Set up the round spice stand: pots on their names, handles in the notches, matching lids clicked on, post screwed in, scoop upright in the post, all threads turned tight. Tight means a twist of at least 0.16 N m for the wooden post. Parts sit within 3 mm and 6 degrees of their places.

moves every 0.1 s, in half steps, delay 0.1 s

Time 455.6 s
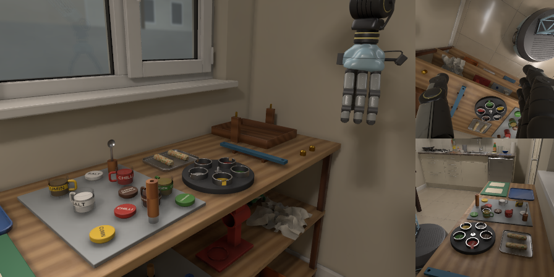C517 R600544465500600500466500406153t500408676i530590678m500590678r470590678e538397406

hold
B505500500
B517500500
B533500500
B546500500
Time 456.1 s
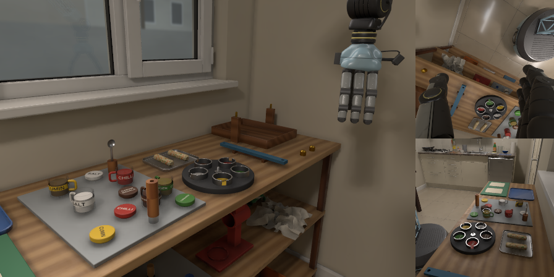C517 R597544466499600500466500406153t500408676i530590678m500590678r470590678e535397407

B555500500
B558500500
B555500499
B545500499
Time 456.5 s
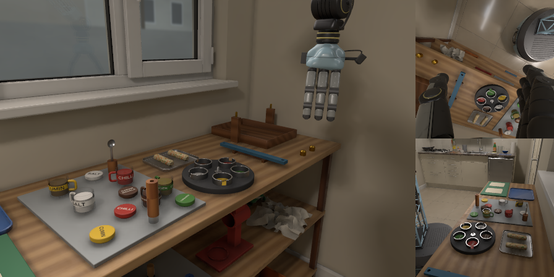C517 R575544474500600500466500406153t500408676i530590678m500590678r470590678e516397414

B532500500
B515500500
hold
hold
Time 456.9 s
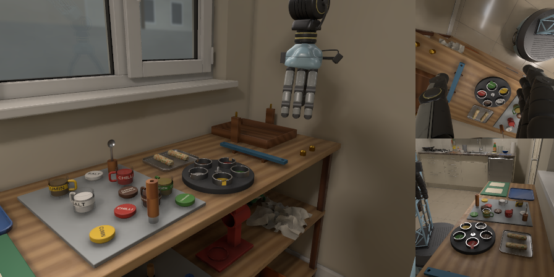C517 R565544478500600500466500406153t500408676i530590678m500590678r470590678e502397419

hold
hold
hold
hold
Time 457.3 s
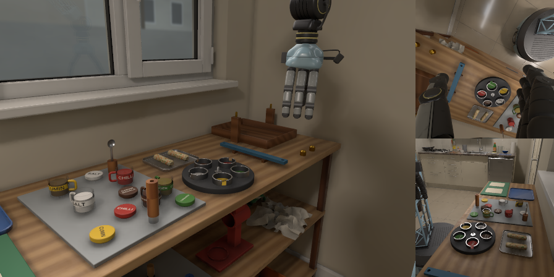C517 R565544478500600500466500406153t500408676i530590678m500590678r470590678e503397419

hold
R498500499i500505498r500505498
Ri500516492r500516492
Ri500522488r500522488
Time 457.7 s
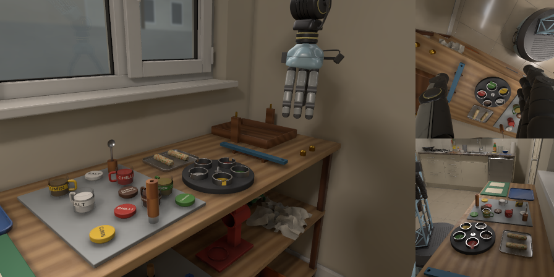C517 R565544478500600500466500406153t500408676i530593677m500590678r470593677e503397419

Ri500523486r500523486
Ri500516489r500516489
Ri500513490r500513490
Ri500509493r500509493
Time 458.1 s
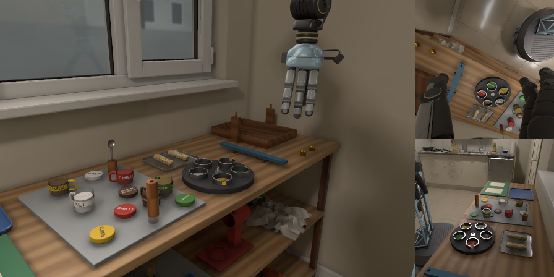C517 R565544478500600500466500406153t500407676i530617663m500590678r470617663e503397419

hold
Rt500502500m500499500
R493500496500496500500t500505500m500495500
R482500491500490500500t500508500m500492500
R461498483500478500500t500510500m500490500
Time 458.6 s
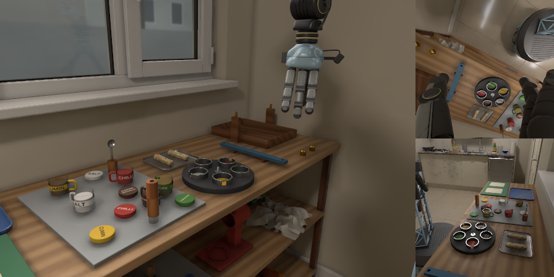C517 R565544478500600500467500406153t500410676i530625657m500588678r470625657e503397419

R442498476501468498500t500510500m500490500
R424498467501458498500t500509499m500490499
R411500460500450500500t500507499m500490499
R402500457500444500500t500506499m500490499
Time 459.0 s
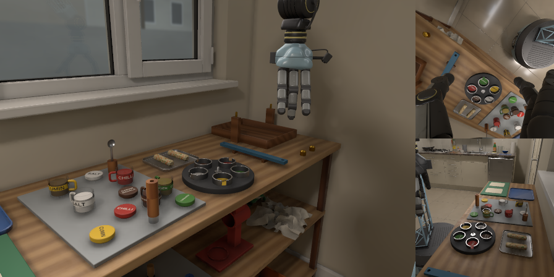C517 R554544473500600500488501401131t500421676i530625657m500575679r470625657e497391415

R398500454498442499500t500506500m500490500
R395498453498442499500t500507500m500489500
R394500453498442499500t500508500m500488500
R396502454498442501500t500509500m500488500
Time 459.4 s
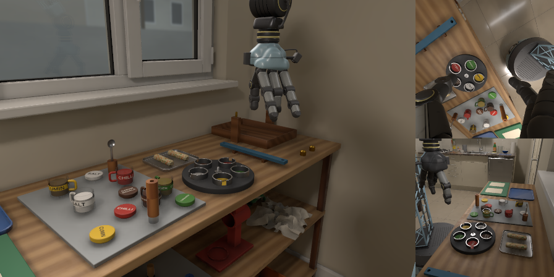C517 R533544464500600501529500404111t500428676i530625657m500563678r470625657e490382408

R394506455498440501500t500509500m500488500
R394516455500440500500t500509500m500494500
R392528455500440500500t500509500m500495500
R394546453500442500500t500509500
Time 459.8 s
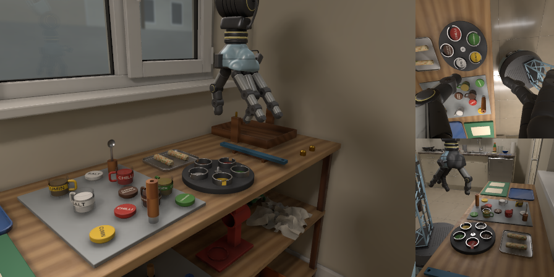C517 R511545455500600500566500425089t500437676i530625657m500549678r470625657e483376402

R396560456499442502500t500510500
R396574454498442501500t500503500
R396580456500442500500t500504500i500499501m500489499r500499501
R396584456500442500500t500501500i500500499m500499500r500500499
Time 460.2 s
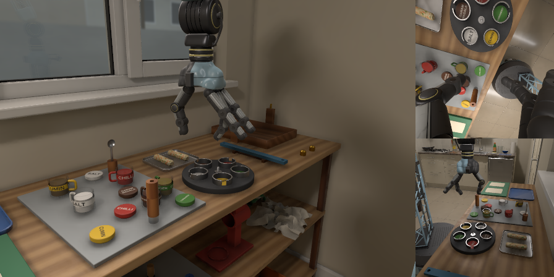C517 R490557445500600500591500460078t500447676i530625657m500547678r470625657e477381402

R402580457499446502500t500504500
R417574463499454502500t500504500
R431566471502462501500i500505496r500505496
R450550478502472501500i500505496r500505496
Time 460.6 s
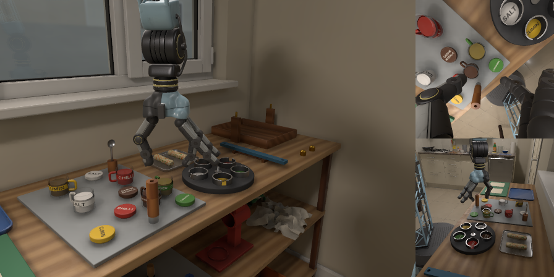C517 R470574436500600500600500497073t500449676i530620661m500545678r470620661e468393404

R467532485499482502500
R487514494499492502500i500502498r500502498
hold
R500500500
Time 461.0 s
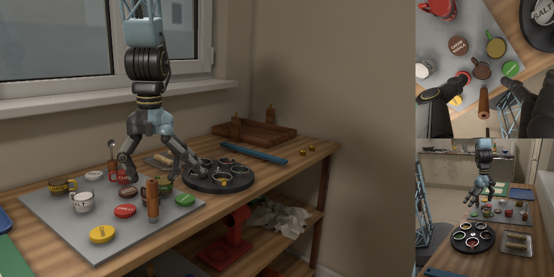C517 R462582433500600500599500513072t500451676i530625657m500546678r470625657e463400405

hold
hold
hold
R496510499t500503500m500497500
R494522500t500507500m500494500
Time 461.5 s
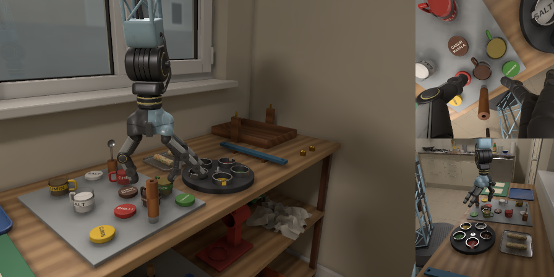C517 R462582433500600500599500512072t500451676i530625657m500546678r470625657e464400405

R492534500t500510500m500490500
R491540502500502500500t500512500m500489500
R494538500t500504499i500499500m500495499r500499501
R498530499t500513497i500495504m500482496r500495504
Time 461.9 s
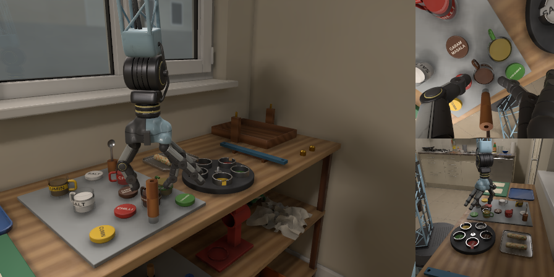C517 R460588433500600500599500512055t500459676i530625657m500537678r470625657e463406406

Rt500502500i500501499m500499500r500500499
Rt500502500i500502499m500498500r500501499
R501504498t500510498i500497503m500486497r500498502
Rt500518495i500493506m500474492r500494505
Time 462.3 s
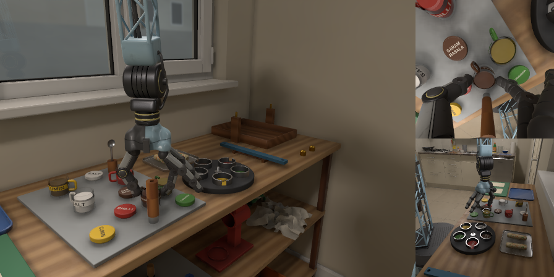C517 R460592433500600500599500511049t500462676i530624657m500534677r470623658e462409407

Rt500519495m500472491r500492506
Ri500492506m500473492r500492506
Rt500517496i500492506m500475493r500492506
Rt500516496i500492506m500477493r500492505
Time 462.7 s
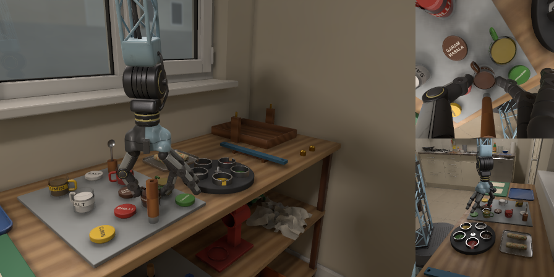C517 R460592433500600500599500511046t500464675i530617663m500532677r470616664e463410407

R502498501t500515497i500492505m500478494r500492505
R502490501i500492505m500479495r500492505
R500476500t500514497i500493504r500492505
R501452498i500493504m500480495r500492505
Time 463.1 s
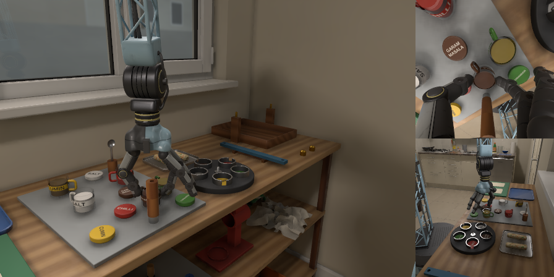C517 R460591433500600500599500511046t500464675i530607670m500533677r470606670e463409407

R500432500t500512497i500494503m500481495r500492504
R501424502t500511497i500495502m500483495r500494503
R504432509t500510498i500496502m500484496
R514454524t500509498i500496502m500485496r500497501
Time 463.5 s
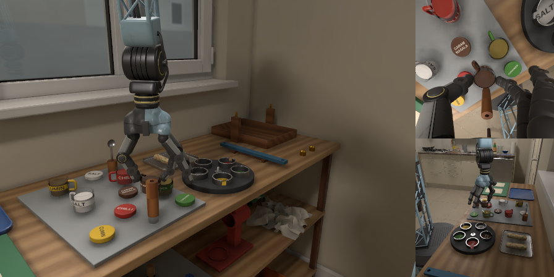C517 R460579433500600500599500511046t500464675i530599674m500533678r470597675e463398403

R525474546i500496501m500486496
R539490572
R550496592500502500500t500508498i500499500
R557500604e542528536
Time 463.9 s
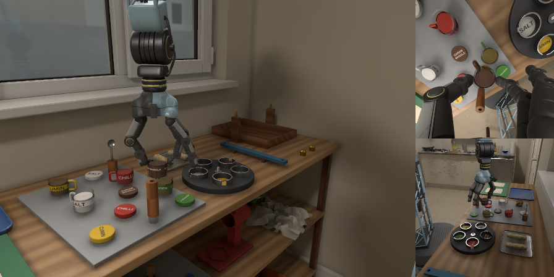C517 R465572442500600500599500511046t500464675i530594676m500533678r470594676e465394403

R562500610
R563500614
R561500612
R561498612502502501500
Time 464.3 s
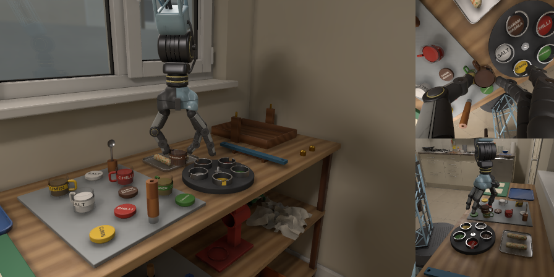C517 R477573465500600499599500510046t500464675i530595676m500533678r470594676e473401410

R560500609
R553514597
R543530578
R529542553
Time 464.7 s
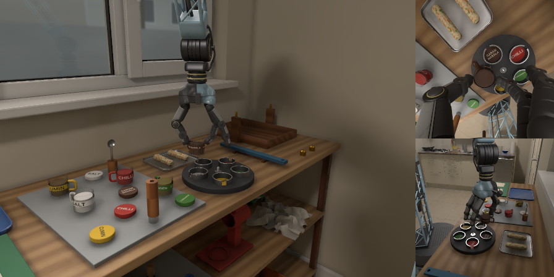C517 R489573487500600499600500510046t500464675i530595676m500533678r470594676e482412417

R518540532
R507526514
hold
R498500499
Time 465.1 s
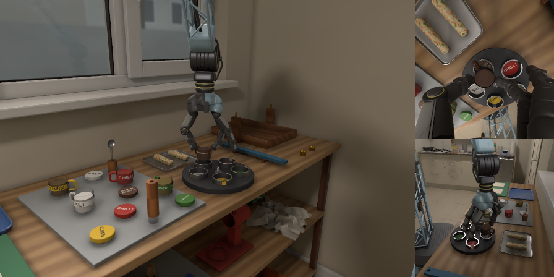C517 R494581495500600499600500510046t500464675i530595676m500533678r470594676e486423421

R501498498
hold
hold
hold
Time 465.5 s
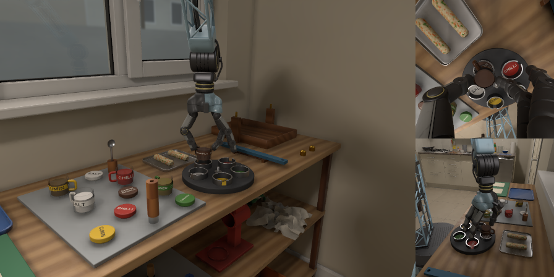C517 R494581495500600500600500510046t500464675i530595676m500533678r470594676e486423421

R498496499502502499500
R499494498505502497500
R497492497509502498500
R497494497511500499500
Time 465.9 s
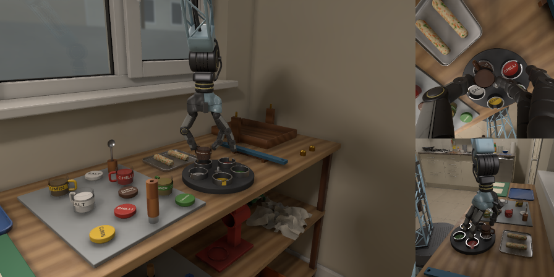C517 R494581495500600502600499509046t500464675i530595676m500533678r470594676e485422420

R499496498509500498500
R499496498507500498500
hold
hold
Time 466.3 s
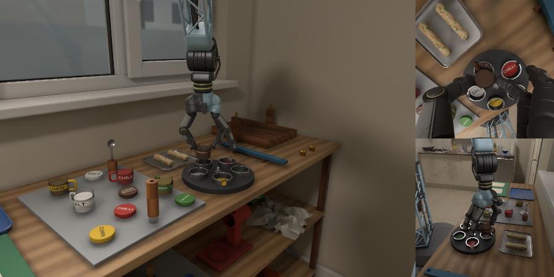C517 R493580495502600508600498508046t500464675i530595676m500533678r470594676e483419419

hold
hold
hold
R501500498506500502500
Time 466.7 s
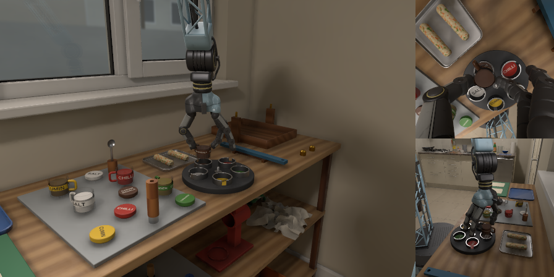C517 R493580495502600509600497508046t500464675i530595676m500533678r470594676e483418419

R501502496510498503500
R502502494515498504500
R502502494518498503500
R500500494518496503500
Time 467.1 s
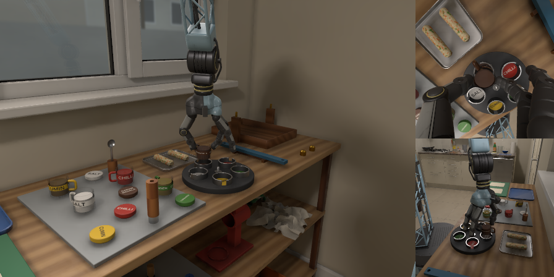C517 R493581494500599517600499509046t500464675i530595676m500533678r470594676e486416420

R500500494514496504500
R501500496508498502500
R500498500
Rt500509498m500485496
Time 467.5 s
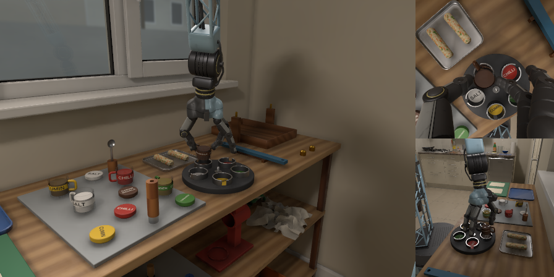C517 R494581494498597525599499511046t500464675i530595676m500533678r470594676e493412421

hold
hold
R502498501496500499500
R499496502492498498500
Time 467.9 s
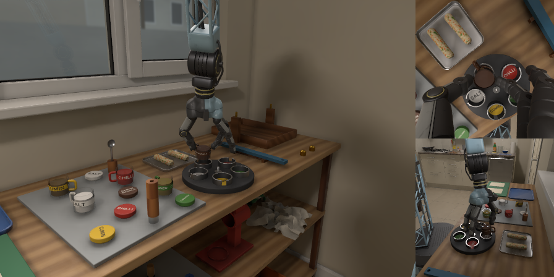C517 R493581494498597524599499511046t500464675i530595676m500533678r470594676e492412421

R497496505490496497500
R497496505488494497500
R501496504488496497500
R499496502490498497500
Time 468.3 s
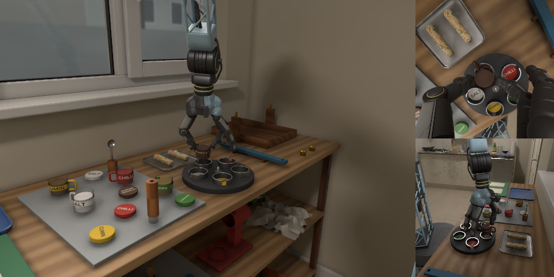C517 R493580495499599517599498514046t500464675i530595676m500533678r470594676e488414420

R499498502494498498500
R500498500
hold
hold
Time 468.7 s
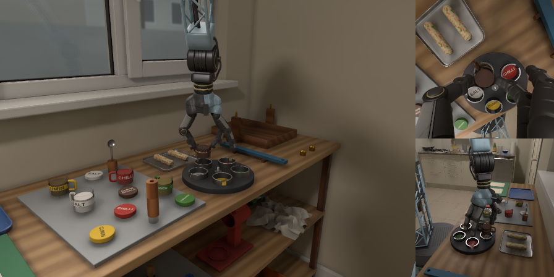C517 R493580495500599513599498515046t500464675i530595676m500533678r470594676e486416420

hold
hold
R500502500
R501504498500498500500
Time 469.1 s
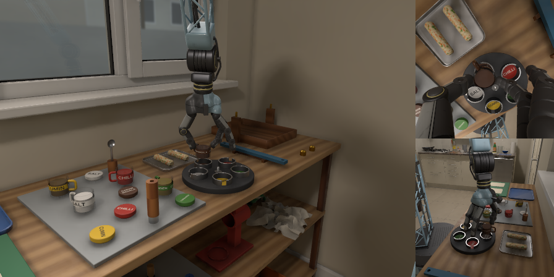C517 R493580495500599513599498515046t500464675i530595676m500533678r470594676e486416420

R501508498
R501512498
R501518498
R501524498
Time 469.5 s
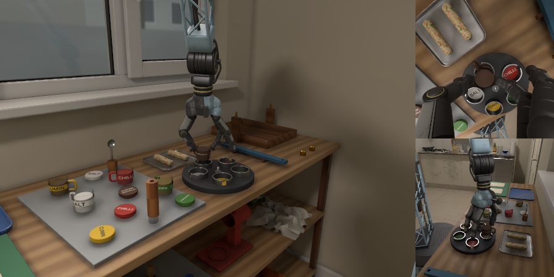C517 R493582495500599513599498516046t500464675i530595676m500533678r470594676e486417420

R501526498
R500522500
R500516500
R500512500
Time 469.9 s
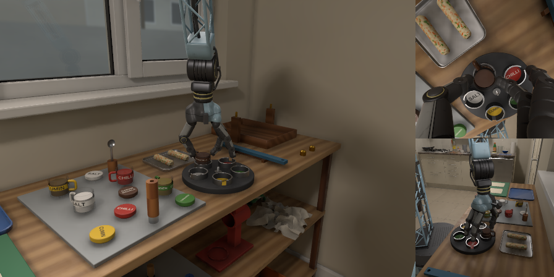C517 R493587495500599513599498516046t500464675i530595676m500533678r470594676e486421421

hold
R501502498
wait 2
Rt500507499m500489497
Rt500502500m500496499
R500500500t500499500m500501500
hold
Rt500499500
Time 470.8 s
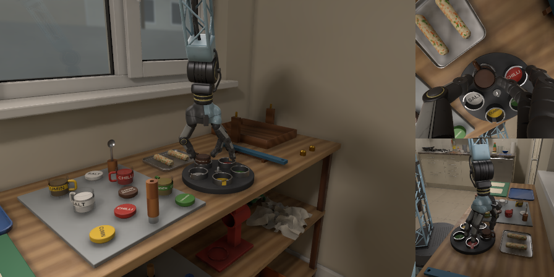C517 R493588495500599513599498516049t500463676i530595676m500535678r470594676e487423421

R501500498t500499500m500501500
Rt500497500m500503500
R500496500t500492500i500510495m500508500r500510495
R500480500t500489500i500517491m500511500r500517491
R498462499500498500500t500491500i500517491r500517491
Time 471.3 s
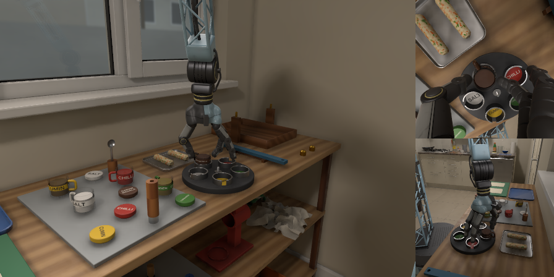C517 R493587494500599513599498516058t500458676i530599674m500539678r470599674e487422421

R489450495500494500500t500495500i500516489r500516490
R478450488498488499500i500514490r500514489
R454468477496474501500i500511491r500511491
R432486467494460500500r500508494
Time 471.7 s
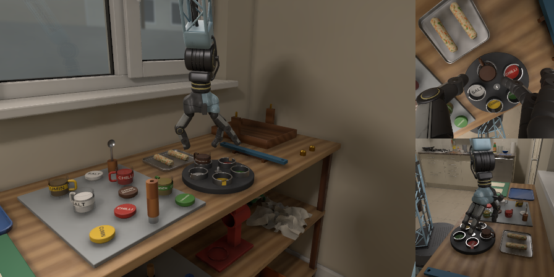C517 R490578493499599513597498522071t500452676i530620661m500546678r470618662e486414419

R408500457494448498500i500502498
R389500452493440496500
R380500445493434496500i500503497
R381500443493432496500i500505496
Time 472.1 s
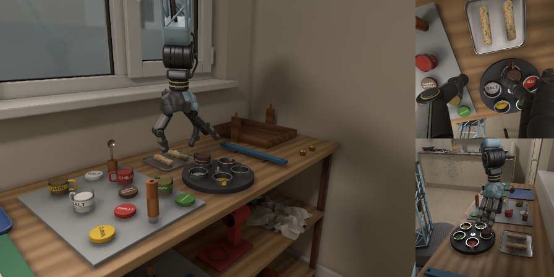C517 R470577484497600508582498558071t500452676i530621660m500546678r470624657e480411416

R383500444493432496500
R384500446495436495500
R391500450495442495500
R408500457495450495500
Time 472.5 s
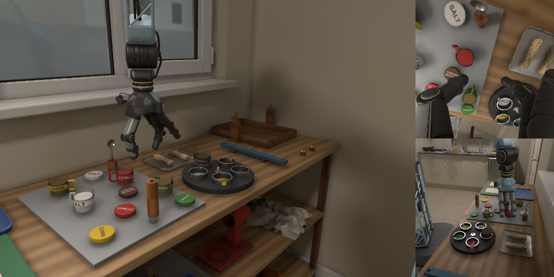C517 R446577472498600503546499589071t500452676i530623658m500546678r470624657e468411411

R435504470497462497500i500502498
R458510480498476499500
R480522490498490499500
R493528496
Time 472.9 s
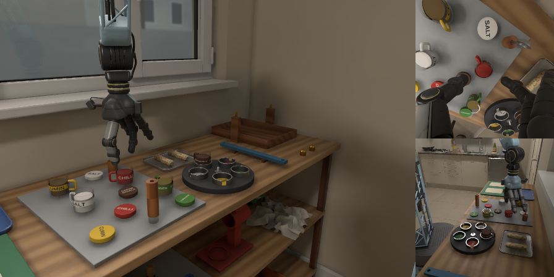C517 R434579466500600500523500597071t500452676i530623659m500546678r470624657e460413406

R500522500500500500500
hold
hold
hold
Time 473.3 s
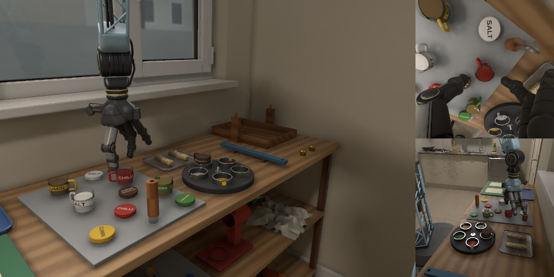C517 R433582466500600500522500598071t500452676i530623659m500546678r470624657e459417407

hold
R502510501t500502500i500502498m500498500
R504520499t500505500m500495500
R504534499t500509500m500492500
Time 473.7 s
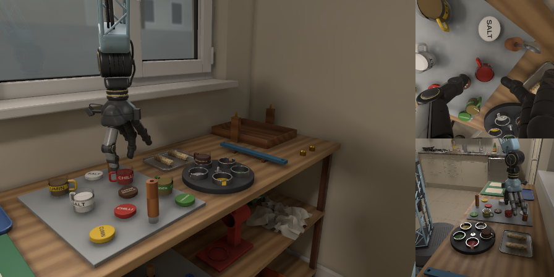C517 R433584466500600500522500597070t500452676i530623659m500546678r470624657e459417407

R502538501t500511500m500489500
R502534501t500502500m500497500
R501526498t500511498i500500499m500483497r500497503
R500514500t500502500i500503497m500499500r500500499
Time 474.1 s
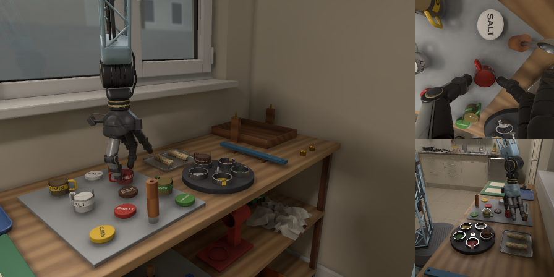C517 R434591466500600500522500597054t500460676i530622659m500537678r470624657e459424408

Rt500504501i500503497m500501501r500501499
Rt500507499i500503497m500490498r500499501
Rt500515496i500499501m500476493r500493505
Rt500519494i500495504m500470490r500493506
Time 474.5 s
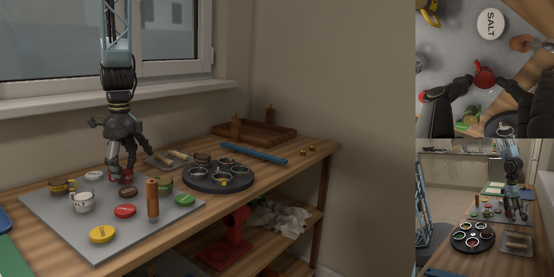C517 R434592466500600500522500597047t500464676i530619662m500534678r470624658e459425408

Rt500516495i500493505m500475492r500492506
Rt500516496i500492506m500476493r500492506
Rt500514497i500492505m500478494r500492506
R500498500t500512497i500492505m500480495r500492505
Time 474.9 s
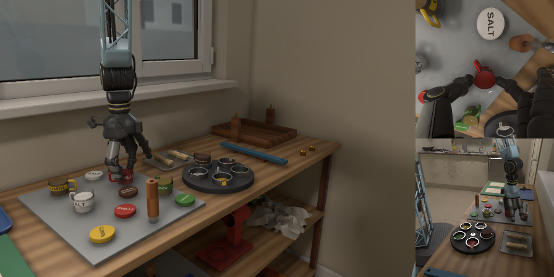C517 R434592466500600500522500597046t500465675i530612667m500533677r470613666e459425408

R500488500m500481495r500492505
R504474501500504500500t500511497i500494504r500492505
R515450506500512500500i500494503m500482496r500492505
R530430510500524500500t500511498i500496502r500493504
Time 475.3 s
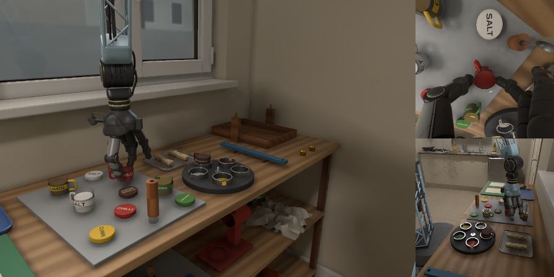C517 R435589466500600500524500597046t500464675i530604672m500533677r470604672e459423408

R551424520500542500500r500496502
R567434526500558500500t500510498i500497501m500483496
R584458533500572500500m500484496r500498501e534464511
R594478537498578499500t500509498i500496501m500486496e537486518
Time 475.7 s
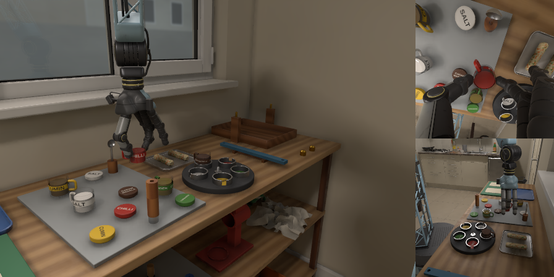C517 R446575471500600501555499584046t500464676i530599675m500533678r470599675e462411407

R599494539498582499500i500496501m500487497e532502519
R597498540500582500500t500508498r500499500e528508518
R596500536500580500500e526512517
R598498536500580500500r500499500
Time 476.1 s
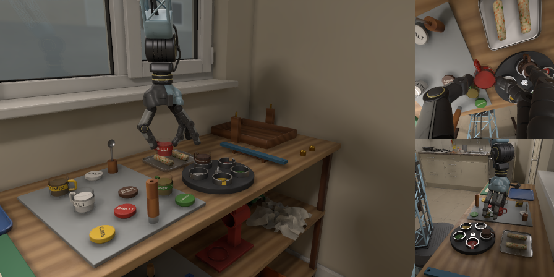C517 R466573479500600500592500539046t500464676i530594676m500533678r470597676e470409411

R597500538502580499500m500488497r500498501
R597498538502580499500
R597498538501582498500
R599498539500582500500
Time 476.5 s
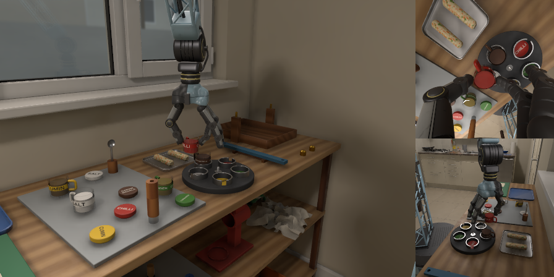C517 R486573487500600500598500482047t500464676i530594676m500533678r470595676e475413415

R595500538502580501500
R594498537502576499500
R579498531501566498500
R564502525500554500500
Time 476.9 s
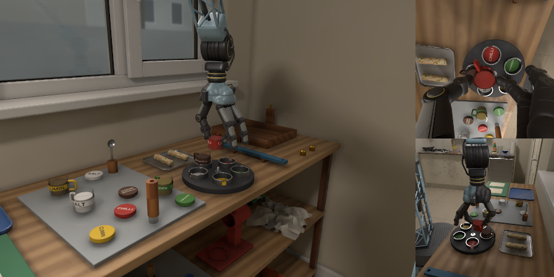C517 R506573495500600500573500431047t500464676i530594676m500533678r470595677e481418419

R543514518502536501500
R525530509502520499500
R510540503501508498500
R502542499
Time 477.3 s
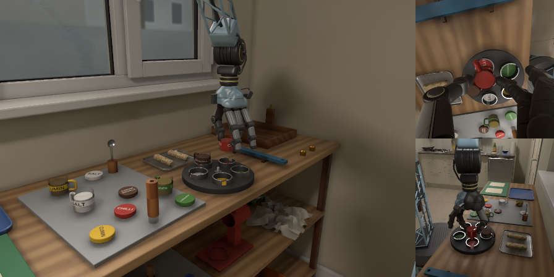C517 R513577498500600500555500416047t500464676i530594676m500533678r470595677e485424421

R502526501
R501510498502500501500
hold
hold
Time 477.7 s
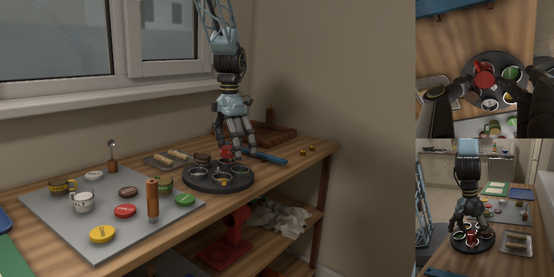C517 R514582498500600500554500416047t500464676i530594676m500533678r470595677e486430422

R500498500
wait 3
R500502500
R499504502
R499508502
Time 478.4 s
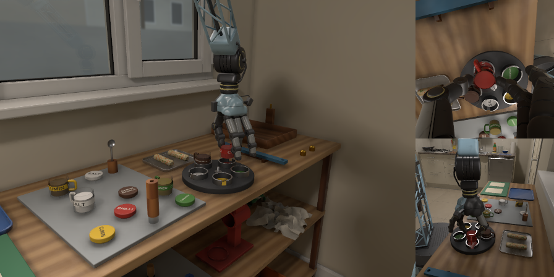C517 R514582498500600500554500416047t500464676i530594676m500533678r470595677e486429422

R499510502
R500516500
R500520500
R501522498
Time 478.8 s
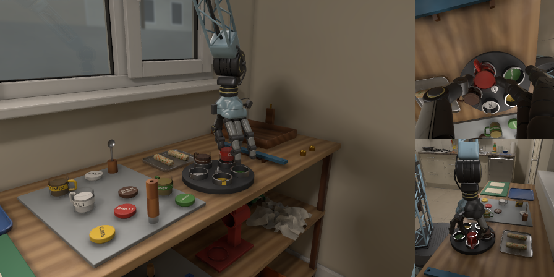C517 R514585498500600500554500416047t500464676i530594676m500533678r470595677e486432422

R501520498
R500514500499500502500
R500510500
R500506500
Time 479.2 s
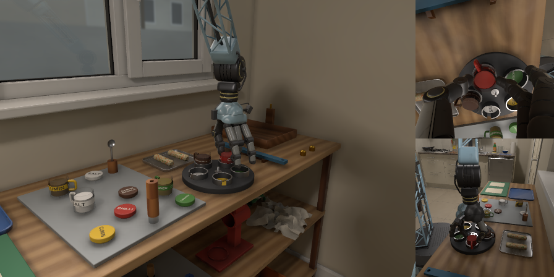C517 R514589498500600500554500416047t500464676i530594676m500533678r470595677e487435423

hold
hold
Rt500506499m500490498
R501498498t500502500m500497500
Rt500499500m500501500
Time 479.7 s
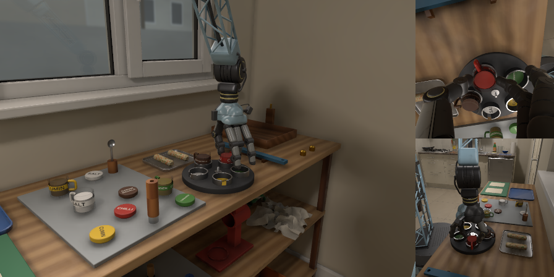C517 R514589498500600500554500416047t500464676i530594676m500533678r470595677e487436423

hold
R500500500t500499500m500501500
Rt500499500
Rt500497500i500504498m500503500r500504498
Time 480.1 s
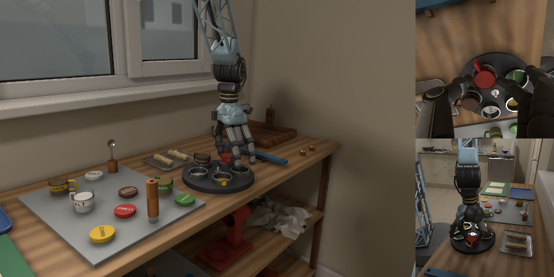C517 R514589498500600500554500416051t500462676i530594676m500535678r470595677e487436423

R500496500t500493500i500512494m500507500r500512493
R500480500t500490500i500516491m500510500r500517491
R498462499i500521488m500509500r500516490
R495452497500496500500i500514491r500516489
R486456490500490500500i500511492r500512490
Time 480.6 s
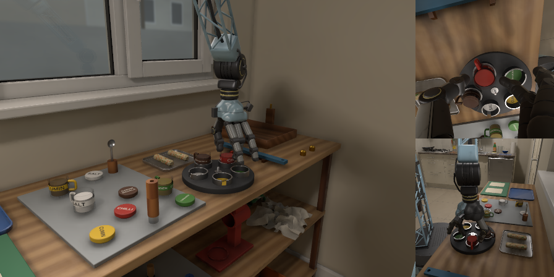C517 R514586498500600500554500416067t500454676i530610668m500544678r470610668e487432422

R469474475500476500500i500508494r500510492
R448490461498462499500r500506495
R426498443499446498500
R406500432501432498500i500502498
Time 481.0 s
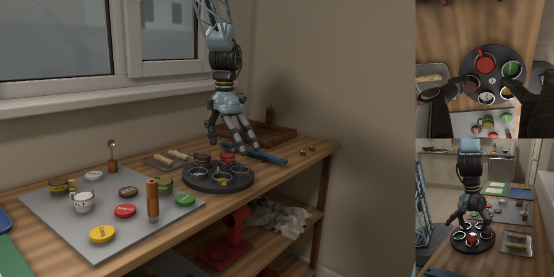C517 R508580494499600500567501426072t500452676i530623659m500546678r470623658e483424420

R396500425500424500500i500501499
R397500421498422499500
R397500421498420499500
R393498420498420499500
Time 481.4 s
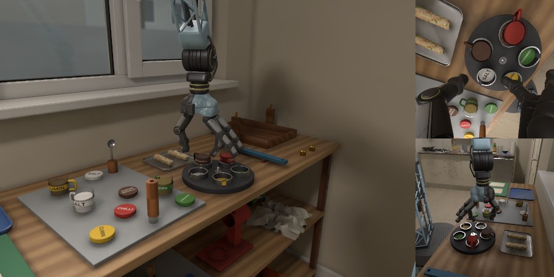C517 R488580479500600500595500469072t500452676i530624657m500546678r470624657e475414415

R393498420498422499500
R395498422499422502500
R396502423499422502500
R395500422498422499500
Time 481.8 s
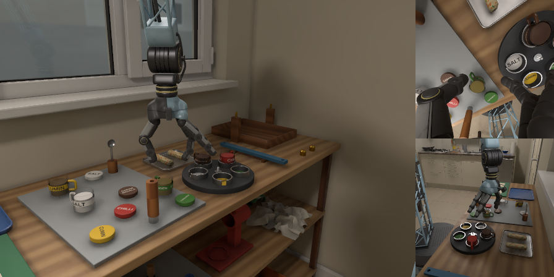C517 R466580462500600500596500526072t500452676i530624657m500546678r470624657e467407409

R393500420498422499500
R393500420498422499500
R397500421500422500500
R396498423499422502500
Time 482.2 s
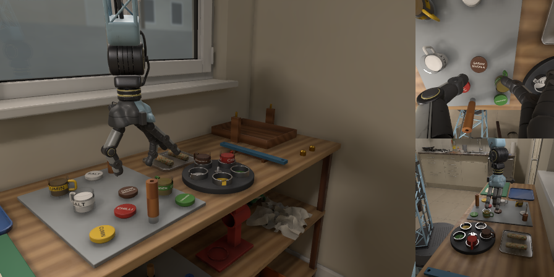C517 R444580446500600500567500574072t500452676i530624657m500546678r470624657e457404402

R403498429499428502500
R417500439500436500500
R436502452498452499500
R455504465498468499500
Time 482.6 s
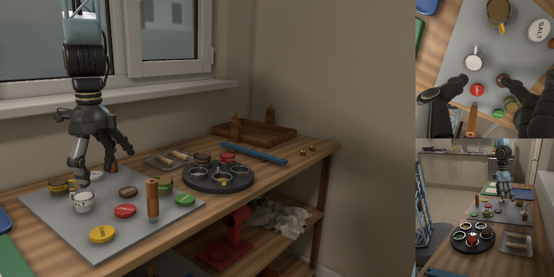C517 R424580431500600501520499598072t500452676i530624657m500546678r470624657e447403393

R477510484500484500500
R493516494
hold
R500504500
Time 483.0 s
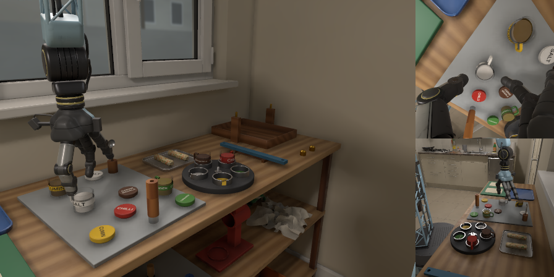C517 R418582426501600500504500600072t500452676i530624657m500546678r470624657e443405391

hold
R500500500
hold
hold
hold
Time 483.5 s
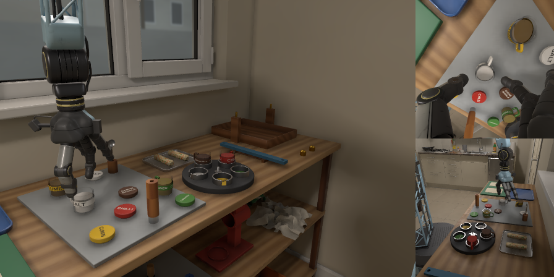C517 R418582427500600500505500600072t500452676i530624657m500546678r470624657e443405391

R500510500t500504500m500496500
R502522501t500507500m500493500
R502534501500502500500t500510500m500490500
R502540501t500511500m500489500
R500536500t500507499i500498502m500489498r500498502
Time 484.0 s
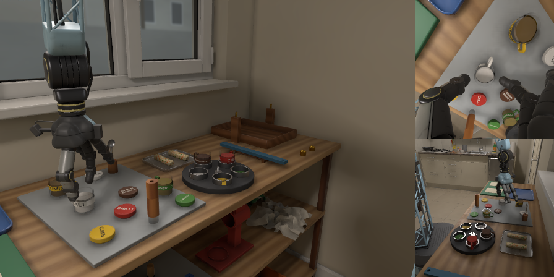C517 R418586427500600500505500600061t500457676i530624657m500541678r470624657e443409392

R500528500t500501500i500501500m500499500r500501500
R500514500t500503499m500495499
Rt500510498i500496503m500487497r500497503
Rt500517496i500492506m500476493r500493506
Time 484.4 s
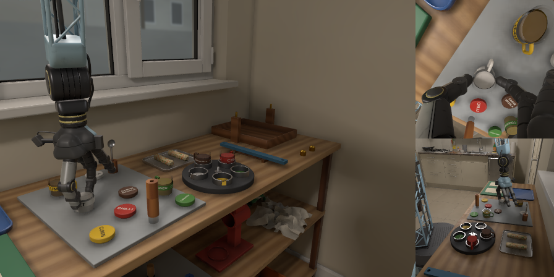C517 R418592427500600500506500600050t500462676i530625657m500535678r470625657e442414393

R500500500t500518495i500491508m500474492r500490508
Rt500517496i500493505m500476493r500492507
Rt500515497i500496503m500478494r500492506
Rt500513497i500496503m500480495r500492506
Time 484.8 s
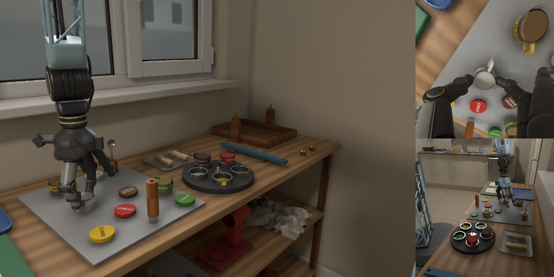C517 R418592427500600500506500600046t500464675i530613667m500533678r470616664e442414393

Rt500512497i500494504m500481495r500494504
R500498500t500511498i500497502m500483496
R500488500
R503474503t500510498i500499500m500484496
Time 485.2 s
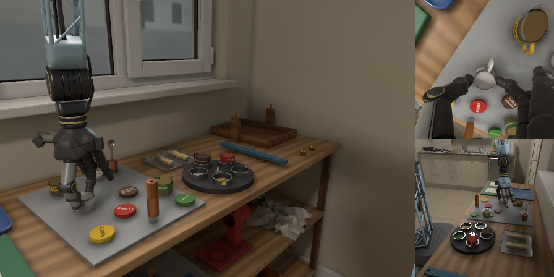C517 R418592427500600500506500600046t500464676i530607671m500533678r470606672e442414393

R516450510500494500500
R532432521498488499500i500498501m500485497
R554426537498482501500t500509498i500495503
R575434551500476500500i500494503m500486497
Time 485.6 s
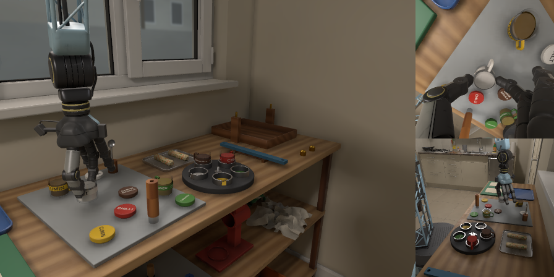C517 R421583429500600500502500600047t500464676i530606671m500534678r470604673e446406393

R595454565500470500500i500496502
R601476570498464499500t500508498i500497501m500487496e602478560
R607492572498464499500i500497501m500487497e609498566
R608498574500464500500i500496501m500488497
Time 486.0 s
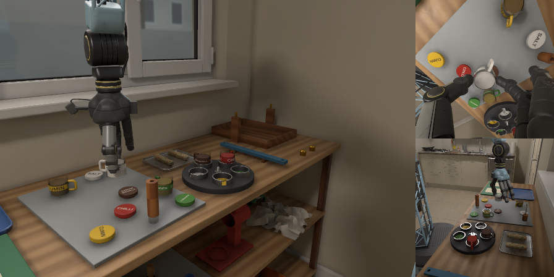C517 R439573441500600500481500598047t500464676i530600674m500534678r470604673e463397403

R607498572500464500500i500496502m500487497
R608500570500464500500
R607500574500464500500
R605500572500466500500
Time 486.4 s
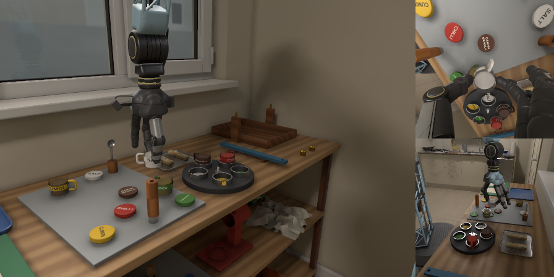C517 R461573456500600500456500590047t500464676i530596676m500534678r470604673e485398414

R600498568500468500500
R592502560500470500500
R572514548502476501500
R551530534502482501500
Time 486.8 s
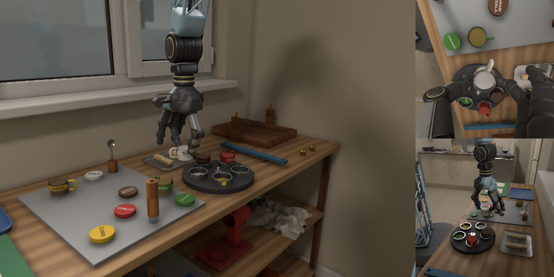C517 R482573470500600500436500576047t500464676i530595676m500534678r470604673e506402421

R526540519500490500500
R510540509
R502528501
R500510500502500499500
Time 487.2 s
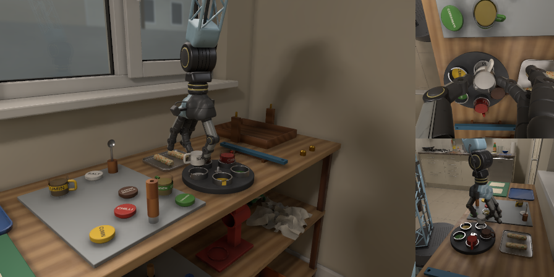C517 R489581475499600499429500570047t500464676i530595676m500534678r470604673e513410425

hold
hold
hold
hold
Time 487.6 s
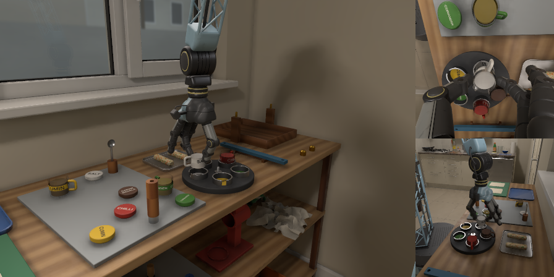C517 R489582476500600500429500570047t500464676i530595676m500534678r470604673e512411425

R501500498
R503504497
R503508497500498500500
R503512497
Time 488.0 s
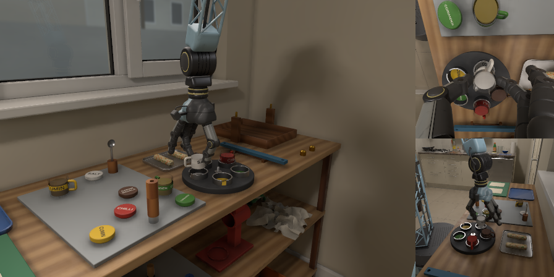C517 R490583475500600500429500570047t500464676i530595676m500534678r470604673e512411425

R501516498
R501522498
R500522500
R500520500
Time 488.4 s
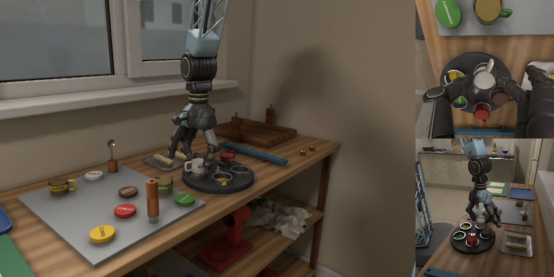C517 R490587475500600500428500570047t500464676i530595676m500534678r470604673e512414425

R500516500
R500510500
R500506500
hold
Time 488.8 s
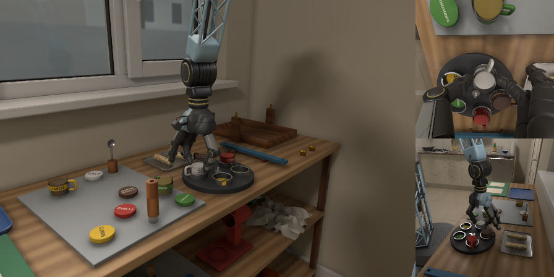C517 R490589475500600500428500570047t500464676i530595676m500534678r470604673e511417426

hold
R500500500t500506499m500490498r500503498
Rt500502500m500497500r500501499
Rt500499500m500501500r500501500
hold
Rt500499500m500501500
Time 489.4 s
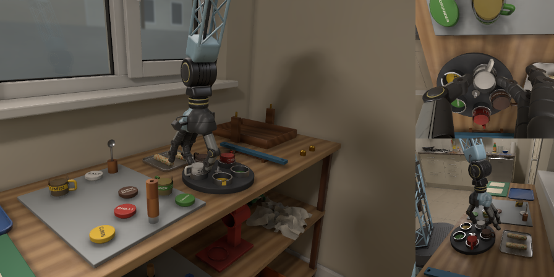C517 R490589475500600500428500570050t500462676i530595676m500535678r470602674e511417426

Rt500499500r500501499
Rt500497500i500504498m500503500r500502499
R501496498t500492500i500512493m500508500r500508495
R501484498t500490500i500517490m500510500r500514490
R498466499i500516490m500509500r500509494
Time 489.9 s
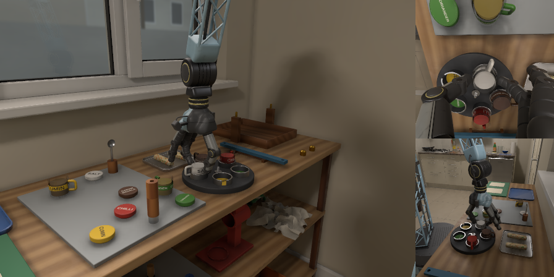C517 R490589475500600500428500570056t500459676i530599674m500538678r470607671e511417426

R494448498500496500500i500515490m500505500r500506496
R486440496500490500500i500512491r500505496
R470456490498476499500i500510492r500506495
R452478487498460499500r500505496
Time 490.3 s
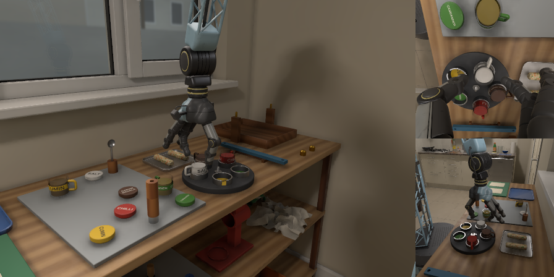C517 R489580475500600501426500568071t500452676i530618662m500546678r470616665e512409424

R429494479498442499500r500505496
R414498475500430500500r500505496
R404500470500422500500i500501499r500505495
R402500472500420500500e473514499
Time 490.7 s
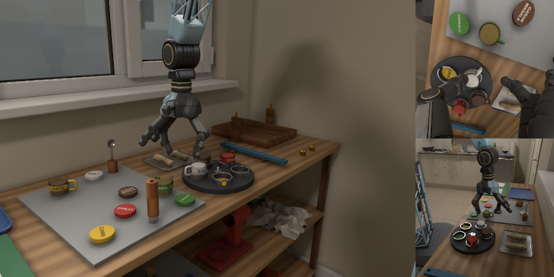C517 R475577471500600500406500535072t500452676i530624658m500546678r470621661e507407423

R400500471500420500500r500504496
R402500472500420500500
R401500469499420502500
R400500471499420502500
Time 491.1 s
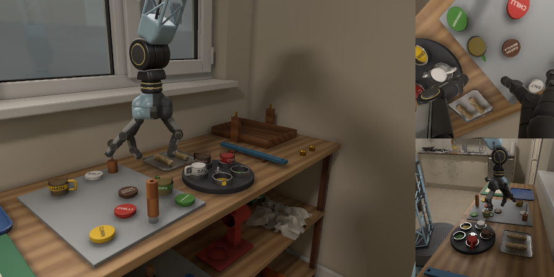C517 R455577465500600500403500477072t500452676i530624657m500546678r470621660e500410423

R404498472500420500500r500505496
R402500470500420500500
R401500469499420502500r500503497
R402500472499420502500
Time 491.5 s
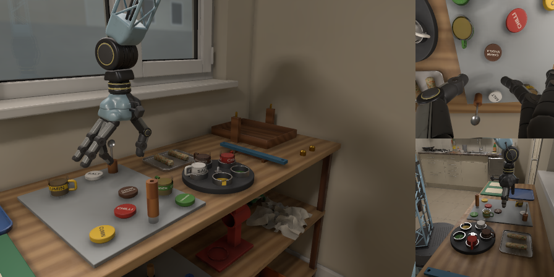C517 R435577459500600500431500427072t500452676i530624657m500546678r470624657e493415422

R402500472502420501500
R400500471502420501500e462540494
R401500469500420500500
R406500473499422502500
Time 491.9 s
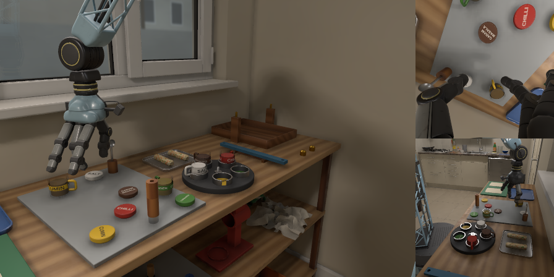C517 R414577453500600500483500401072t500452676i530624657m500546678r470625657e486423421

R416504475499432502500
R429510479502444501500
R452522485502460501500
R472528490501476502500
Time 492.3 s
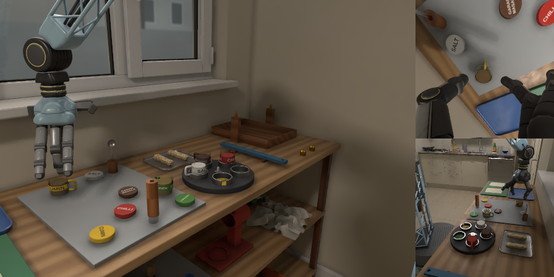C517 R397578448501600500532499405072t500452676i530624657m500546678r470625657e478431419

R488522497499490502500
hold
hold
R500498500502500501500
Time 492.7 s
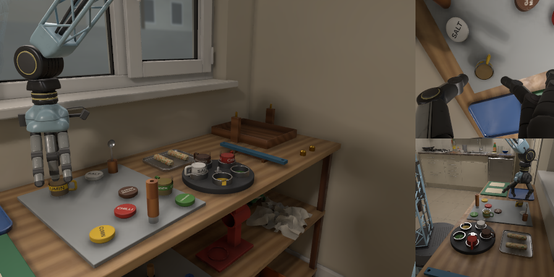C517 R393582447500600499543499410072t500452676i530624657m500546678r470625657e475437418

hold
hold
hold
R502510501t500504500m500496500
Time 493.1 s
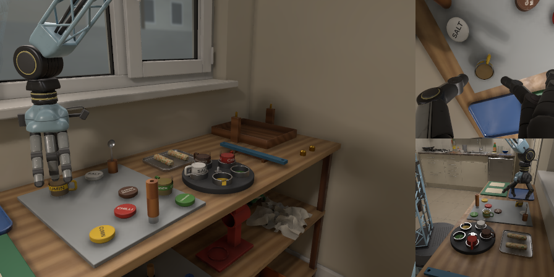C517 R393582447500600500543500410072t500452676i530624657m500546678r470625657e475436418

R503520503t500507500m500493500
R503534503t500510500m500490500
R503538505t500511500m500489500
R501538502t500507499i500498502m500489498r500498502e502540501
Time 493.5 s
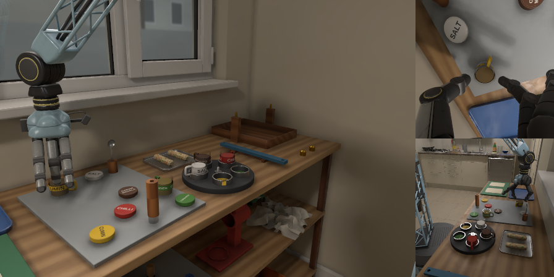C517 R393587447500600500543500410058t500458676i530624657m500539678r470625657e474439418

R502528501t500501500i500501500m500499500r500500501e502528501
R502514501t500502499m500497499
R500504500t500509498i500496504m500488497r500497503
Rt500516496i500493506m500478494r500493506
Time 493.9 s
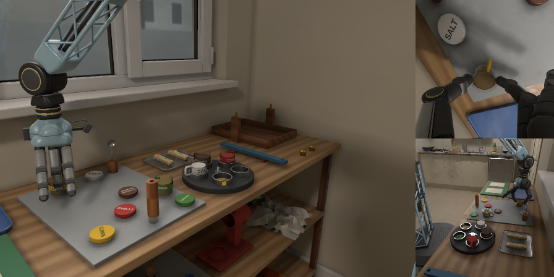C517 R393592448500600500543500410050t500462676i530625657m500534678r470624657e474445418

Rt500519495i500493506m500473492r500491508
Rt500517496i500492506m500475493r500491507
Rt500516496i500492506m500477493r500492506
Rt500514497i500492506m500479494r500494504
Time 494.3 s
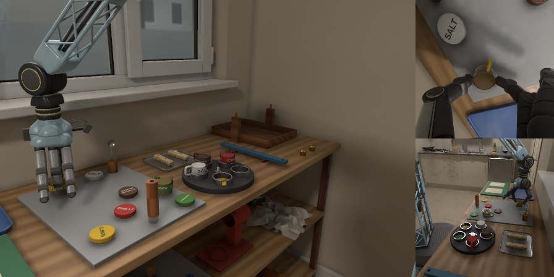C517 R393592447500600500543500410046t500464675i530616664m500533677r470613667e474445418

Rt500513497i500492505m500481495r500497502
R500498500t500512497i500492505m500482495
R502488501i500493504m500483496
R506474502t500511498i500492504
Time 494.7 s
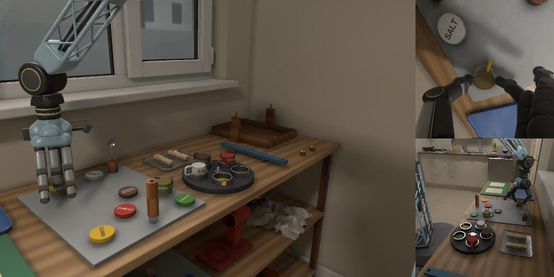C517 R393592447500600500543500410046t500464675i530606671m500533677r470605672e474445418

R520448503500508500500m500483496
R540430505498516499500i500494503
R567424512500528500500i500494503m500484496
R593434515498538499500t500510498
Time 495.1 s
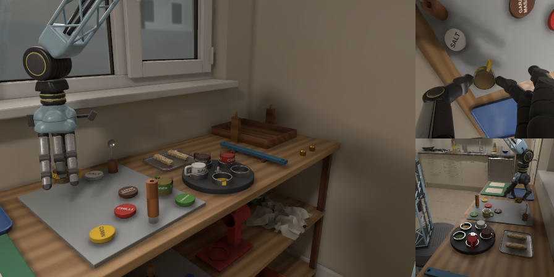C517 R399581448500600500536500407046t500464676i530599674m500533678r470605672e478435419

R613456518498546499500m500485496e576428518
R625476519498550499500m500486496e580444517
R631492521498552499500t500509498
R631498521498554499500m500486497
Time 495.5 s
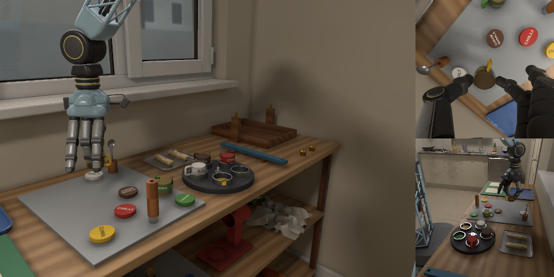C517 R423573452499600500503500400047t500464676i530595676m500533678r470605672e492419422

R631500521498554499500
R632498519499552498500
R632498519499552498500
R629498520500552500500e568472502
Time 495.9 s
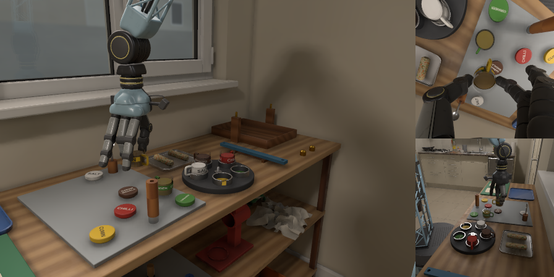C517 R450573456500600500465500406047t500464676i530595676m500533678r470605672e506410424

R629500520500552500500e568478502
R629500520499552498500e568480500
R629500520499552498500m500487496
R627500519500552500500m500487497
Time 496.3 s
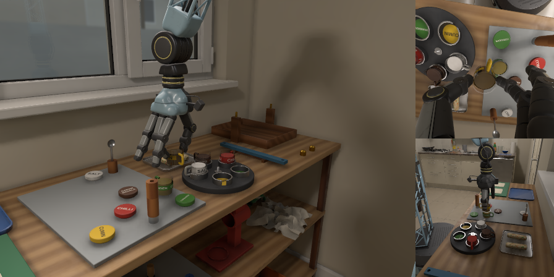C517 R477573460500600500433500426047t500464676i530595676m500533678r470605672e520404424

R623498518500550500500
R614500516501546498500
R588514513501536498500
R563528511500526500500
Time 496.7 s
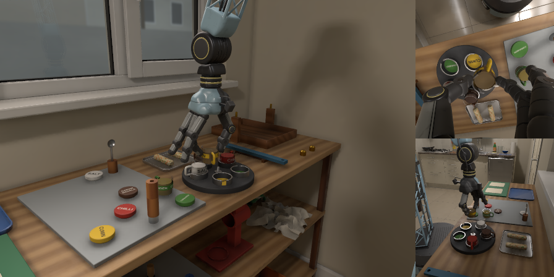C517 R501573464500600500412500453047t500464676i530595676m500533678r470605672e533401423

R536540505498514499500
R516542502501506498500
R502528501
hold
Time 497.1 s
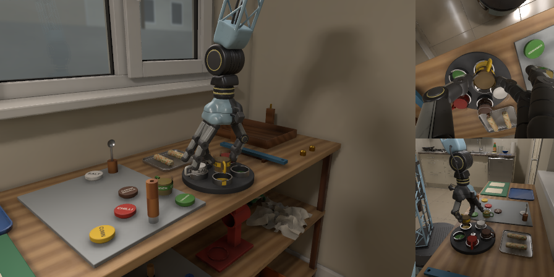C517 R508582465500600500407500462047t500464676i530595676m500533678r470605672e537407424

hold
hold
hold
hold
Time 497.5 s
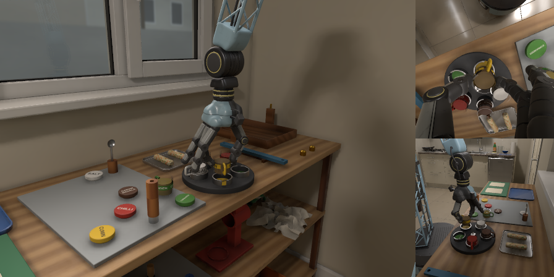C517 R508582465500600500408500462047t500464676i530595676m500533678r470605672e536408424

hold
R501500498499500502500
R502504499
R502508499
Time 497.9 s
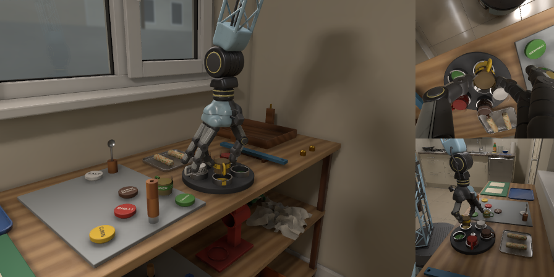C517 R508582465500600500408500462047t500464676i530595676m500533678r470605672e536408424

R502512501
R500518500
R500522500
R500524500
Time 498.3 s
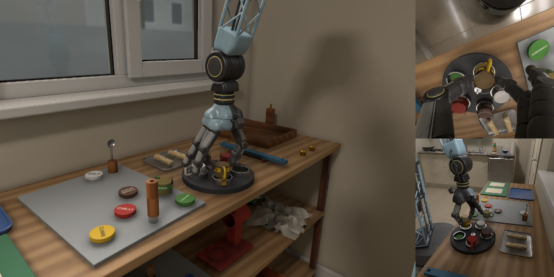C517 R508585465500600500408500462047t500464676i530595676m500533678r470605672e537410425

R500520500
R501516498
R500512500
hold
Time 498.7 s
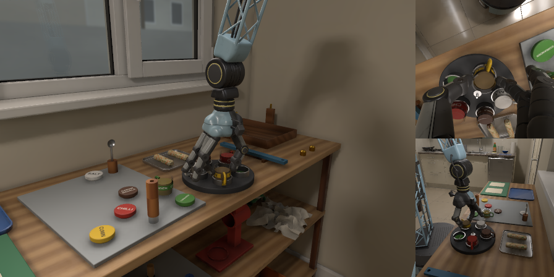C517 R508589465500600500408500462047t500464676i530595676m500533678r470605672e536414426

hold
Rt500506499m500490498r500502499
R498500499t500502500m500497500r500501500
Rt500499500m500501500
hold
Rm500501500
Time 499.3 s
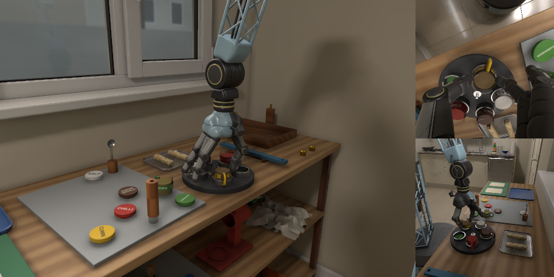C517 R508589465500600500408500462049t500462676i530595676m500534678r470606672e536415426

R500500500t500499500m500501500
Rt500497500m500503500
R500498500t500493500i500510495m500507500r500507495
R500488500t500489500i500517491m500510500
R500474500t500491500i500519489m500509500r500513490
R497452497t500495500i500516489r500511492
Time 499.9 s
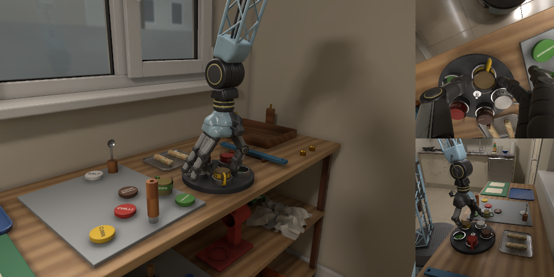C517 R508589465500600500408500462061t500456676i530603672m500541678r470607671e536414426

R488434493i500511491
R468426489500498500500i500510492r500513489
R446432479498496499500i500507494r500509492
R417452470498492499500r500505496e452456487
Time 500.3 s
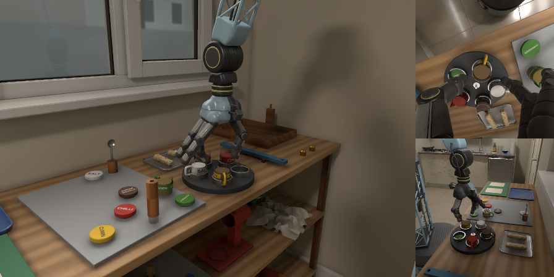C517 R505577464499600500408500461071t500452676i530620661m500546678r470618663e535403423

R398472462500490500500i500501499r500505496e432474492
R387494457500488500500i500503497
R385508459500488500500
R398536462498490499500
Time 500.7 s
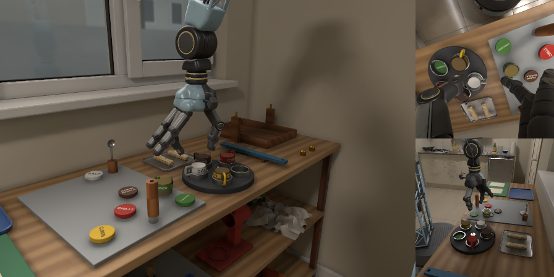C517 R486570457500600500411500455071t500452676i530622660m500546678r470623659e522396421

R415556469500492500500
R442558476500494500500
R462542486
R486522492
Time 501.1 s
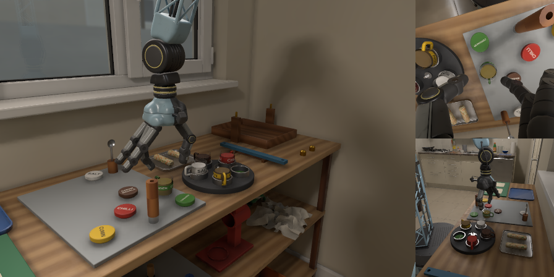C517 R468579451500600500413500450071t500452676i530622659m500546678r470623659e504404422

hold
hold
hold
hold
R501510502t500504500i500503498m500496500
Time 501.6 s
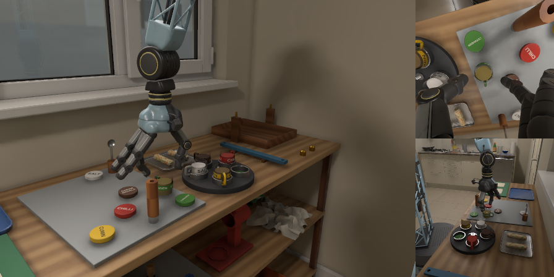C517 R466582450500600500414500450071t500452676i530622659m500546678r470623659e502406422

R501522502500498500500t500507500m500493500
R501534502t500510500m500490500
R501538502t500511500m500489500
R502536501t500507499i500499501m500489498r500501499
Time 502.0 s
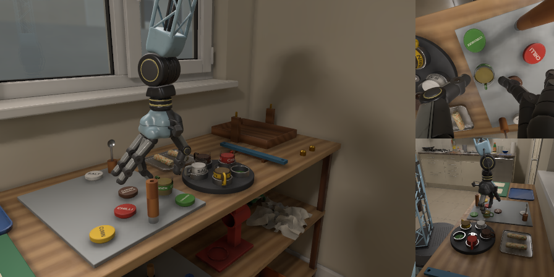C517 R466587450500600500414500449057t500458676i530624657m500539678r470623659e501410423

R499528502t500501500i500501500m500499500r500502498
R500516500t500502500m500497500
Rt500509499i500496503m500488498r500499500
Rt500516497i500493506m500477494r500496503
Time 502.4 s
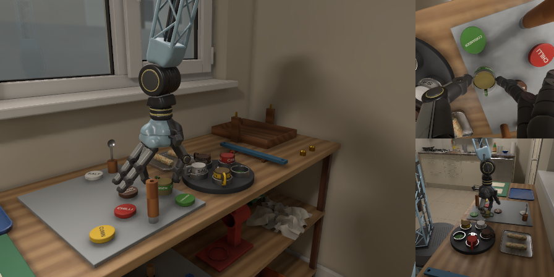C517 R466592450500600500414500449049t500462676i530625657m500534678r470622660e500415424

Rt500517496i500491507m500474492r500493505
Rt500514496i500493505m500478493r500494505
Rt500513497i500495504m500481495r500496503
Rt500510498i500498501m500484496r500498501
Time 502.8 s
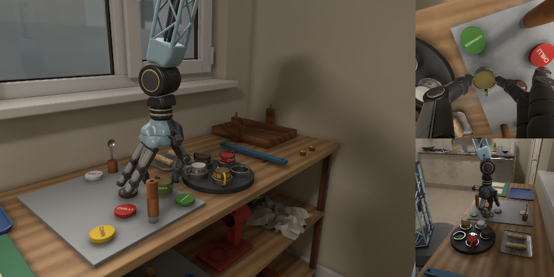C517 R466592450500600500414500449046t500464676i530609669m500533678r470611668e500415424

Rt500509498m500486497r500498501
R500498500t500507498i500501499m500488497r500498501
R500488500m500489497r500495503
R502474501500502500500t500507499m500490498r500494503
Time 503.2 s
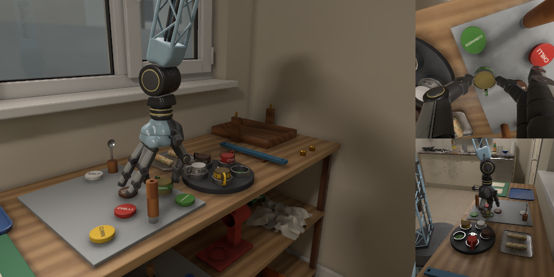C517 R466592450500600500414500449047t500463676i530604673m500533678r470608670e500415424

R509452505500512500500t500507499i500504497r500495503
R521434508500524500500m500489497r500496502
R535426518500540500500r500495502
R546432523500554500500
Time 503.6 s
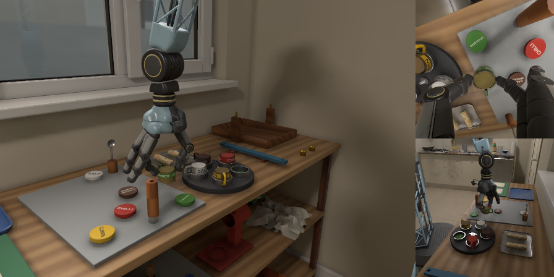C517 R469581452500600500409500459047t500463676i530602674m500533678r470602673e502407422

R556454530498568499500m500490498r500496502
R564476532498576499500r500496502
R565492534498580499500
R567498535500580500500t500506499
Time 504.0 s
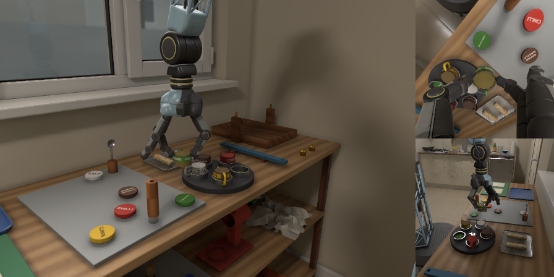C517 R481573458500600500400500508047t500463676i530602674m500533678r470596676e509398420

R565500534500580500500
R565500534500580500500i500507496m500491498r500501499
R565498534500580500500
R568498533501578498500i500507495r500502499
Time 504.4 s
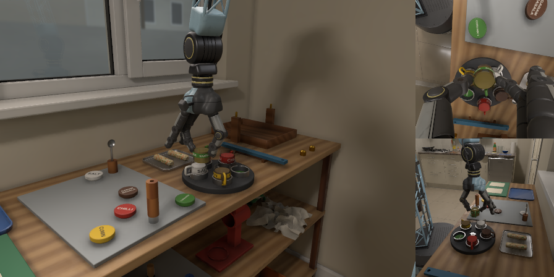C517 R494573465500600500422500562047t500463676i530603673m500533678r470595676e514398421

R566498532501578498500r500503499e524506504
R566500532500580500500e526510505
R567500535502580501500e521512506
R565500534500578500500e514510504
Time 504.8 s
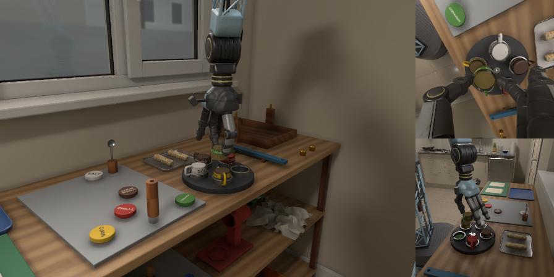C517 R509573472500600500469500595047t500463676i530604673m500533678r470598675e519399422

R560498532500574500500e511510505
R554502529500568500500e509512505
R546514523502554499500e506522508
R532530513501538498500e504532509
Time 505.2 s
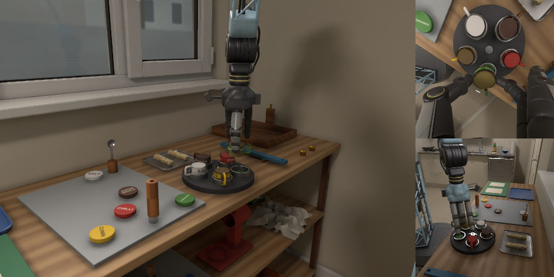C517 R521574479499600499520501598047t500463676i530603673m500533678r470599675e521402423

R516540509501520498500e501538511
R507540504500508500500e499538510
R502526501
hold
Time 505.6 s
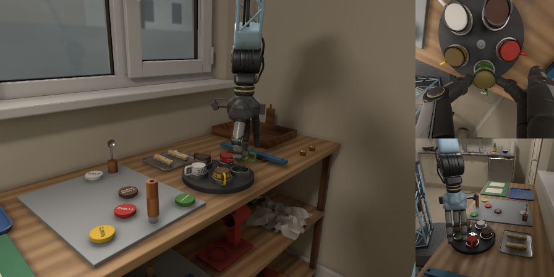C517 R524582480500600499533501594047t500463676i530603673m500533678r470599675e522409425

hold
R501498498
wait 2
R500502500
R498504499
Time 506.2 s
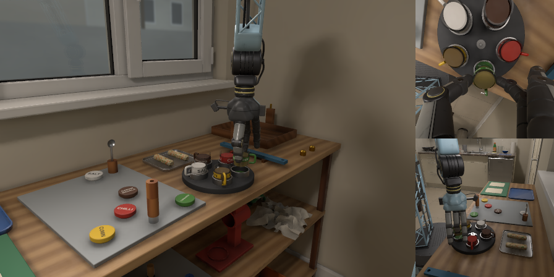C517 R524582480500600500533500594047t500463676i530603673m500533678r470599675e522410425

R499508498500502500500
R498512499
R498518499
R498522499
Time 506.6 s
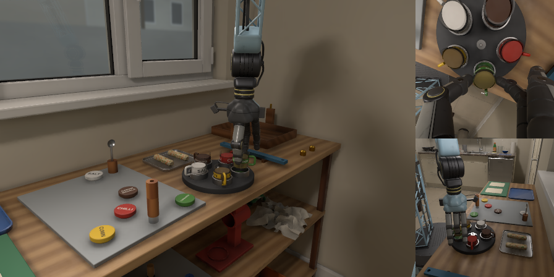C517 R524584480500600499534501594047t500463676i530603673m500533678r470599675e522412426

R501522498
R501520498
R500516500
R500512500
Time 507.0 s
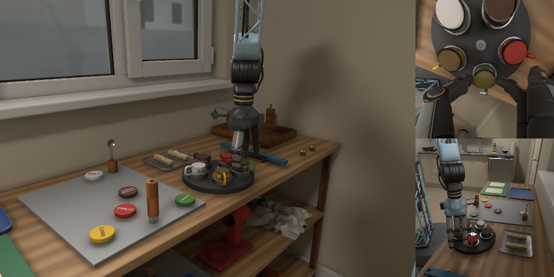C517 R524588480500600499534501594047t500463676i530603673m500533678r470599675e522416427

hold
hold
Rt500504499i500506496m500493498
R500500500t500501500i500502499m500498500
Rt500499500i500501500m500501500
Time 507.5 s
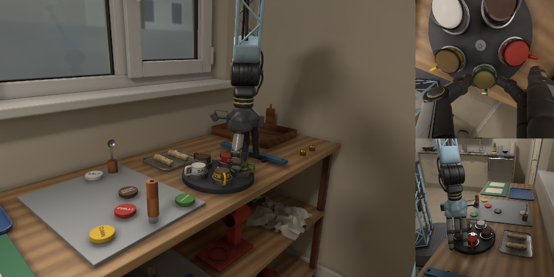C517 R524590480500600500534500594047t500463676i530604673m500533678r470599675e522417427

hold
Rt500499500m500501500
Rt500499500i500499501m500501500
Rt500497500i500502499m500504500r500503498
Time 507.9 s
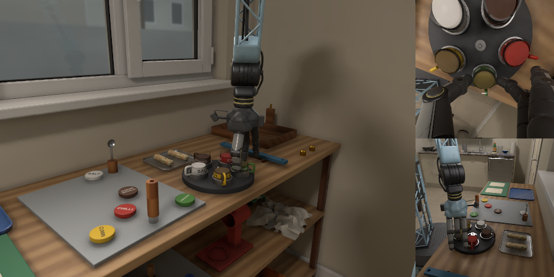C517 R524590480500600500534500594050t500461676i530604673m500535678r470599675e522417427

R500498500t500493500i500508495m500507500r500511494
R500488500t500491500i500508494m500509500r500516490
R498474499t500492500i500513490m500509500r500518488
R490450497500494500500i500509493r500515489
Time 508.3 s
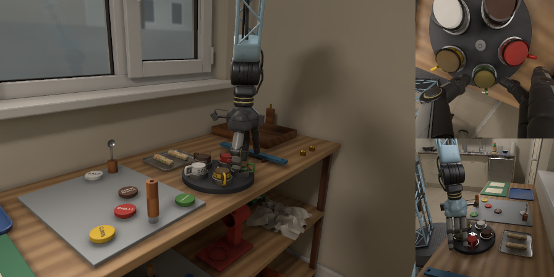C517 R524588480500600500534500594064t500455676i530608670m500542678r470610668e522417427

R478430498501488498500i500509493r500510492
R453414498501474498500i500515488r500506495
R429406495499460498500
R402404495499446496500i500510492r500502498
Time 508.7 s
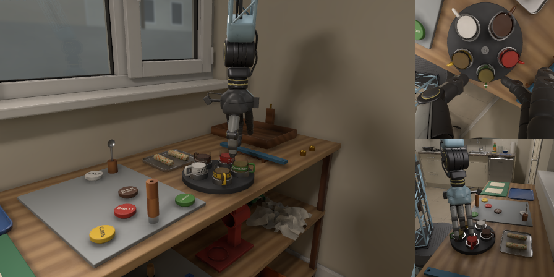C517 R517573480500600501521499598072t500452676i530617663m500546678r470623658e518405424

R382408493498436493500i500505496
R370422492500430494500
R368438492500428494500
R372462491500428494500
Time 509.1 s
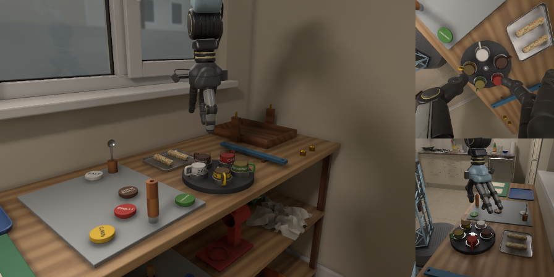C517 R493556478504600502475499597072t500452676i530623658m500547678r470624657e505390417

R370482492502428494500i500502498
R370502492503428495500
R370512492503428497500
R370534492505428497500
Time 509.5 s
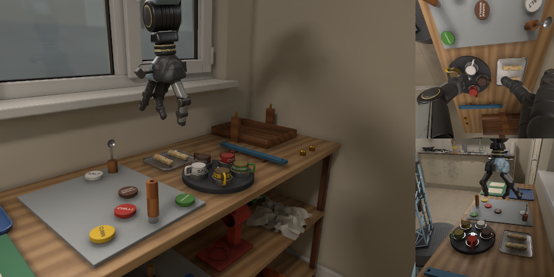C517 R466553477506600506430500571072t500452676i530623659m500547678r470624657e491388412

R371554495505428497500e445558504
R370578490505430497500
R372588493506430500500
R374596491508428502500
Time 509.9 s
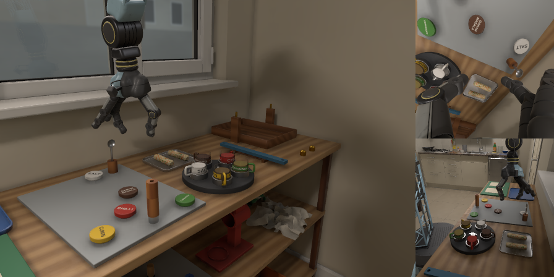C517 R439565475504599511404501527072t500452676i530623659m500547678r470624657e479400413

R376594492508430502500
R390592491506438502500
R410582495505450503500
R436560498505464503500
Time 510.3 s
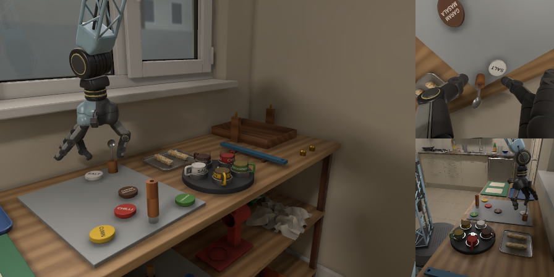C517 R415584474498599515402501480072t500452676i530623659m500547678r470624657e469422413

R463536500503478503500
R484516500
R496506501501498502500
hold
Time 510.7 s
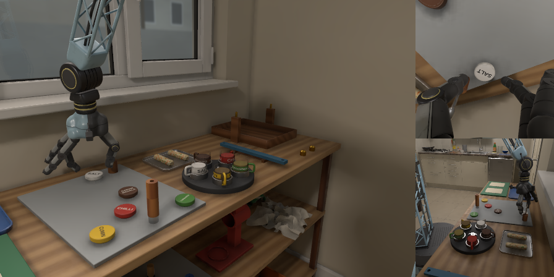C517 R407591474495599516406500466072t500452676i530623659m500547678r470624657e466433413

R502500499
hold
hold
hold
R500510500t500504500i500502498m500496500
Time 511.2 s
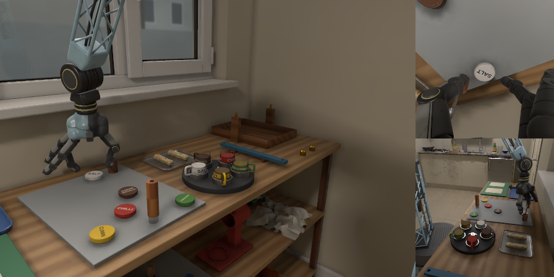C517 R408591474494598516406500466072t500452676i530623659m500547678r470624657e466433413

R500522500t500507500m500493500
R502530499t500510500m500490500
R502528501t500502500m500499500
R500520500t500508499i500501499m500488498r500498502
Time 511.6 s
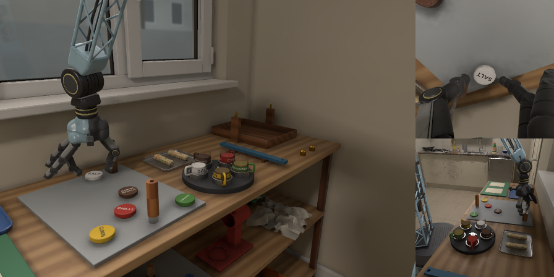C517 R408595473494599516406500466061t500457676i530622660m500541678r470624657e466436413

R501514498t500502500i500503497m500498500r500501500
Rt500505500m500495500
Rt500507499i500502498m500491499r500498502
Rt500515497i500498501m500480495r500493506
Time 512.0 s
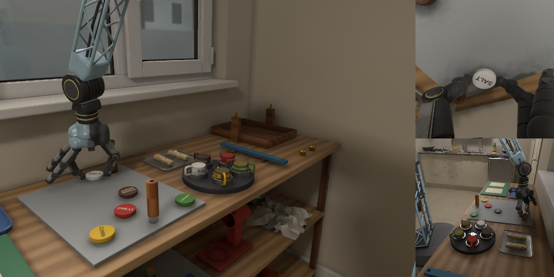C517 R408598473494598516406500466051t500461676i530621660m500535678r470625657e465439413

Rt500518495i500494504m500475492r500493506
Rt500514496i500493505m500481494r500492506
Rt500512498i500495504m500484496r500492506
Rt500510498i500498501m500487497r500492506
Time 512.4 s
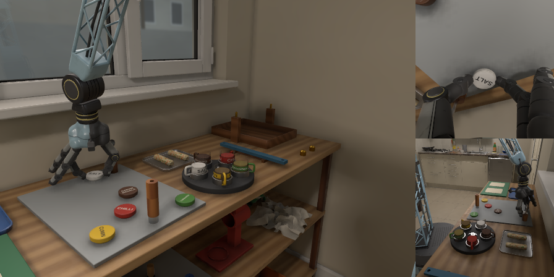C517 R408598474494598516406500466046t500463675i530611668m500532678r470618663e465439413

Rt500508499m500489498r500492505
R500500500t500507499i500500499m500492498r500492505
R500490500t500506499m500493498r500492505
R500476500i500506496r500492504
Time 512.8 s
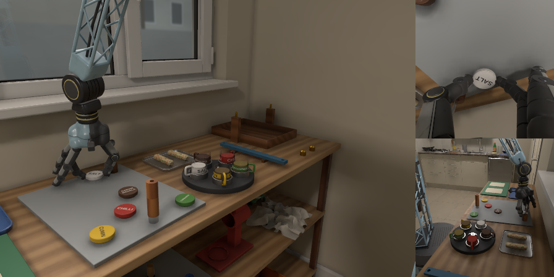C517 R408598473494598516406500466047t500463676i530604673m500533678r470608670e465439413

R500452500t500505499i500508495r500495503
R501430498
R502412501t500506499m500491498r500498501
R506406500i500502499
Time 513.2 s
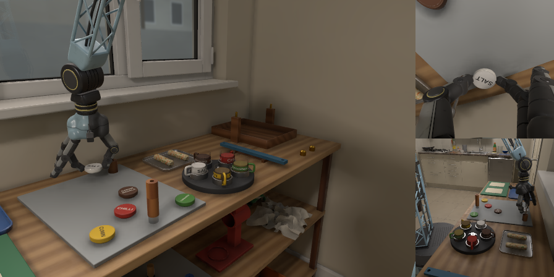C517 R408589473494598517406500466047t500463676i530608670m500534678r470601674e466430413

R522408502i500499500r500497501
R543412501r500497501e547414504
R572430501498506499500i500498501
R595450501498512499500i500494503
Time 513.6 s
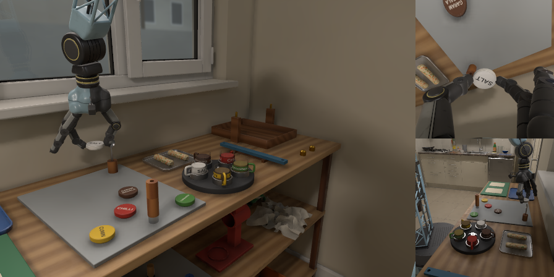C517 R412570474494598517406500466047t500463676i530608670m500534678r470598675e471412413

R614474501498526499500
R624490502498540499500i500494503
R629498504498556499500i500494503
R629500504498570499500
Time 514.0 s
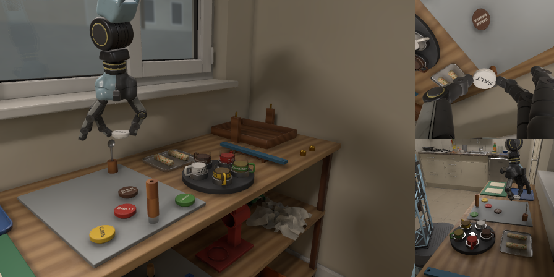C517 R434563474496598517401499483047t500463676i530603672m500534678r470596675e480399413

R628500503499576498500i500495502
R626504502501578498500
R626520502501578498500
R624538502499574498500
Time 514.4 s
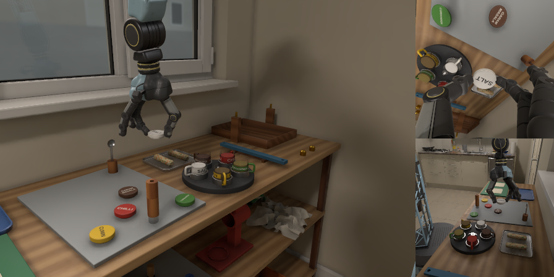C517 R461563475505599516406499535047t500463676i530597675m500534678r470596675e483394412

R611558505499566498500
R590570503500554500500
R560560500500538500500
R539538500501522498500
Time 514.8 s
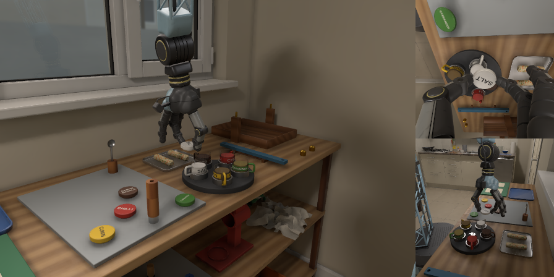C517 R484574475512599511433500574047t500463676i530596675m500534678r470596675e486402416

R516516500501510498500
hold
hold
R500498500
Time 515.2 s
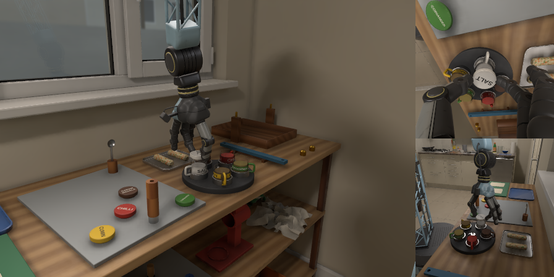C517 R489580475514599510442500581047t500463676i530596675m500534678r470596675e486407418

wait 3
R501502498
R501504498
R501508498
R500510500
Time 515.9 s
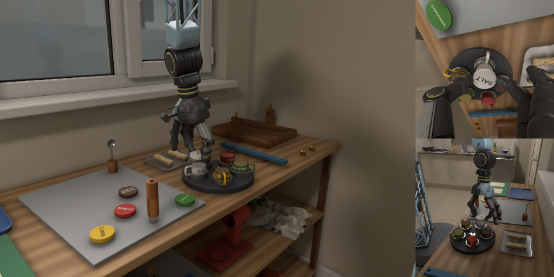C517 R489580475514599510441500581047t500463676i530596675m500534678r470596675e486407418

R501512498
R500512500
R500512500
R500512500
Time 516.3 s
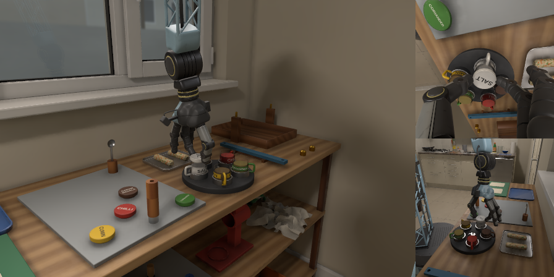C517 R490582475514599510441500581047t500463676i530596675m500534678r470596675e486409418

R500510500
R500508500502500501500
hold
hold
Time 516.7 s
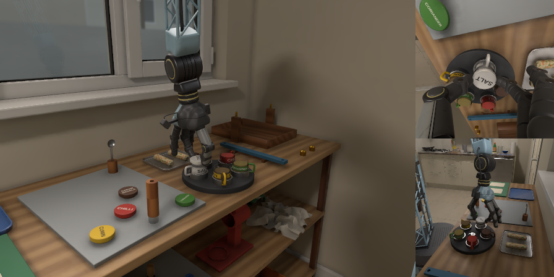C517 R489584475514598510441500581047t500463676i530596675m500533678r470596675e485411419

hold
R500502500t500505499i500499500m500493499r500499500
Rt500502500i500499500m500498500r500499500
R500502500t500499500i500501500m500501500r500501500
Ri500501500r500501500
Rt500499500m500501500
R500500500t500499500
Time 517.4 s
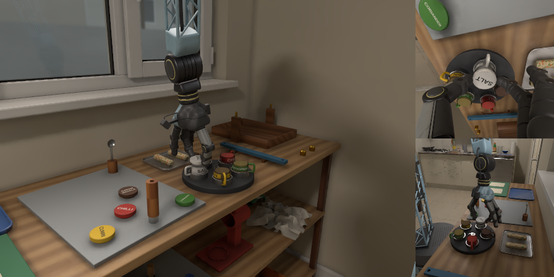C517 R490584475514598510441500581050t500462676i530597675m500535678r470597675e485411418

Rt500497500m500503500
R500496500t500492500i500509495m500507500r500509495
R500484500t500489500i500518490m500511500r500517490
R500472500t500491500i500520488r500520488
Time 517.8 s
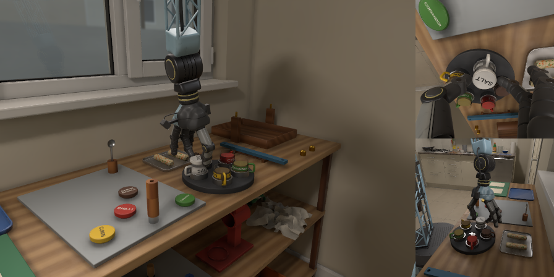C517 R490584475514598511441500581059t500458676i530600673m500539678r470601673e485411418

R497474497t500495500i500518488m500505500r500518488
R493484494i500511491r500512491
R477492486498500501500i500507494r500507494
R459496477497498503500i500503497r500504496
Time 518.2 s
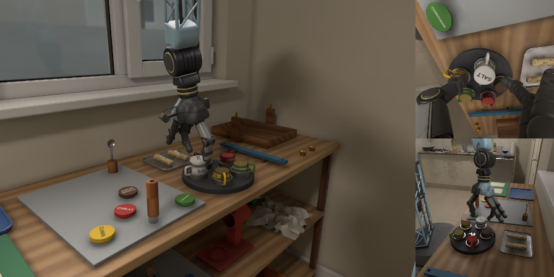C517 R489579474514598511441500581071t500452676i530621660m500546678r470621660e485407417

R434500462494496507500i500505496
R414500448494496507500
R402500441494496509500
R393500436494496509500
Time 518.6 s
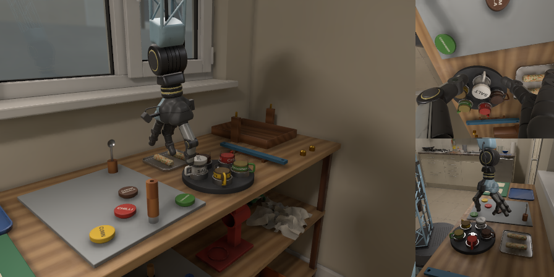C517 R474579465510599507440500580071t500451676i530624658m500546678r470624657e481405415

R391502436493496511500
R394508439492496508500
R407530446494496509500
R423552455494496507500
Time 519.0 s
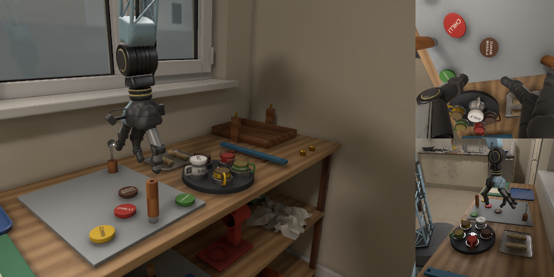C517 R452580453503600503437500578071t500451676i530625657m500546678r470624657e473404411

R449558468495498505500
R468544481497498503500
R486524490
hold
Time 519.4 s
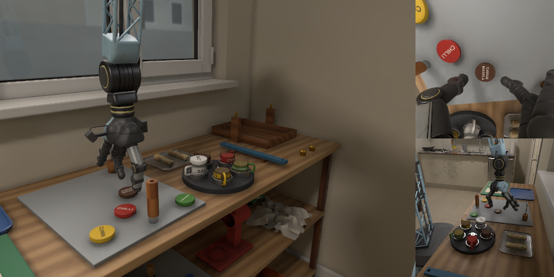C517 R442591447501600500436501577071t500451676i530625657m500546678r470624657e467413411

R500500500
hold
hold
hold
R500510500t500504500m500497500
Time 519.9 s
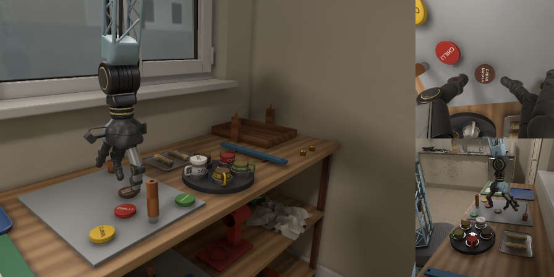C517 R441591446500600500436500577071t500451676i530625657m500546678r470624657e467414411

R500522500t500507500m500493500
R500530500t500510500m500490500
R499530502t500503500m500499500
R500522500t500508499i500498502m500489498r500498502
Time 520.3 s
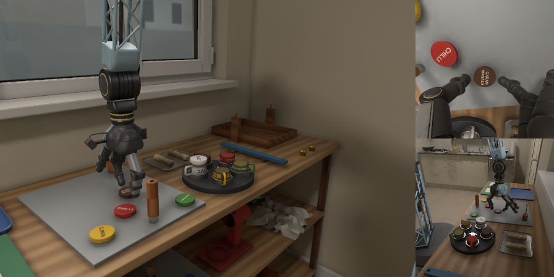C517 R441595447500600500436500577058t500458676i530625657m500539678r470624657e467418412

R500512500t500501500i500499500m500499500r500501500
Rt500504500m500496500
R500502500t500505499m500494499r500500501
Rt500514497i500499501m500480495r500494505
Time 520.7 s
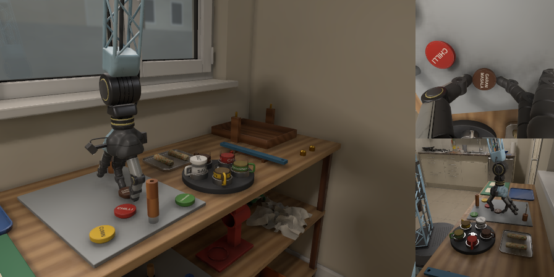C517 R441598447500600500436500577051t500461676i530620661m500536678r470625657e466421412

Rt500521494i500497502m500470490r500492507
Rt500519495i500494505m500473492r500490508
Rt500518496i500493505m500476493r500493505
Rt500515497i500495503m500479495r500494504
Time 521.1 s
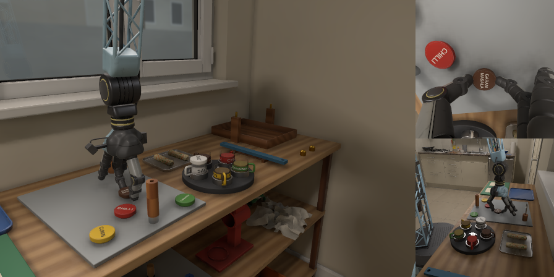C517 R441598447500600500436500577046t500463675i530613667m500533677r470614666e466421412

Rt500513497i500496502m500481495r500497502
R500498500t500511498i500494504m500483496
R500490500t500510498i500492505m500485496
R503476503499498502500t500509498m500486497r500503498
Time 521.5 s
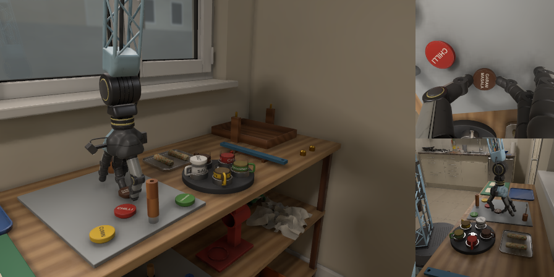C517 R441598447500600500436500577047t500463675i530607670m500534677r470605672e466421412

R513450512499490502500i500496502m500487497
R529430524500478500500t500509498i500498501
R548422544500462500500t500508498i500498501m500487497
R565428561500448500500i500498501m500488497e599450531
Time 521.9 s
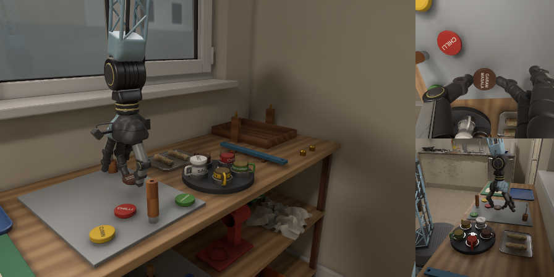C517 R445587450500600500428500569047t500463675i530601674m500534678r470605672e471413413

R583448578500434500500e622476541
R591470586498426499500
R595490587498424499500
R594498589500424500500i500498500
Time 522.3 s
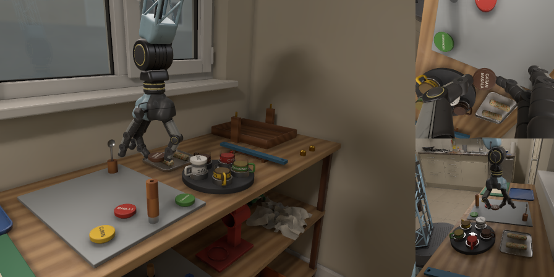C517 R462577466500600500404500527047t500463675i530600675m500534678r470606672e494406420

R595502587500424500500
R591500584502426501500i500498501
R584500580502432501500i500497501
R574500572502440501500
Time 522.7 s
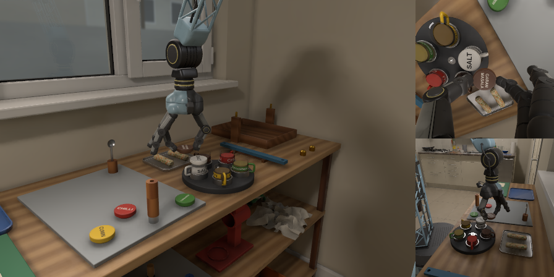C517 R481577484500600500403500474047t500463675i530598675m500534678r470606672e519415426

R558502555500452500500
R540502538502466501500
R520510520502482501500
R506514508
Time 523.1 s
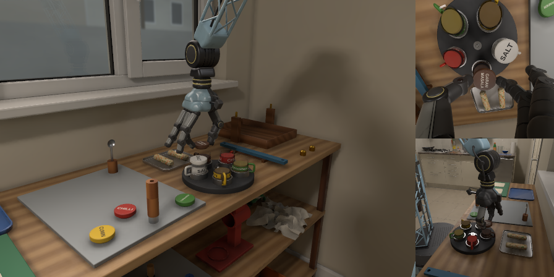C517 R492578495499600500416499446047t500463675i530594676m500534678r470606672e533423428

R500514500
R498506499501500498500
hold
hold
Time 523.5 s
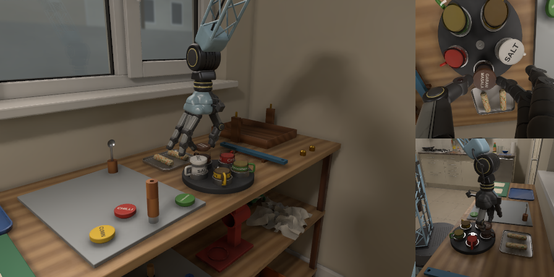C517 R493580495500600500417500444047t500463675i530594676m500534678r470606672e533425428

hold
R502502501
R504504501
R504508501
R502510501
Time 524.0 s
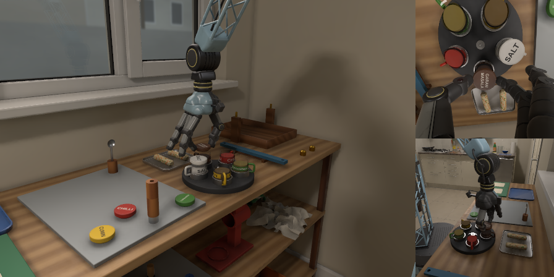C517 R493580495500600500417500445047t500463675i530594676m500534678r470606672e533426428

R502512501
R500512500
R500512500
R500510500
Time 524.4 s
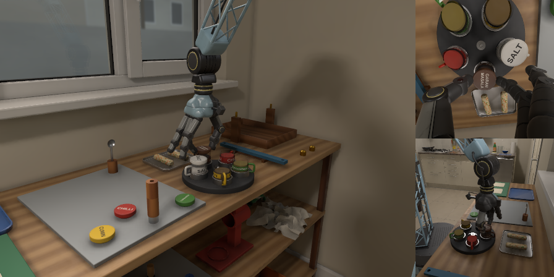C517 R493583495500600500417500445047t500463675i530594676m500534678r470606672e533428428

R501508498
R501506498
hold
Rm500487497
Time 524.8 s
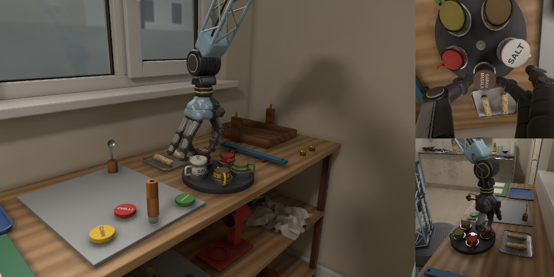C517 R493584495500600500417500445047t500463675i530594676m500534677r470606672e533429428

hold
Rt500509499m500485497
hold
Rt500510498
Rt500507499m500489498r500502499
Rt500502499m500496499r500501500
R501502498t500499500m500501500
hold
Rt500499500m500501500
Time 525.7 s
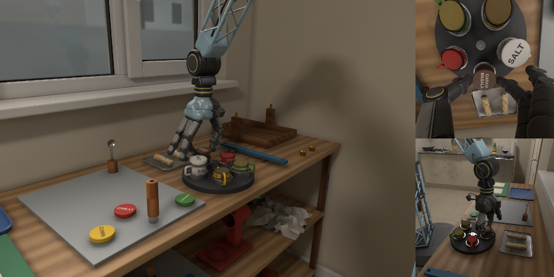C517 R493584495500600500417500445050t500462676i530594676m500535677r470606672e533429428

Rt500499500
Rt500497500m500503500
Rt500493500i500510495m500508500r500507496
R500498500t500489500i500517491m500511500r500507495
R500488500t500492500i500517491r500513490
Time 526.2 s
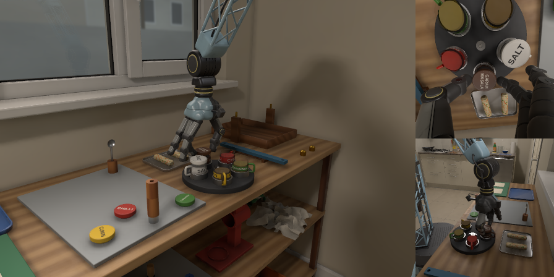C517 R493585495500600500417500445056t500459676i530596675m500538677r470606671e533429428

R499476498i500516489r500511491
R493452486i500514490r500511491e510452492
R485430471i500511491r500508494
R472414449500502500500i500507494
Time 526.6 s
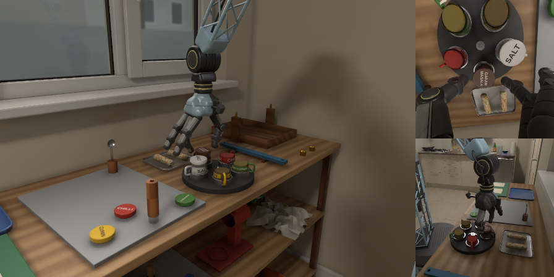C517 R493580494500600500417500445072t500452676i530617663m500547677r470619661e533424428

R459414427500504500500
R449430406498504499500i500505496
R442448393498504499500i500505496r500502498
R437472386498506499500
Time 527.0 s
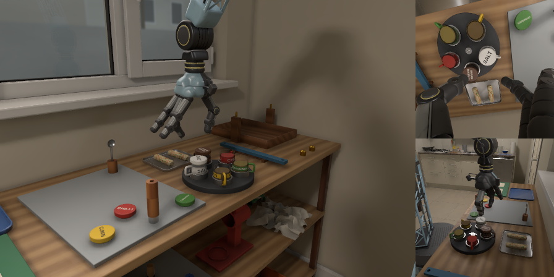C517 R485563481500600501416500446072t500452676i530620661m500547677r470623659e529403423

R437488386i500503497
R438498384498504499500r500503497e431458478
R439500386498506501500e426462476
R439500386498506501500e413464470
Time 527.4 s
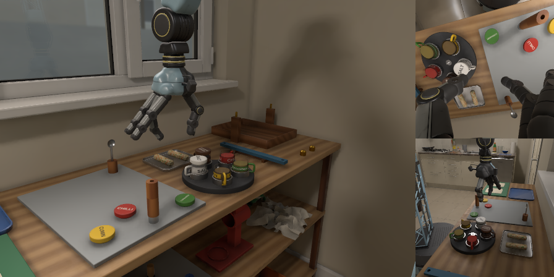C517 R473559457500600501414501449072t500452676i530624657m500547677r470623659e515389418

R439500386498504499500e402466464
R437500386498504499500e397470458
R439500388498506499500e396474454
R443506396e400486455
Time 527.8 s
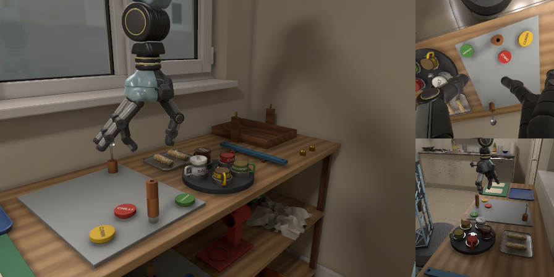C517 R460560434500600500412500453072t500452676i530625657m500547677r470622659e494382410

R446516401500504500500e400498455
R450532408500504500500e403514460
R454548415e400532463
R460562423498502499500e391546459
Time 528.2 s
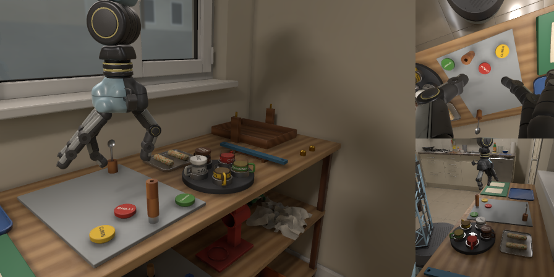C517 R448563413499600501410500456072t500452676i530625657m500547677r470622659e473381400

R464574434498504499500e382562452
R470584449e387574449
R484584469e407580461
R493576486e432574474
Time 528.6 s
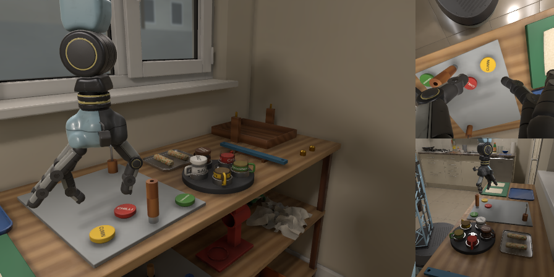C517 R441578399500600500409500458072t500452676i530625657m500547677r470622659e450393391

R499556496e459556485
R500536500e474536489
R500516500e486516492
Re493506496
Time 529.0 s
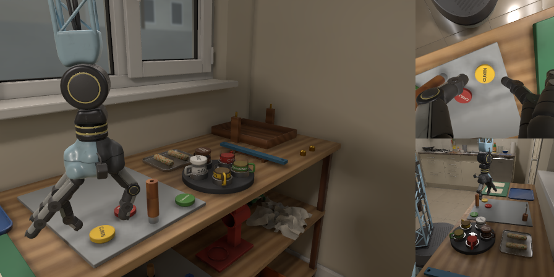C517 R440590397500600499409500458072t500452676i530625657m500547677r470622659e441406388

hold
hold
hold
R500510500t500503500m500497500r500502498e493510496
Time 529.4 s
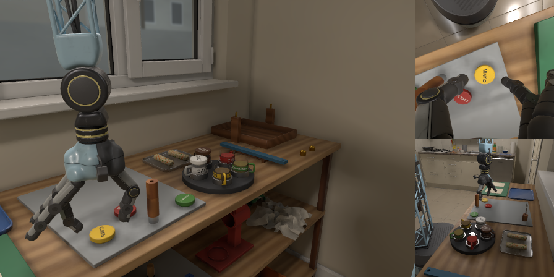C517 R440591397500600500409500458072t500452676i530625657m500547677r470622659e440406388

R499522502t500507500m500493500e492522500
R499530502t500510500m500490500e488532499
R499530504t500511500m500489500r500503497e491530502
R500522500t500507499i500498502m500490499r500502498e490524497
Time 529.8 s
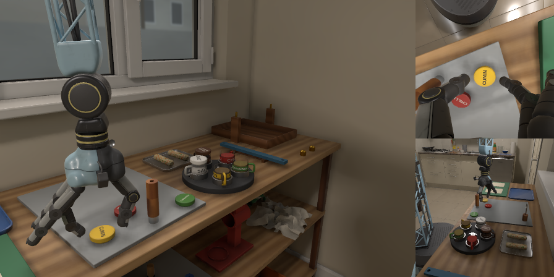C517 R440595398500600500409500458062t500457676i530625657m500541677r470621660e439410388

R500512500t500501500i500500501m500500501r500503497e493512496
Rt500502500m500498500e495504497
R500502500t500509499i500497503m500487498r500502499e498504499
Rt500516496i500493506m500476493r500498502e497502497
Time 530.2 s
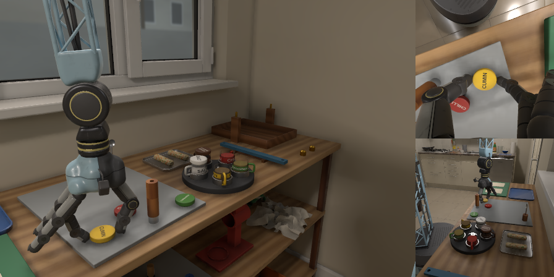C517 R440598397500600500409500458051t500462676i530625657m500536678r470620661e438413388

Rt500518495i500491508m500474492r500494505e500504500
Rt500516496i500491507m500477493r500492506e500502500
Rt500514497i500492506m500481495r500492506e500500500
Rt500512498i500494504m500483496r500493505e500500500
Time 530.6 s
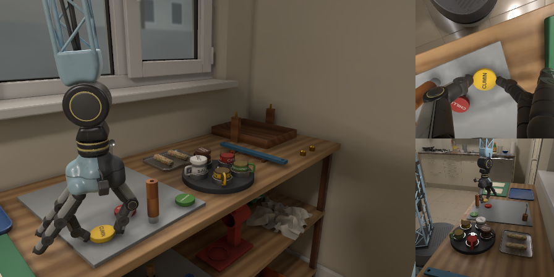C517 R440598398500600500409500458047t500464675i530615665m500533677r470616664e437413388

Rt500511498i500497502m500485496r500492505e500500500
Rt500510498m500486497e500500500
Rr500495503e500502500
R500498500t500509498r500495503
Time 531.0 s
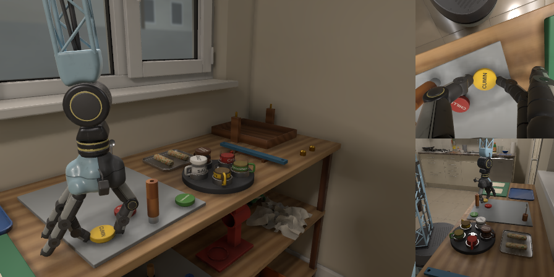C517 R440598398500600500409500458047t500464676i530606672m500534678r470607671e437413388

R500488500m500487497r500495503
R500476500t500508498m500488497
R500452500m500489498
R500430500t500507499
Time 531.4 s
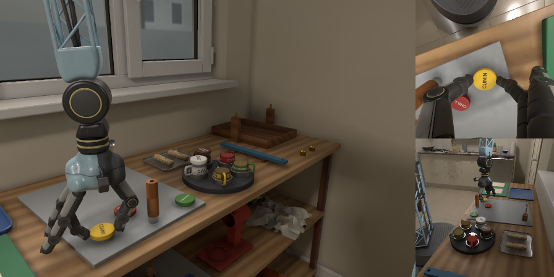C517 R440596398500600500409500458047t500464676i530605672m500534678r470602674e438411388

R502414501r500499500
R505408503m500489498
R516408517m500490498r500499500
R531414531500502500500t500506499r500497501
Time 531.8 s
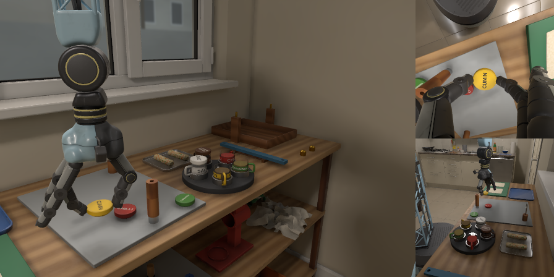C517 R440579398500600500409500458048t500464676i530605672m500534678r470600674e447394389

R554432552m500491498r500496502e615440551
R571452569t500505499e617460556
R584476582498502499500i500504498m500492498r500499500e615484560
R590492590i500504497r500501499e605498555
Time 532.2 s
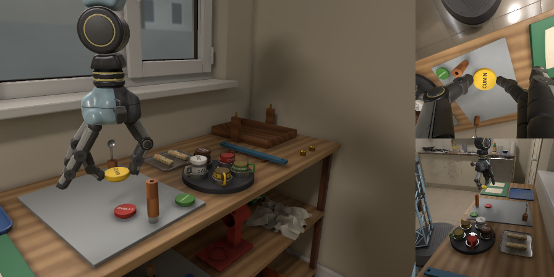C517 R450565408500600501409500458048t500463676i530605672m500534678r470597676e468381397

R590500588500502500500i500504497r500502499
R589500586500502500500i500500499
R589500586500502500500i500497502m500491498
R588500588500502500500i500495503
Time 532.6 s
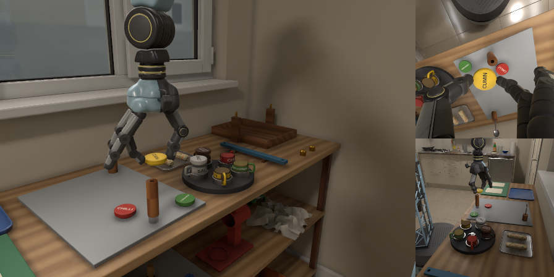C517 R468563426500600500408500460048t500463676i530609669m500535678r470598675e490382408

R590502590502502501500i500494503r500499500
R590504590502502501500i500497502
R592516589500502500500i500497502
R590532590500504500500i500496502
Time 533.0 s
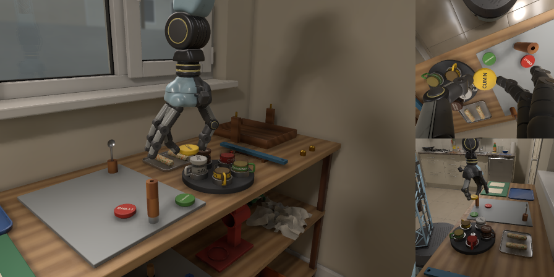C517 R487564444500600500408500461048t500463676i530603673m500535678r470597675e516386416

R582554580i500499500
R569570568
R547562548i500499500
R531544531
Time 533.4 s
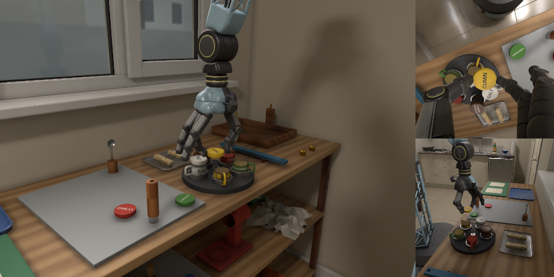C517 R504574461500600499407499463048t500463676i530601674m500535678r470597675e535400422

R512520516i500496502
R503508503
hold
hold
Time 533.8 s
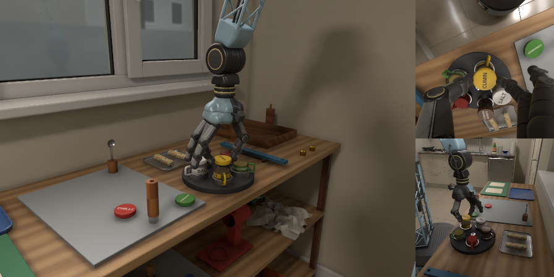C517 R508580465500600500407500463048t500463676i530598675m500535678r470597675e538406424

R500498500
hold
hold
R500502500
R500504500
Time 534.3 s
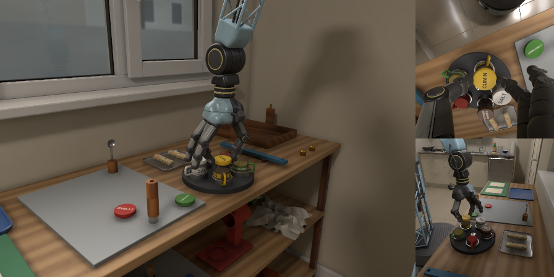C517 R508580465500600500407500463048t500463676i530597675m500535678r470597675e538406424

R501508502
R501510502
R500512500
R500512500
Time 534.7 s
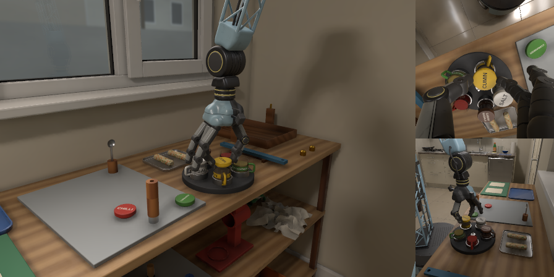C517 R509582466500600500407500463048t500463676i530597675m500535678r470597675e538408424

R500510500
R500510500
R500508500
R500506500
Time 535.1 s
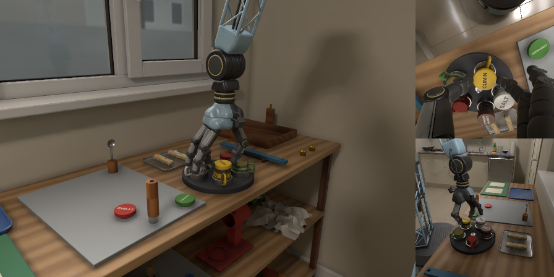C517 R509584466500600500407500463048t500463676i530597675m500535678r470597675e537410425

hold
R501504498t500506499r500499501
Ri500499500
Ri500498501m500490498r500498501
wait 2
R500502500t500503499m500495499
Rt500501500i500501499m500500501r500501500
R500500500t500499500m500501500
hold
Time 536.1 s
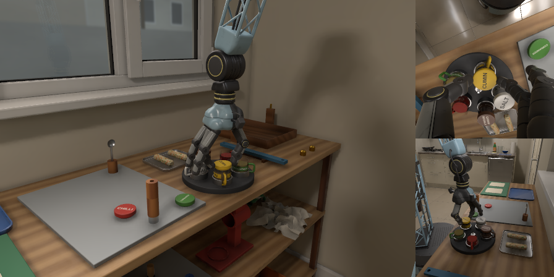C517 R509584466500600500407500463050t500463676i530596676m500536678r470596676e537410425

Rt500498500m500500499
Rm500501500
Rt500494500i500502499m500505500r500502499
R500498500t500491500i500513493m500509500r500515492
R501480498t500490500i500517490m500509500r500517490
R499462498t500493500i500516490r500516490
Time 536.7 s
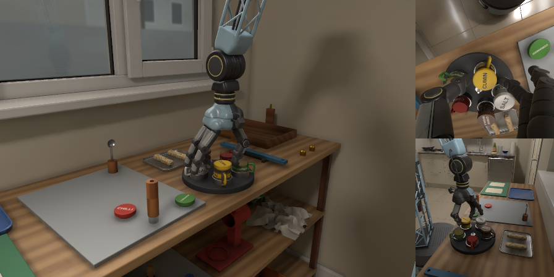C517 R509584466500600500407500463062t500456676i530603672m500542678r470604672e537410425

R493456494i500514491r500512491
R485464488i500510493r500512491
R465478476500502500500i500509493r500509492
R444492462r500506495
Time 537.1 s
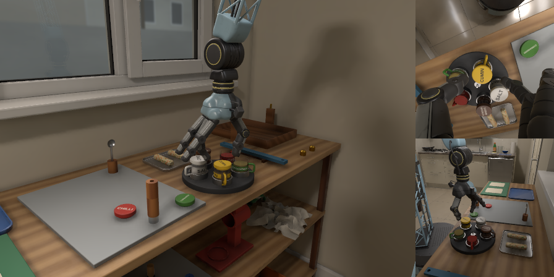C517 R507576464500600500407500463071t500452676i530620661m500546678r470620661e537403423

R420500443
R405500431i500505496
R393498426500502500500
R392500424
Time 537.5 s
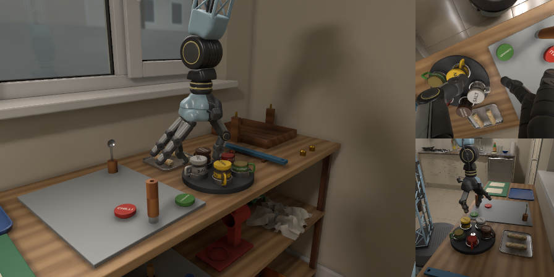C517 R489575452500600501407500464072t500451676i530623658m500546678r470625657e520398422

R392500424i500501499
R392502424498502499500
R392514424
R395530427
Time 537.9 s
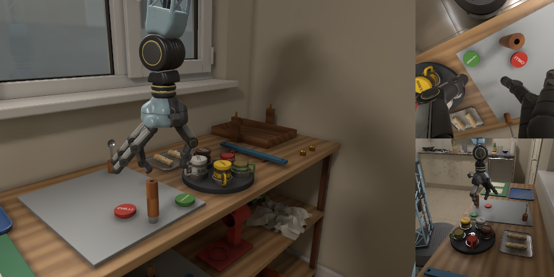C517 R467576436500600500406500465072t500451676i530625657m500546678r470625657e494395416

R408554434500500500500
R421568446
R448562461500502500500
R467540477
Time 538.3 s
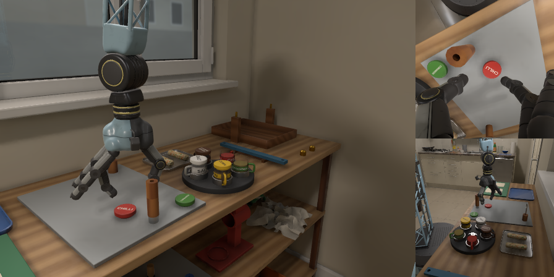C517 R449587423500600500406500466072t500451676i530625657m500546678r470625657e471403410

R486518490
hold
hold
hold
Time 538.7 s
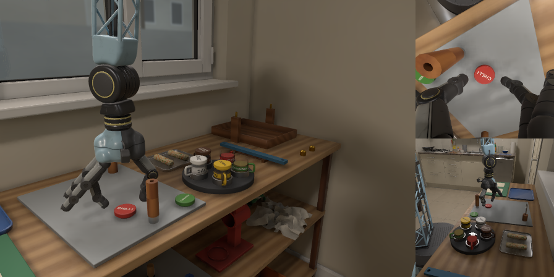C517 R446591421500600500406500466072t500451676i530625657m500546678r470625657e464408408

hold
R500510500t500504500m500497500
R500522500t500507500m500493500
R500530500t500510500m500490500
R499530502t500503500m500499500
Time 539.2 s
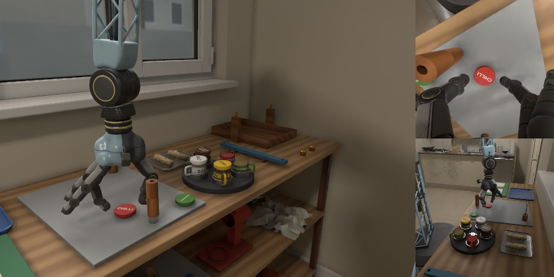C517 R446594421500600500406500466064t500455676i530625657m500542678r470625657e464410408

R499522502t500508499i500497502m500489498r500498501
R500512500t500501500i500499500m500499500r500500499
Rt500504500i500501499m500495500r500501499
Rt500505499i500501500m500493499r500501500
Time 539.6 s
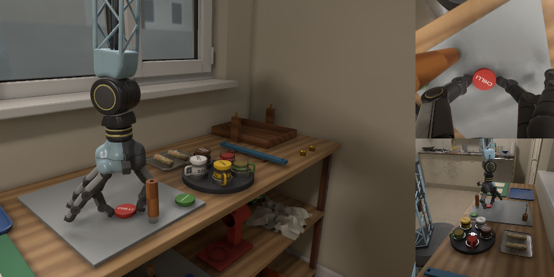C517 R446598422500600500406500466052t500461676i530623658m500535677r470623658e463415409

Rt500514497i500497503m500480495r500496503
Rt500521494i500493506m500470490r500493506
R500500500t500518495i500493506m500475492r500489509
Rt500516496i500492506m500477493r500492506
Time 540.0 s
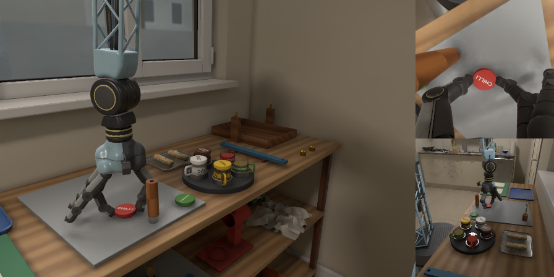C517 R446598422500600500406500466046t500464675i530620661m500532677r470617664e463415409

Rt500513497i500492506m500481495r500495504
Rt500512498i500492506m500483496r500497502
R500498500t500510499i500492505m500485497
R500490500t500509499i500492505m500486497
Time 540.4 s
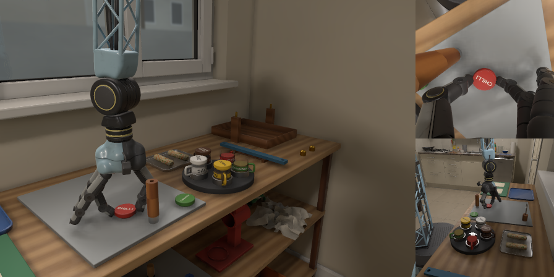C517 R446598422500600500406500466046t500464675i530611668m500533677r470608670e463415409

R503476503i500492505m500487497r500498501
R513450512500504500500t500507498i500492504m500489497
R526430528500510500500t500506499i500494503m500491498r500497502
R542422551500518500500t500505499i500496502m500492498r500497502
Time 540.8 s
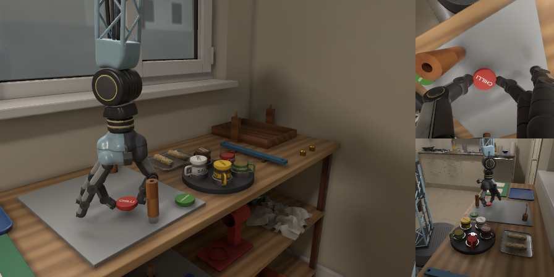C517 R448591423500600500405500468047t500463676i530601674m500533678r470606671e465410409

R561428568500526500500i500496502r500498501
R575448584500532500500i500498501m500493499r500501499
R583470593498536499500i500499500r500501499
R588490598498536499500m500492498r500499500
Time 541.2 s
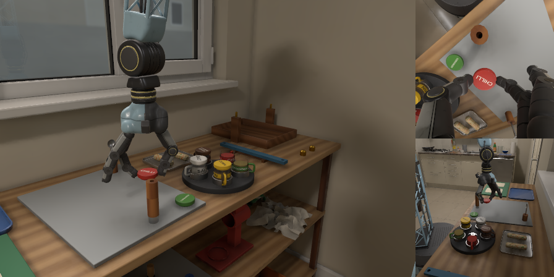C517 R460578438500600501401500487048t500463676i530597675m500534678r470605672e482398413

R588498598500536500500e608520537
R588500596500536500500i500501499r500497501e601524531
R586500597500538500500i500502499r500497501
R586500597502536501500r500496502
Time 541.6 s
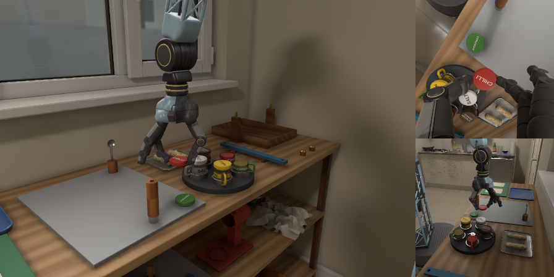C517 R479577458500600500401500513048t500463676i530598675m500534678r470602673e505401421

R586500597502536501500
R588498598502536501500i500499501r500497501
R586500597500536500500
R583502593500536500500
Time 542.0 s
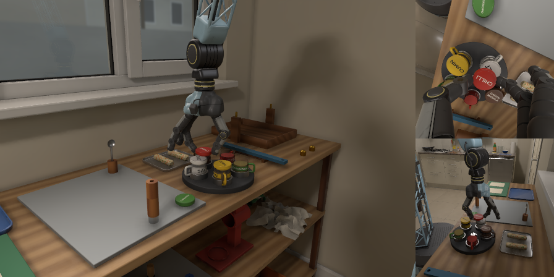C517 R497577479500600500408500539048t500463676i530599674m500534678r470598675e521407425

R578500589502534501500
R565500573502528501500
R550502555502520501500
R529510532502512499500
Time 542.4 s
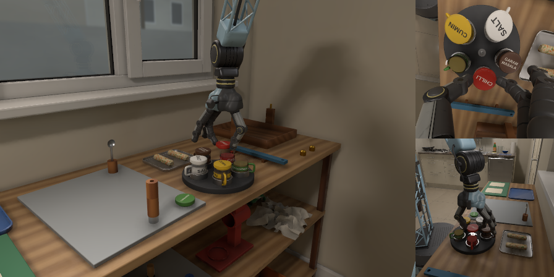C517 R512577496499600499419500559048t500463676i530598675m500534678r470597674e531416427

R512516516
R501512504
R500504500500500500500
hold
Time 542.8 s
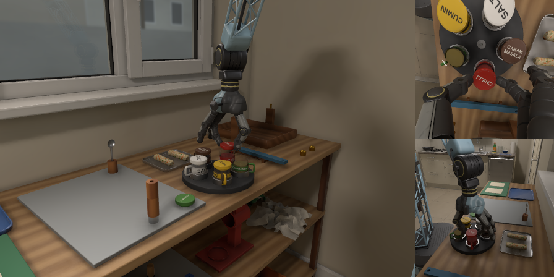C517 R514580499500600500421500561048t500463676i530598675m500534678r470598674e532421427

hold
hold
R498500499
R499504498
R499508498
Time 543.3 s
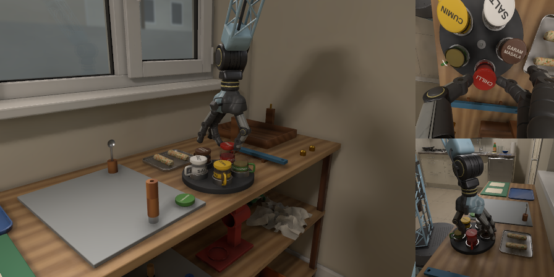C517 R514580499500600500421500562048t500463676i530598675m500534678r470598674e533421427

R499510498
R499512498
R499512498
R500512500
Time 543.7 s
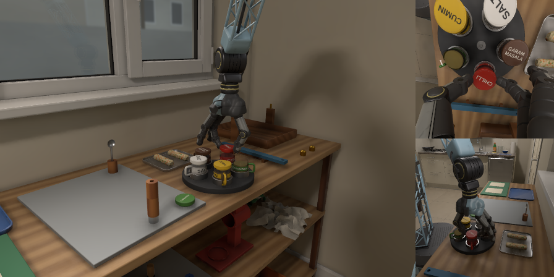C517 R514582498500600500421500562048t500463676i530598675m500534678r470598674e532423428

R499510502
R500508500
R501506498
Ri500499500r500499501
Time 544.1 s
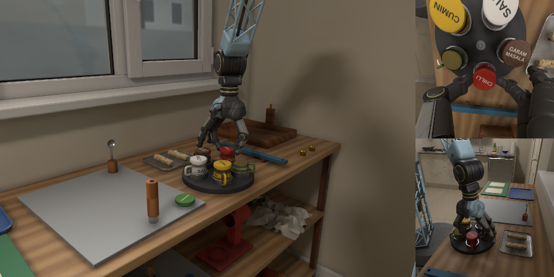C517 R514584499500600500421500562047t500463676i530598675m500534678r470598674e532425428

Rt500506499i500498501m500491499r500498501
Ri500498501m500490498
Ri500498501r500498501
hold
Rm500491498
Rt500505499m500493499
Rt500502500m500498500
R501502498t500499500m500501500
hold
Rt500499500
Rt500499500m500501500
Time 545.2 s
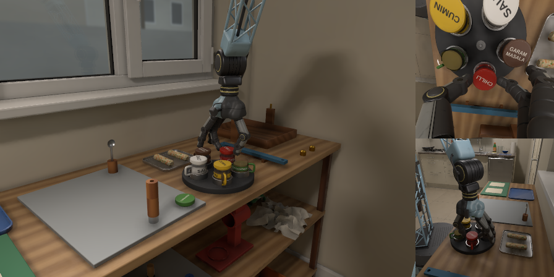C517 R514584499500600500421500562050t500462676i530595676m500535678r470595676e532425428

Rt500496500m500503500
Rt500492500i500510495m500507500r500510495
R500496500t500490500i500517491m500510500r500519489
R500480500i500520488r500520488
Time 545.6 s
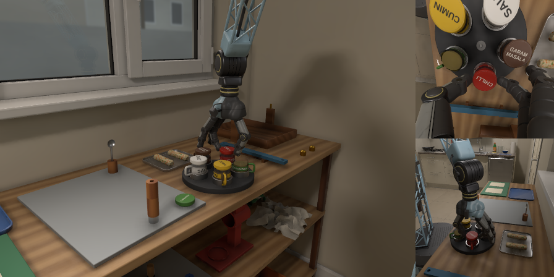C517 R514584498500600500421500562056t500459676i530597676m500538678r470597675e532425428

R501464498i500518487r500518487
R499456498r500511492
R496460493500502500500i500509493r500508494
R488476476500504500500i500505496
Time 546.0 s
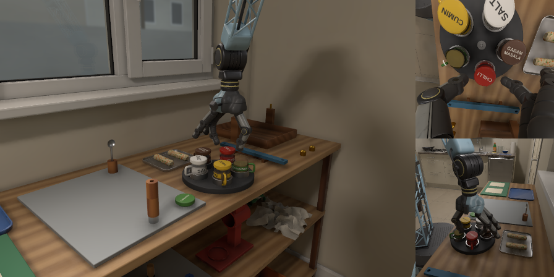C517 R514579498500600500421500562071t500452676i530619662m500546678r470619661e532419427

R478492457500506500500i500503497r500503498
R464500432500510500500e473462493
R453500413500512500500i500501499e461454490
R445498396500514500500
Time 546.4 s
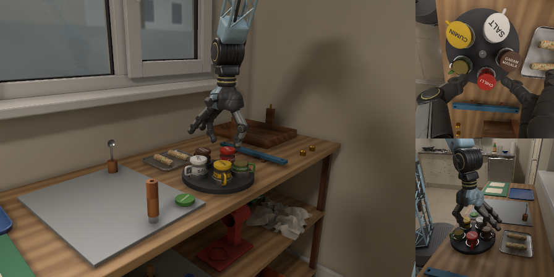C517 R510576490500600501424499565071t500452676i530624658m500546678r470625657e529412426

R443498388498514499500
R442498385498514499500
R444500386498516499500
R442500385498516499500
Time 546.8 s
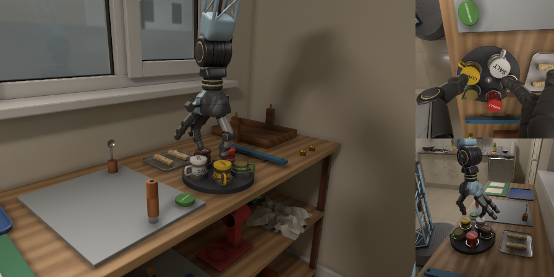C517 R498576468500600501431499572071t500452676i530625657m500546678r470625657e516401422

R443502389498514499500
R450516402498512499500
R458534418498512499500
R470556440498508499500
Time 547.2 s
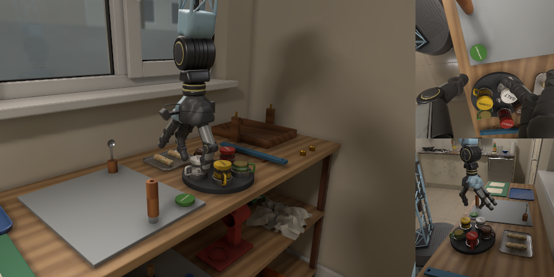C517 R487577445500600501439499580071t500452676i530625657m500546678r470625657e499395417

R481568464500504500500
R493558481
R497538495
R499518502
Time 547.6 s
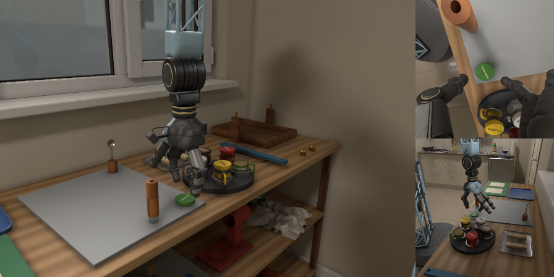C517 R482589436500600500443500582071t500452676i530625657m500546678r470625657e489405418

hold
hold
hold
hold
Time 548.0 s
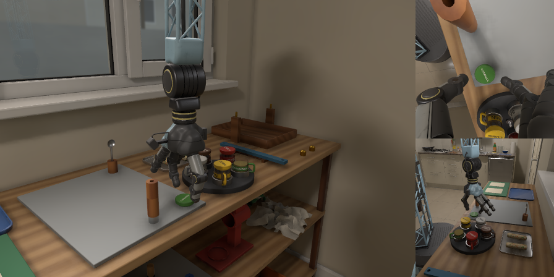C517 R482591436500600500443500582071t500452676i530625657m500546678r470625657e489408419

R498510499t500502500m500498500
R498520499t500505500m500495500
R498528499t500509500m500492500
R499528502t500511500m500489500
R500522500t500503500i500499501m500495500
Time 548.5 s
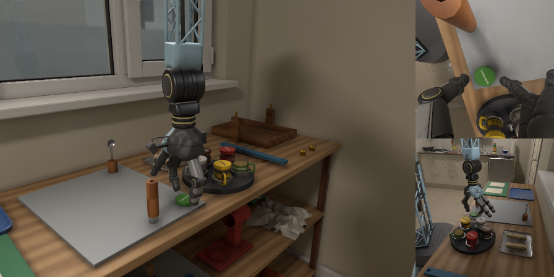C517 R482595437500600500443500582064t500455676i530625657m500542678r470625657e489411420

R500512500t500512497i500495505m500482496r500497502
Rt500502500i500501500m500499500r500500499
Rt500503500i500501499m500497500r500501499
Rt500508499i500499501m500490498r500497503
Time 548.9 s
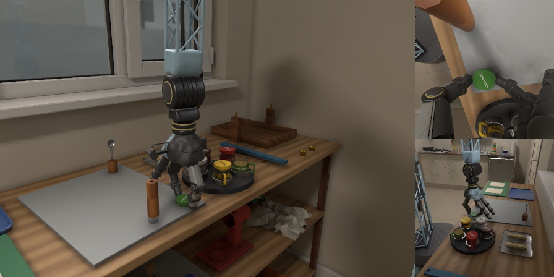C517 R482598437500600500443500582048t500462675i530623659m500533677r470622659e488414420

Rt500513497i500493506m500480495r500493506
Rt500513497i500491507
Ri500490507r500492506
Rt500511498i500492506m500485497r500492506
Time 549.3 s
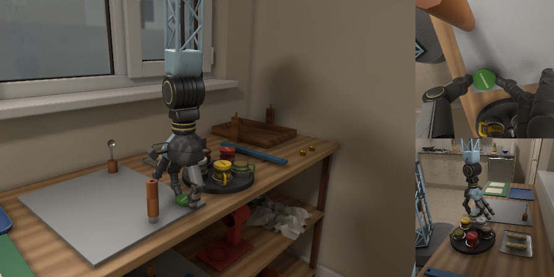C517 R482598437500600500443500582046t500463676i530618663m500532677r470618663e488414420

Rt500510498i500492505m500487497r500492505
R500498500t500508499i500492505m500489498r500492505
R500490500t500507499i500493504m500490498r500492505
R500478500i500493504m500491498r500492505
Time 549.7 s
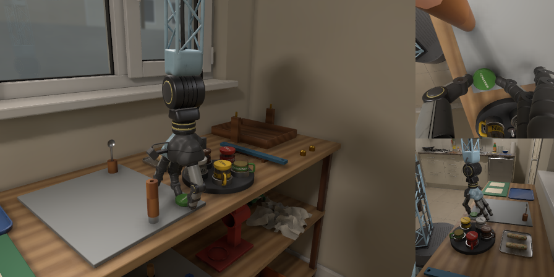C517 R482598437500600500443500582047t500463676i530607670m500533678r470609669e488414420

R500454500t500506499i500494503m500491498r500492505
R500432500500502500500t500505499m500492498r500494503
R507418506500506500500i500497501m500493498r500497501
R515420512498510499500
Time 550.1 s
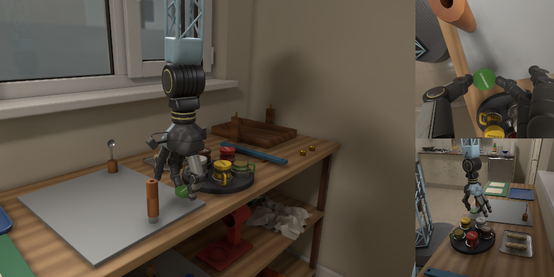C517 R482589437500600501443499582047t500463676i530600674m500533678r470600674e489405418

R531434531498520499500i500501499r500501499
R547456548498530499500m500492498
R567478568500542500500t500506499i500499500m500491498r500499500
R580492581500550500500i500497501m500490498r500498501
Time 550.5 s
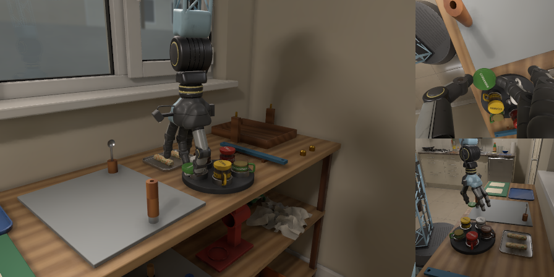C517 R488575442500600500455500589047t500463676i530599674m500534678r470599674e497394416

R588498590500556500500i500497502r500497502
R588500590500558500500i500497502
R588500590502558501500
R584500587502554501500
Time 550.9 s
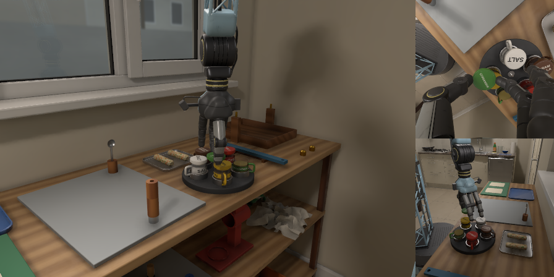C517 R505574460500600500492500600047t500463676i530597675m500533678r470597676e511396420

R577504576502548501500m500492498r500499500
R562512562500540500500
R540520544500528500500i500501499r500500499
R524528525502516499500
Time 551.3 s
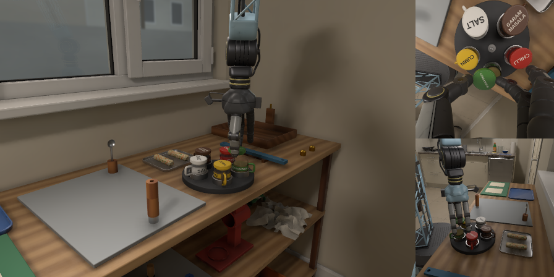C517 R521575476500600499527501596047t500463676i530595676m500533678r470595676e520403423

R511520511502508499500
R503508503
hold
hold
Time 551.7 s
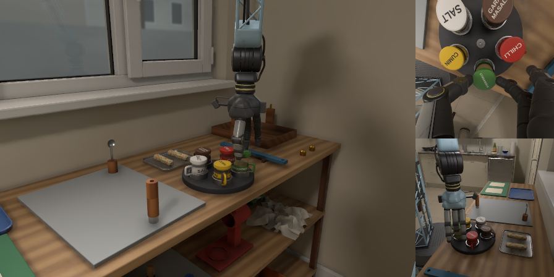C517 R524579480500600500535500594047t500463676i530596675m500533678r470596675e521408425

hold
R496502499
R494504500
R493508502
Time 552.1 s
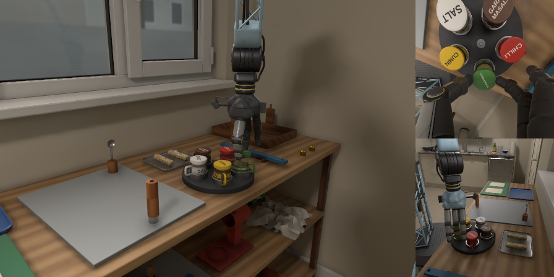C517 R524580480500600500535500594047t500463676i530596675m500533678r470596675e520408425

R495510503
R498512499
R499514498
R499514498
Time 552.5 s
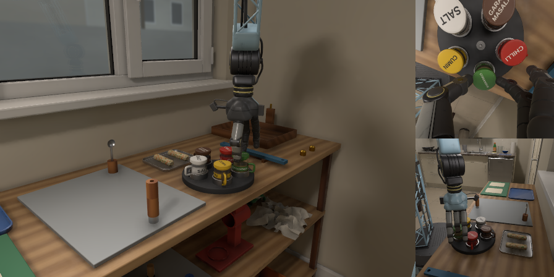C517 R523582480500600500535500594047t500463676i530596675m500533678r470596675e520410425

R500512500
R499508502
R500506500
hold
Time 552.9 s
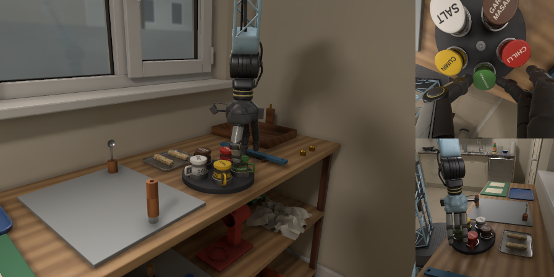C517 R523584480500600500535500594047t500463676i530596675m500533677r470596675e519412426

Ri500499501m500490498r500500501
Rr500499501
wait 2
Rt500503499m500495499
R500502500t500501500m500499500r500501500
Rt500499500i500501500m500501500
Rt500499500
Rt500499500m500501500
R500500500t500498500m500501500
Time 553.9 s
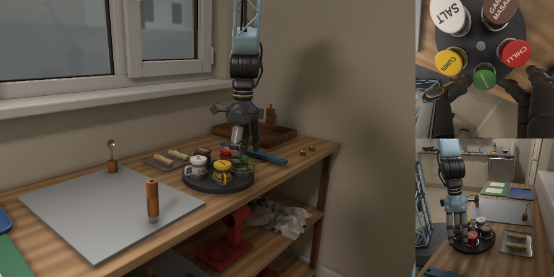C517 R523584480500600500535500594050t500462676i530596676m500535677r470596676e519412426

Rt500495500m500505500
R500498500t500494500
R500490500t500496500i500506496r500506496
R500480500t500499500i500515491r500516491
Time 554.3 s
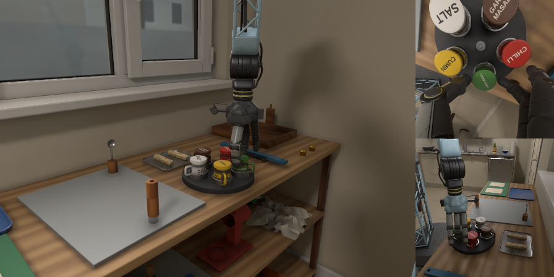C517 R523584480500600500535500594058t500458676i530596676m500539677r470596676e519412426

R500472500i500517490r500522487
R500470500i500516490r500519487
R501476502502500501500i500514490r500513490
R504484509504500499500i500511491m500501501r500505495
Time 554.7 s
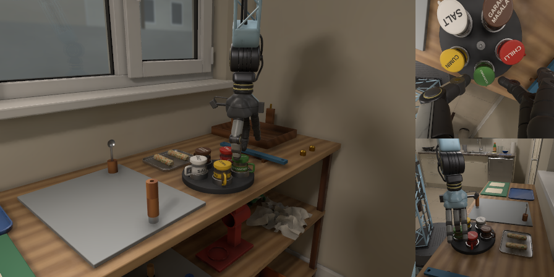C517 R523579480500600500535500594060t500457676i530615665m500540677r470618663e519408425

R509490519509500496500r500506494
R509494527514500493500r500505496
R511494530516500494500i500502498r500508493
R509494527516500494500r500505496
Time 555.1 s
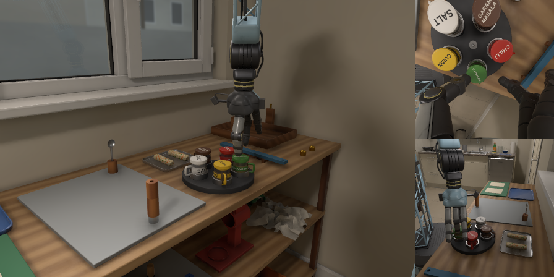C517 R525577485503600508535492593061t500457676i530623658m500541678r470620661e518406424

R509498521514500495500r500504496
R505504514509498496500r500501499
R504512507
R501520502
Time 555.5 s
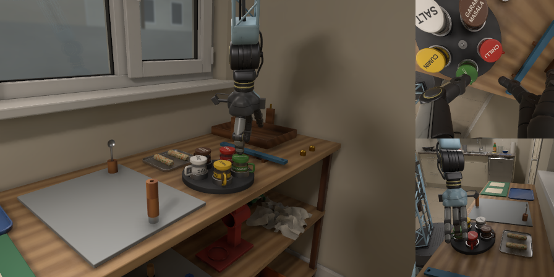C517 R526577489506599516534483593061t500457676i530624657m500541678r470625657e516406424

R500526500
R500528500
R499534502
R501540502
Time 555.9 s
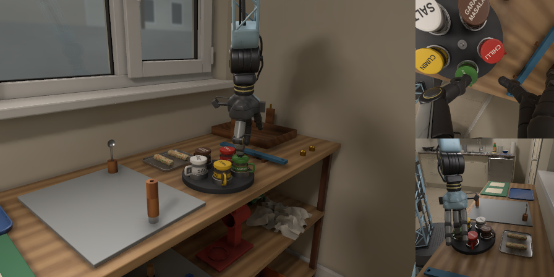C517 R526579489505599515533484593059t500459675i530624657m500541678r470625657e516409425

R501540502t500498502
Rt500497503
Rt500496504
hold
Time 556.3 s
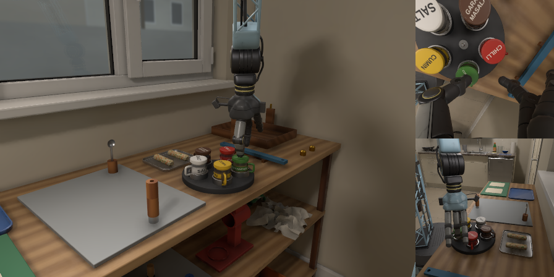C517 R526580489504599512534487593058t500460674i530624657m500541678r470625657e517410425

R501534502t500495504
R499526502t500494504
R499514502t500494504
R499498502
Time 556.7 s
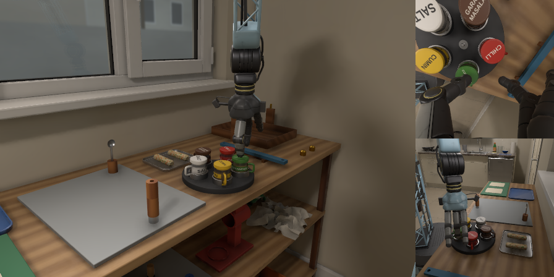C517 R526579489504599512534487593059t500459675i530624657m500541678r470625657e518410425

R499484502t500494503
R492482514
R481482534t500500499
R467492562t500503498
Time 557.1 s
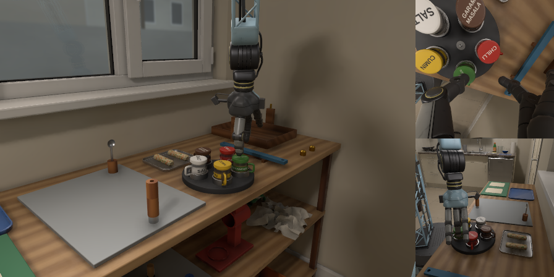C517 R525576491505599515534484593065t500453679i530624657m500541678r470625657e516407424

R457500582t500504498
R461502575t500503498e479546509
R474506551
R489512524
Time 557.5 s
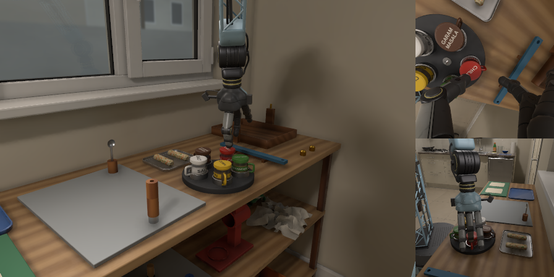C517 R518576506506599515534484593061t500457676i530624657m500541678r470625657e510414425

R496522507
R500528500
R500528500
R500534500
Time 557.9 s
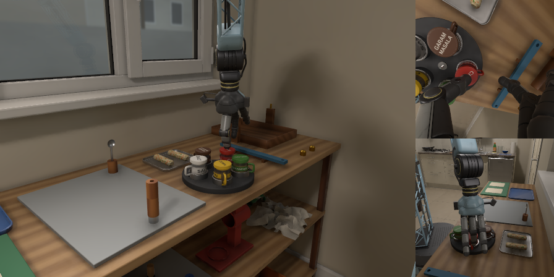C517 R517579508506599515533484593059t500459675i530624657m500541678r470625657e510419426

R502540501t500498502
R502540501t500497502
R502540501507502498500t500496503
Rt500495503
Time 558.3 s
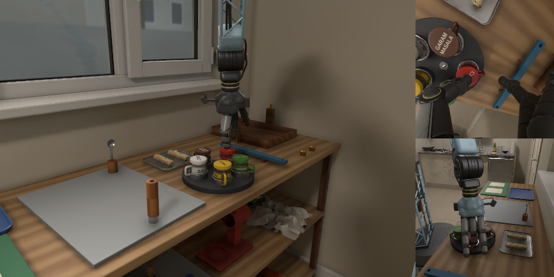C517 R517580508504599513534486593058t500460674i530624657m500541678r470625657e511421427

Rt500495504
R502536501t500494504
R502528501
R500516500t500493504
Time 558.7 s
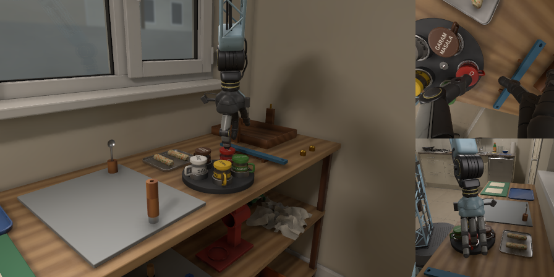C517 R517580508504599512534487593058t500459675i530624657m500541678r470625657e511421427

R501498498
R497484497
R483480495t500494502
R460482494t500500499
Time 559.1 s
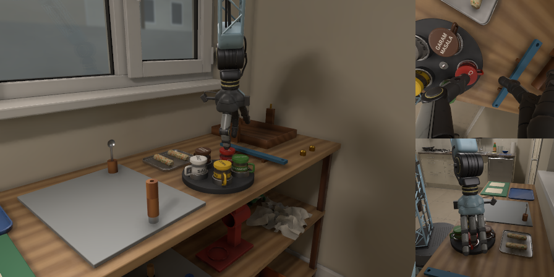C517 R517577508505599515534484593064t500454678i530624657m500541678r470625657e510418426

R428492489t500503498
R410498488
R416502488t500503498
R442506491
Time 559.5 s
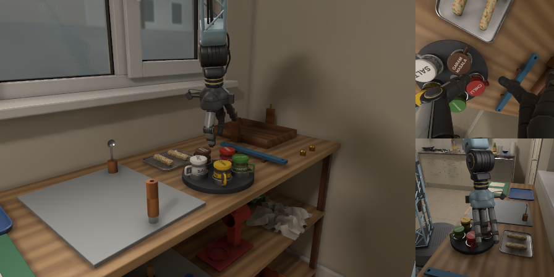C517 R502576506506598516534483592062t500456677i530624657m500541678r470625657e500416424

R472514497
R492522500
R500526500
R502528499
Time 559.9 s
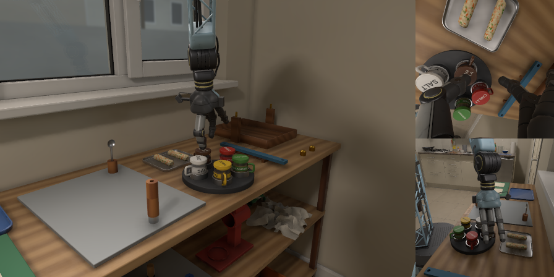C517 R496579505506598516534483592060t500458675i530624657m500541678r470625657e494418423

R502536499t500499501
R502540501
R501540502t500497502
Rt500496503
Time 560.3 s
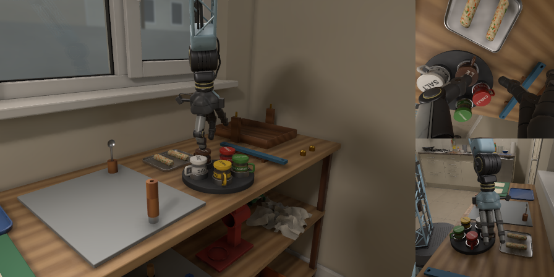C517 R496580505505599514534485593058t500460674i530624657m500541678r470625657e495420424

Rt500495503
Rt500494504
R502536501t500494504
R502526501t500493504
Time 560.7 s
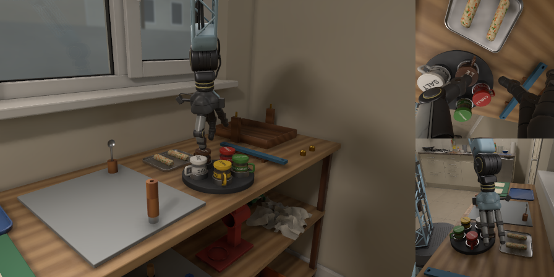C517 R496580505504599512534487593058t500460674i530624657m500541678r470625657e496421424

R502514501
R502498499t500493503
R502484494
R497480479t500494502
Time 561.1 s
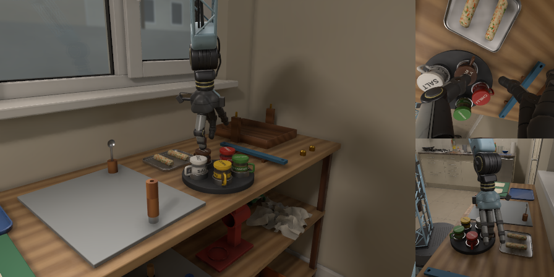C517 R497579505505599514534485593062t500456677i530624657m500541678r470625657e496419423

R492480461t500500499
R488490428t500503498
R487498410t500504498
R487504418
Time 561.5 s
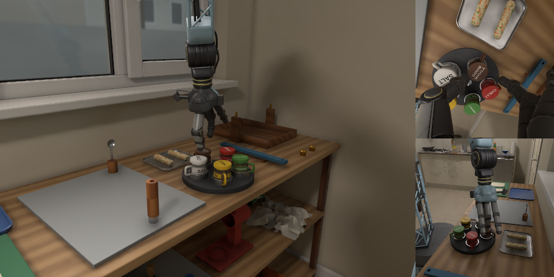C517 R495576494506598517534483592063t500455677i530624657m500541678r470625657e492411421

R491506442
R495514472
R499524489
R498528499
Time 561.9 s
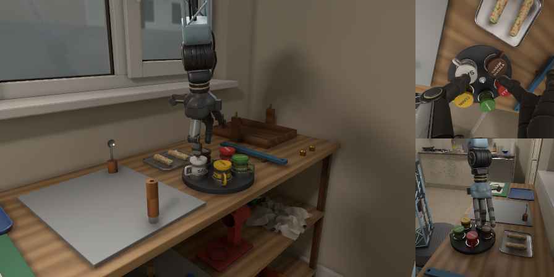C517 R493577484506598517534482592061t500457676i530624657m500541678r470625657e489406418

R500528500
R501534502
R501540502
R501540504
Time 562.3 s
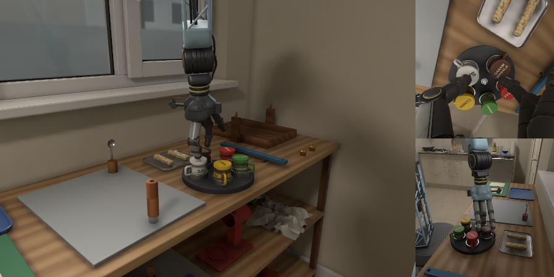C517 R493579483505599514534485593059t500459674i530624657m500541678r470625657e490409419

hold
Rt500496503
hold
R501534502t500496504
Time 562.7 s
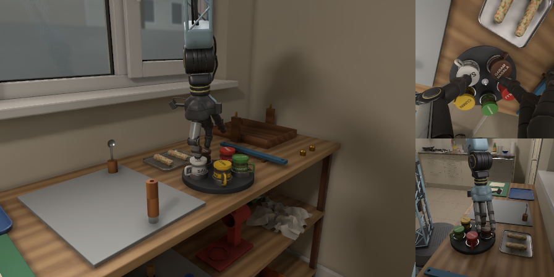C517 R493580484504599512534487593058t500459674i530624657m500541678r470625657e492410420

R501524502t500495504
R501512502
R501498502t500495503
R504484499
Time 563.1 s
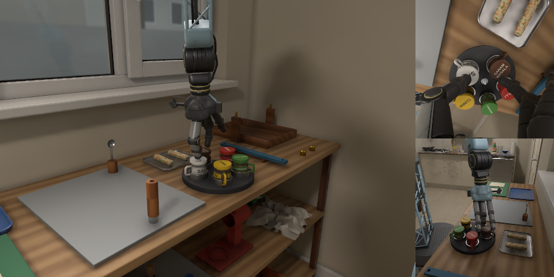C517 R493579484504599513534486593060t500458676i530624657m500541678r470625657e491409420

R517480492t500496502
R534482482t500500499
R563492467t500502498
R581498460t500503498
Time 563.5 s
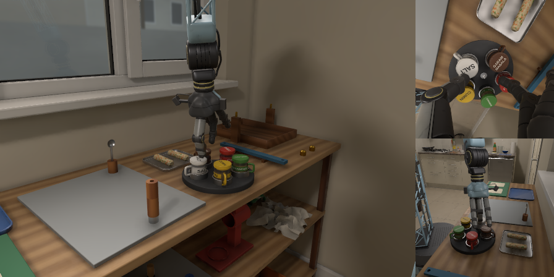C517 R498576481506598516534483592063t500455678i530624657m500541678r470625657e491404419

R574502464
R552508475
R524516488
R508522494
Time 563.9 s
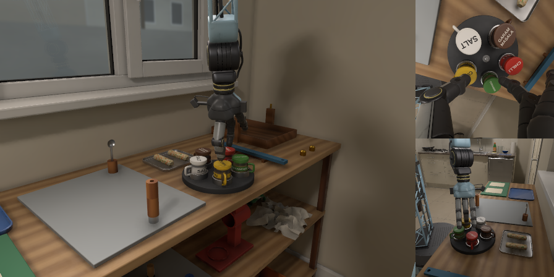C517 R511577475506598517534482592061t500457676i530624657m500541678r470625657e502401420

R500526500
R500528500
R500536500
R501540502
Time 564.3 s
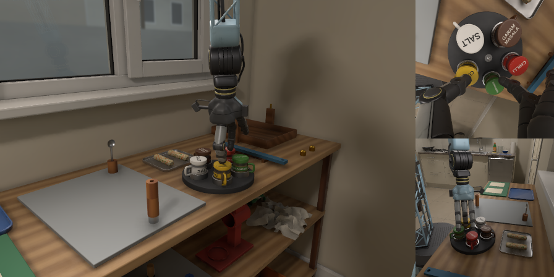C517 R511579474505599515534484593059t500459675i530624657m500541678r470625657e504403421

R501540504t500497502
Rt500496503
Rt500495504
Rt500494504
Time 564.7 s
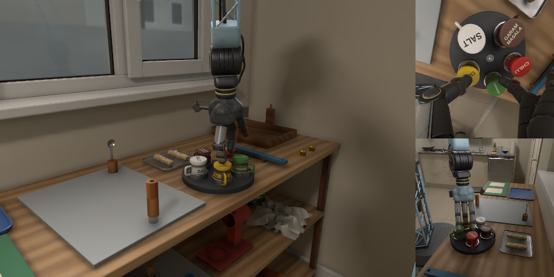C517 R511580474504599512534487593057t500461673i530624657m500541678r470625657e505404422

R503534505
R501526504t500493505
R501514504
R501498502t500493504
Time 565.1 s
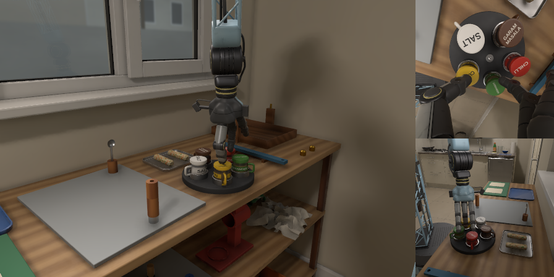C517 R511579474504599512534487593059t500459675i530624657m500541678r470625657e506404422

R498482499
R492468490507492496500t500495501
R485456479503484495500t500500499
R470458459500470494500t500503498
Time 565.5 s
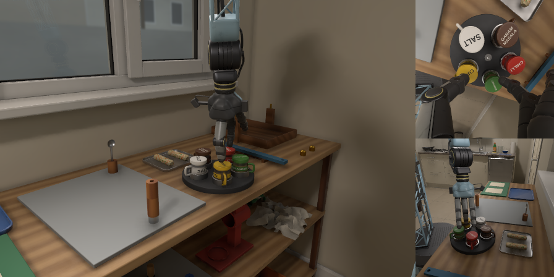C517 R511575473506599516530484594065t500453678i530624657m500541678r470625657e504400420

R452470440496454493500t500504498
R437484419491438494500
R428494406489428493500
R425500399487424494500
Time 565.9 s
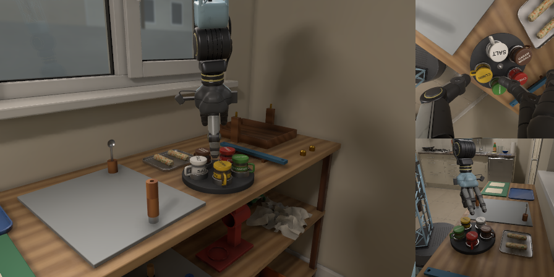C517 R500569460505599514495486599061t500457676i530624657m500541678r470625657e498391415

R419502400485422494500
R421500400485420496500
R422500398486420498500
R423500399487422501500
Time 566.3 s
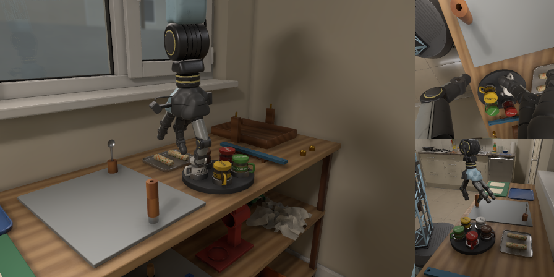C517 R484569439502600507441496581061t500457676i530624657m500541678r470625657e488387411

R425502401489424501500
R432502414492432500500
R444500429494444500500
R461500450496462501500
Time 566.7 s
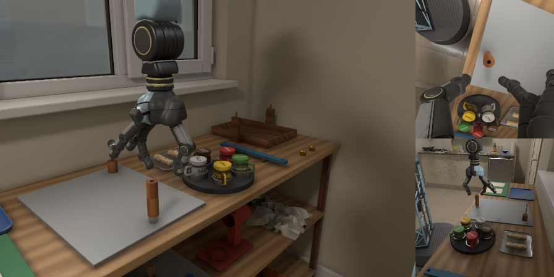C517 R469569420500600501408500540061t500457676i530624657m500541678r470625657e478385405

R477500469498478501500
R492502485500490500500
R497500495
hold
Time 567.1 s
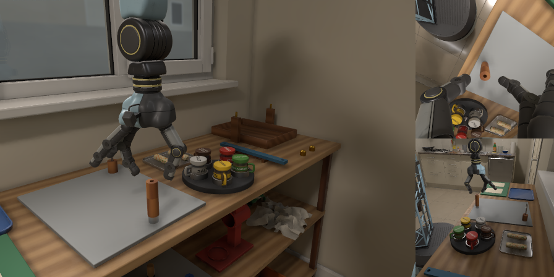C517 R465569414500600500403500526061t500457676i530624657m500541678r470625657e472385402

hold
hold
hold
R499512502t500502500m500498500
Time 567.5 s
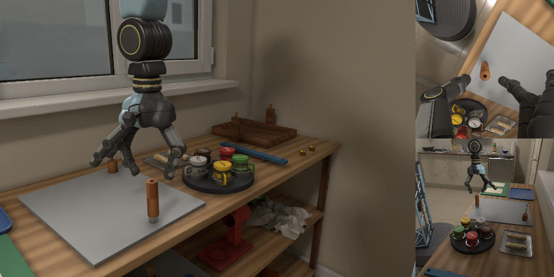C517 R465569414500600500403500526061t500457676i530624657m500541678r470625657e472385402

R499526502t500506500m500494500
R499540504t500509500m500491500
R499546504t500512500m500489500
R502542501t500512500m500488500
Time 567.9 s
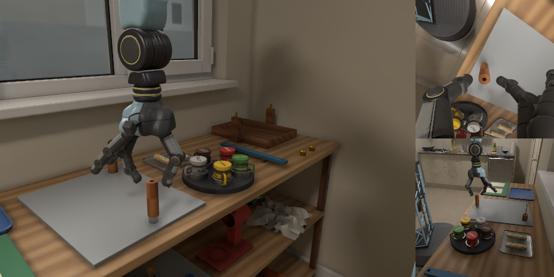C517 R465575414500600500404500526049t500463676i530624657m500535678r470625657e471389404

R502532501t500513500m500488500
R500516500t500513500m500488500
Rt500502499m500498499
Rt500508497i500497503m500488496r500497502
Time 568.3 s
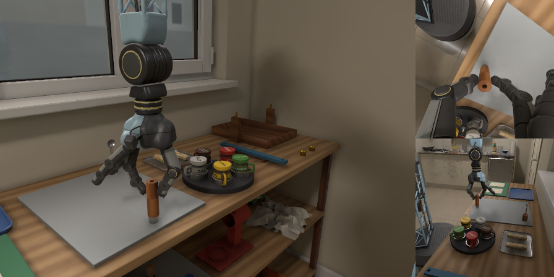C517 R465581415500600500404500526023t500476677i530624657m500522679r470625657e469396406

Rt500517493i500495505m500473488r500494505
Rt500526488i500493506m500461480r500493506
Rt500527488i500492506m500461479r500492506
Ri500492506r500492506
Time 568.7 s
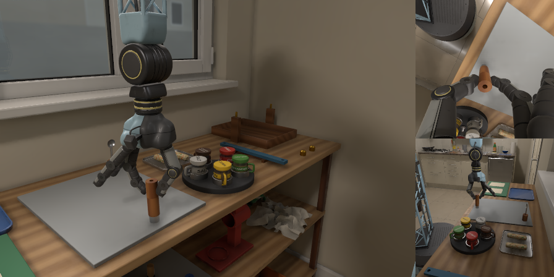C517 R465581415500600500404500526019t500478675i530619662m500520677r470619662e468396406

Ri500492506m500461479r500492506
Ri500492505r500492505
Ri500492505r500492505
R501498498i500492505r500492505
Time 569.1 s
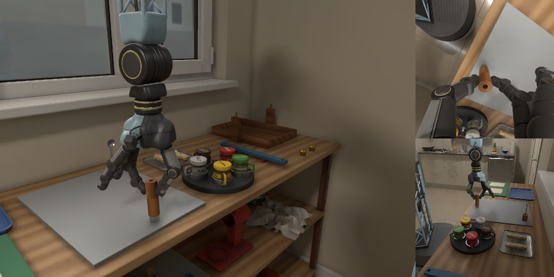C517 R465581415500600500404500526019t500478675i530609669m500520677r470609669e468396405

R500490500i500492505r500492505
R501476502500498500500i500492504r500492505
R507454512500492500500
R516436525500482500500
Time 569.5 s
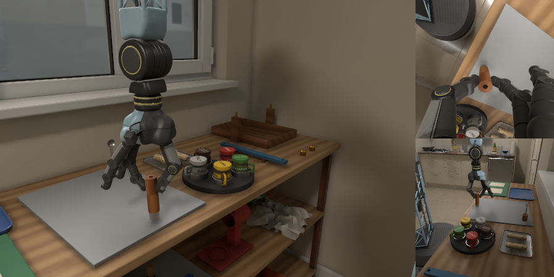C517 R465578415500600500403500525019t500478675i530599674m500520677r470600675e469394405

R529424545500470500500i500496502r500499500
R536424559498460499500
R543438572498454499500
R547458579500450500500r500498500
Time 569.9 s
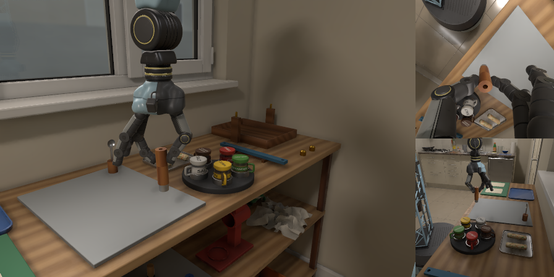C517 R471562425500600500400500502019t500478675i530595676m500520677r470598675e484381406

R549474581500446500500
R548484583500444500500r500497501e622514532
R552494586499442502500e622528532
R554500591499440502500e620538530
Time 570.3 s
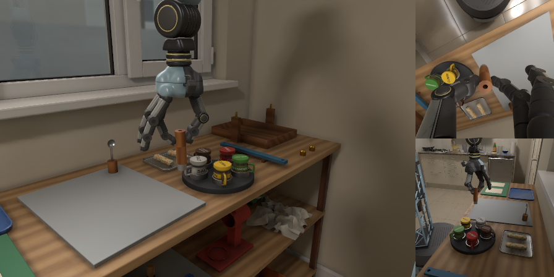C517 R481557442500600500407500463019t500478675i530595677m500520677r470595676e510380412

R555502595500438500500e619550528
R557500598502436501500
R557500596502434501500
R556502594502436501500
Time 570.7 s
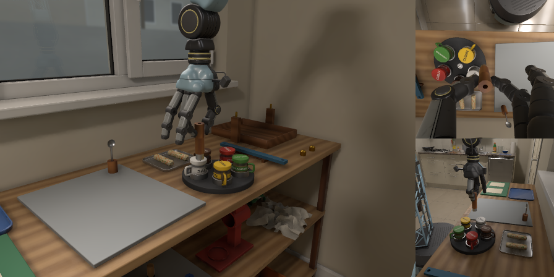C517 R493557461500600500433500426019t500478675i530594677m500520677r470594676e535389418

R551506586500442500500
R542520573502450501500
R531544554502464501500
R518558534502476501500
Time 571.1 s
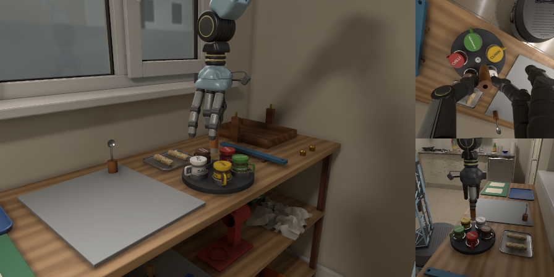C517 R503560478500600499466499406019t500478675i530594677m500520677r470594676e551402420

R506554516
R501536504
hold
R499502498
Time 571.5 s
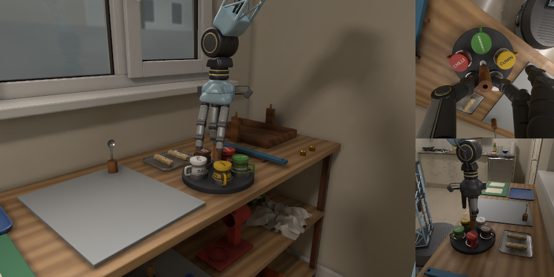C517 R505570482499600500473499404019t500478675i530594677m500520677r470594676e553413423

hold
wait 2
R500502500
R502502501
R504504501
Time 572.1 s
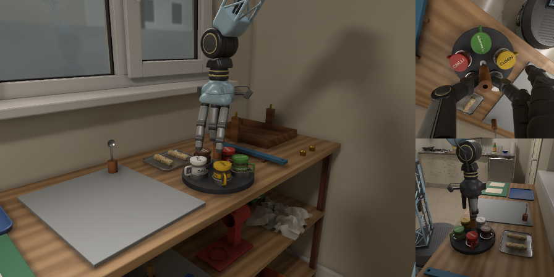C517 R505570482500600500473500404019t500478675i530594677m500520677r470594676e552413423

R506504502
R506506502
R504508501
R502510501e503514503
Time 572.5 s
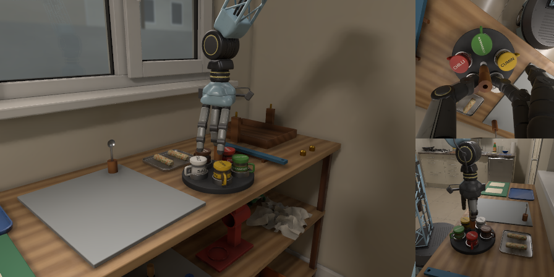C517 R506571482500600500473500404019t500478675i530594677m500520677r470594676e553414423

R500514500e503516503
R500514500
R500514500
R499512502
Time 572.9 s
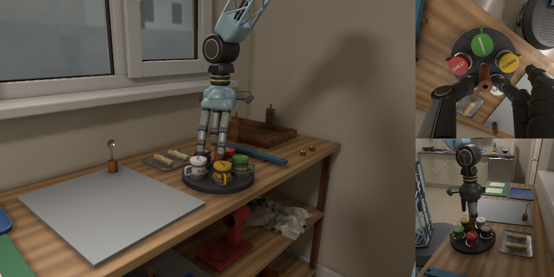C517 R506574482500600500473500404019t500478675i530594677m500520677r470594676e553416424

R501512504
R501508504
R502506501
hold
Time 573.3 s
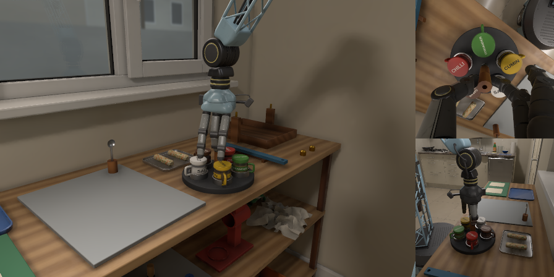C517 R506576483500600500473500404019t500478675i530594677m500520677r470594676e553419424

hold
R501504498501520498500
R501504498501544498500
R501504498500570500500
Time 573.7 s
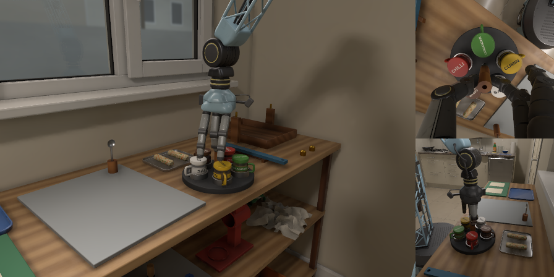C517 R506576483500600500469500405019t500478675i530594677m500520677r470594676e552418424

R502504499500588500500
R502504499500600500500e460484504
R501504498500604500500
R501504498500606500500
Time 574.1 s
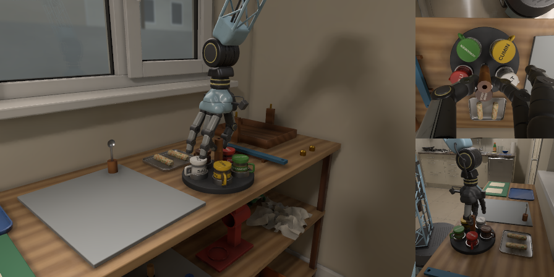C517 R506576483500600500422500438019t500478675i530594677m500520677r470594676e545415425

R502504499500606500500
R501504498500608500500
R501504498500610500500
R501504498498610499500e448492501
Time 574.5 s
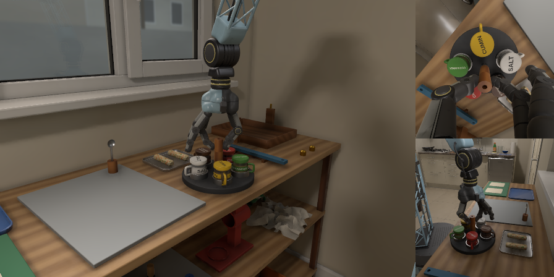C517 R506576483499600500400499508019t500478675i530594677m500520677r470594676e535411425

R501504498498608499500
R501504498500608500500
R501504498501608498500
R501504498499610498500
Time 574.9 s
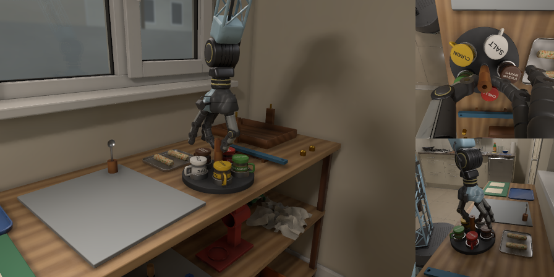C517 R506576483499600500435499576019t500478675i530594677m500520677r470594676e525408425

R501504498498610499500
R501504498500610500500e455500496
R501504498500608500500
R501504498500608500500
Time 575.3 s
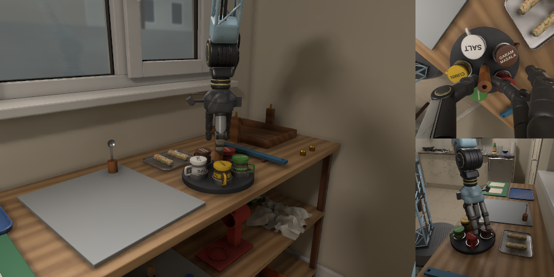C517 R506576483500600500507500600019t500478675i530594677m500520677r470594676e514407424

R500504500500608500500
R502502501500610500500
R502502501500610500500
R502502501500610500500
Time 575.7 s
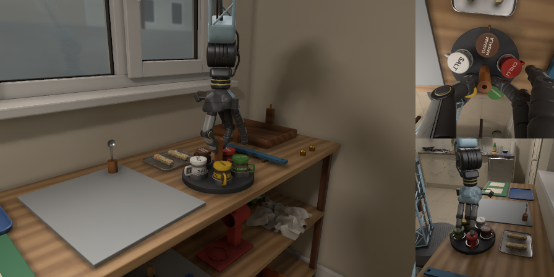C517 R506576483499600500574500567019t500478675i530594677m500520677r470594676e505408423

R502502501500608500500
R502502501500594500500
R502502501500572500500
R502502501501544498500
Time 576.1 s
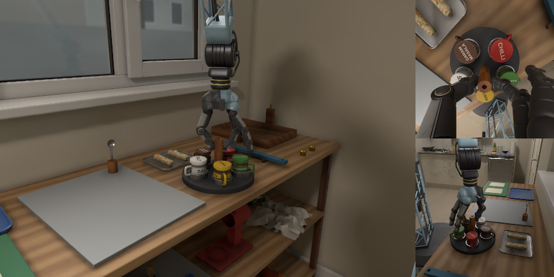C517 R506577483499600500600501500019t500478675i530594677m500520677r470594676e494410421

hold
R504502501500504500500
hold
Rt500524490m500465483
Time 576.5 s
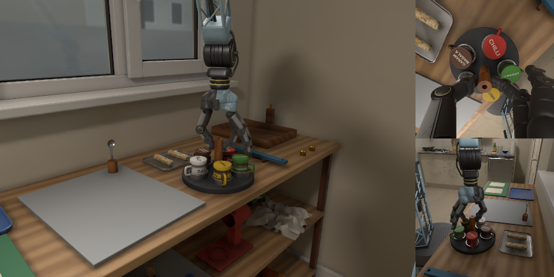C517 R506577483500600500598500481019t500478675i530594677m500520677r470594676e491411420

Rt500511496m500483494
R504502501500498500500t500499500m500499500
Rm500501500
hold
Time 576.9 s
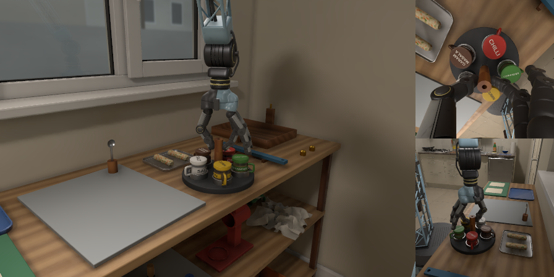C517 R506576483500600500598500481021t500476676i530594677m500520677r470594676e491410420

R500502500t500500499m500501500
R499502498t500499500m500502500
R499500498500486500500t500495500i500506497m500506500r500506497
R499500498500466500500t500492500i500517491m500509500r500518491
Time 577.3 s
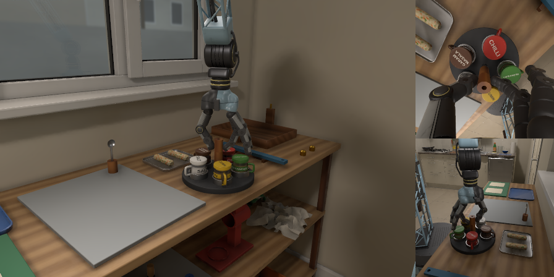C517 R506577483500600500598500481025t500474676i530594677m500522678r470594676e491411420

R500498500500438500500i500519489m500507500r500520489
R500500500500412500500t500496500i500516490r500518488
R500500500500398500500i500513490r500512491
R501500498500396500500i500511491r500510492e555492511
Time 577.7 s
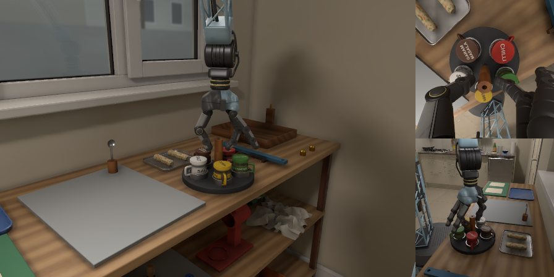C517 R506577483500600500597500522040t500467676i530612667m500530678r470613666e496409421

R500500500500396500500i500508493r500507494
R500498500500394500500i500505496
R498498499498394499500r500502498
R498500499498396499500i500501499
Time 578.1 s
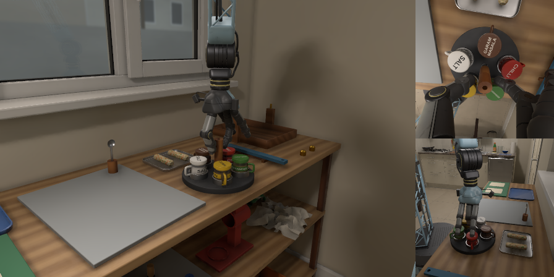C517 R506577483500600501555499584040t500467676i530623658m500530678r470623658e507408423

R500500500500396500500
R501500498499396502500
R501500498499396502500
R500500500500396500500
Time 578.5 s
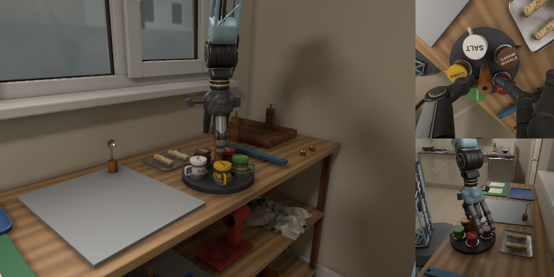C517 R506577483500600500482500598040t500467676i530624657m500530678r470624657e517408424

R498500499500394500500
R498500499500394500500e557510503
R500500500500396500500
R502500501500396500500
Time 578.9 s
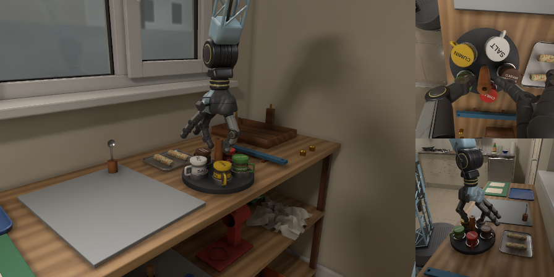C517 R505577483500600500419500558040t500467676i530624657m500530678r470624657e527409425

R498500499500396500500
R499500498500396500500
R501500498500398500500
R500500500500400500500
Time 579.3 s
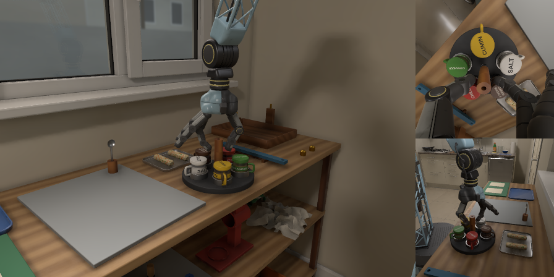C517 R505577482500600500401500486040t500467676i530624657m500530678r470624657e537412425

R500500500500412500500
R500500500500430500500
R500500500500456500500e525512498
hold
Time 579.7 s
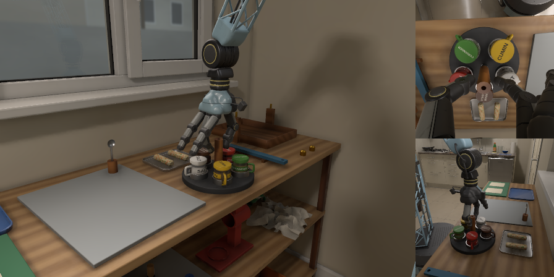C517 R506577483500600500428500430040t500467676i530624657m500530678r470624657e546415425

hold
hold
Rt500503500m500497500
R501500498500502500500t500507500m500494500
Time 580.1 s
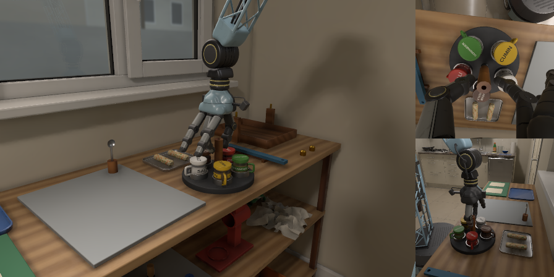C517 R506577483500600500434500425040t500467676i530624657m500530678r470624657e547416425

Rt500510500m500490500
R500500500500504500500t500512500m500489500
R500498500500522500500t500502499m500498499
R498498499500544500500t500508497i500496504m500487495r500496503
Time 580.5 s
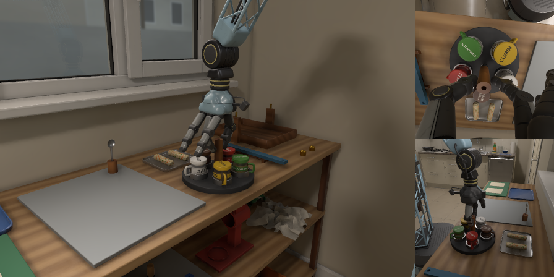C517 R506577483500600500433500426025t500474676i530624657m500522678r470624657e547416425

R499500498500572500500t500518492i500493506m500472487r500493506
R498500499500592500500t500525489i500493506m500465482r500492506
R500498500500604500500i500492506r500492506
R501498498500606500500t500527489i500492506m500465482r500492506e456484501
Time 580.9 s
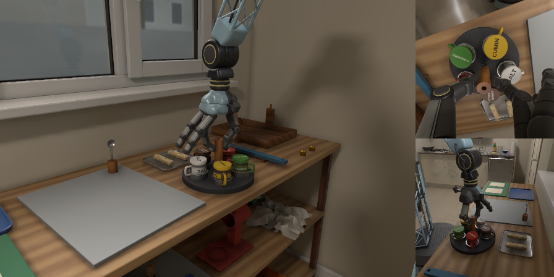C517 R506577483500600500407500464020t500476675i530619662m500519676r470618662e541413425

R501498498500608500500t500526489i500492506r500492505
R501498498500612500500i500492505r500492505
R501498498500614500500i500492505m500464482r500492505
R501498498500614500500i500492505r500492505
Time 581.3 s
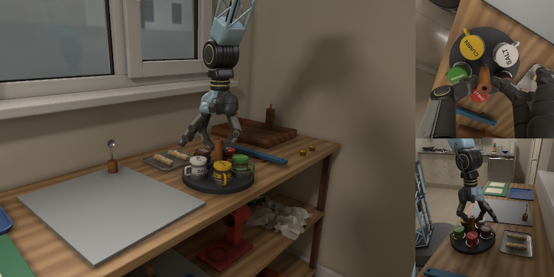C517 R506577483500600500409500541019t500477675i530610668m500519676r470609668e531410425

R501498498500612500500i500492505r500492504
R501498498500612500500i500493504r500491504
R499496498498614499500
R501496498498614499500
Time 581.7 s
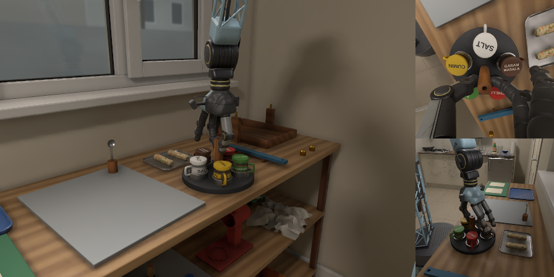C517 R506577483500600501467499594019t500477675i530601674m500520677r470599674e520408425

R501498498500612500500
R501496498500612500500
R501496498500614500500
R499496498500614500500e450504493
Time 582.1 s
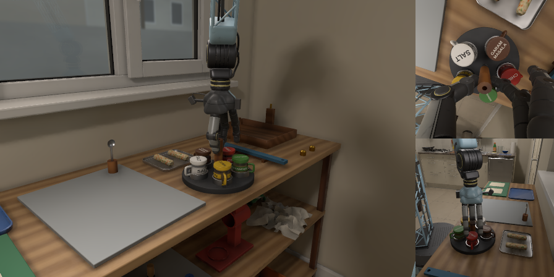C517 R506577483499600500547500588019t500477675i530599675m500520677r470596675e509408424

R499496498500612500500
R501496498500612500500
R501496498500612500500
R501496498500612500500
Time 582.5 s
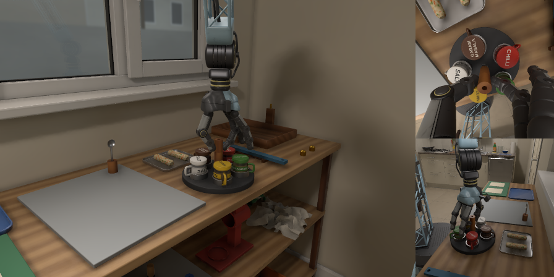C517 R506577483500600500597500526019t500477675i530599675m500520677r470596675e498409422

R501496498500612500500
R501496498500610500500
R501496498500606500500e456514488
R501496498500604500500
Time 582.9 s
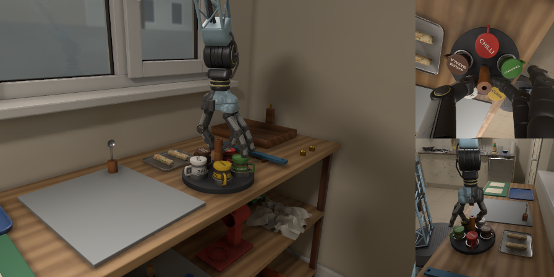C517 R506577483500600500586500448019t500477675i530599675m500519677r470596675e486413419

R500496500500594500500
R500496500500576500500
R500496500502552501500
R502496501502526501500
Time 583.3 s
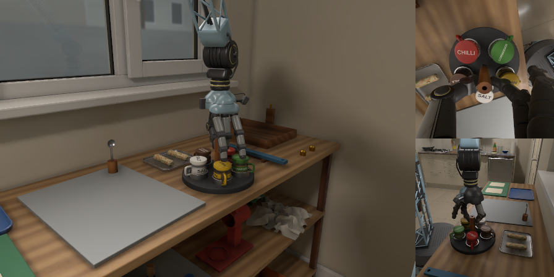C517 R505577483500600500535500406019t500477675i530599675m500519677r470596675e479416417

hold
Rt500524490i500498500m500466483r500498501
Rm500465483
Rt500514495i500499500m500480492r500499501
R500496500500498500500t500501500i500502500m500498500r500501500
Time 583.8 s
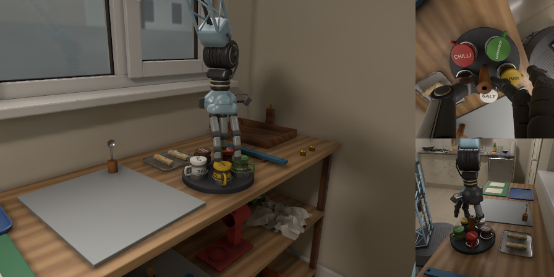C517 R506577483500600500524500403019t500477675i530596675m500520677r470594676e477417417

Rt500499500m500501500r500501499
Ri500501500r500501499
R501498498t500499499
R499500496m500499499
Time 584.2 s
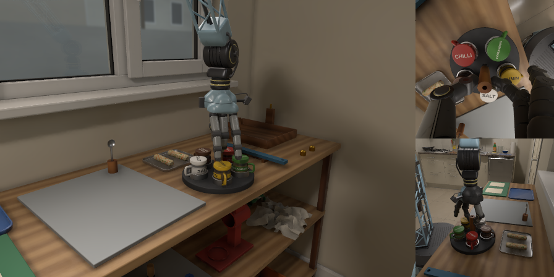C517 R506577483500600500525500403024t500475676i530599675m500522678r470595675e477417417

R499500496500490500500t500495500i500504498m500504500r500504498
R499500498500470500500t500492500i500514491m500509500r500516492
R501500498500446500500t500491500i500516490r500518490
R500500500500422500500t500495500i500515490r500520487
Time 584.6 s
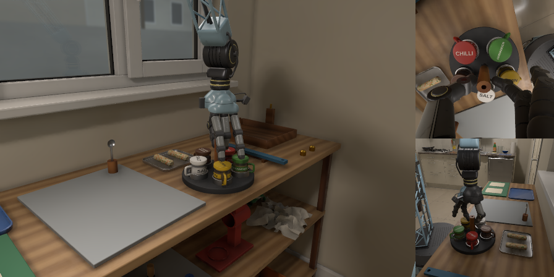C517 R505577482500600500538500408034t500470675i530606671m500527677r470605671e478416417

R500498500500406500500t500499500i500514490r500515489
R500498500500400500500i500510492m500500501r500511492
R499500498500396500500i500507494
R500500500500394500500r500502498
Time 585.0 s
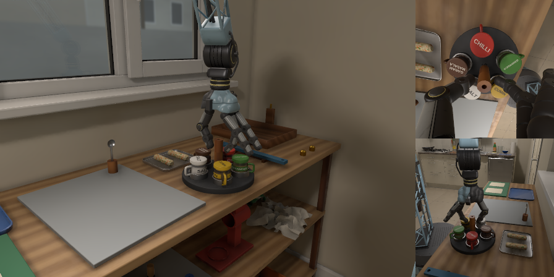C517 R506577482500600500587500451041t500467675i530622660m500531678r470623658e486412419

R500498500500392500500i500502498
R500498500500392500500r500501499
R499500498500392500500
R500500500498392499500
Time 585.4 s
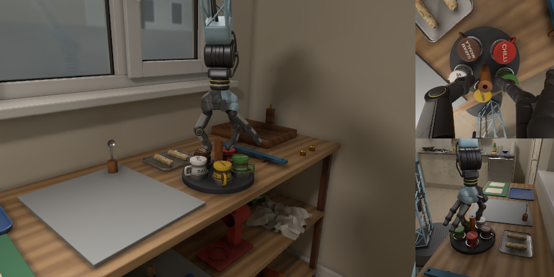C517 R506577482500600500596500527040t500467675i530624657m500530678r470625657e496409421

R500500500498392499500e558492509
R500498500499392502500
R501498498499392502500
R500498500500392500500
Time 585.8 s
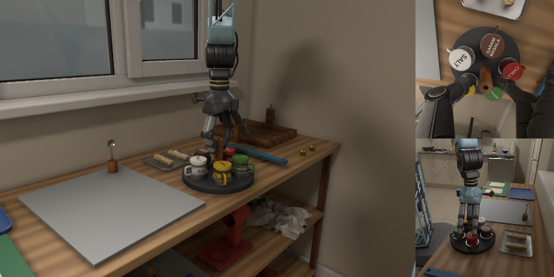C517 R506577482500600500548500587040t500467675i530625657m500530678r470625657e507408423

R498500499500392500500
R500500500500392500500
R501500498500392500500
R499500498498392499500
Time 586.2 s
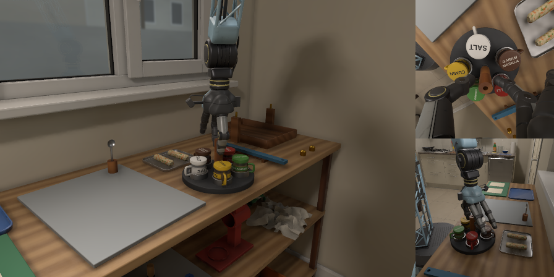C517 R506577482500600501472500596040t500467675i530625657m500530678r470625657e517408424

R498500499498392499500
R502500501500392500500
R502500501499392502500
R499500498499392502500
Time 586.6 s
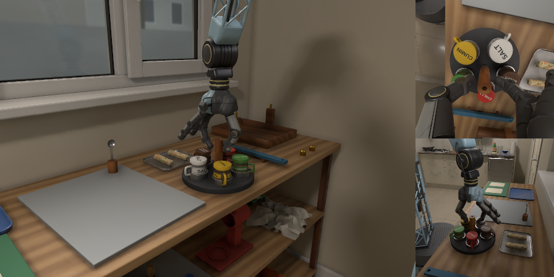C517 R505577482500600500412500548040t500467675i530625657m500530678r470625657e527409425

R498500499500392500500
R500500500500394500500
R500500500500400500500e554522500
R500500500500418500500
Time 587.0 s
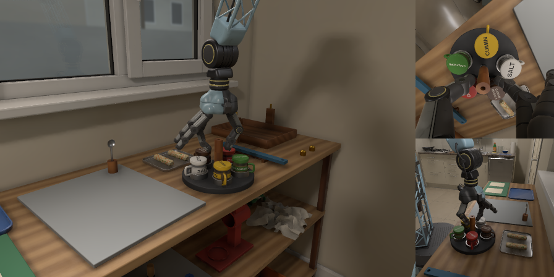C517 R505577482500600500404500473040t500467675i530625657m500530678r470625657e538412425

R501500498500438500500
R498500499500466500500
hold
hold
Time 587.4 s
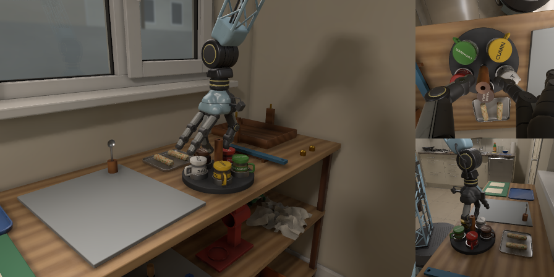C517 R505577482500600500421500439040t500467675i530625657m500530678r470625657e545415425

hold
Rm500498500
R500498500500502500500t500504501m500494500
Rt500508501m500491500
R500500500500506500500t500511501m500489500
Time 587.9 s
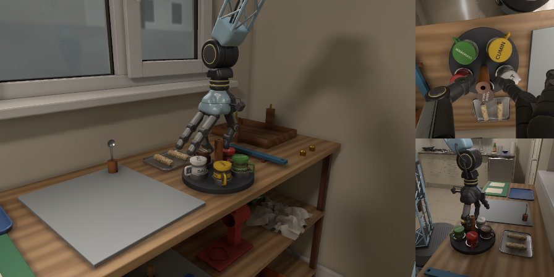C517 R505577482500600500420500439038t500468676i530625657m500528678r470625657e545415425

R501500498500522500500t500512500m500494500
R499500498500544500500t500500499m500494499
R499500498500572500500t500507497i500499501m500490496r500499501
R499500498500592500500t500516493i500494505m500475489r500493506
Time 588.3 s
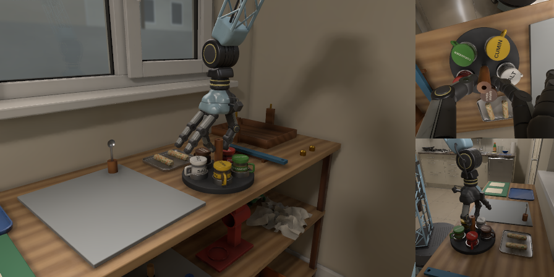C517 R506577483500600500412500453025t500474677i530625657m500522679r470625657e543414425

R500500500500604500500t500527489i500493506m500464482
R500498500500606500500t500528487i500492506m500462479r500493506
R501498498500610500500i500492506m500462479r500492506e452486500
R501498498500612500500t500527488i500492506m500461479r500492506
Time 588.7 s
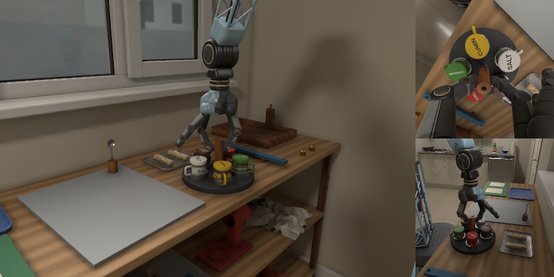C517 R505577482500600500402500521020t500476676i530618662m500519677r470619662e533411425

R501498498500612500500i500492505r500492506
R501498496500612500500i500492505r500492505
R501498496498614499500i500492505r500492505
R501496496498614499500i500492505r500493504
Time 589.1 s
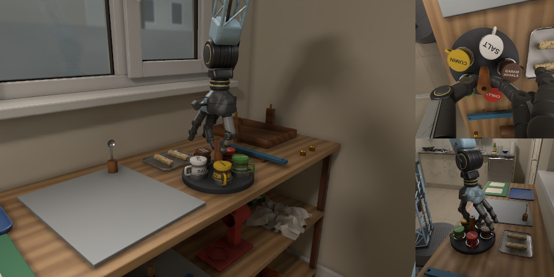C517 R505577483499600501448499586019t500477675i530608669m500519677r470609669e522408425

R502496494499614498500i500492505r500493504
R502496494499612498500i500492504
R502496494500612500500
R502496494500614500500t500525489r500497501e455498492
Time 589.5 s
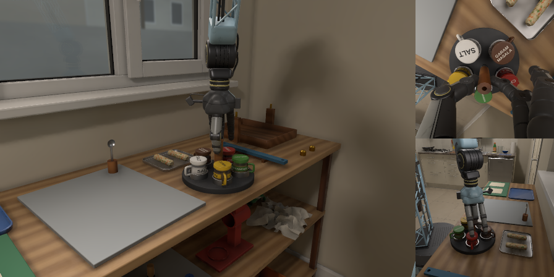C517 R505577483500600500527500596019t500477675i530599675m500519678r470601674e511408424

R500496494498614499500i500497501
R500496494498612499500
R500496492500612500500m500460478r500497501
R500496492500614500500
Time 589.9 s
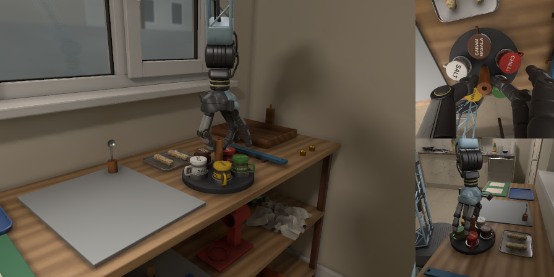C517 R506577483500600500589500546019t500477675i530595676m500519678r470598675e501409422

R500496494499612502500
R498496493499608502500
R498496493499606502500
R498496493500604500500
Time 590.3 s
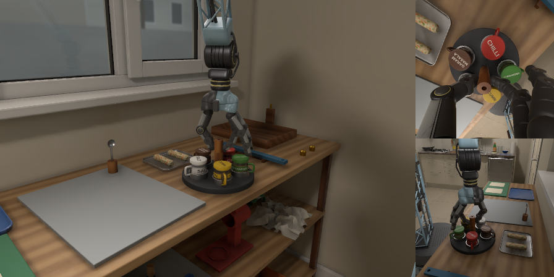C517 R506577483500600501595500467019t500477675i530594676m500519678r470596676e490411420

R497496495500602500500
R497496495500600500500
R497496497499596502500
R497496497499580502500
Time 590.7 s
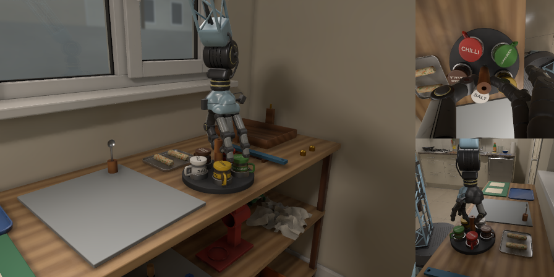C517 R506577483500600500547500412019t500476676i530594676m500519678r470596676e479415417

R497496497500560500500
R497496497500532500500
hold
hold
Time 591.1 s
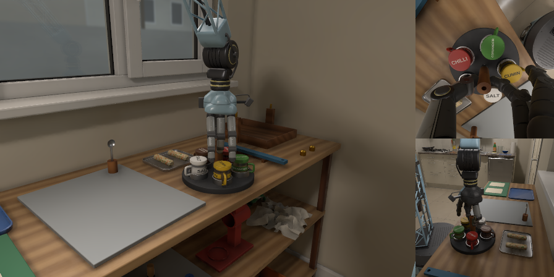C517 R506577482500600500504500400019t500476676i530594676m500519678r470596676e474419416

Rt500519493m500471487
R496496499500496500500t500506498m500491497
Rt500499500m500500501
Rm500501500
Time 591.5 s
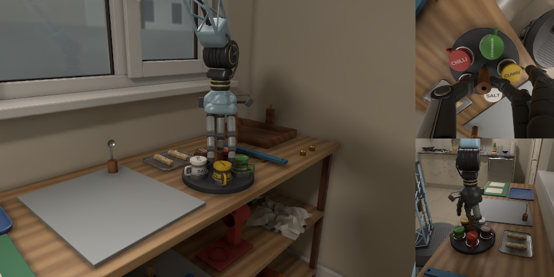C517 R506577482500600500504500400020t500476676i530594676m500519678r470596676e474419416

R499496498
R501498498500494500500t500499500m500500499
R501500498500478500500t500497499m500502499
R501500498500456500500t500493499i500511494m500508499r500511494
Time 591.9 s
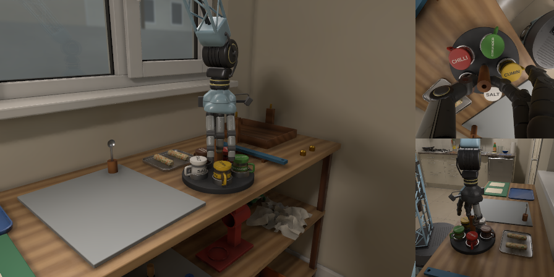C517 R505577482500600500506500400025t500474676i530594676m500521678r470596676e474418416

R501500498500430500500t500490500i500517491m500510500r500519489
R501500498500412500500t500493500i500517491m500507500r500520488
R500500500500402500500t500498500i500516490r500518488e546480514
R500500500500400500500t500501500i500514490r500511492
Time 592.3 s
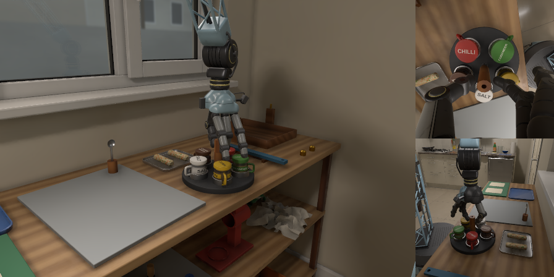C517 R505577482500600500549500413041t500466676i530609669m500530678r470611667e479415417

R500498500500398500500i500511491r500507494
R501500498500396500500i500507494r500504497
R498500499500392500500
R500498500498390499500i500504496
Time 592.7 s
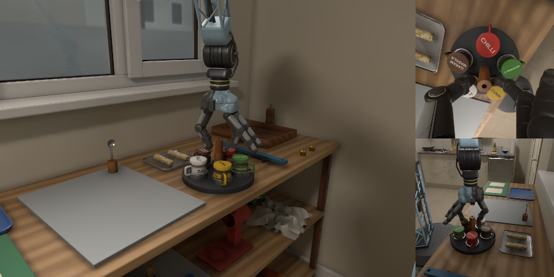C517 R505577482500600500595500469041t500467676i530621660m500530678r470623658e489411420

R500498500498388499500
R500500500499388502500
R501500498499388502500i500503497e563490511
R501500498500390500500
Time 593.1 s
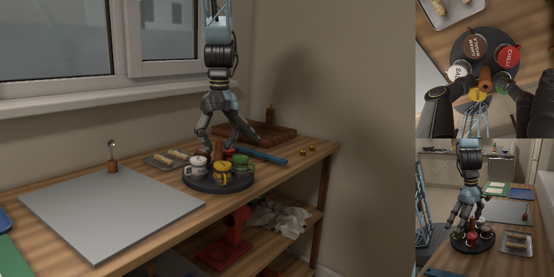C517 R505577482500600500588500547041t500467676i530621660m500530678r470624657e499409422

R498498499500390500500
R498498499498388499500
R502500501498388499500i500503497
R501500498500388500500
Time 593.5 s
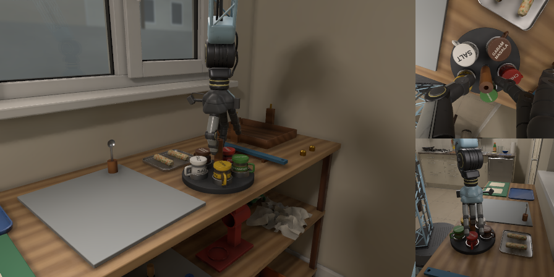C517 R505577482500600500526500596041t500467676i530621660m500530678r470624657e510407424

R501500498499400502500
R500498500499420502500i500503497
R500500500500448500500e534504503
R498500499500476500500i500503497
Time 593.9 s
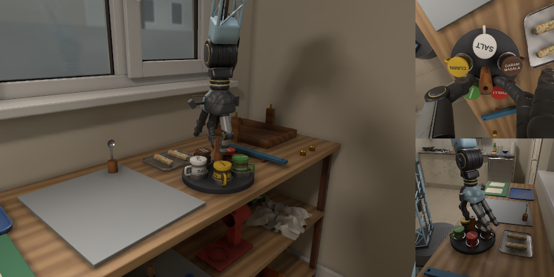C517 R506577482500600500456500590040t500467676i530620662m500530678r470624657e520408425

Ri500503497
Ri500506495
hold
Rt500502500m500498500
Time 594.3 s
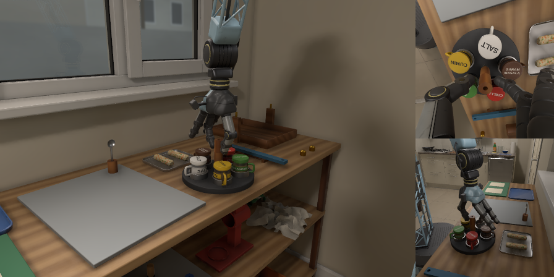C517 R505577482500600500447500585040t500467676i530618663m500530678r470624657e523408425

R500500500500502500500t500506500m500494500
Rt500509500m500491500
R500500500500502500500t500511500m500489500
R500498500500510500500t500511500m500490500
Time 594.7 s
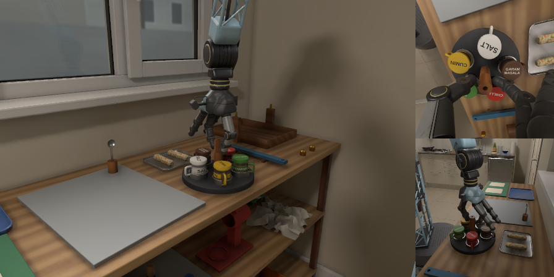C517 R505577482500600500448500585031t500471676i530624657m500526678r470624657e522408425

R500498500500530500500t500504499i500499500m500493498r500498501
R501500498500558500500t500512494i500496503m500478490r500495504
R501500498500588500500t500521490i500493506m500464481r500493506
R501500498500606500500t500523489i500492506m500462480r500492506
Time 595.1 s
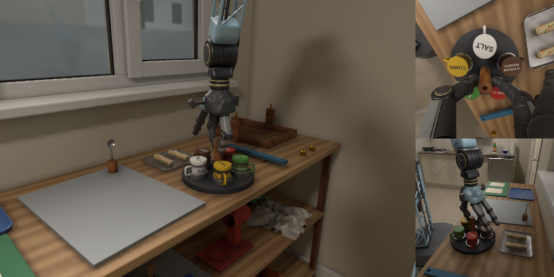C517 R505577482500600500467500594022t500477676i530622659m500522678r470622659e520408425

R502498499500612500500t500525489i500492506m500460479r500492506
R503498497500614500500i500492506r500492506
R503498497500614500500i500492505r500492505
R503496497498614499500i500492505r500492505
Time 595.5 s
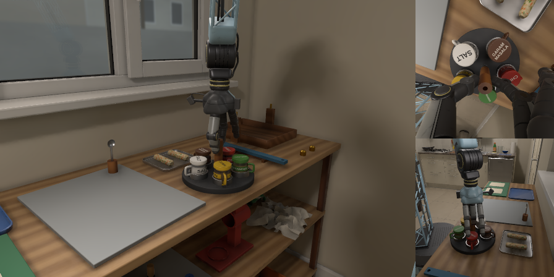C517 R505577483499600500543500590020t500478675i530613666m500521677r470613666e509408424

R503496495498614499500i500492505r500492505
R502498494500614500500i500492505r500492505
R502496494500614500500i500492505r500492505
R502496492498614499500
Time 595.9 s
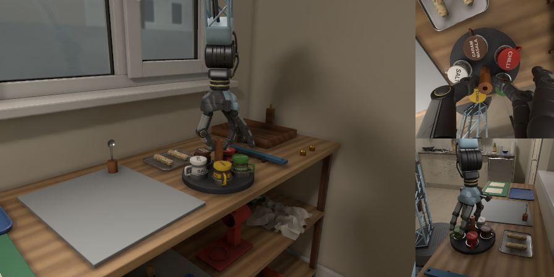C517 R505577483500600501595500530020t500478675i530604672m500521677r470603672e498409422

R502496492498612499500e449512489
R500496492500608500500e454510488
R500496492500606500500e454512488
R500496494500604500500
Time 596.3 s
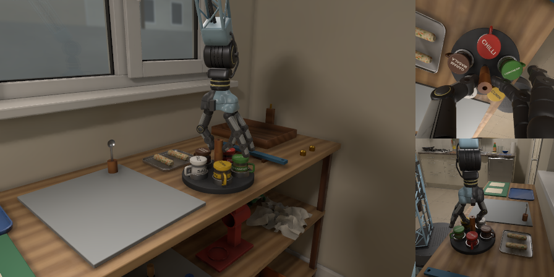C517 R506577483500600500588500453020t500478675i530598675m500520677r470598676e488412420

R498496493500602500500
R498496493500598500500
R497496495500586500500
R497496495500568500500
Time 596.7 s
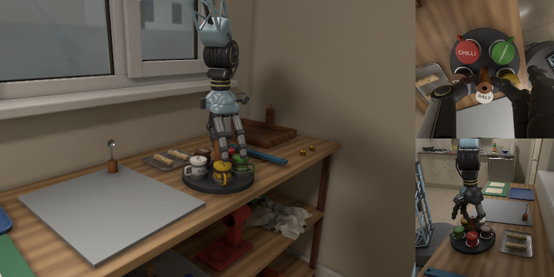C517 R506577483500600500534500406020t500477675i530598675m500520677r470598676e478416417

R497496495500540500500
R497496495500516500500
hold
hold
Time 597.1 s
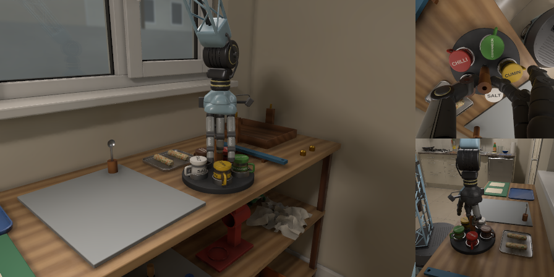C517 R506577483500600500502500400020t500477675i530598675m500520677r470598676e474418416

Rt500516494m500476490
Rt500503499m500496499
R497496497500496500500t500499500m500501500
hold
Rt500500499
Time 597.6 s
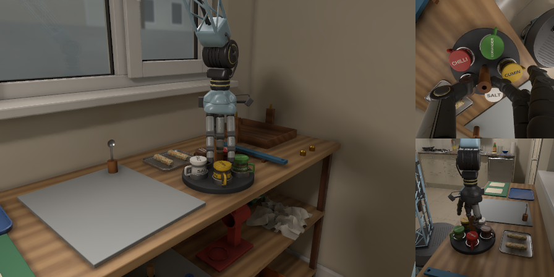C517 R506577483500600501503501400024t500475676i530598675m500522678r470598676e474418415

R500498500498496501500t500500499m500500499
R500500500498480499500t500497500m500504500
R502500501500458500500t500492500i500512493m500509500r500512493
R501500498500430500500t500492500i500519488m500509500r500515491
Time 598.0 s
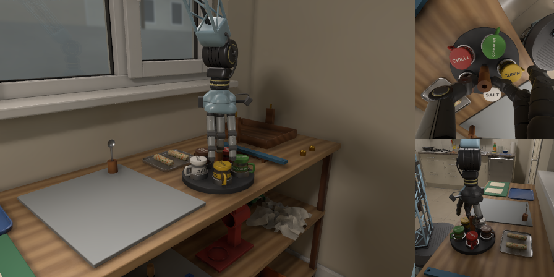C517 R505577483500600500513500401027t500473675i530598675m500524678r470598676e474418416

R501498498500412500500t500495500i500519487m500505500r500515490
R500500500500402500500i500513491r500513490
R500500500500398500500i500509492r500512490
R500498500500394500500i500507494r500510492
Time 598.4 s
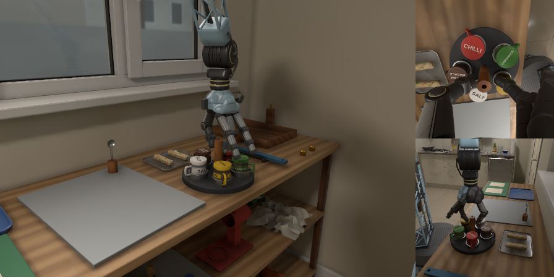C517 R505577483500600500569500428040t500467675i530619662m500531678r470616664e481414418

R501498498500392500500
R501500498498392499500
R500500500498392499500r500501499
R498500499499390502500
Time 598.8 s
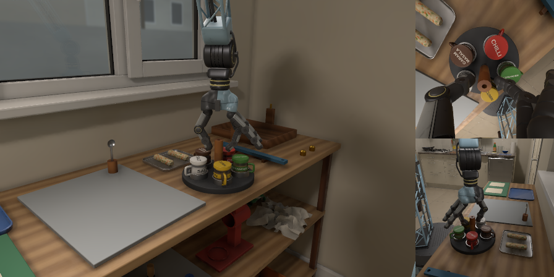C517 R505577482501600500600499497040t500467675i530624657m500531678r470624657e491411420

R500500500499390502500
R501498498500392500500
R500498500500392500500
R498500499500392500500e558496509
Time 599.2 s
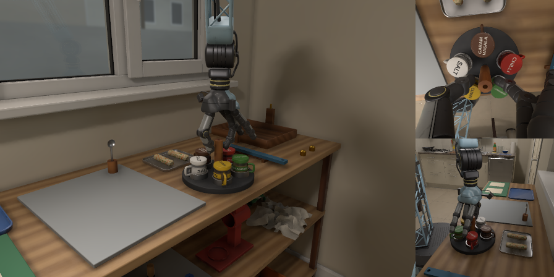C517 R505577482500600500572500569040t500467675i530624657m500531678r470624657e501408422

R500500500498392499500
R500500500498392499500
R500498500500392500500
R501500498499408502500
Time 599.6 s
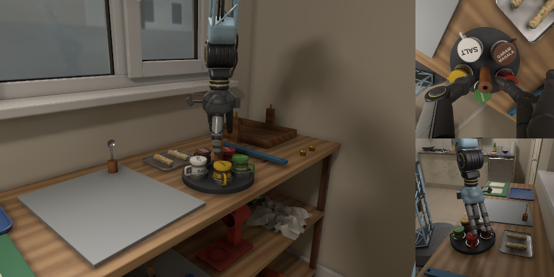C517 R505577483501600500502500600040t500467675i530624657m500531678r470624657e512408424

R501498498499430502500
R500500500500458500500
hold
R498500499500498500500
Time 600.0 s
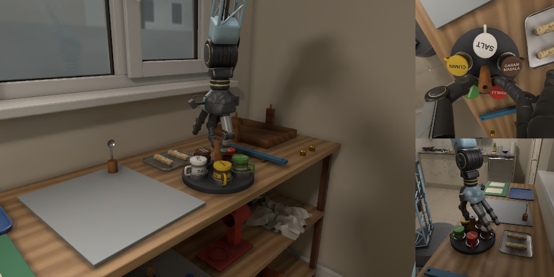C517 R506577483500600500458500591040t500467675i530624657m500531678r470624657e519408425

hold
hold
Rt500503500m500497500
R501500498500502500500t500507500m500493500
Rt500510500m500490500
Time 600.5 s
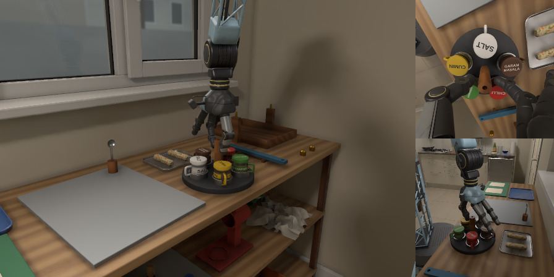C517 R505577483500600500458500591039t500468675i530624657m500530678r470624657e520408425

R500500500500502500500t500511500m500489500
R500498500500516500500t500501500m500499500
R501500498500536500500t500505498i500497503m500490496r500497503
R500500500500564500500t500514493i500493506m500474488r500494505
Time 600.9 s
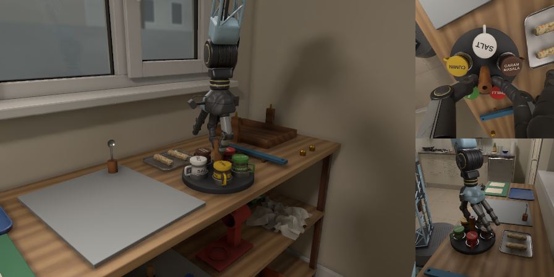C517 R506577483500600500463500593024t500476676i530624657m500523679r470624657e519408425

R500500500500592500500t500524489m500462480r500493506
R501498498500606500500t500522490i500492506r500492506
R501496498500610500500t500524490i500492506m500463481r500492506
R501498498500610500500t500523490i500492506r500492506
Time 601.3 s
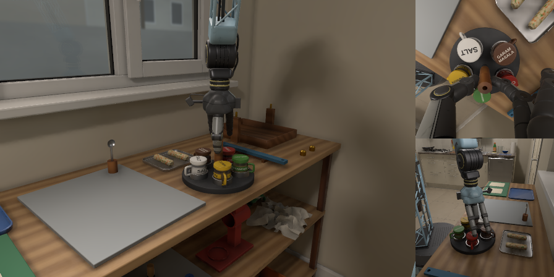C517 R505577483500600500521500598020t500478674i530617663m500521677r470617663e511408424

R501496498500608500500i500492505r500492505e455500492
R501496496500608500500i500492505m500462481r500492505
R503496497500610500500i500492505r500492505
R501496496500610500500i500492505r500492505
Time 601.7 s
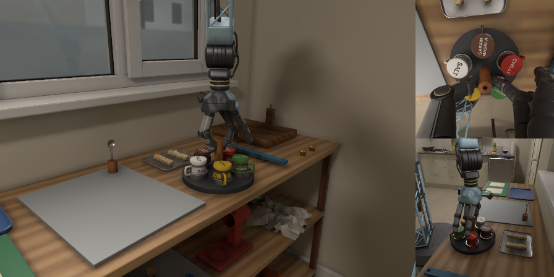C517 R505577483500600500584500554019t500478674i530607670m500521677r470608669e501409422

R501496496500608500500i500493504r500492504
R501496496500608500500
R501496496500610500500r500495502
R499496496500608500500m500463481r500496502
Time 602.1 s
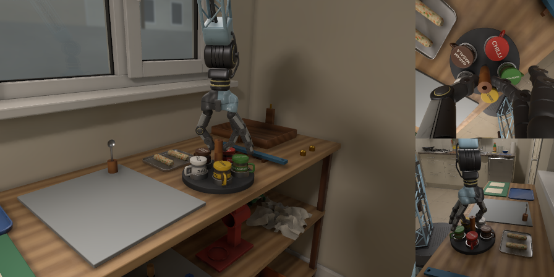C517 R506577483500600500598501478019t500478674i530599675m500520677r470598675e490411420

R499496496500606500500e454516488
R499496496500602500500
R499496496500600500500
R499496496500592500500
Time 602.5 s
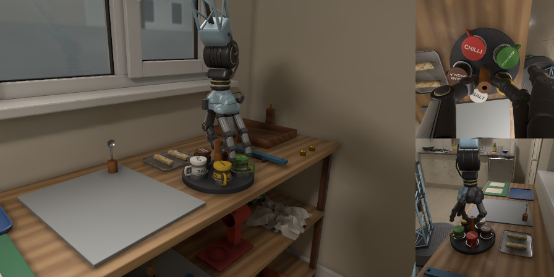C517 R506577483500600500555500417019t500478674i530599675m500520677r470595676e481415418

R499496498500574500500
R499496498500550500500
R499496498500524500500
hold
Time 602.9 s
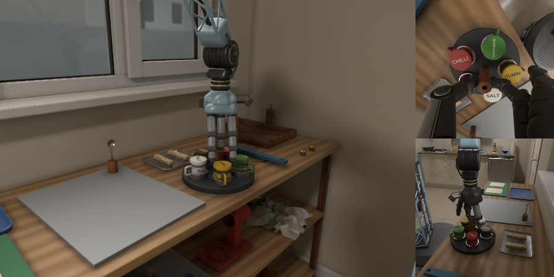C517 R506577483500600500504500400019t500478675i530599675m500520677r470594677e474419416

hold
Rt500519492i500499500m500470486
R499496498500496500500t500508498m500488496
Rt500499500i500501500m500500501
Ri500501500m500501500
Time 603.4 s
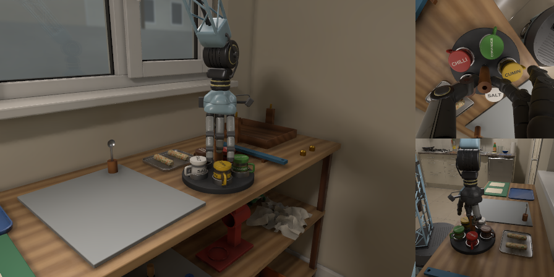C517 R506577483500600500501500400020t500477675i530598675m500520677r470594677e474419416

Rt500500499
R498498499500496500500t500500499m500500499
R500500500500478500500t500498499m500502499
R501500498500456500500t500494500i500507496m500507500r500509496
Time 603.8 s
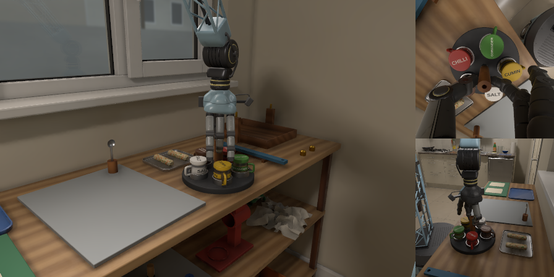C517 R505577483500600500502500400024t500475675i530599675m500522677r470594677e474418415

R502500499500432500500t500492500i500514491m500509500r500517491
R501498498500414500500t500493501i500515491m500506501r500523486
R500498500500404500500t500497501i500514490r500519486
R500500500500400500500i500512490r500512490
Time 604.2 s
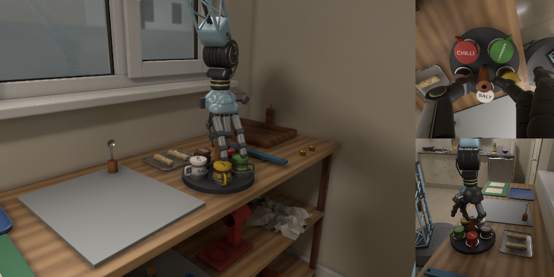C517 R506577482500600500546500411038t500468675i530611668m500530677r470610669e479415417

R500500500500398500500i500509492r500508493
R500500500500396500500i500507494
R500500500498396499500
R500498500500392500500r500502499
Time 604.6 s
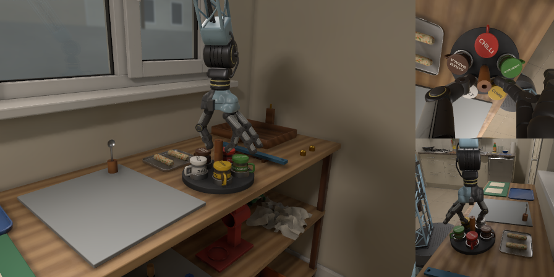C517 R506577482500600500594500465040t500467676i530623658m500530678r470623658e488412420

R498498499500390500500
R501498498500390500500
R501500498498390499500
R500500500498390499500e561492510
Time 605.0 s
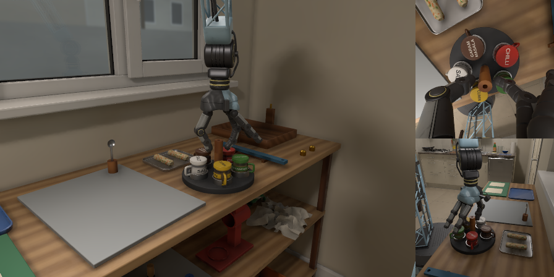C517 R506577483500600500591500541040t500467676i530624657m500530678r470625657e498409422

R498500499499392502500
R500500500499392502500
R501500498500390500500
R498498499500390500500
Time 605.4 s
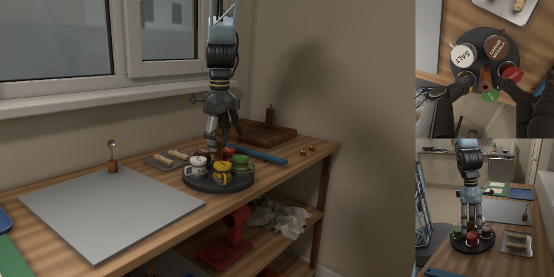C517 R506577482500600500534500594040t500467676i530624657m500530678r470625657e510408424

R500498500500390500500
R502500501500390500500
R501500498498400499500
R499500498498422499500
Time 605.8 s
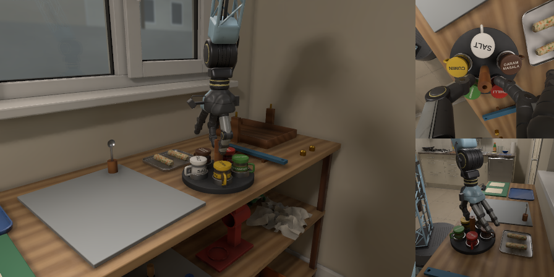C517 R506577483500600501456500590040t500467676i530624657m500530678r470625657e520408425

R500500500500450500500
R500500500499478502500
R500500500499494502500
hold
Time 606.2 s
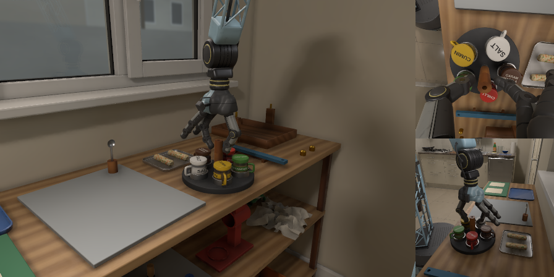C517 R505577482500600500424500565040t500467676i530624657m500530678r470625657e525409425

hold
R500500500500502500500t500503500m500497500
Rt500506500m500494500
R501498498500502500500t500509500m500491500
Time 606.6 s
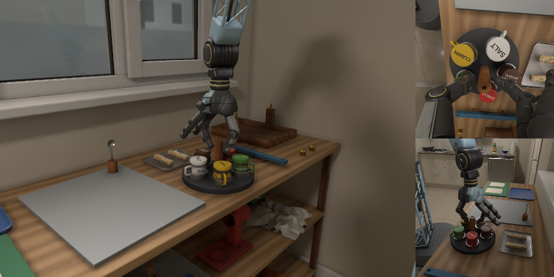C517 R505577483500600500424500565039t500468676i530624657m500530678r470625657e526409425

R499498498500506500500t500511500m500489500
R500498500500522500500t500502499m500497499
R500500500500544500500t500509497i500496504m500485494r500497502
R500500500500574500500t500518492i500493506m500471486r500494505
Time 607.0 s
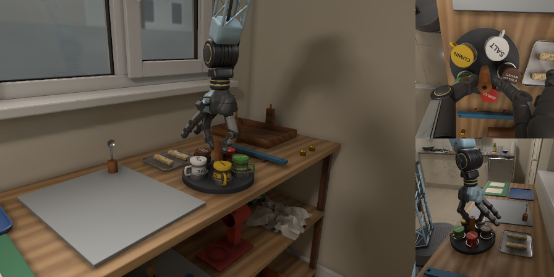C517 R506577482500600500428500570023t500476676i530624657m500522679r470625657e525409425

R500500500500596500500t500525489i500493506m500462480r500492506
R500498500500606500500i500492506r500492506
R501498498501608498500t500524490i500492506m500462481r500492506
R501498498501610498500i500492506r500492505
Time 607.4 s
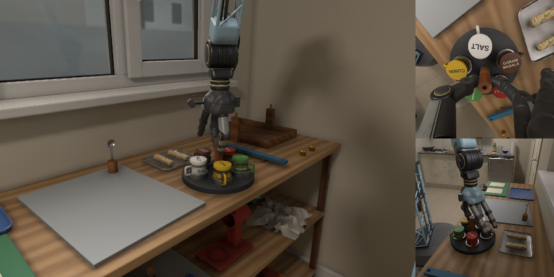C517 R505577483499600500483500599019t500478675i530617663m500520677r470617663e516408424

R501498498500610500500i500492505r500492505
R502498499500610500500i500492505r500492505
R503498497500608500500i500493504r500492505
R501498496500608500500t500524489i500492504r500492505
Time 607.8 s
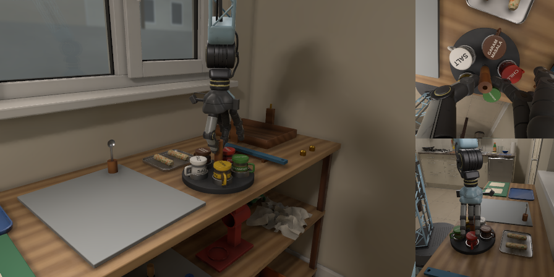C517 R505577483500600500559500581019t500478675i530607670m500520677r470608669e505408423

R501498496500608500500r500492504e455508492
R501498496500610500500i500494503r500492504
R501498496500610500500i500494503
R501498496500608500500
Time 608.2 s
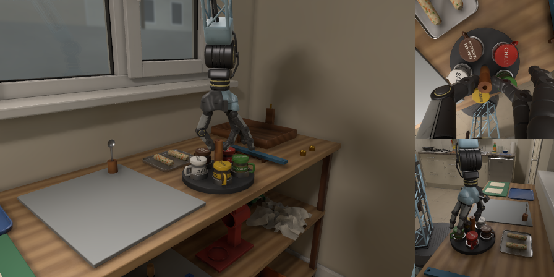C517 R505577483500600501599500515019t500478675i530599674m500520677r470598675e495410421

R502496494500608500500
R501496496500608500500
R499496496500604500500
R499496496500586500500
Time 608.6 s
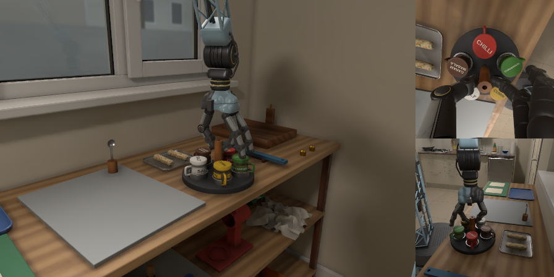C517 R506577483500600501581500441019t500478675i530595676m500520677r470595676e484413419

R499496496500564500500
R499496496500536500500
R499496496500514500500
hold
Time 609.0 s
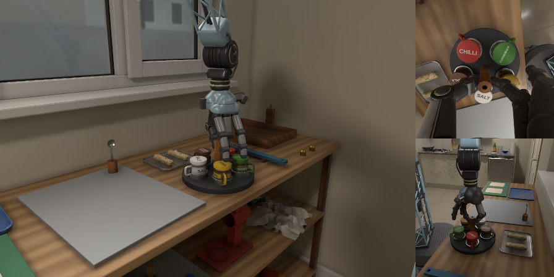C517 R506577483500600500544500410019t500478675i530595676m500520677r470595676e478416417

hold
R499496496500512500500
R499496496499526502500
R499496496499534502500
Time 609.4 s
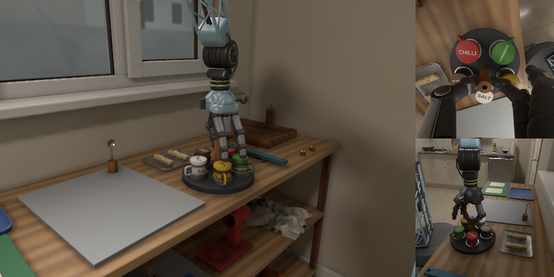C517 R506577483500600501541500409019t500478675i530595676m500520677r470595676e477417417

R499496498500534500500
R501496498500522500500
R499498498500510500500
hold
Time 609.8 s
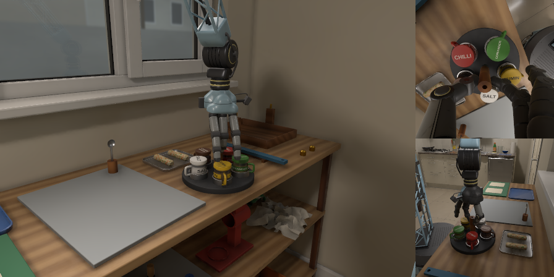C517 R506577483500600500522500402021t500477675i530595676m500521677r470595676e475418416

hold
R499498498500514500500
R499498498500528500500
R497498497499536502500
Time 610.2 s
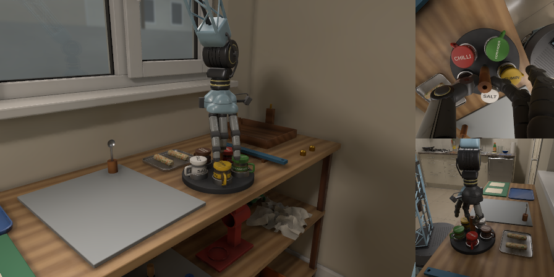C517 R506577483500600500518500402020t500477675i530595676m500521677r470595676e475418416

R495498497499532502500
R492498498500520500500
R492498498500508500500
hold
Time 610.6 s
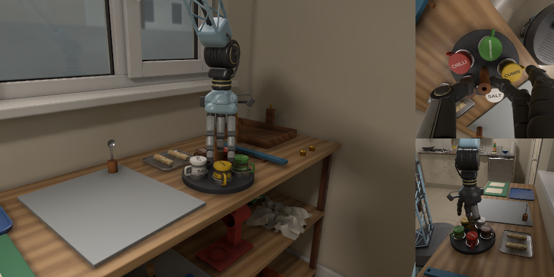C517 R507577483500600500497500400019t500478675i530595676m500520677r470595676e473420415

hold
R492496500t500513495m500480492
Rt500499500m500499500
Rm500501500
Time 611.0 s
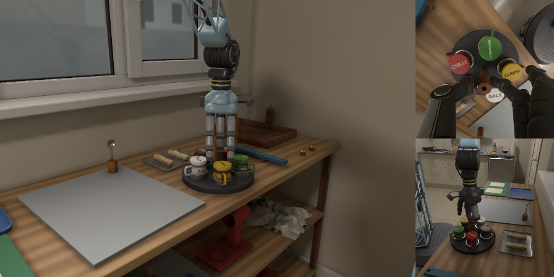C517 R507577483500600500496500400020t500478675i530595676m500520678r470595676e473420415

Rt500499500
Rm500499499
R499498498t500500499m500499499
R501484498t500496500i500502499m500504500r500502499
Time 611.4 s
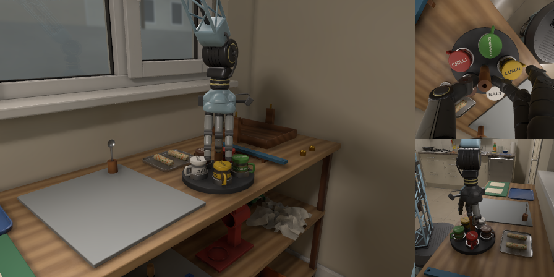C517 R505577483500600500496500400025t500475675i530595676m500523678r470595676e472419415

R501468498t500494500i500515492m500506500r500515492
R498448499t500493500i500520488r500517491
R494440500498500501500t500496500i500520487r500516490
R481452501497498503500t500499500i500516489r500515489
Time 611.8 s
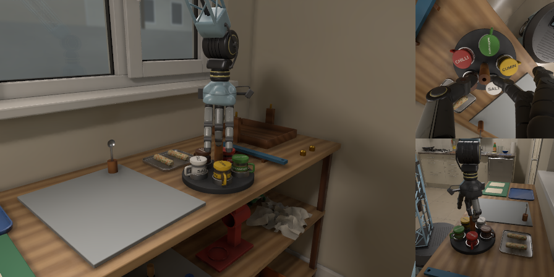C517 R505569483500600500496500400036t500469675i530610668m500528678r470609669e472414413

R462476502498496508500i500511492r500513490
R432492505499494512500i500507494r500510492
R409498507497494518500
R391500506496492522500i500501499
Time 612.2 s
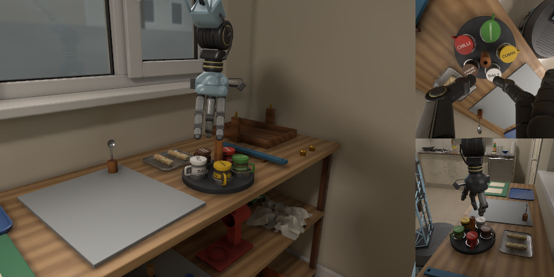C517 R495564483493600498499498400037t500469675i530623659m500529678r470623658e471409412

R382502508498490524500i500505496r500501499
R378500509498490524500i500505496
R375500510498490524500i500503497
R375504510495490526500
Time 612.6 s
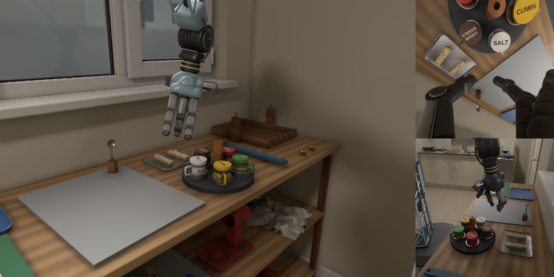C517 R470564485478597495506496400037t500469675i530625657m500529678r470624657e471410412

R375510510495490526500
R377528511495490526500i500503497
R380546509495492526500
R394566509496492522500
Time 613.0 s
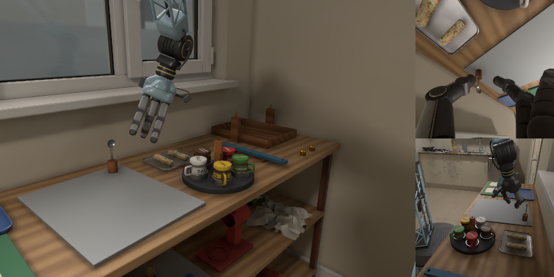C517 R444568487463592489514494401037t500469675i530622659m500529678r470624657e471417414

R413572508497494518500
R441560505496496514500
R464538503497498510500
R485518502
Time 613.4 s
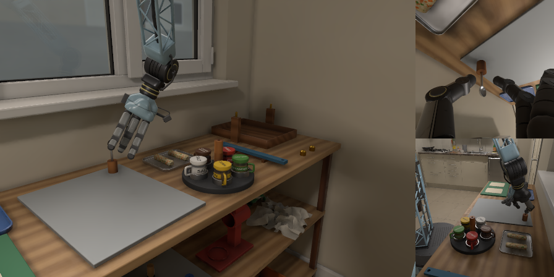C517 R427580488454587484519493402037t500469675i530622659m500529678r470624657e471437416

hold
hold
hold
hold
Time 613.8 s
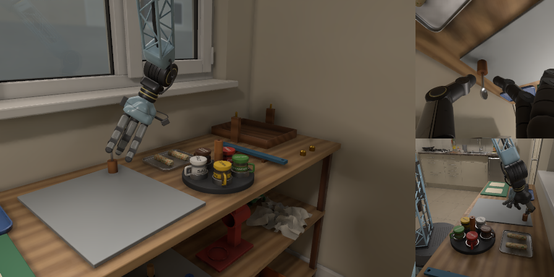C517 R426581488452586484519493402037t500469675i530622659m500529678r470624657e472440417

R486508498t500502500i500502498m500497500
R473514499t500503500m500496500
R469518498t500503501
R475514500t500503501i500503497m500496500
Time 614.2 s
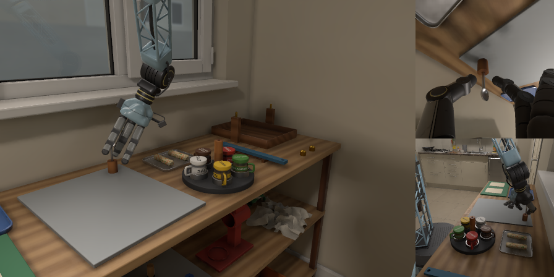C517 R423583488452586484519493402032t500471675i530621660m500526678r470624657e471443416

R482510499t500504500m500496500
R488508499t500505500m500496500
Rt500505500m500496500
R498500499t500505500m500496500
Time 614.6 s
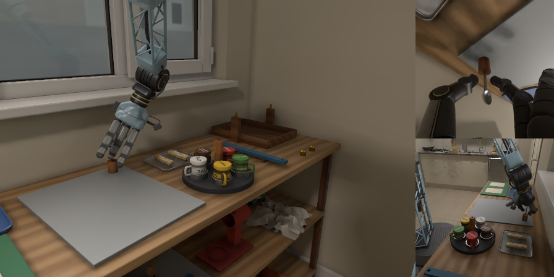C517 R419586488452586484519493402024t500475676i530621661m500522678r470624657e470446416

Rt500505500m500496500
Rt500505500m500496500
Rt500505500m500496500
Rt500505500m500496500
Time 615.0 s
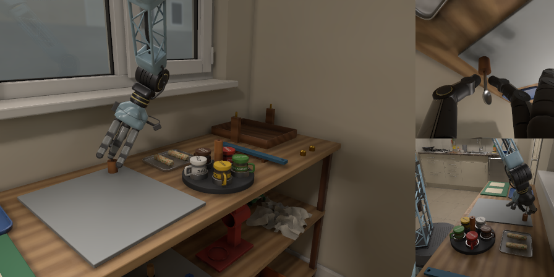C517 R419586488452586485519493402014t500480676i530621661m500517678r470624657e470447415

Rt500505500m500496500
Rt500505500m500496500
Rt500505500m500496500
Rt500501500m500499500
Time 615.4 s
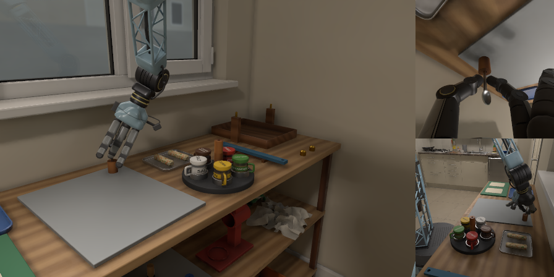C517 R419585488452586485519493402005t500485676i530621661m500514678r470624657e470446415

Rt500504498i500502498m500492497r500498502
Rt500507496i500498501m500486493r500493506
R500498500t500510495i500495504m500482492
R500488500i500493505m500484493r500492506
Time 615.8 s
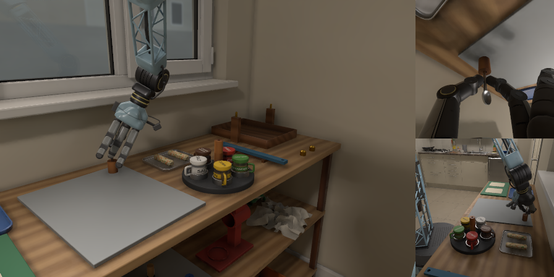C517 R419586488452586485519493402003t500486675i530617664m500512677r470621660e470446415

R501474498t500511496i500495504m500484493r500492506
R501450498i500497502r500492506
R502430499r500492505
R515412500t500510496i500500499r500492505
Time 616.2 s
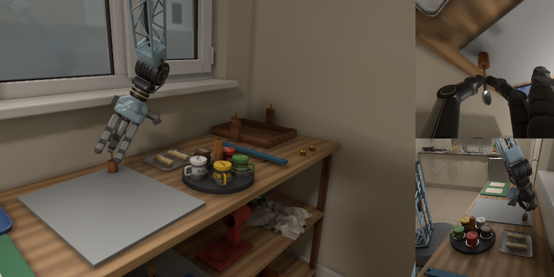C517 R419578488452586485519493402002t500487675i530608670m500512677r470612667e469441415

R533408499i500501499r500492505
R561406498r500492505e516404496
R584410496r500492504
R607426493
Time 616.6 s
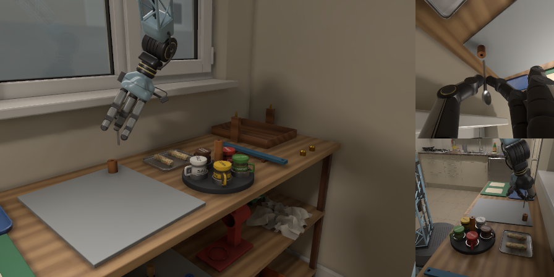C517 R428560487452586485519494402002t500487675i530603673m500512677r470602673e471422415

R624448494498500499500
R632474494r500496501
R632490494
R630498493498500499500
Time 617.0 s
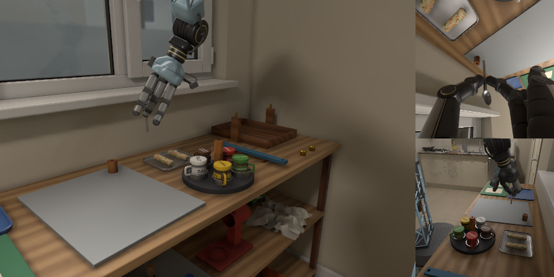C517 R453550486452586485518494402002t500487675i530603673m500512677r470596676e481407416

R630500493
R630500493500502500500
R628500493e560494514
R624500492
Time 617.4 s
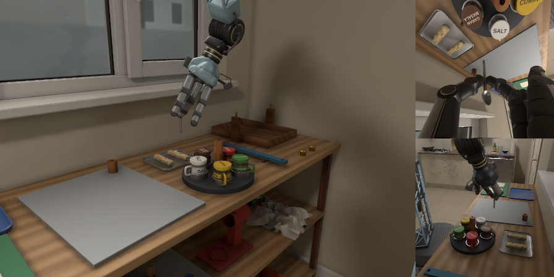C517 R480550485452586486517494402002t500487675i530603673m500512677r470594676e495403419

R616500494498500499500
R597500495
R573504497
R540510496
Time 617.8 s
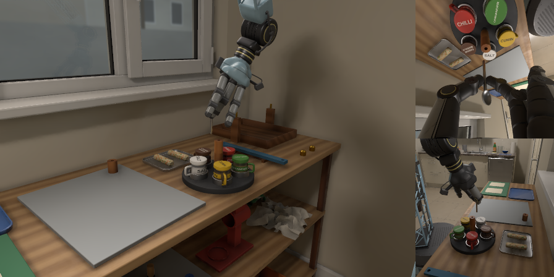C517 R502550484451586486517493402002t500487675i530603673m500512677r470594676e507403422

R519516497
R506512500
hold
R500500500
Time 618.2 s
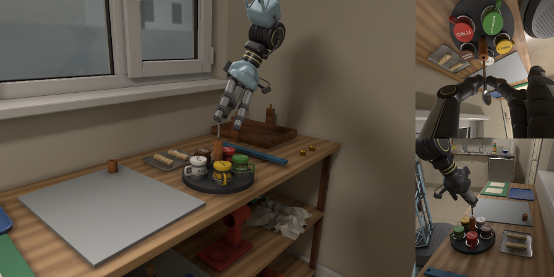C517 R507553483452586485517493402002t500487675i530603673m500512677r470594676e511406423

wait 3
R501500498
R501502498
R500504500
R502508501
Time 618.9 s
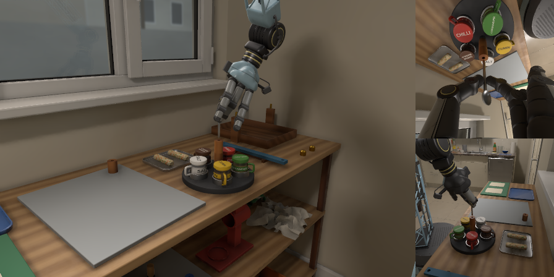C517 R507553483452586485517493402002t500487675i530603673m500512677r470594676e511406423

R501516498
R501522498
R500524500
R499524502
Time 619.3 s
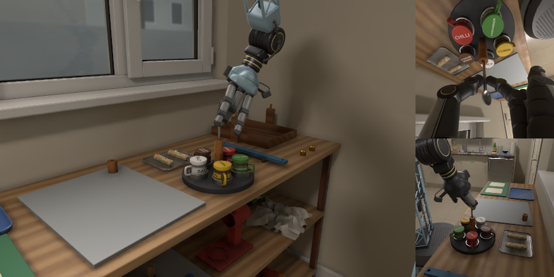C517 R507557483452586485517493402002t500487675i530603673m500512677r470594676e511408424

R500522500
R501520498
R500518500
R498518499
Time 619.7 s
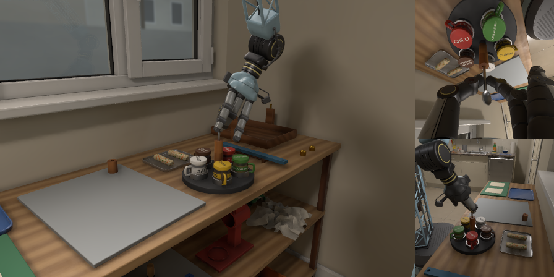C517 R507562483452586485517493402002t500487675i530603673m500512677r470594676e512412425

R498516499
R501514498
R501510498
R500508500
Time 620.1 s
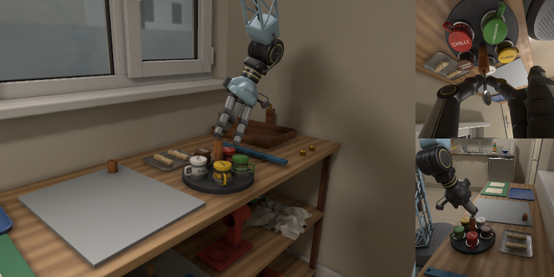C517 R507565483452586485517493402002t500487675i530603673m500512677r470594676e512415426

R500504500
hold
hold
hold
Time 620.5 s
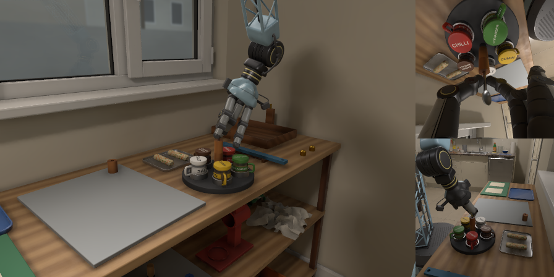C517 R507566483452586485517493402002t500487675i530603673m500512677r470594676e512416426

Rt500508497i500504498m500488495
R500500500500498500500t500503499i500501499m500496499
Rt500499500i500500499m500501500
Ri500499501
Rt500499500i500496503
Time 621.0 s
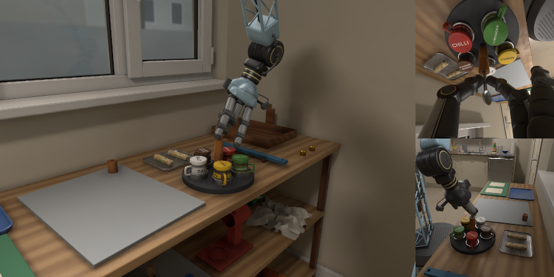C517 R507566483452586485518493402004t500486676i530604673m500513678r470594676e512416426

Rt500499500i500498502m500500499
R506498500t500496500i500502499m500503500r500504498
R514496502t500492500i500510493m500507500r500512494
R526488505t500488500i500516489m500511500r500516491
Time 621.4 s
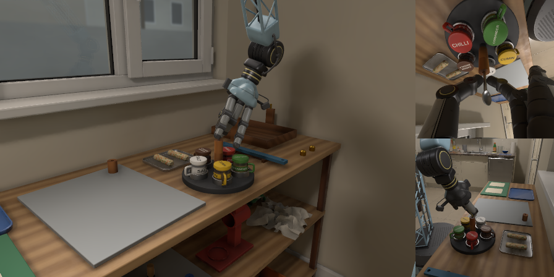C517 R507566483452586485518493402007t500484676i530602674m500514677r470595676e512416426

R536480505t500488500i500512492m500512500r500521488
R544468507t500488500i500516488m500512500r500514491
R550460507t500488500i500510492m500512501r500511492
R550452507i500507494r500507494
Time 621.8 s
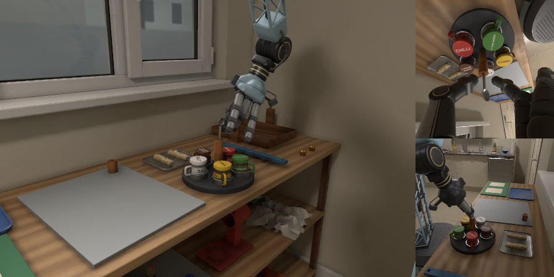C517 R514562484452586485518493402032t500472676i530616664m500527678r470617664e516414426

R550450507t500494500i500504496m500505500r500507495
R547448509
R542452507i500504497
R528462503
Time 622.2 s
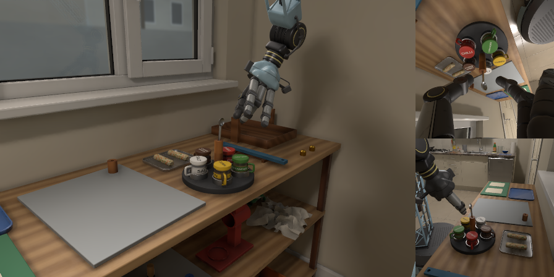C517 R524552486452586485518493402049t500463676i530621660m500535678r470625657e521408425

R518474503i500504496r500501499
R510488501i500501499
hold
Rr500502498
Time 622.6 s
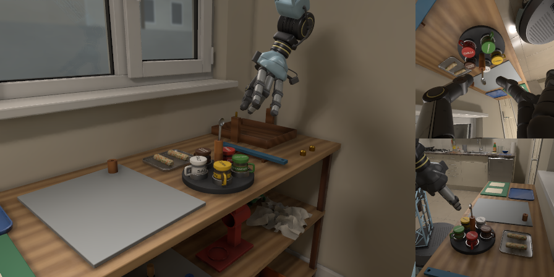C517 R529546487452586485518493402049t500463676i530625657m500535678r470623658e523405424

hold
hold
R500498500
hold
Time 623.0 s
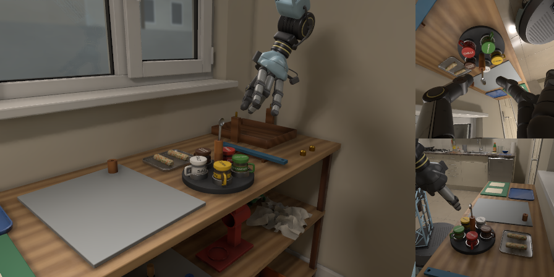C517 R529546487452586485518493402049t500463676i530625657m500535678r470623659e523405424

Rr500503497
hold
hold
hold
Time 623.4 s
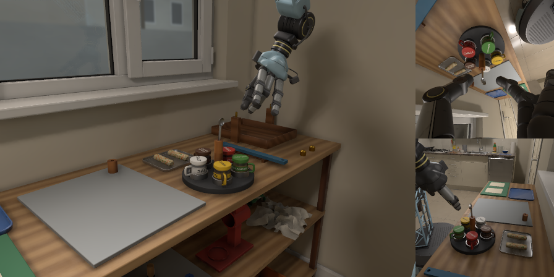C517 R529546487452586485518493402049t500463676i530625657m500535678r470623659e523405424

done
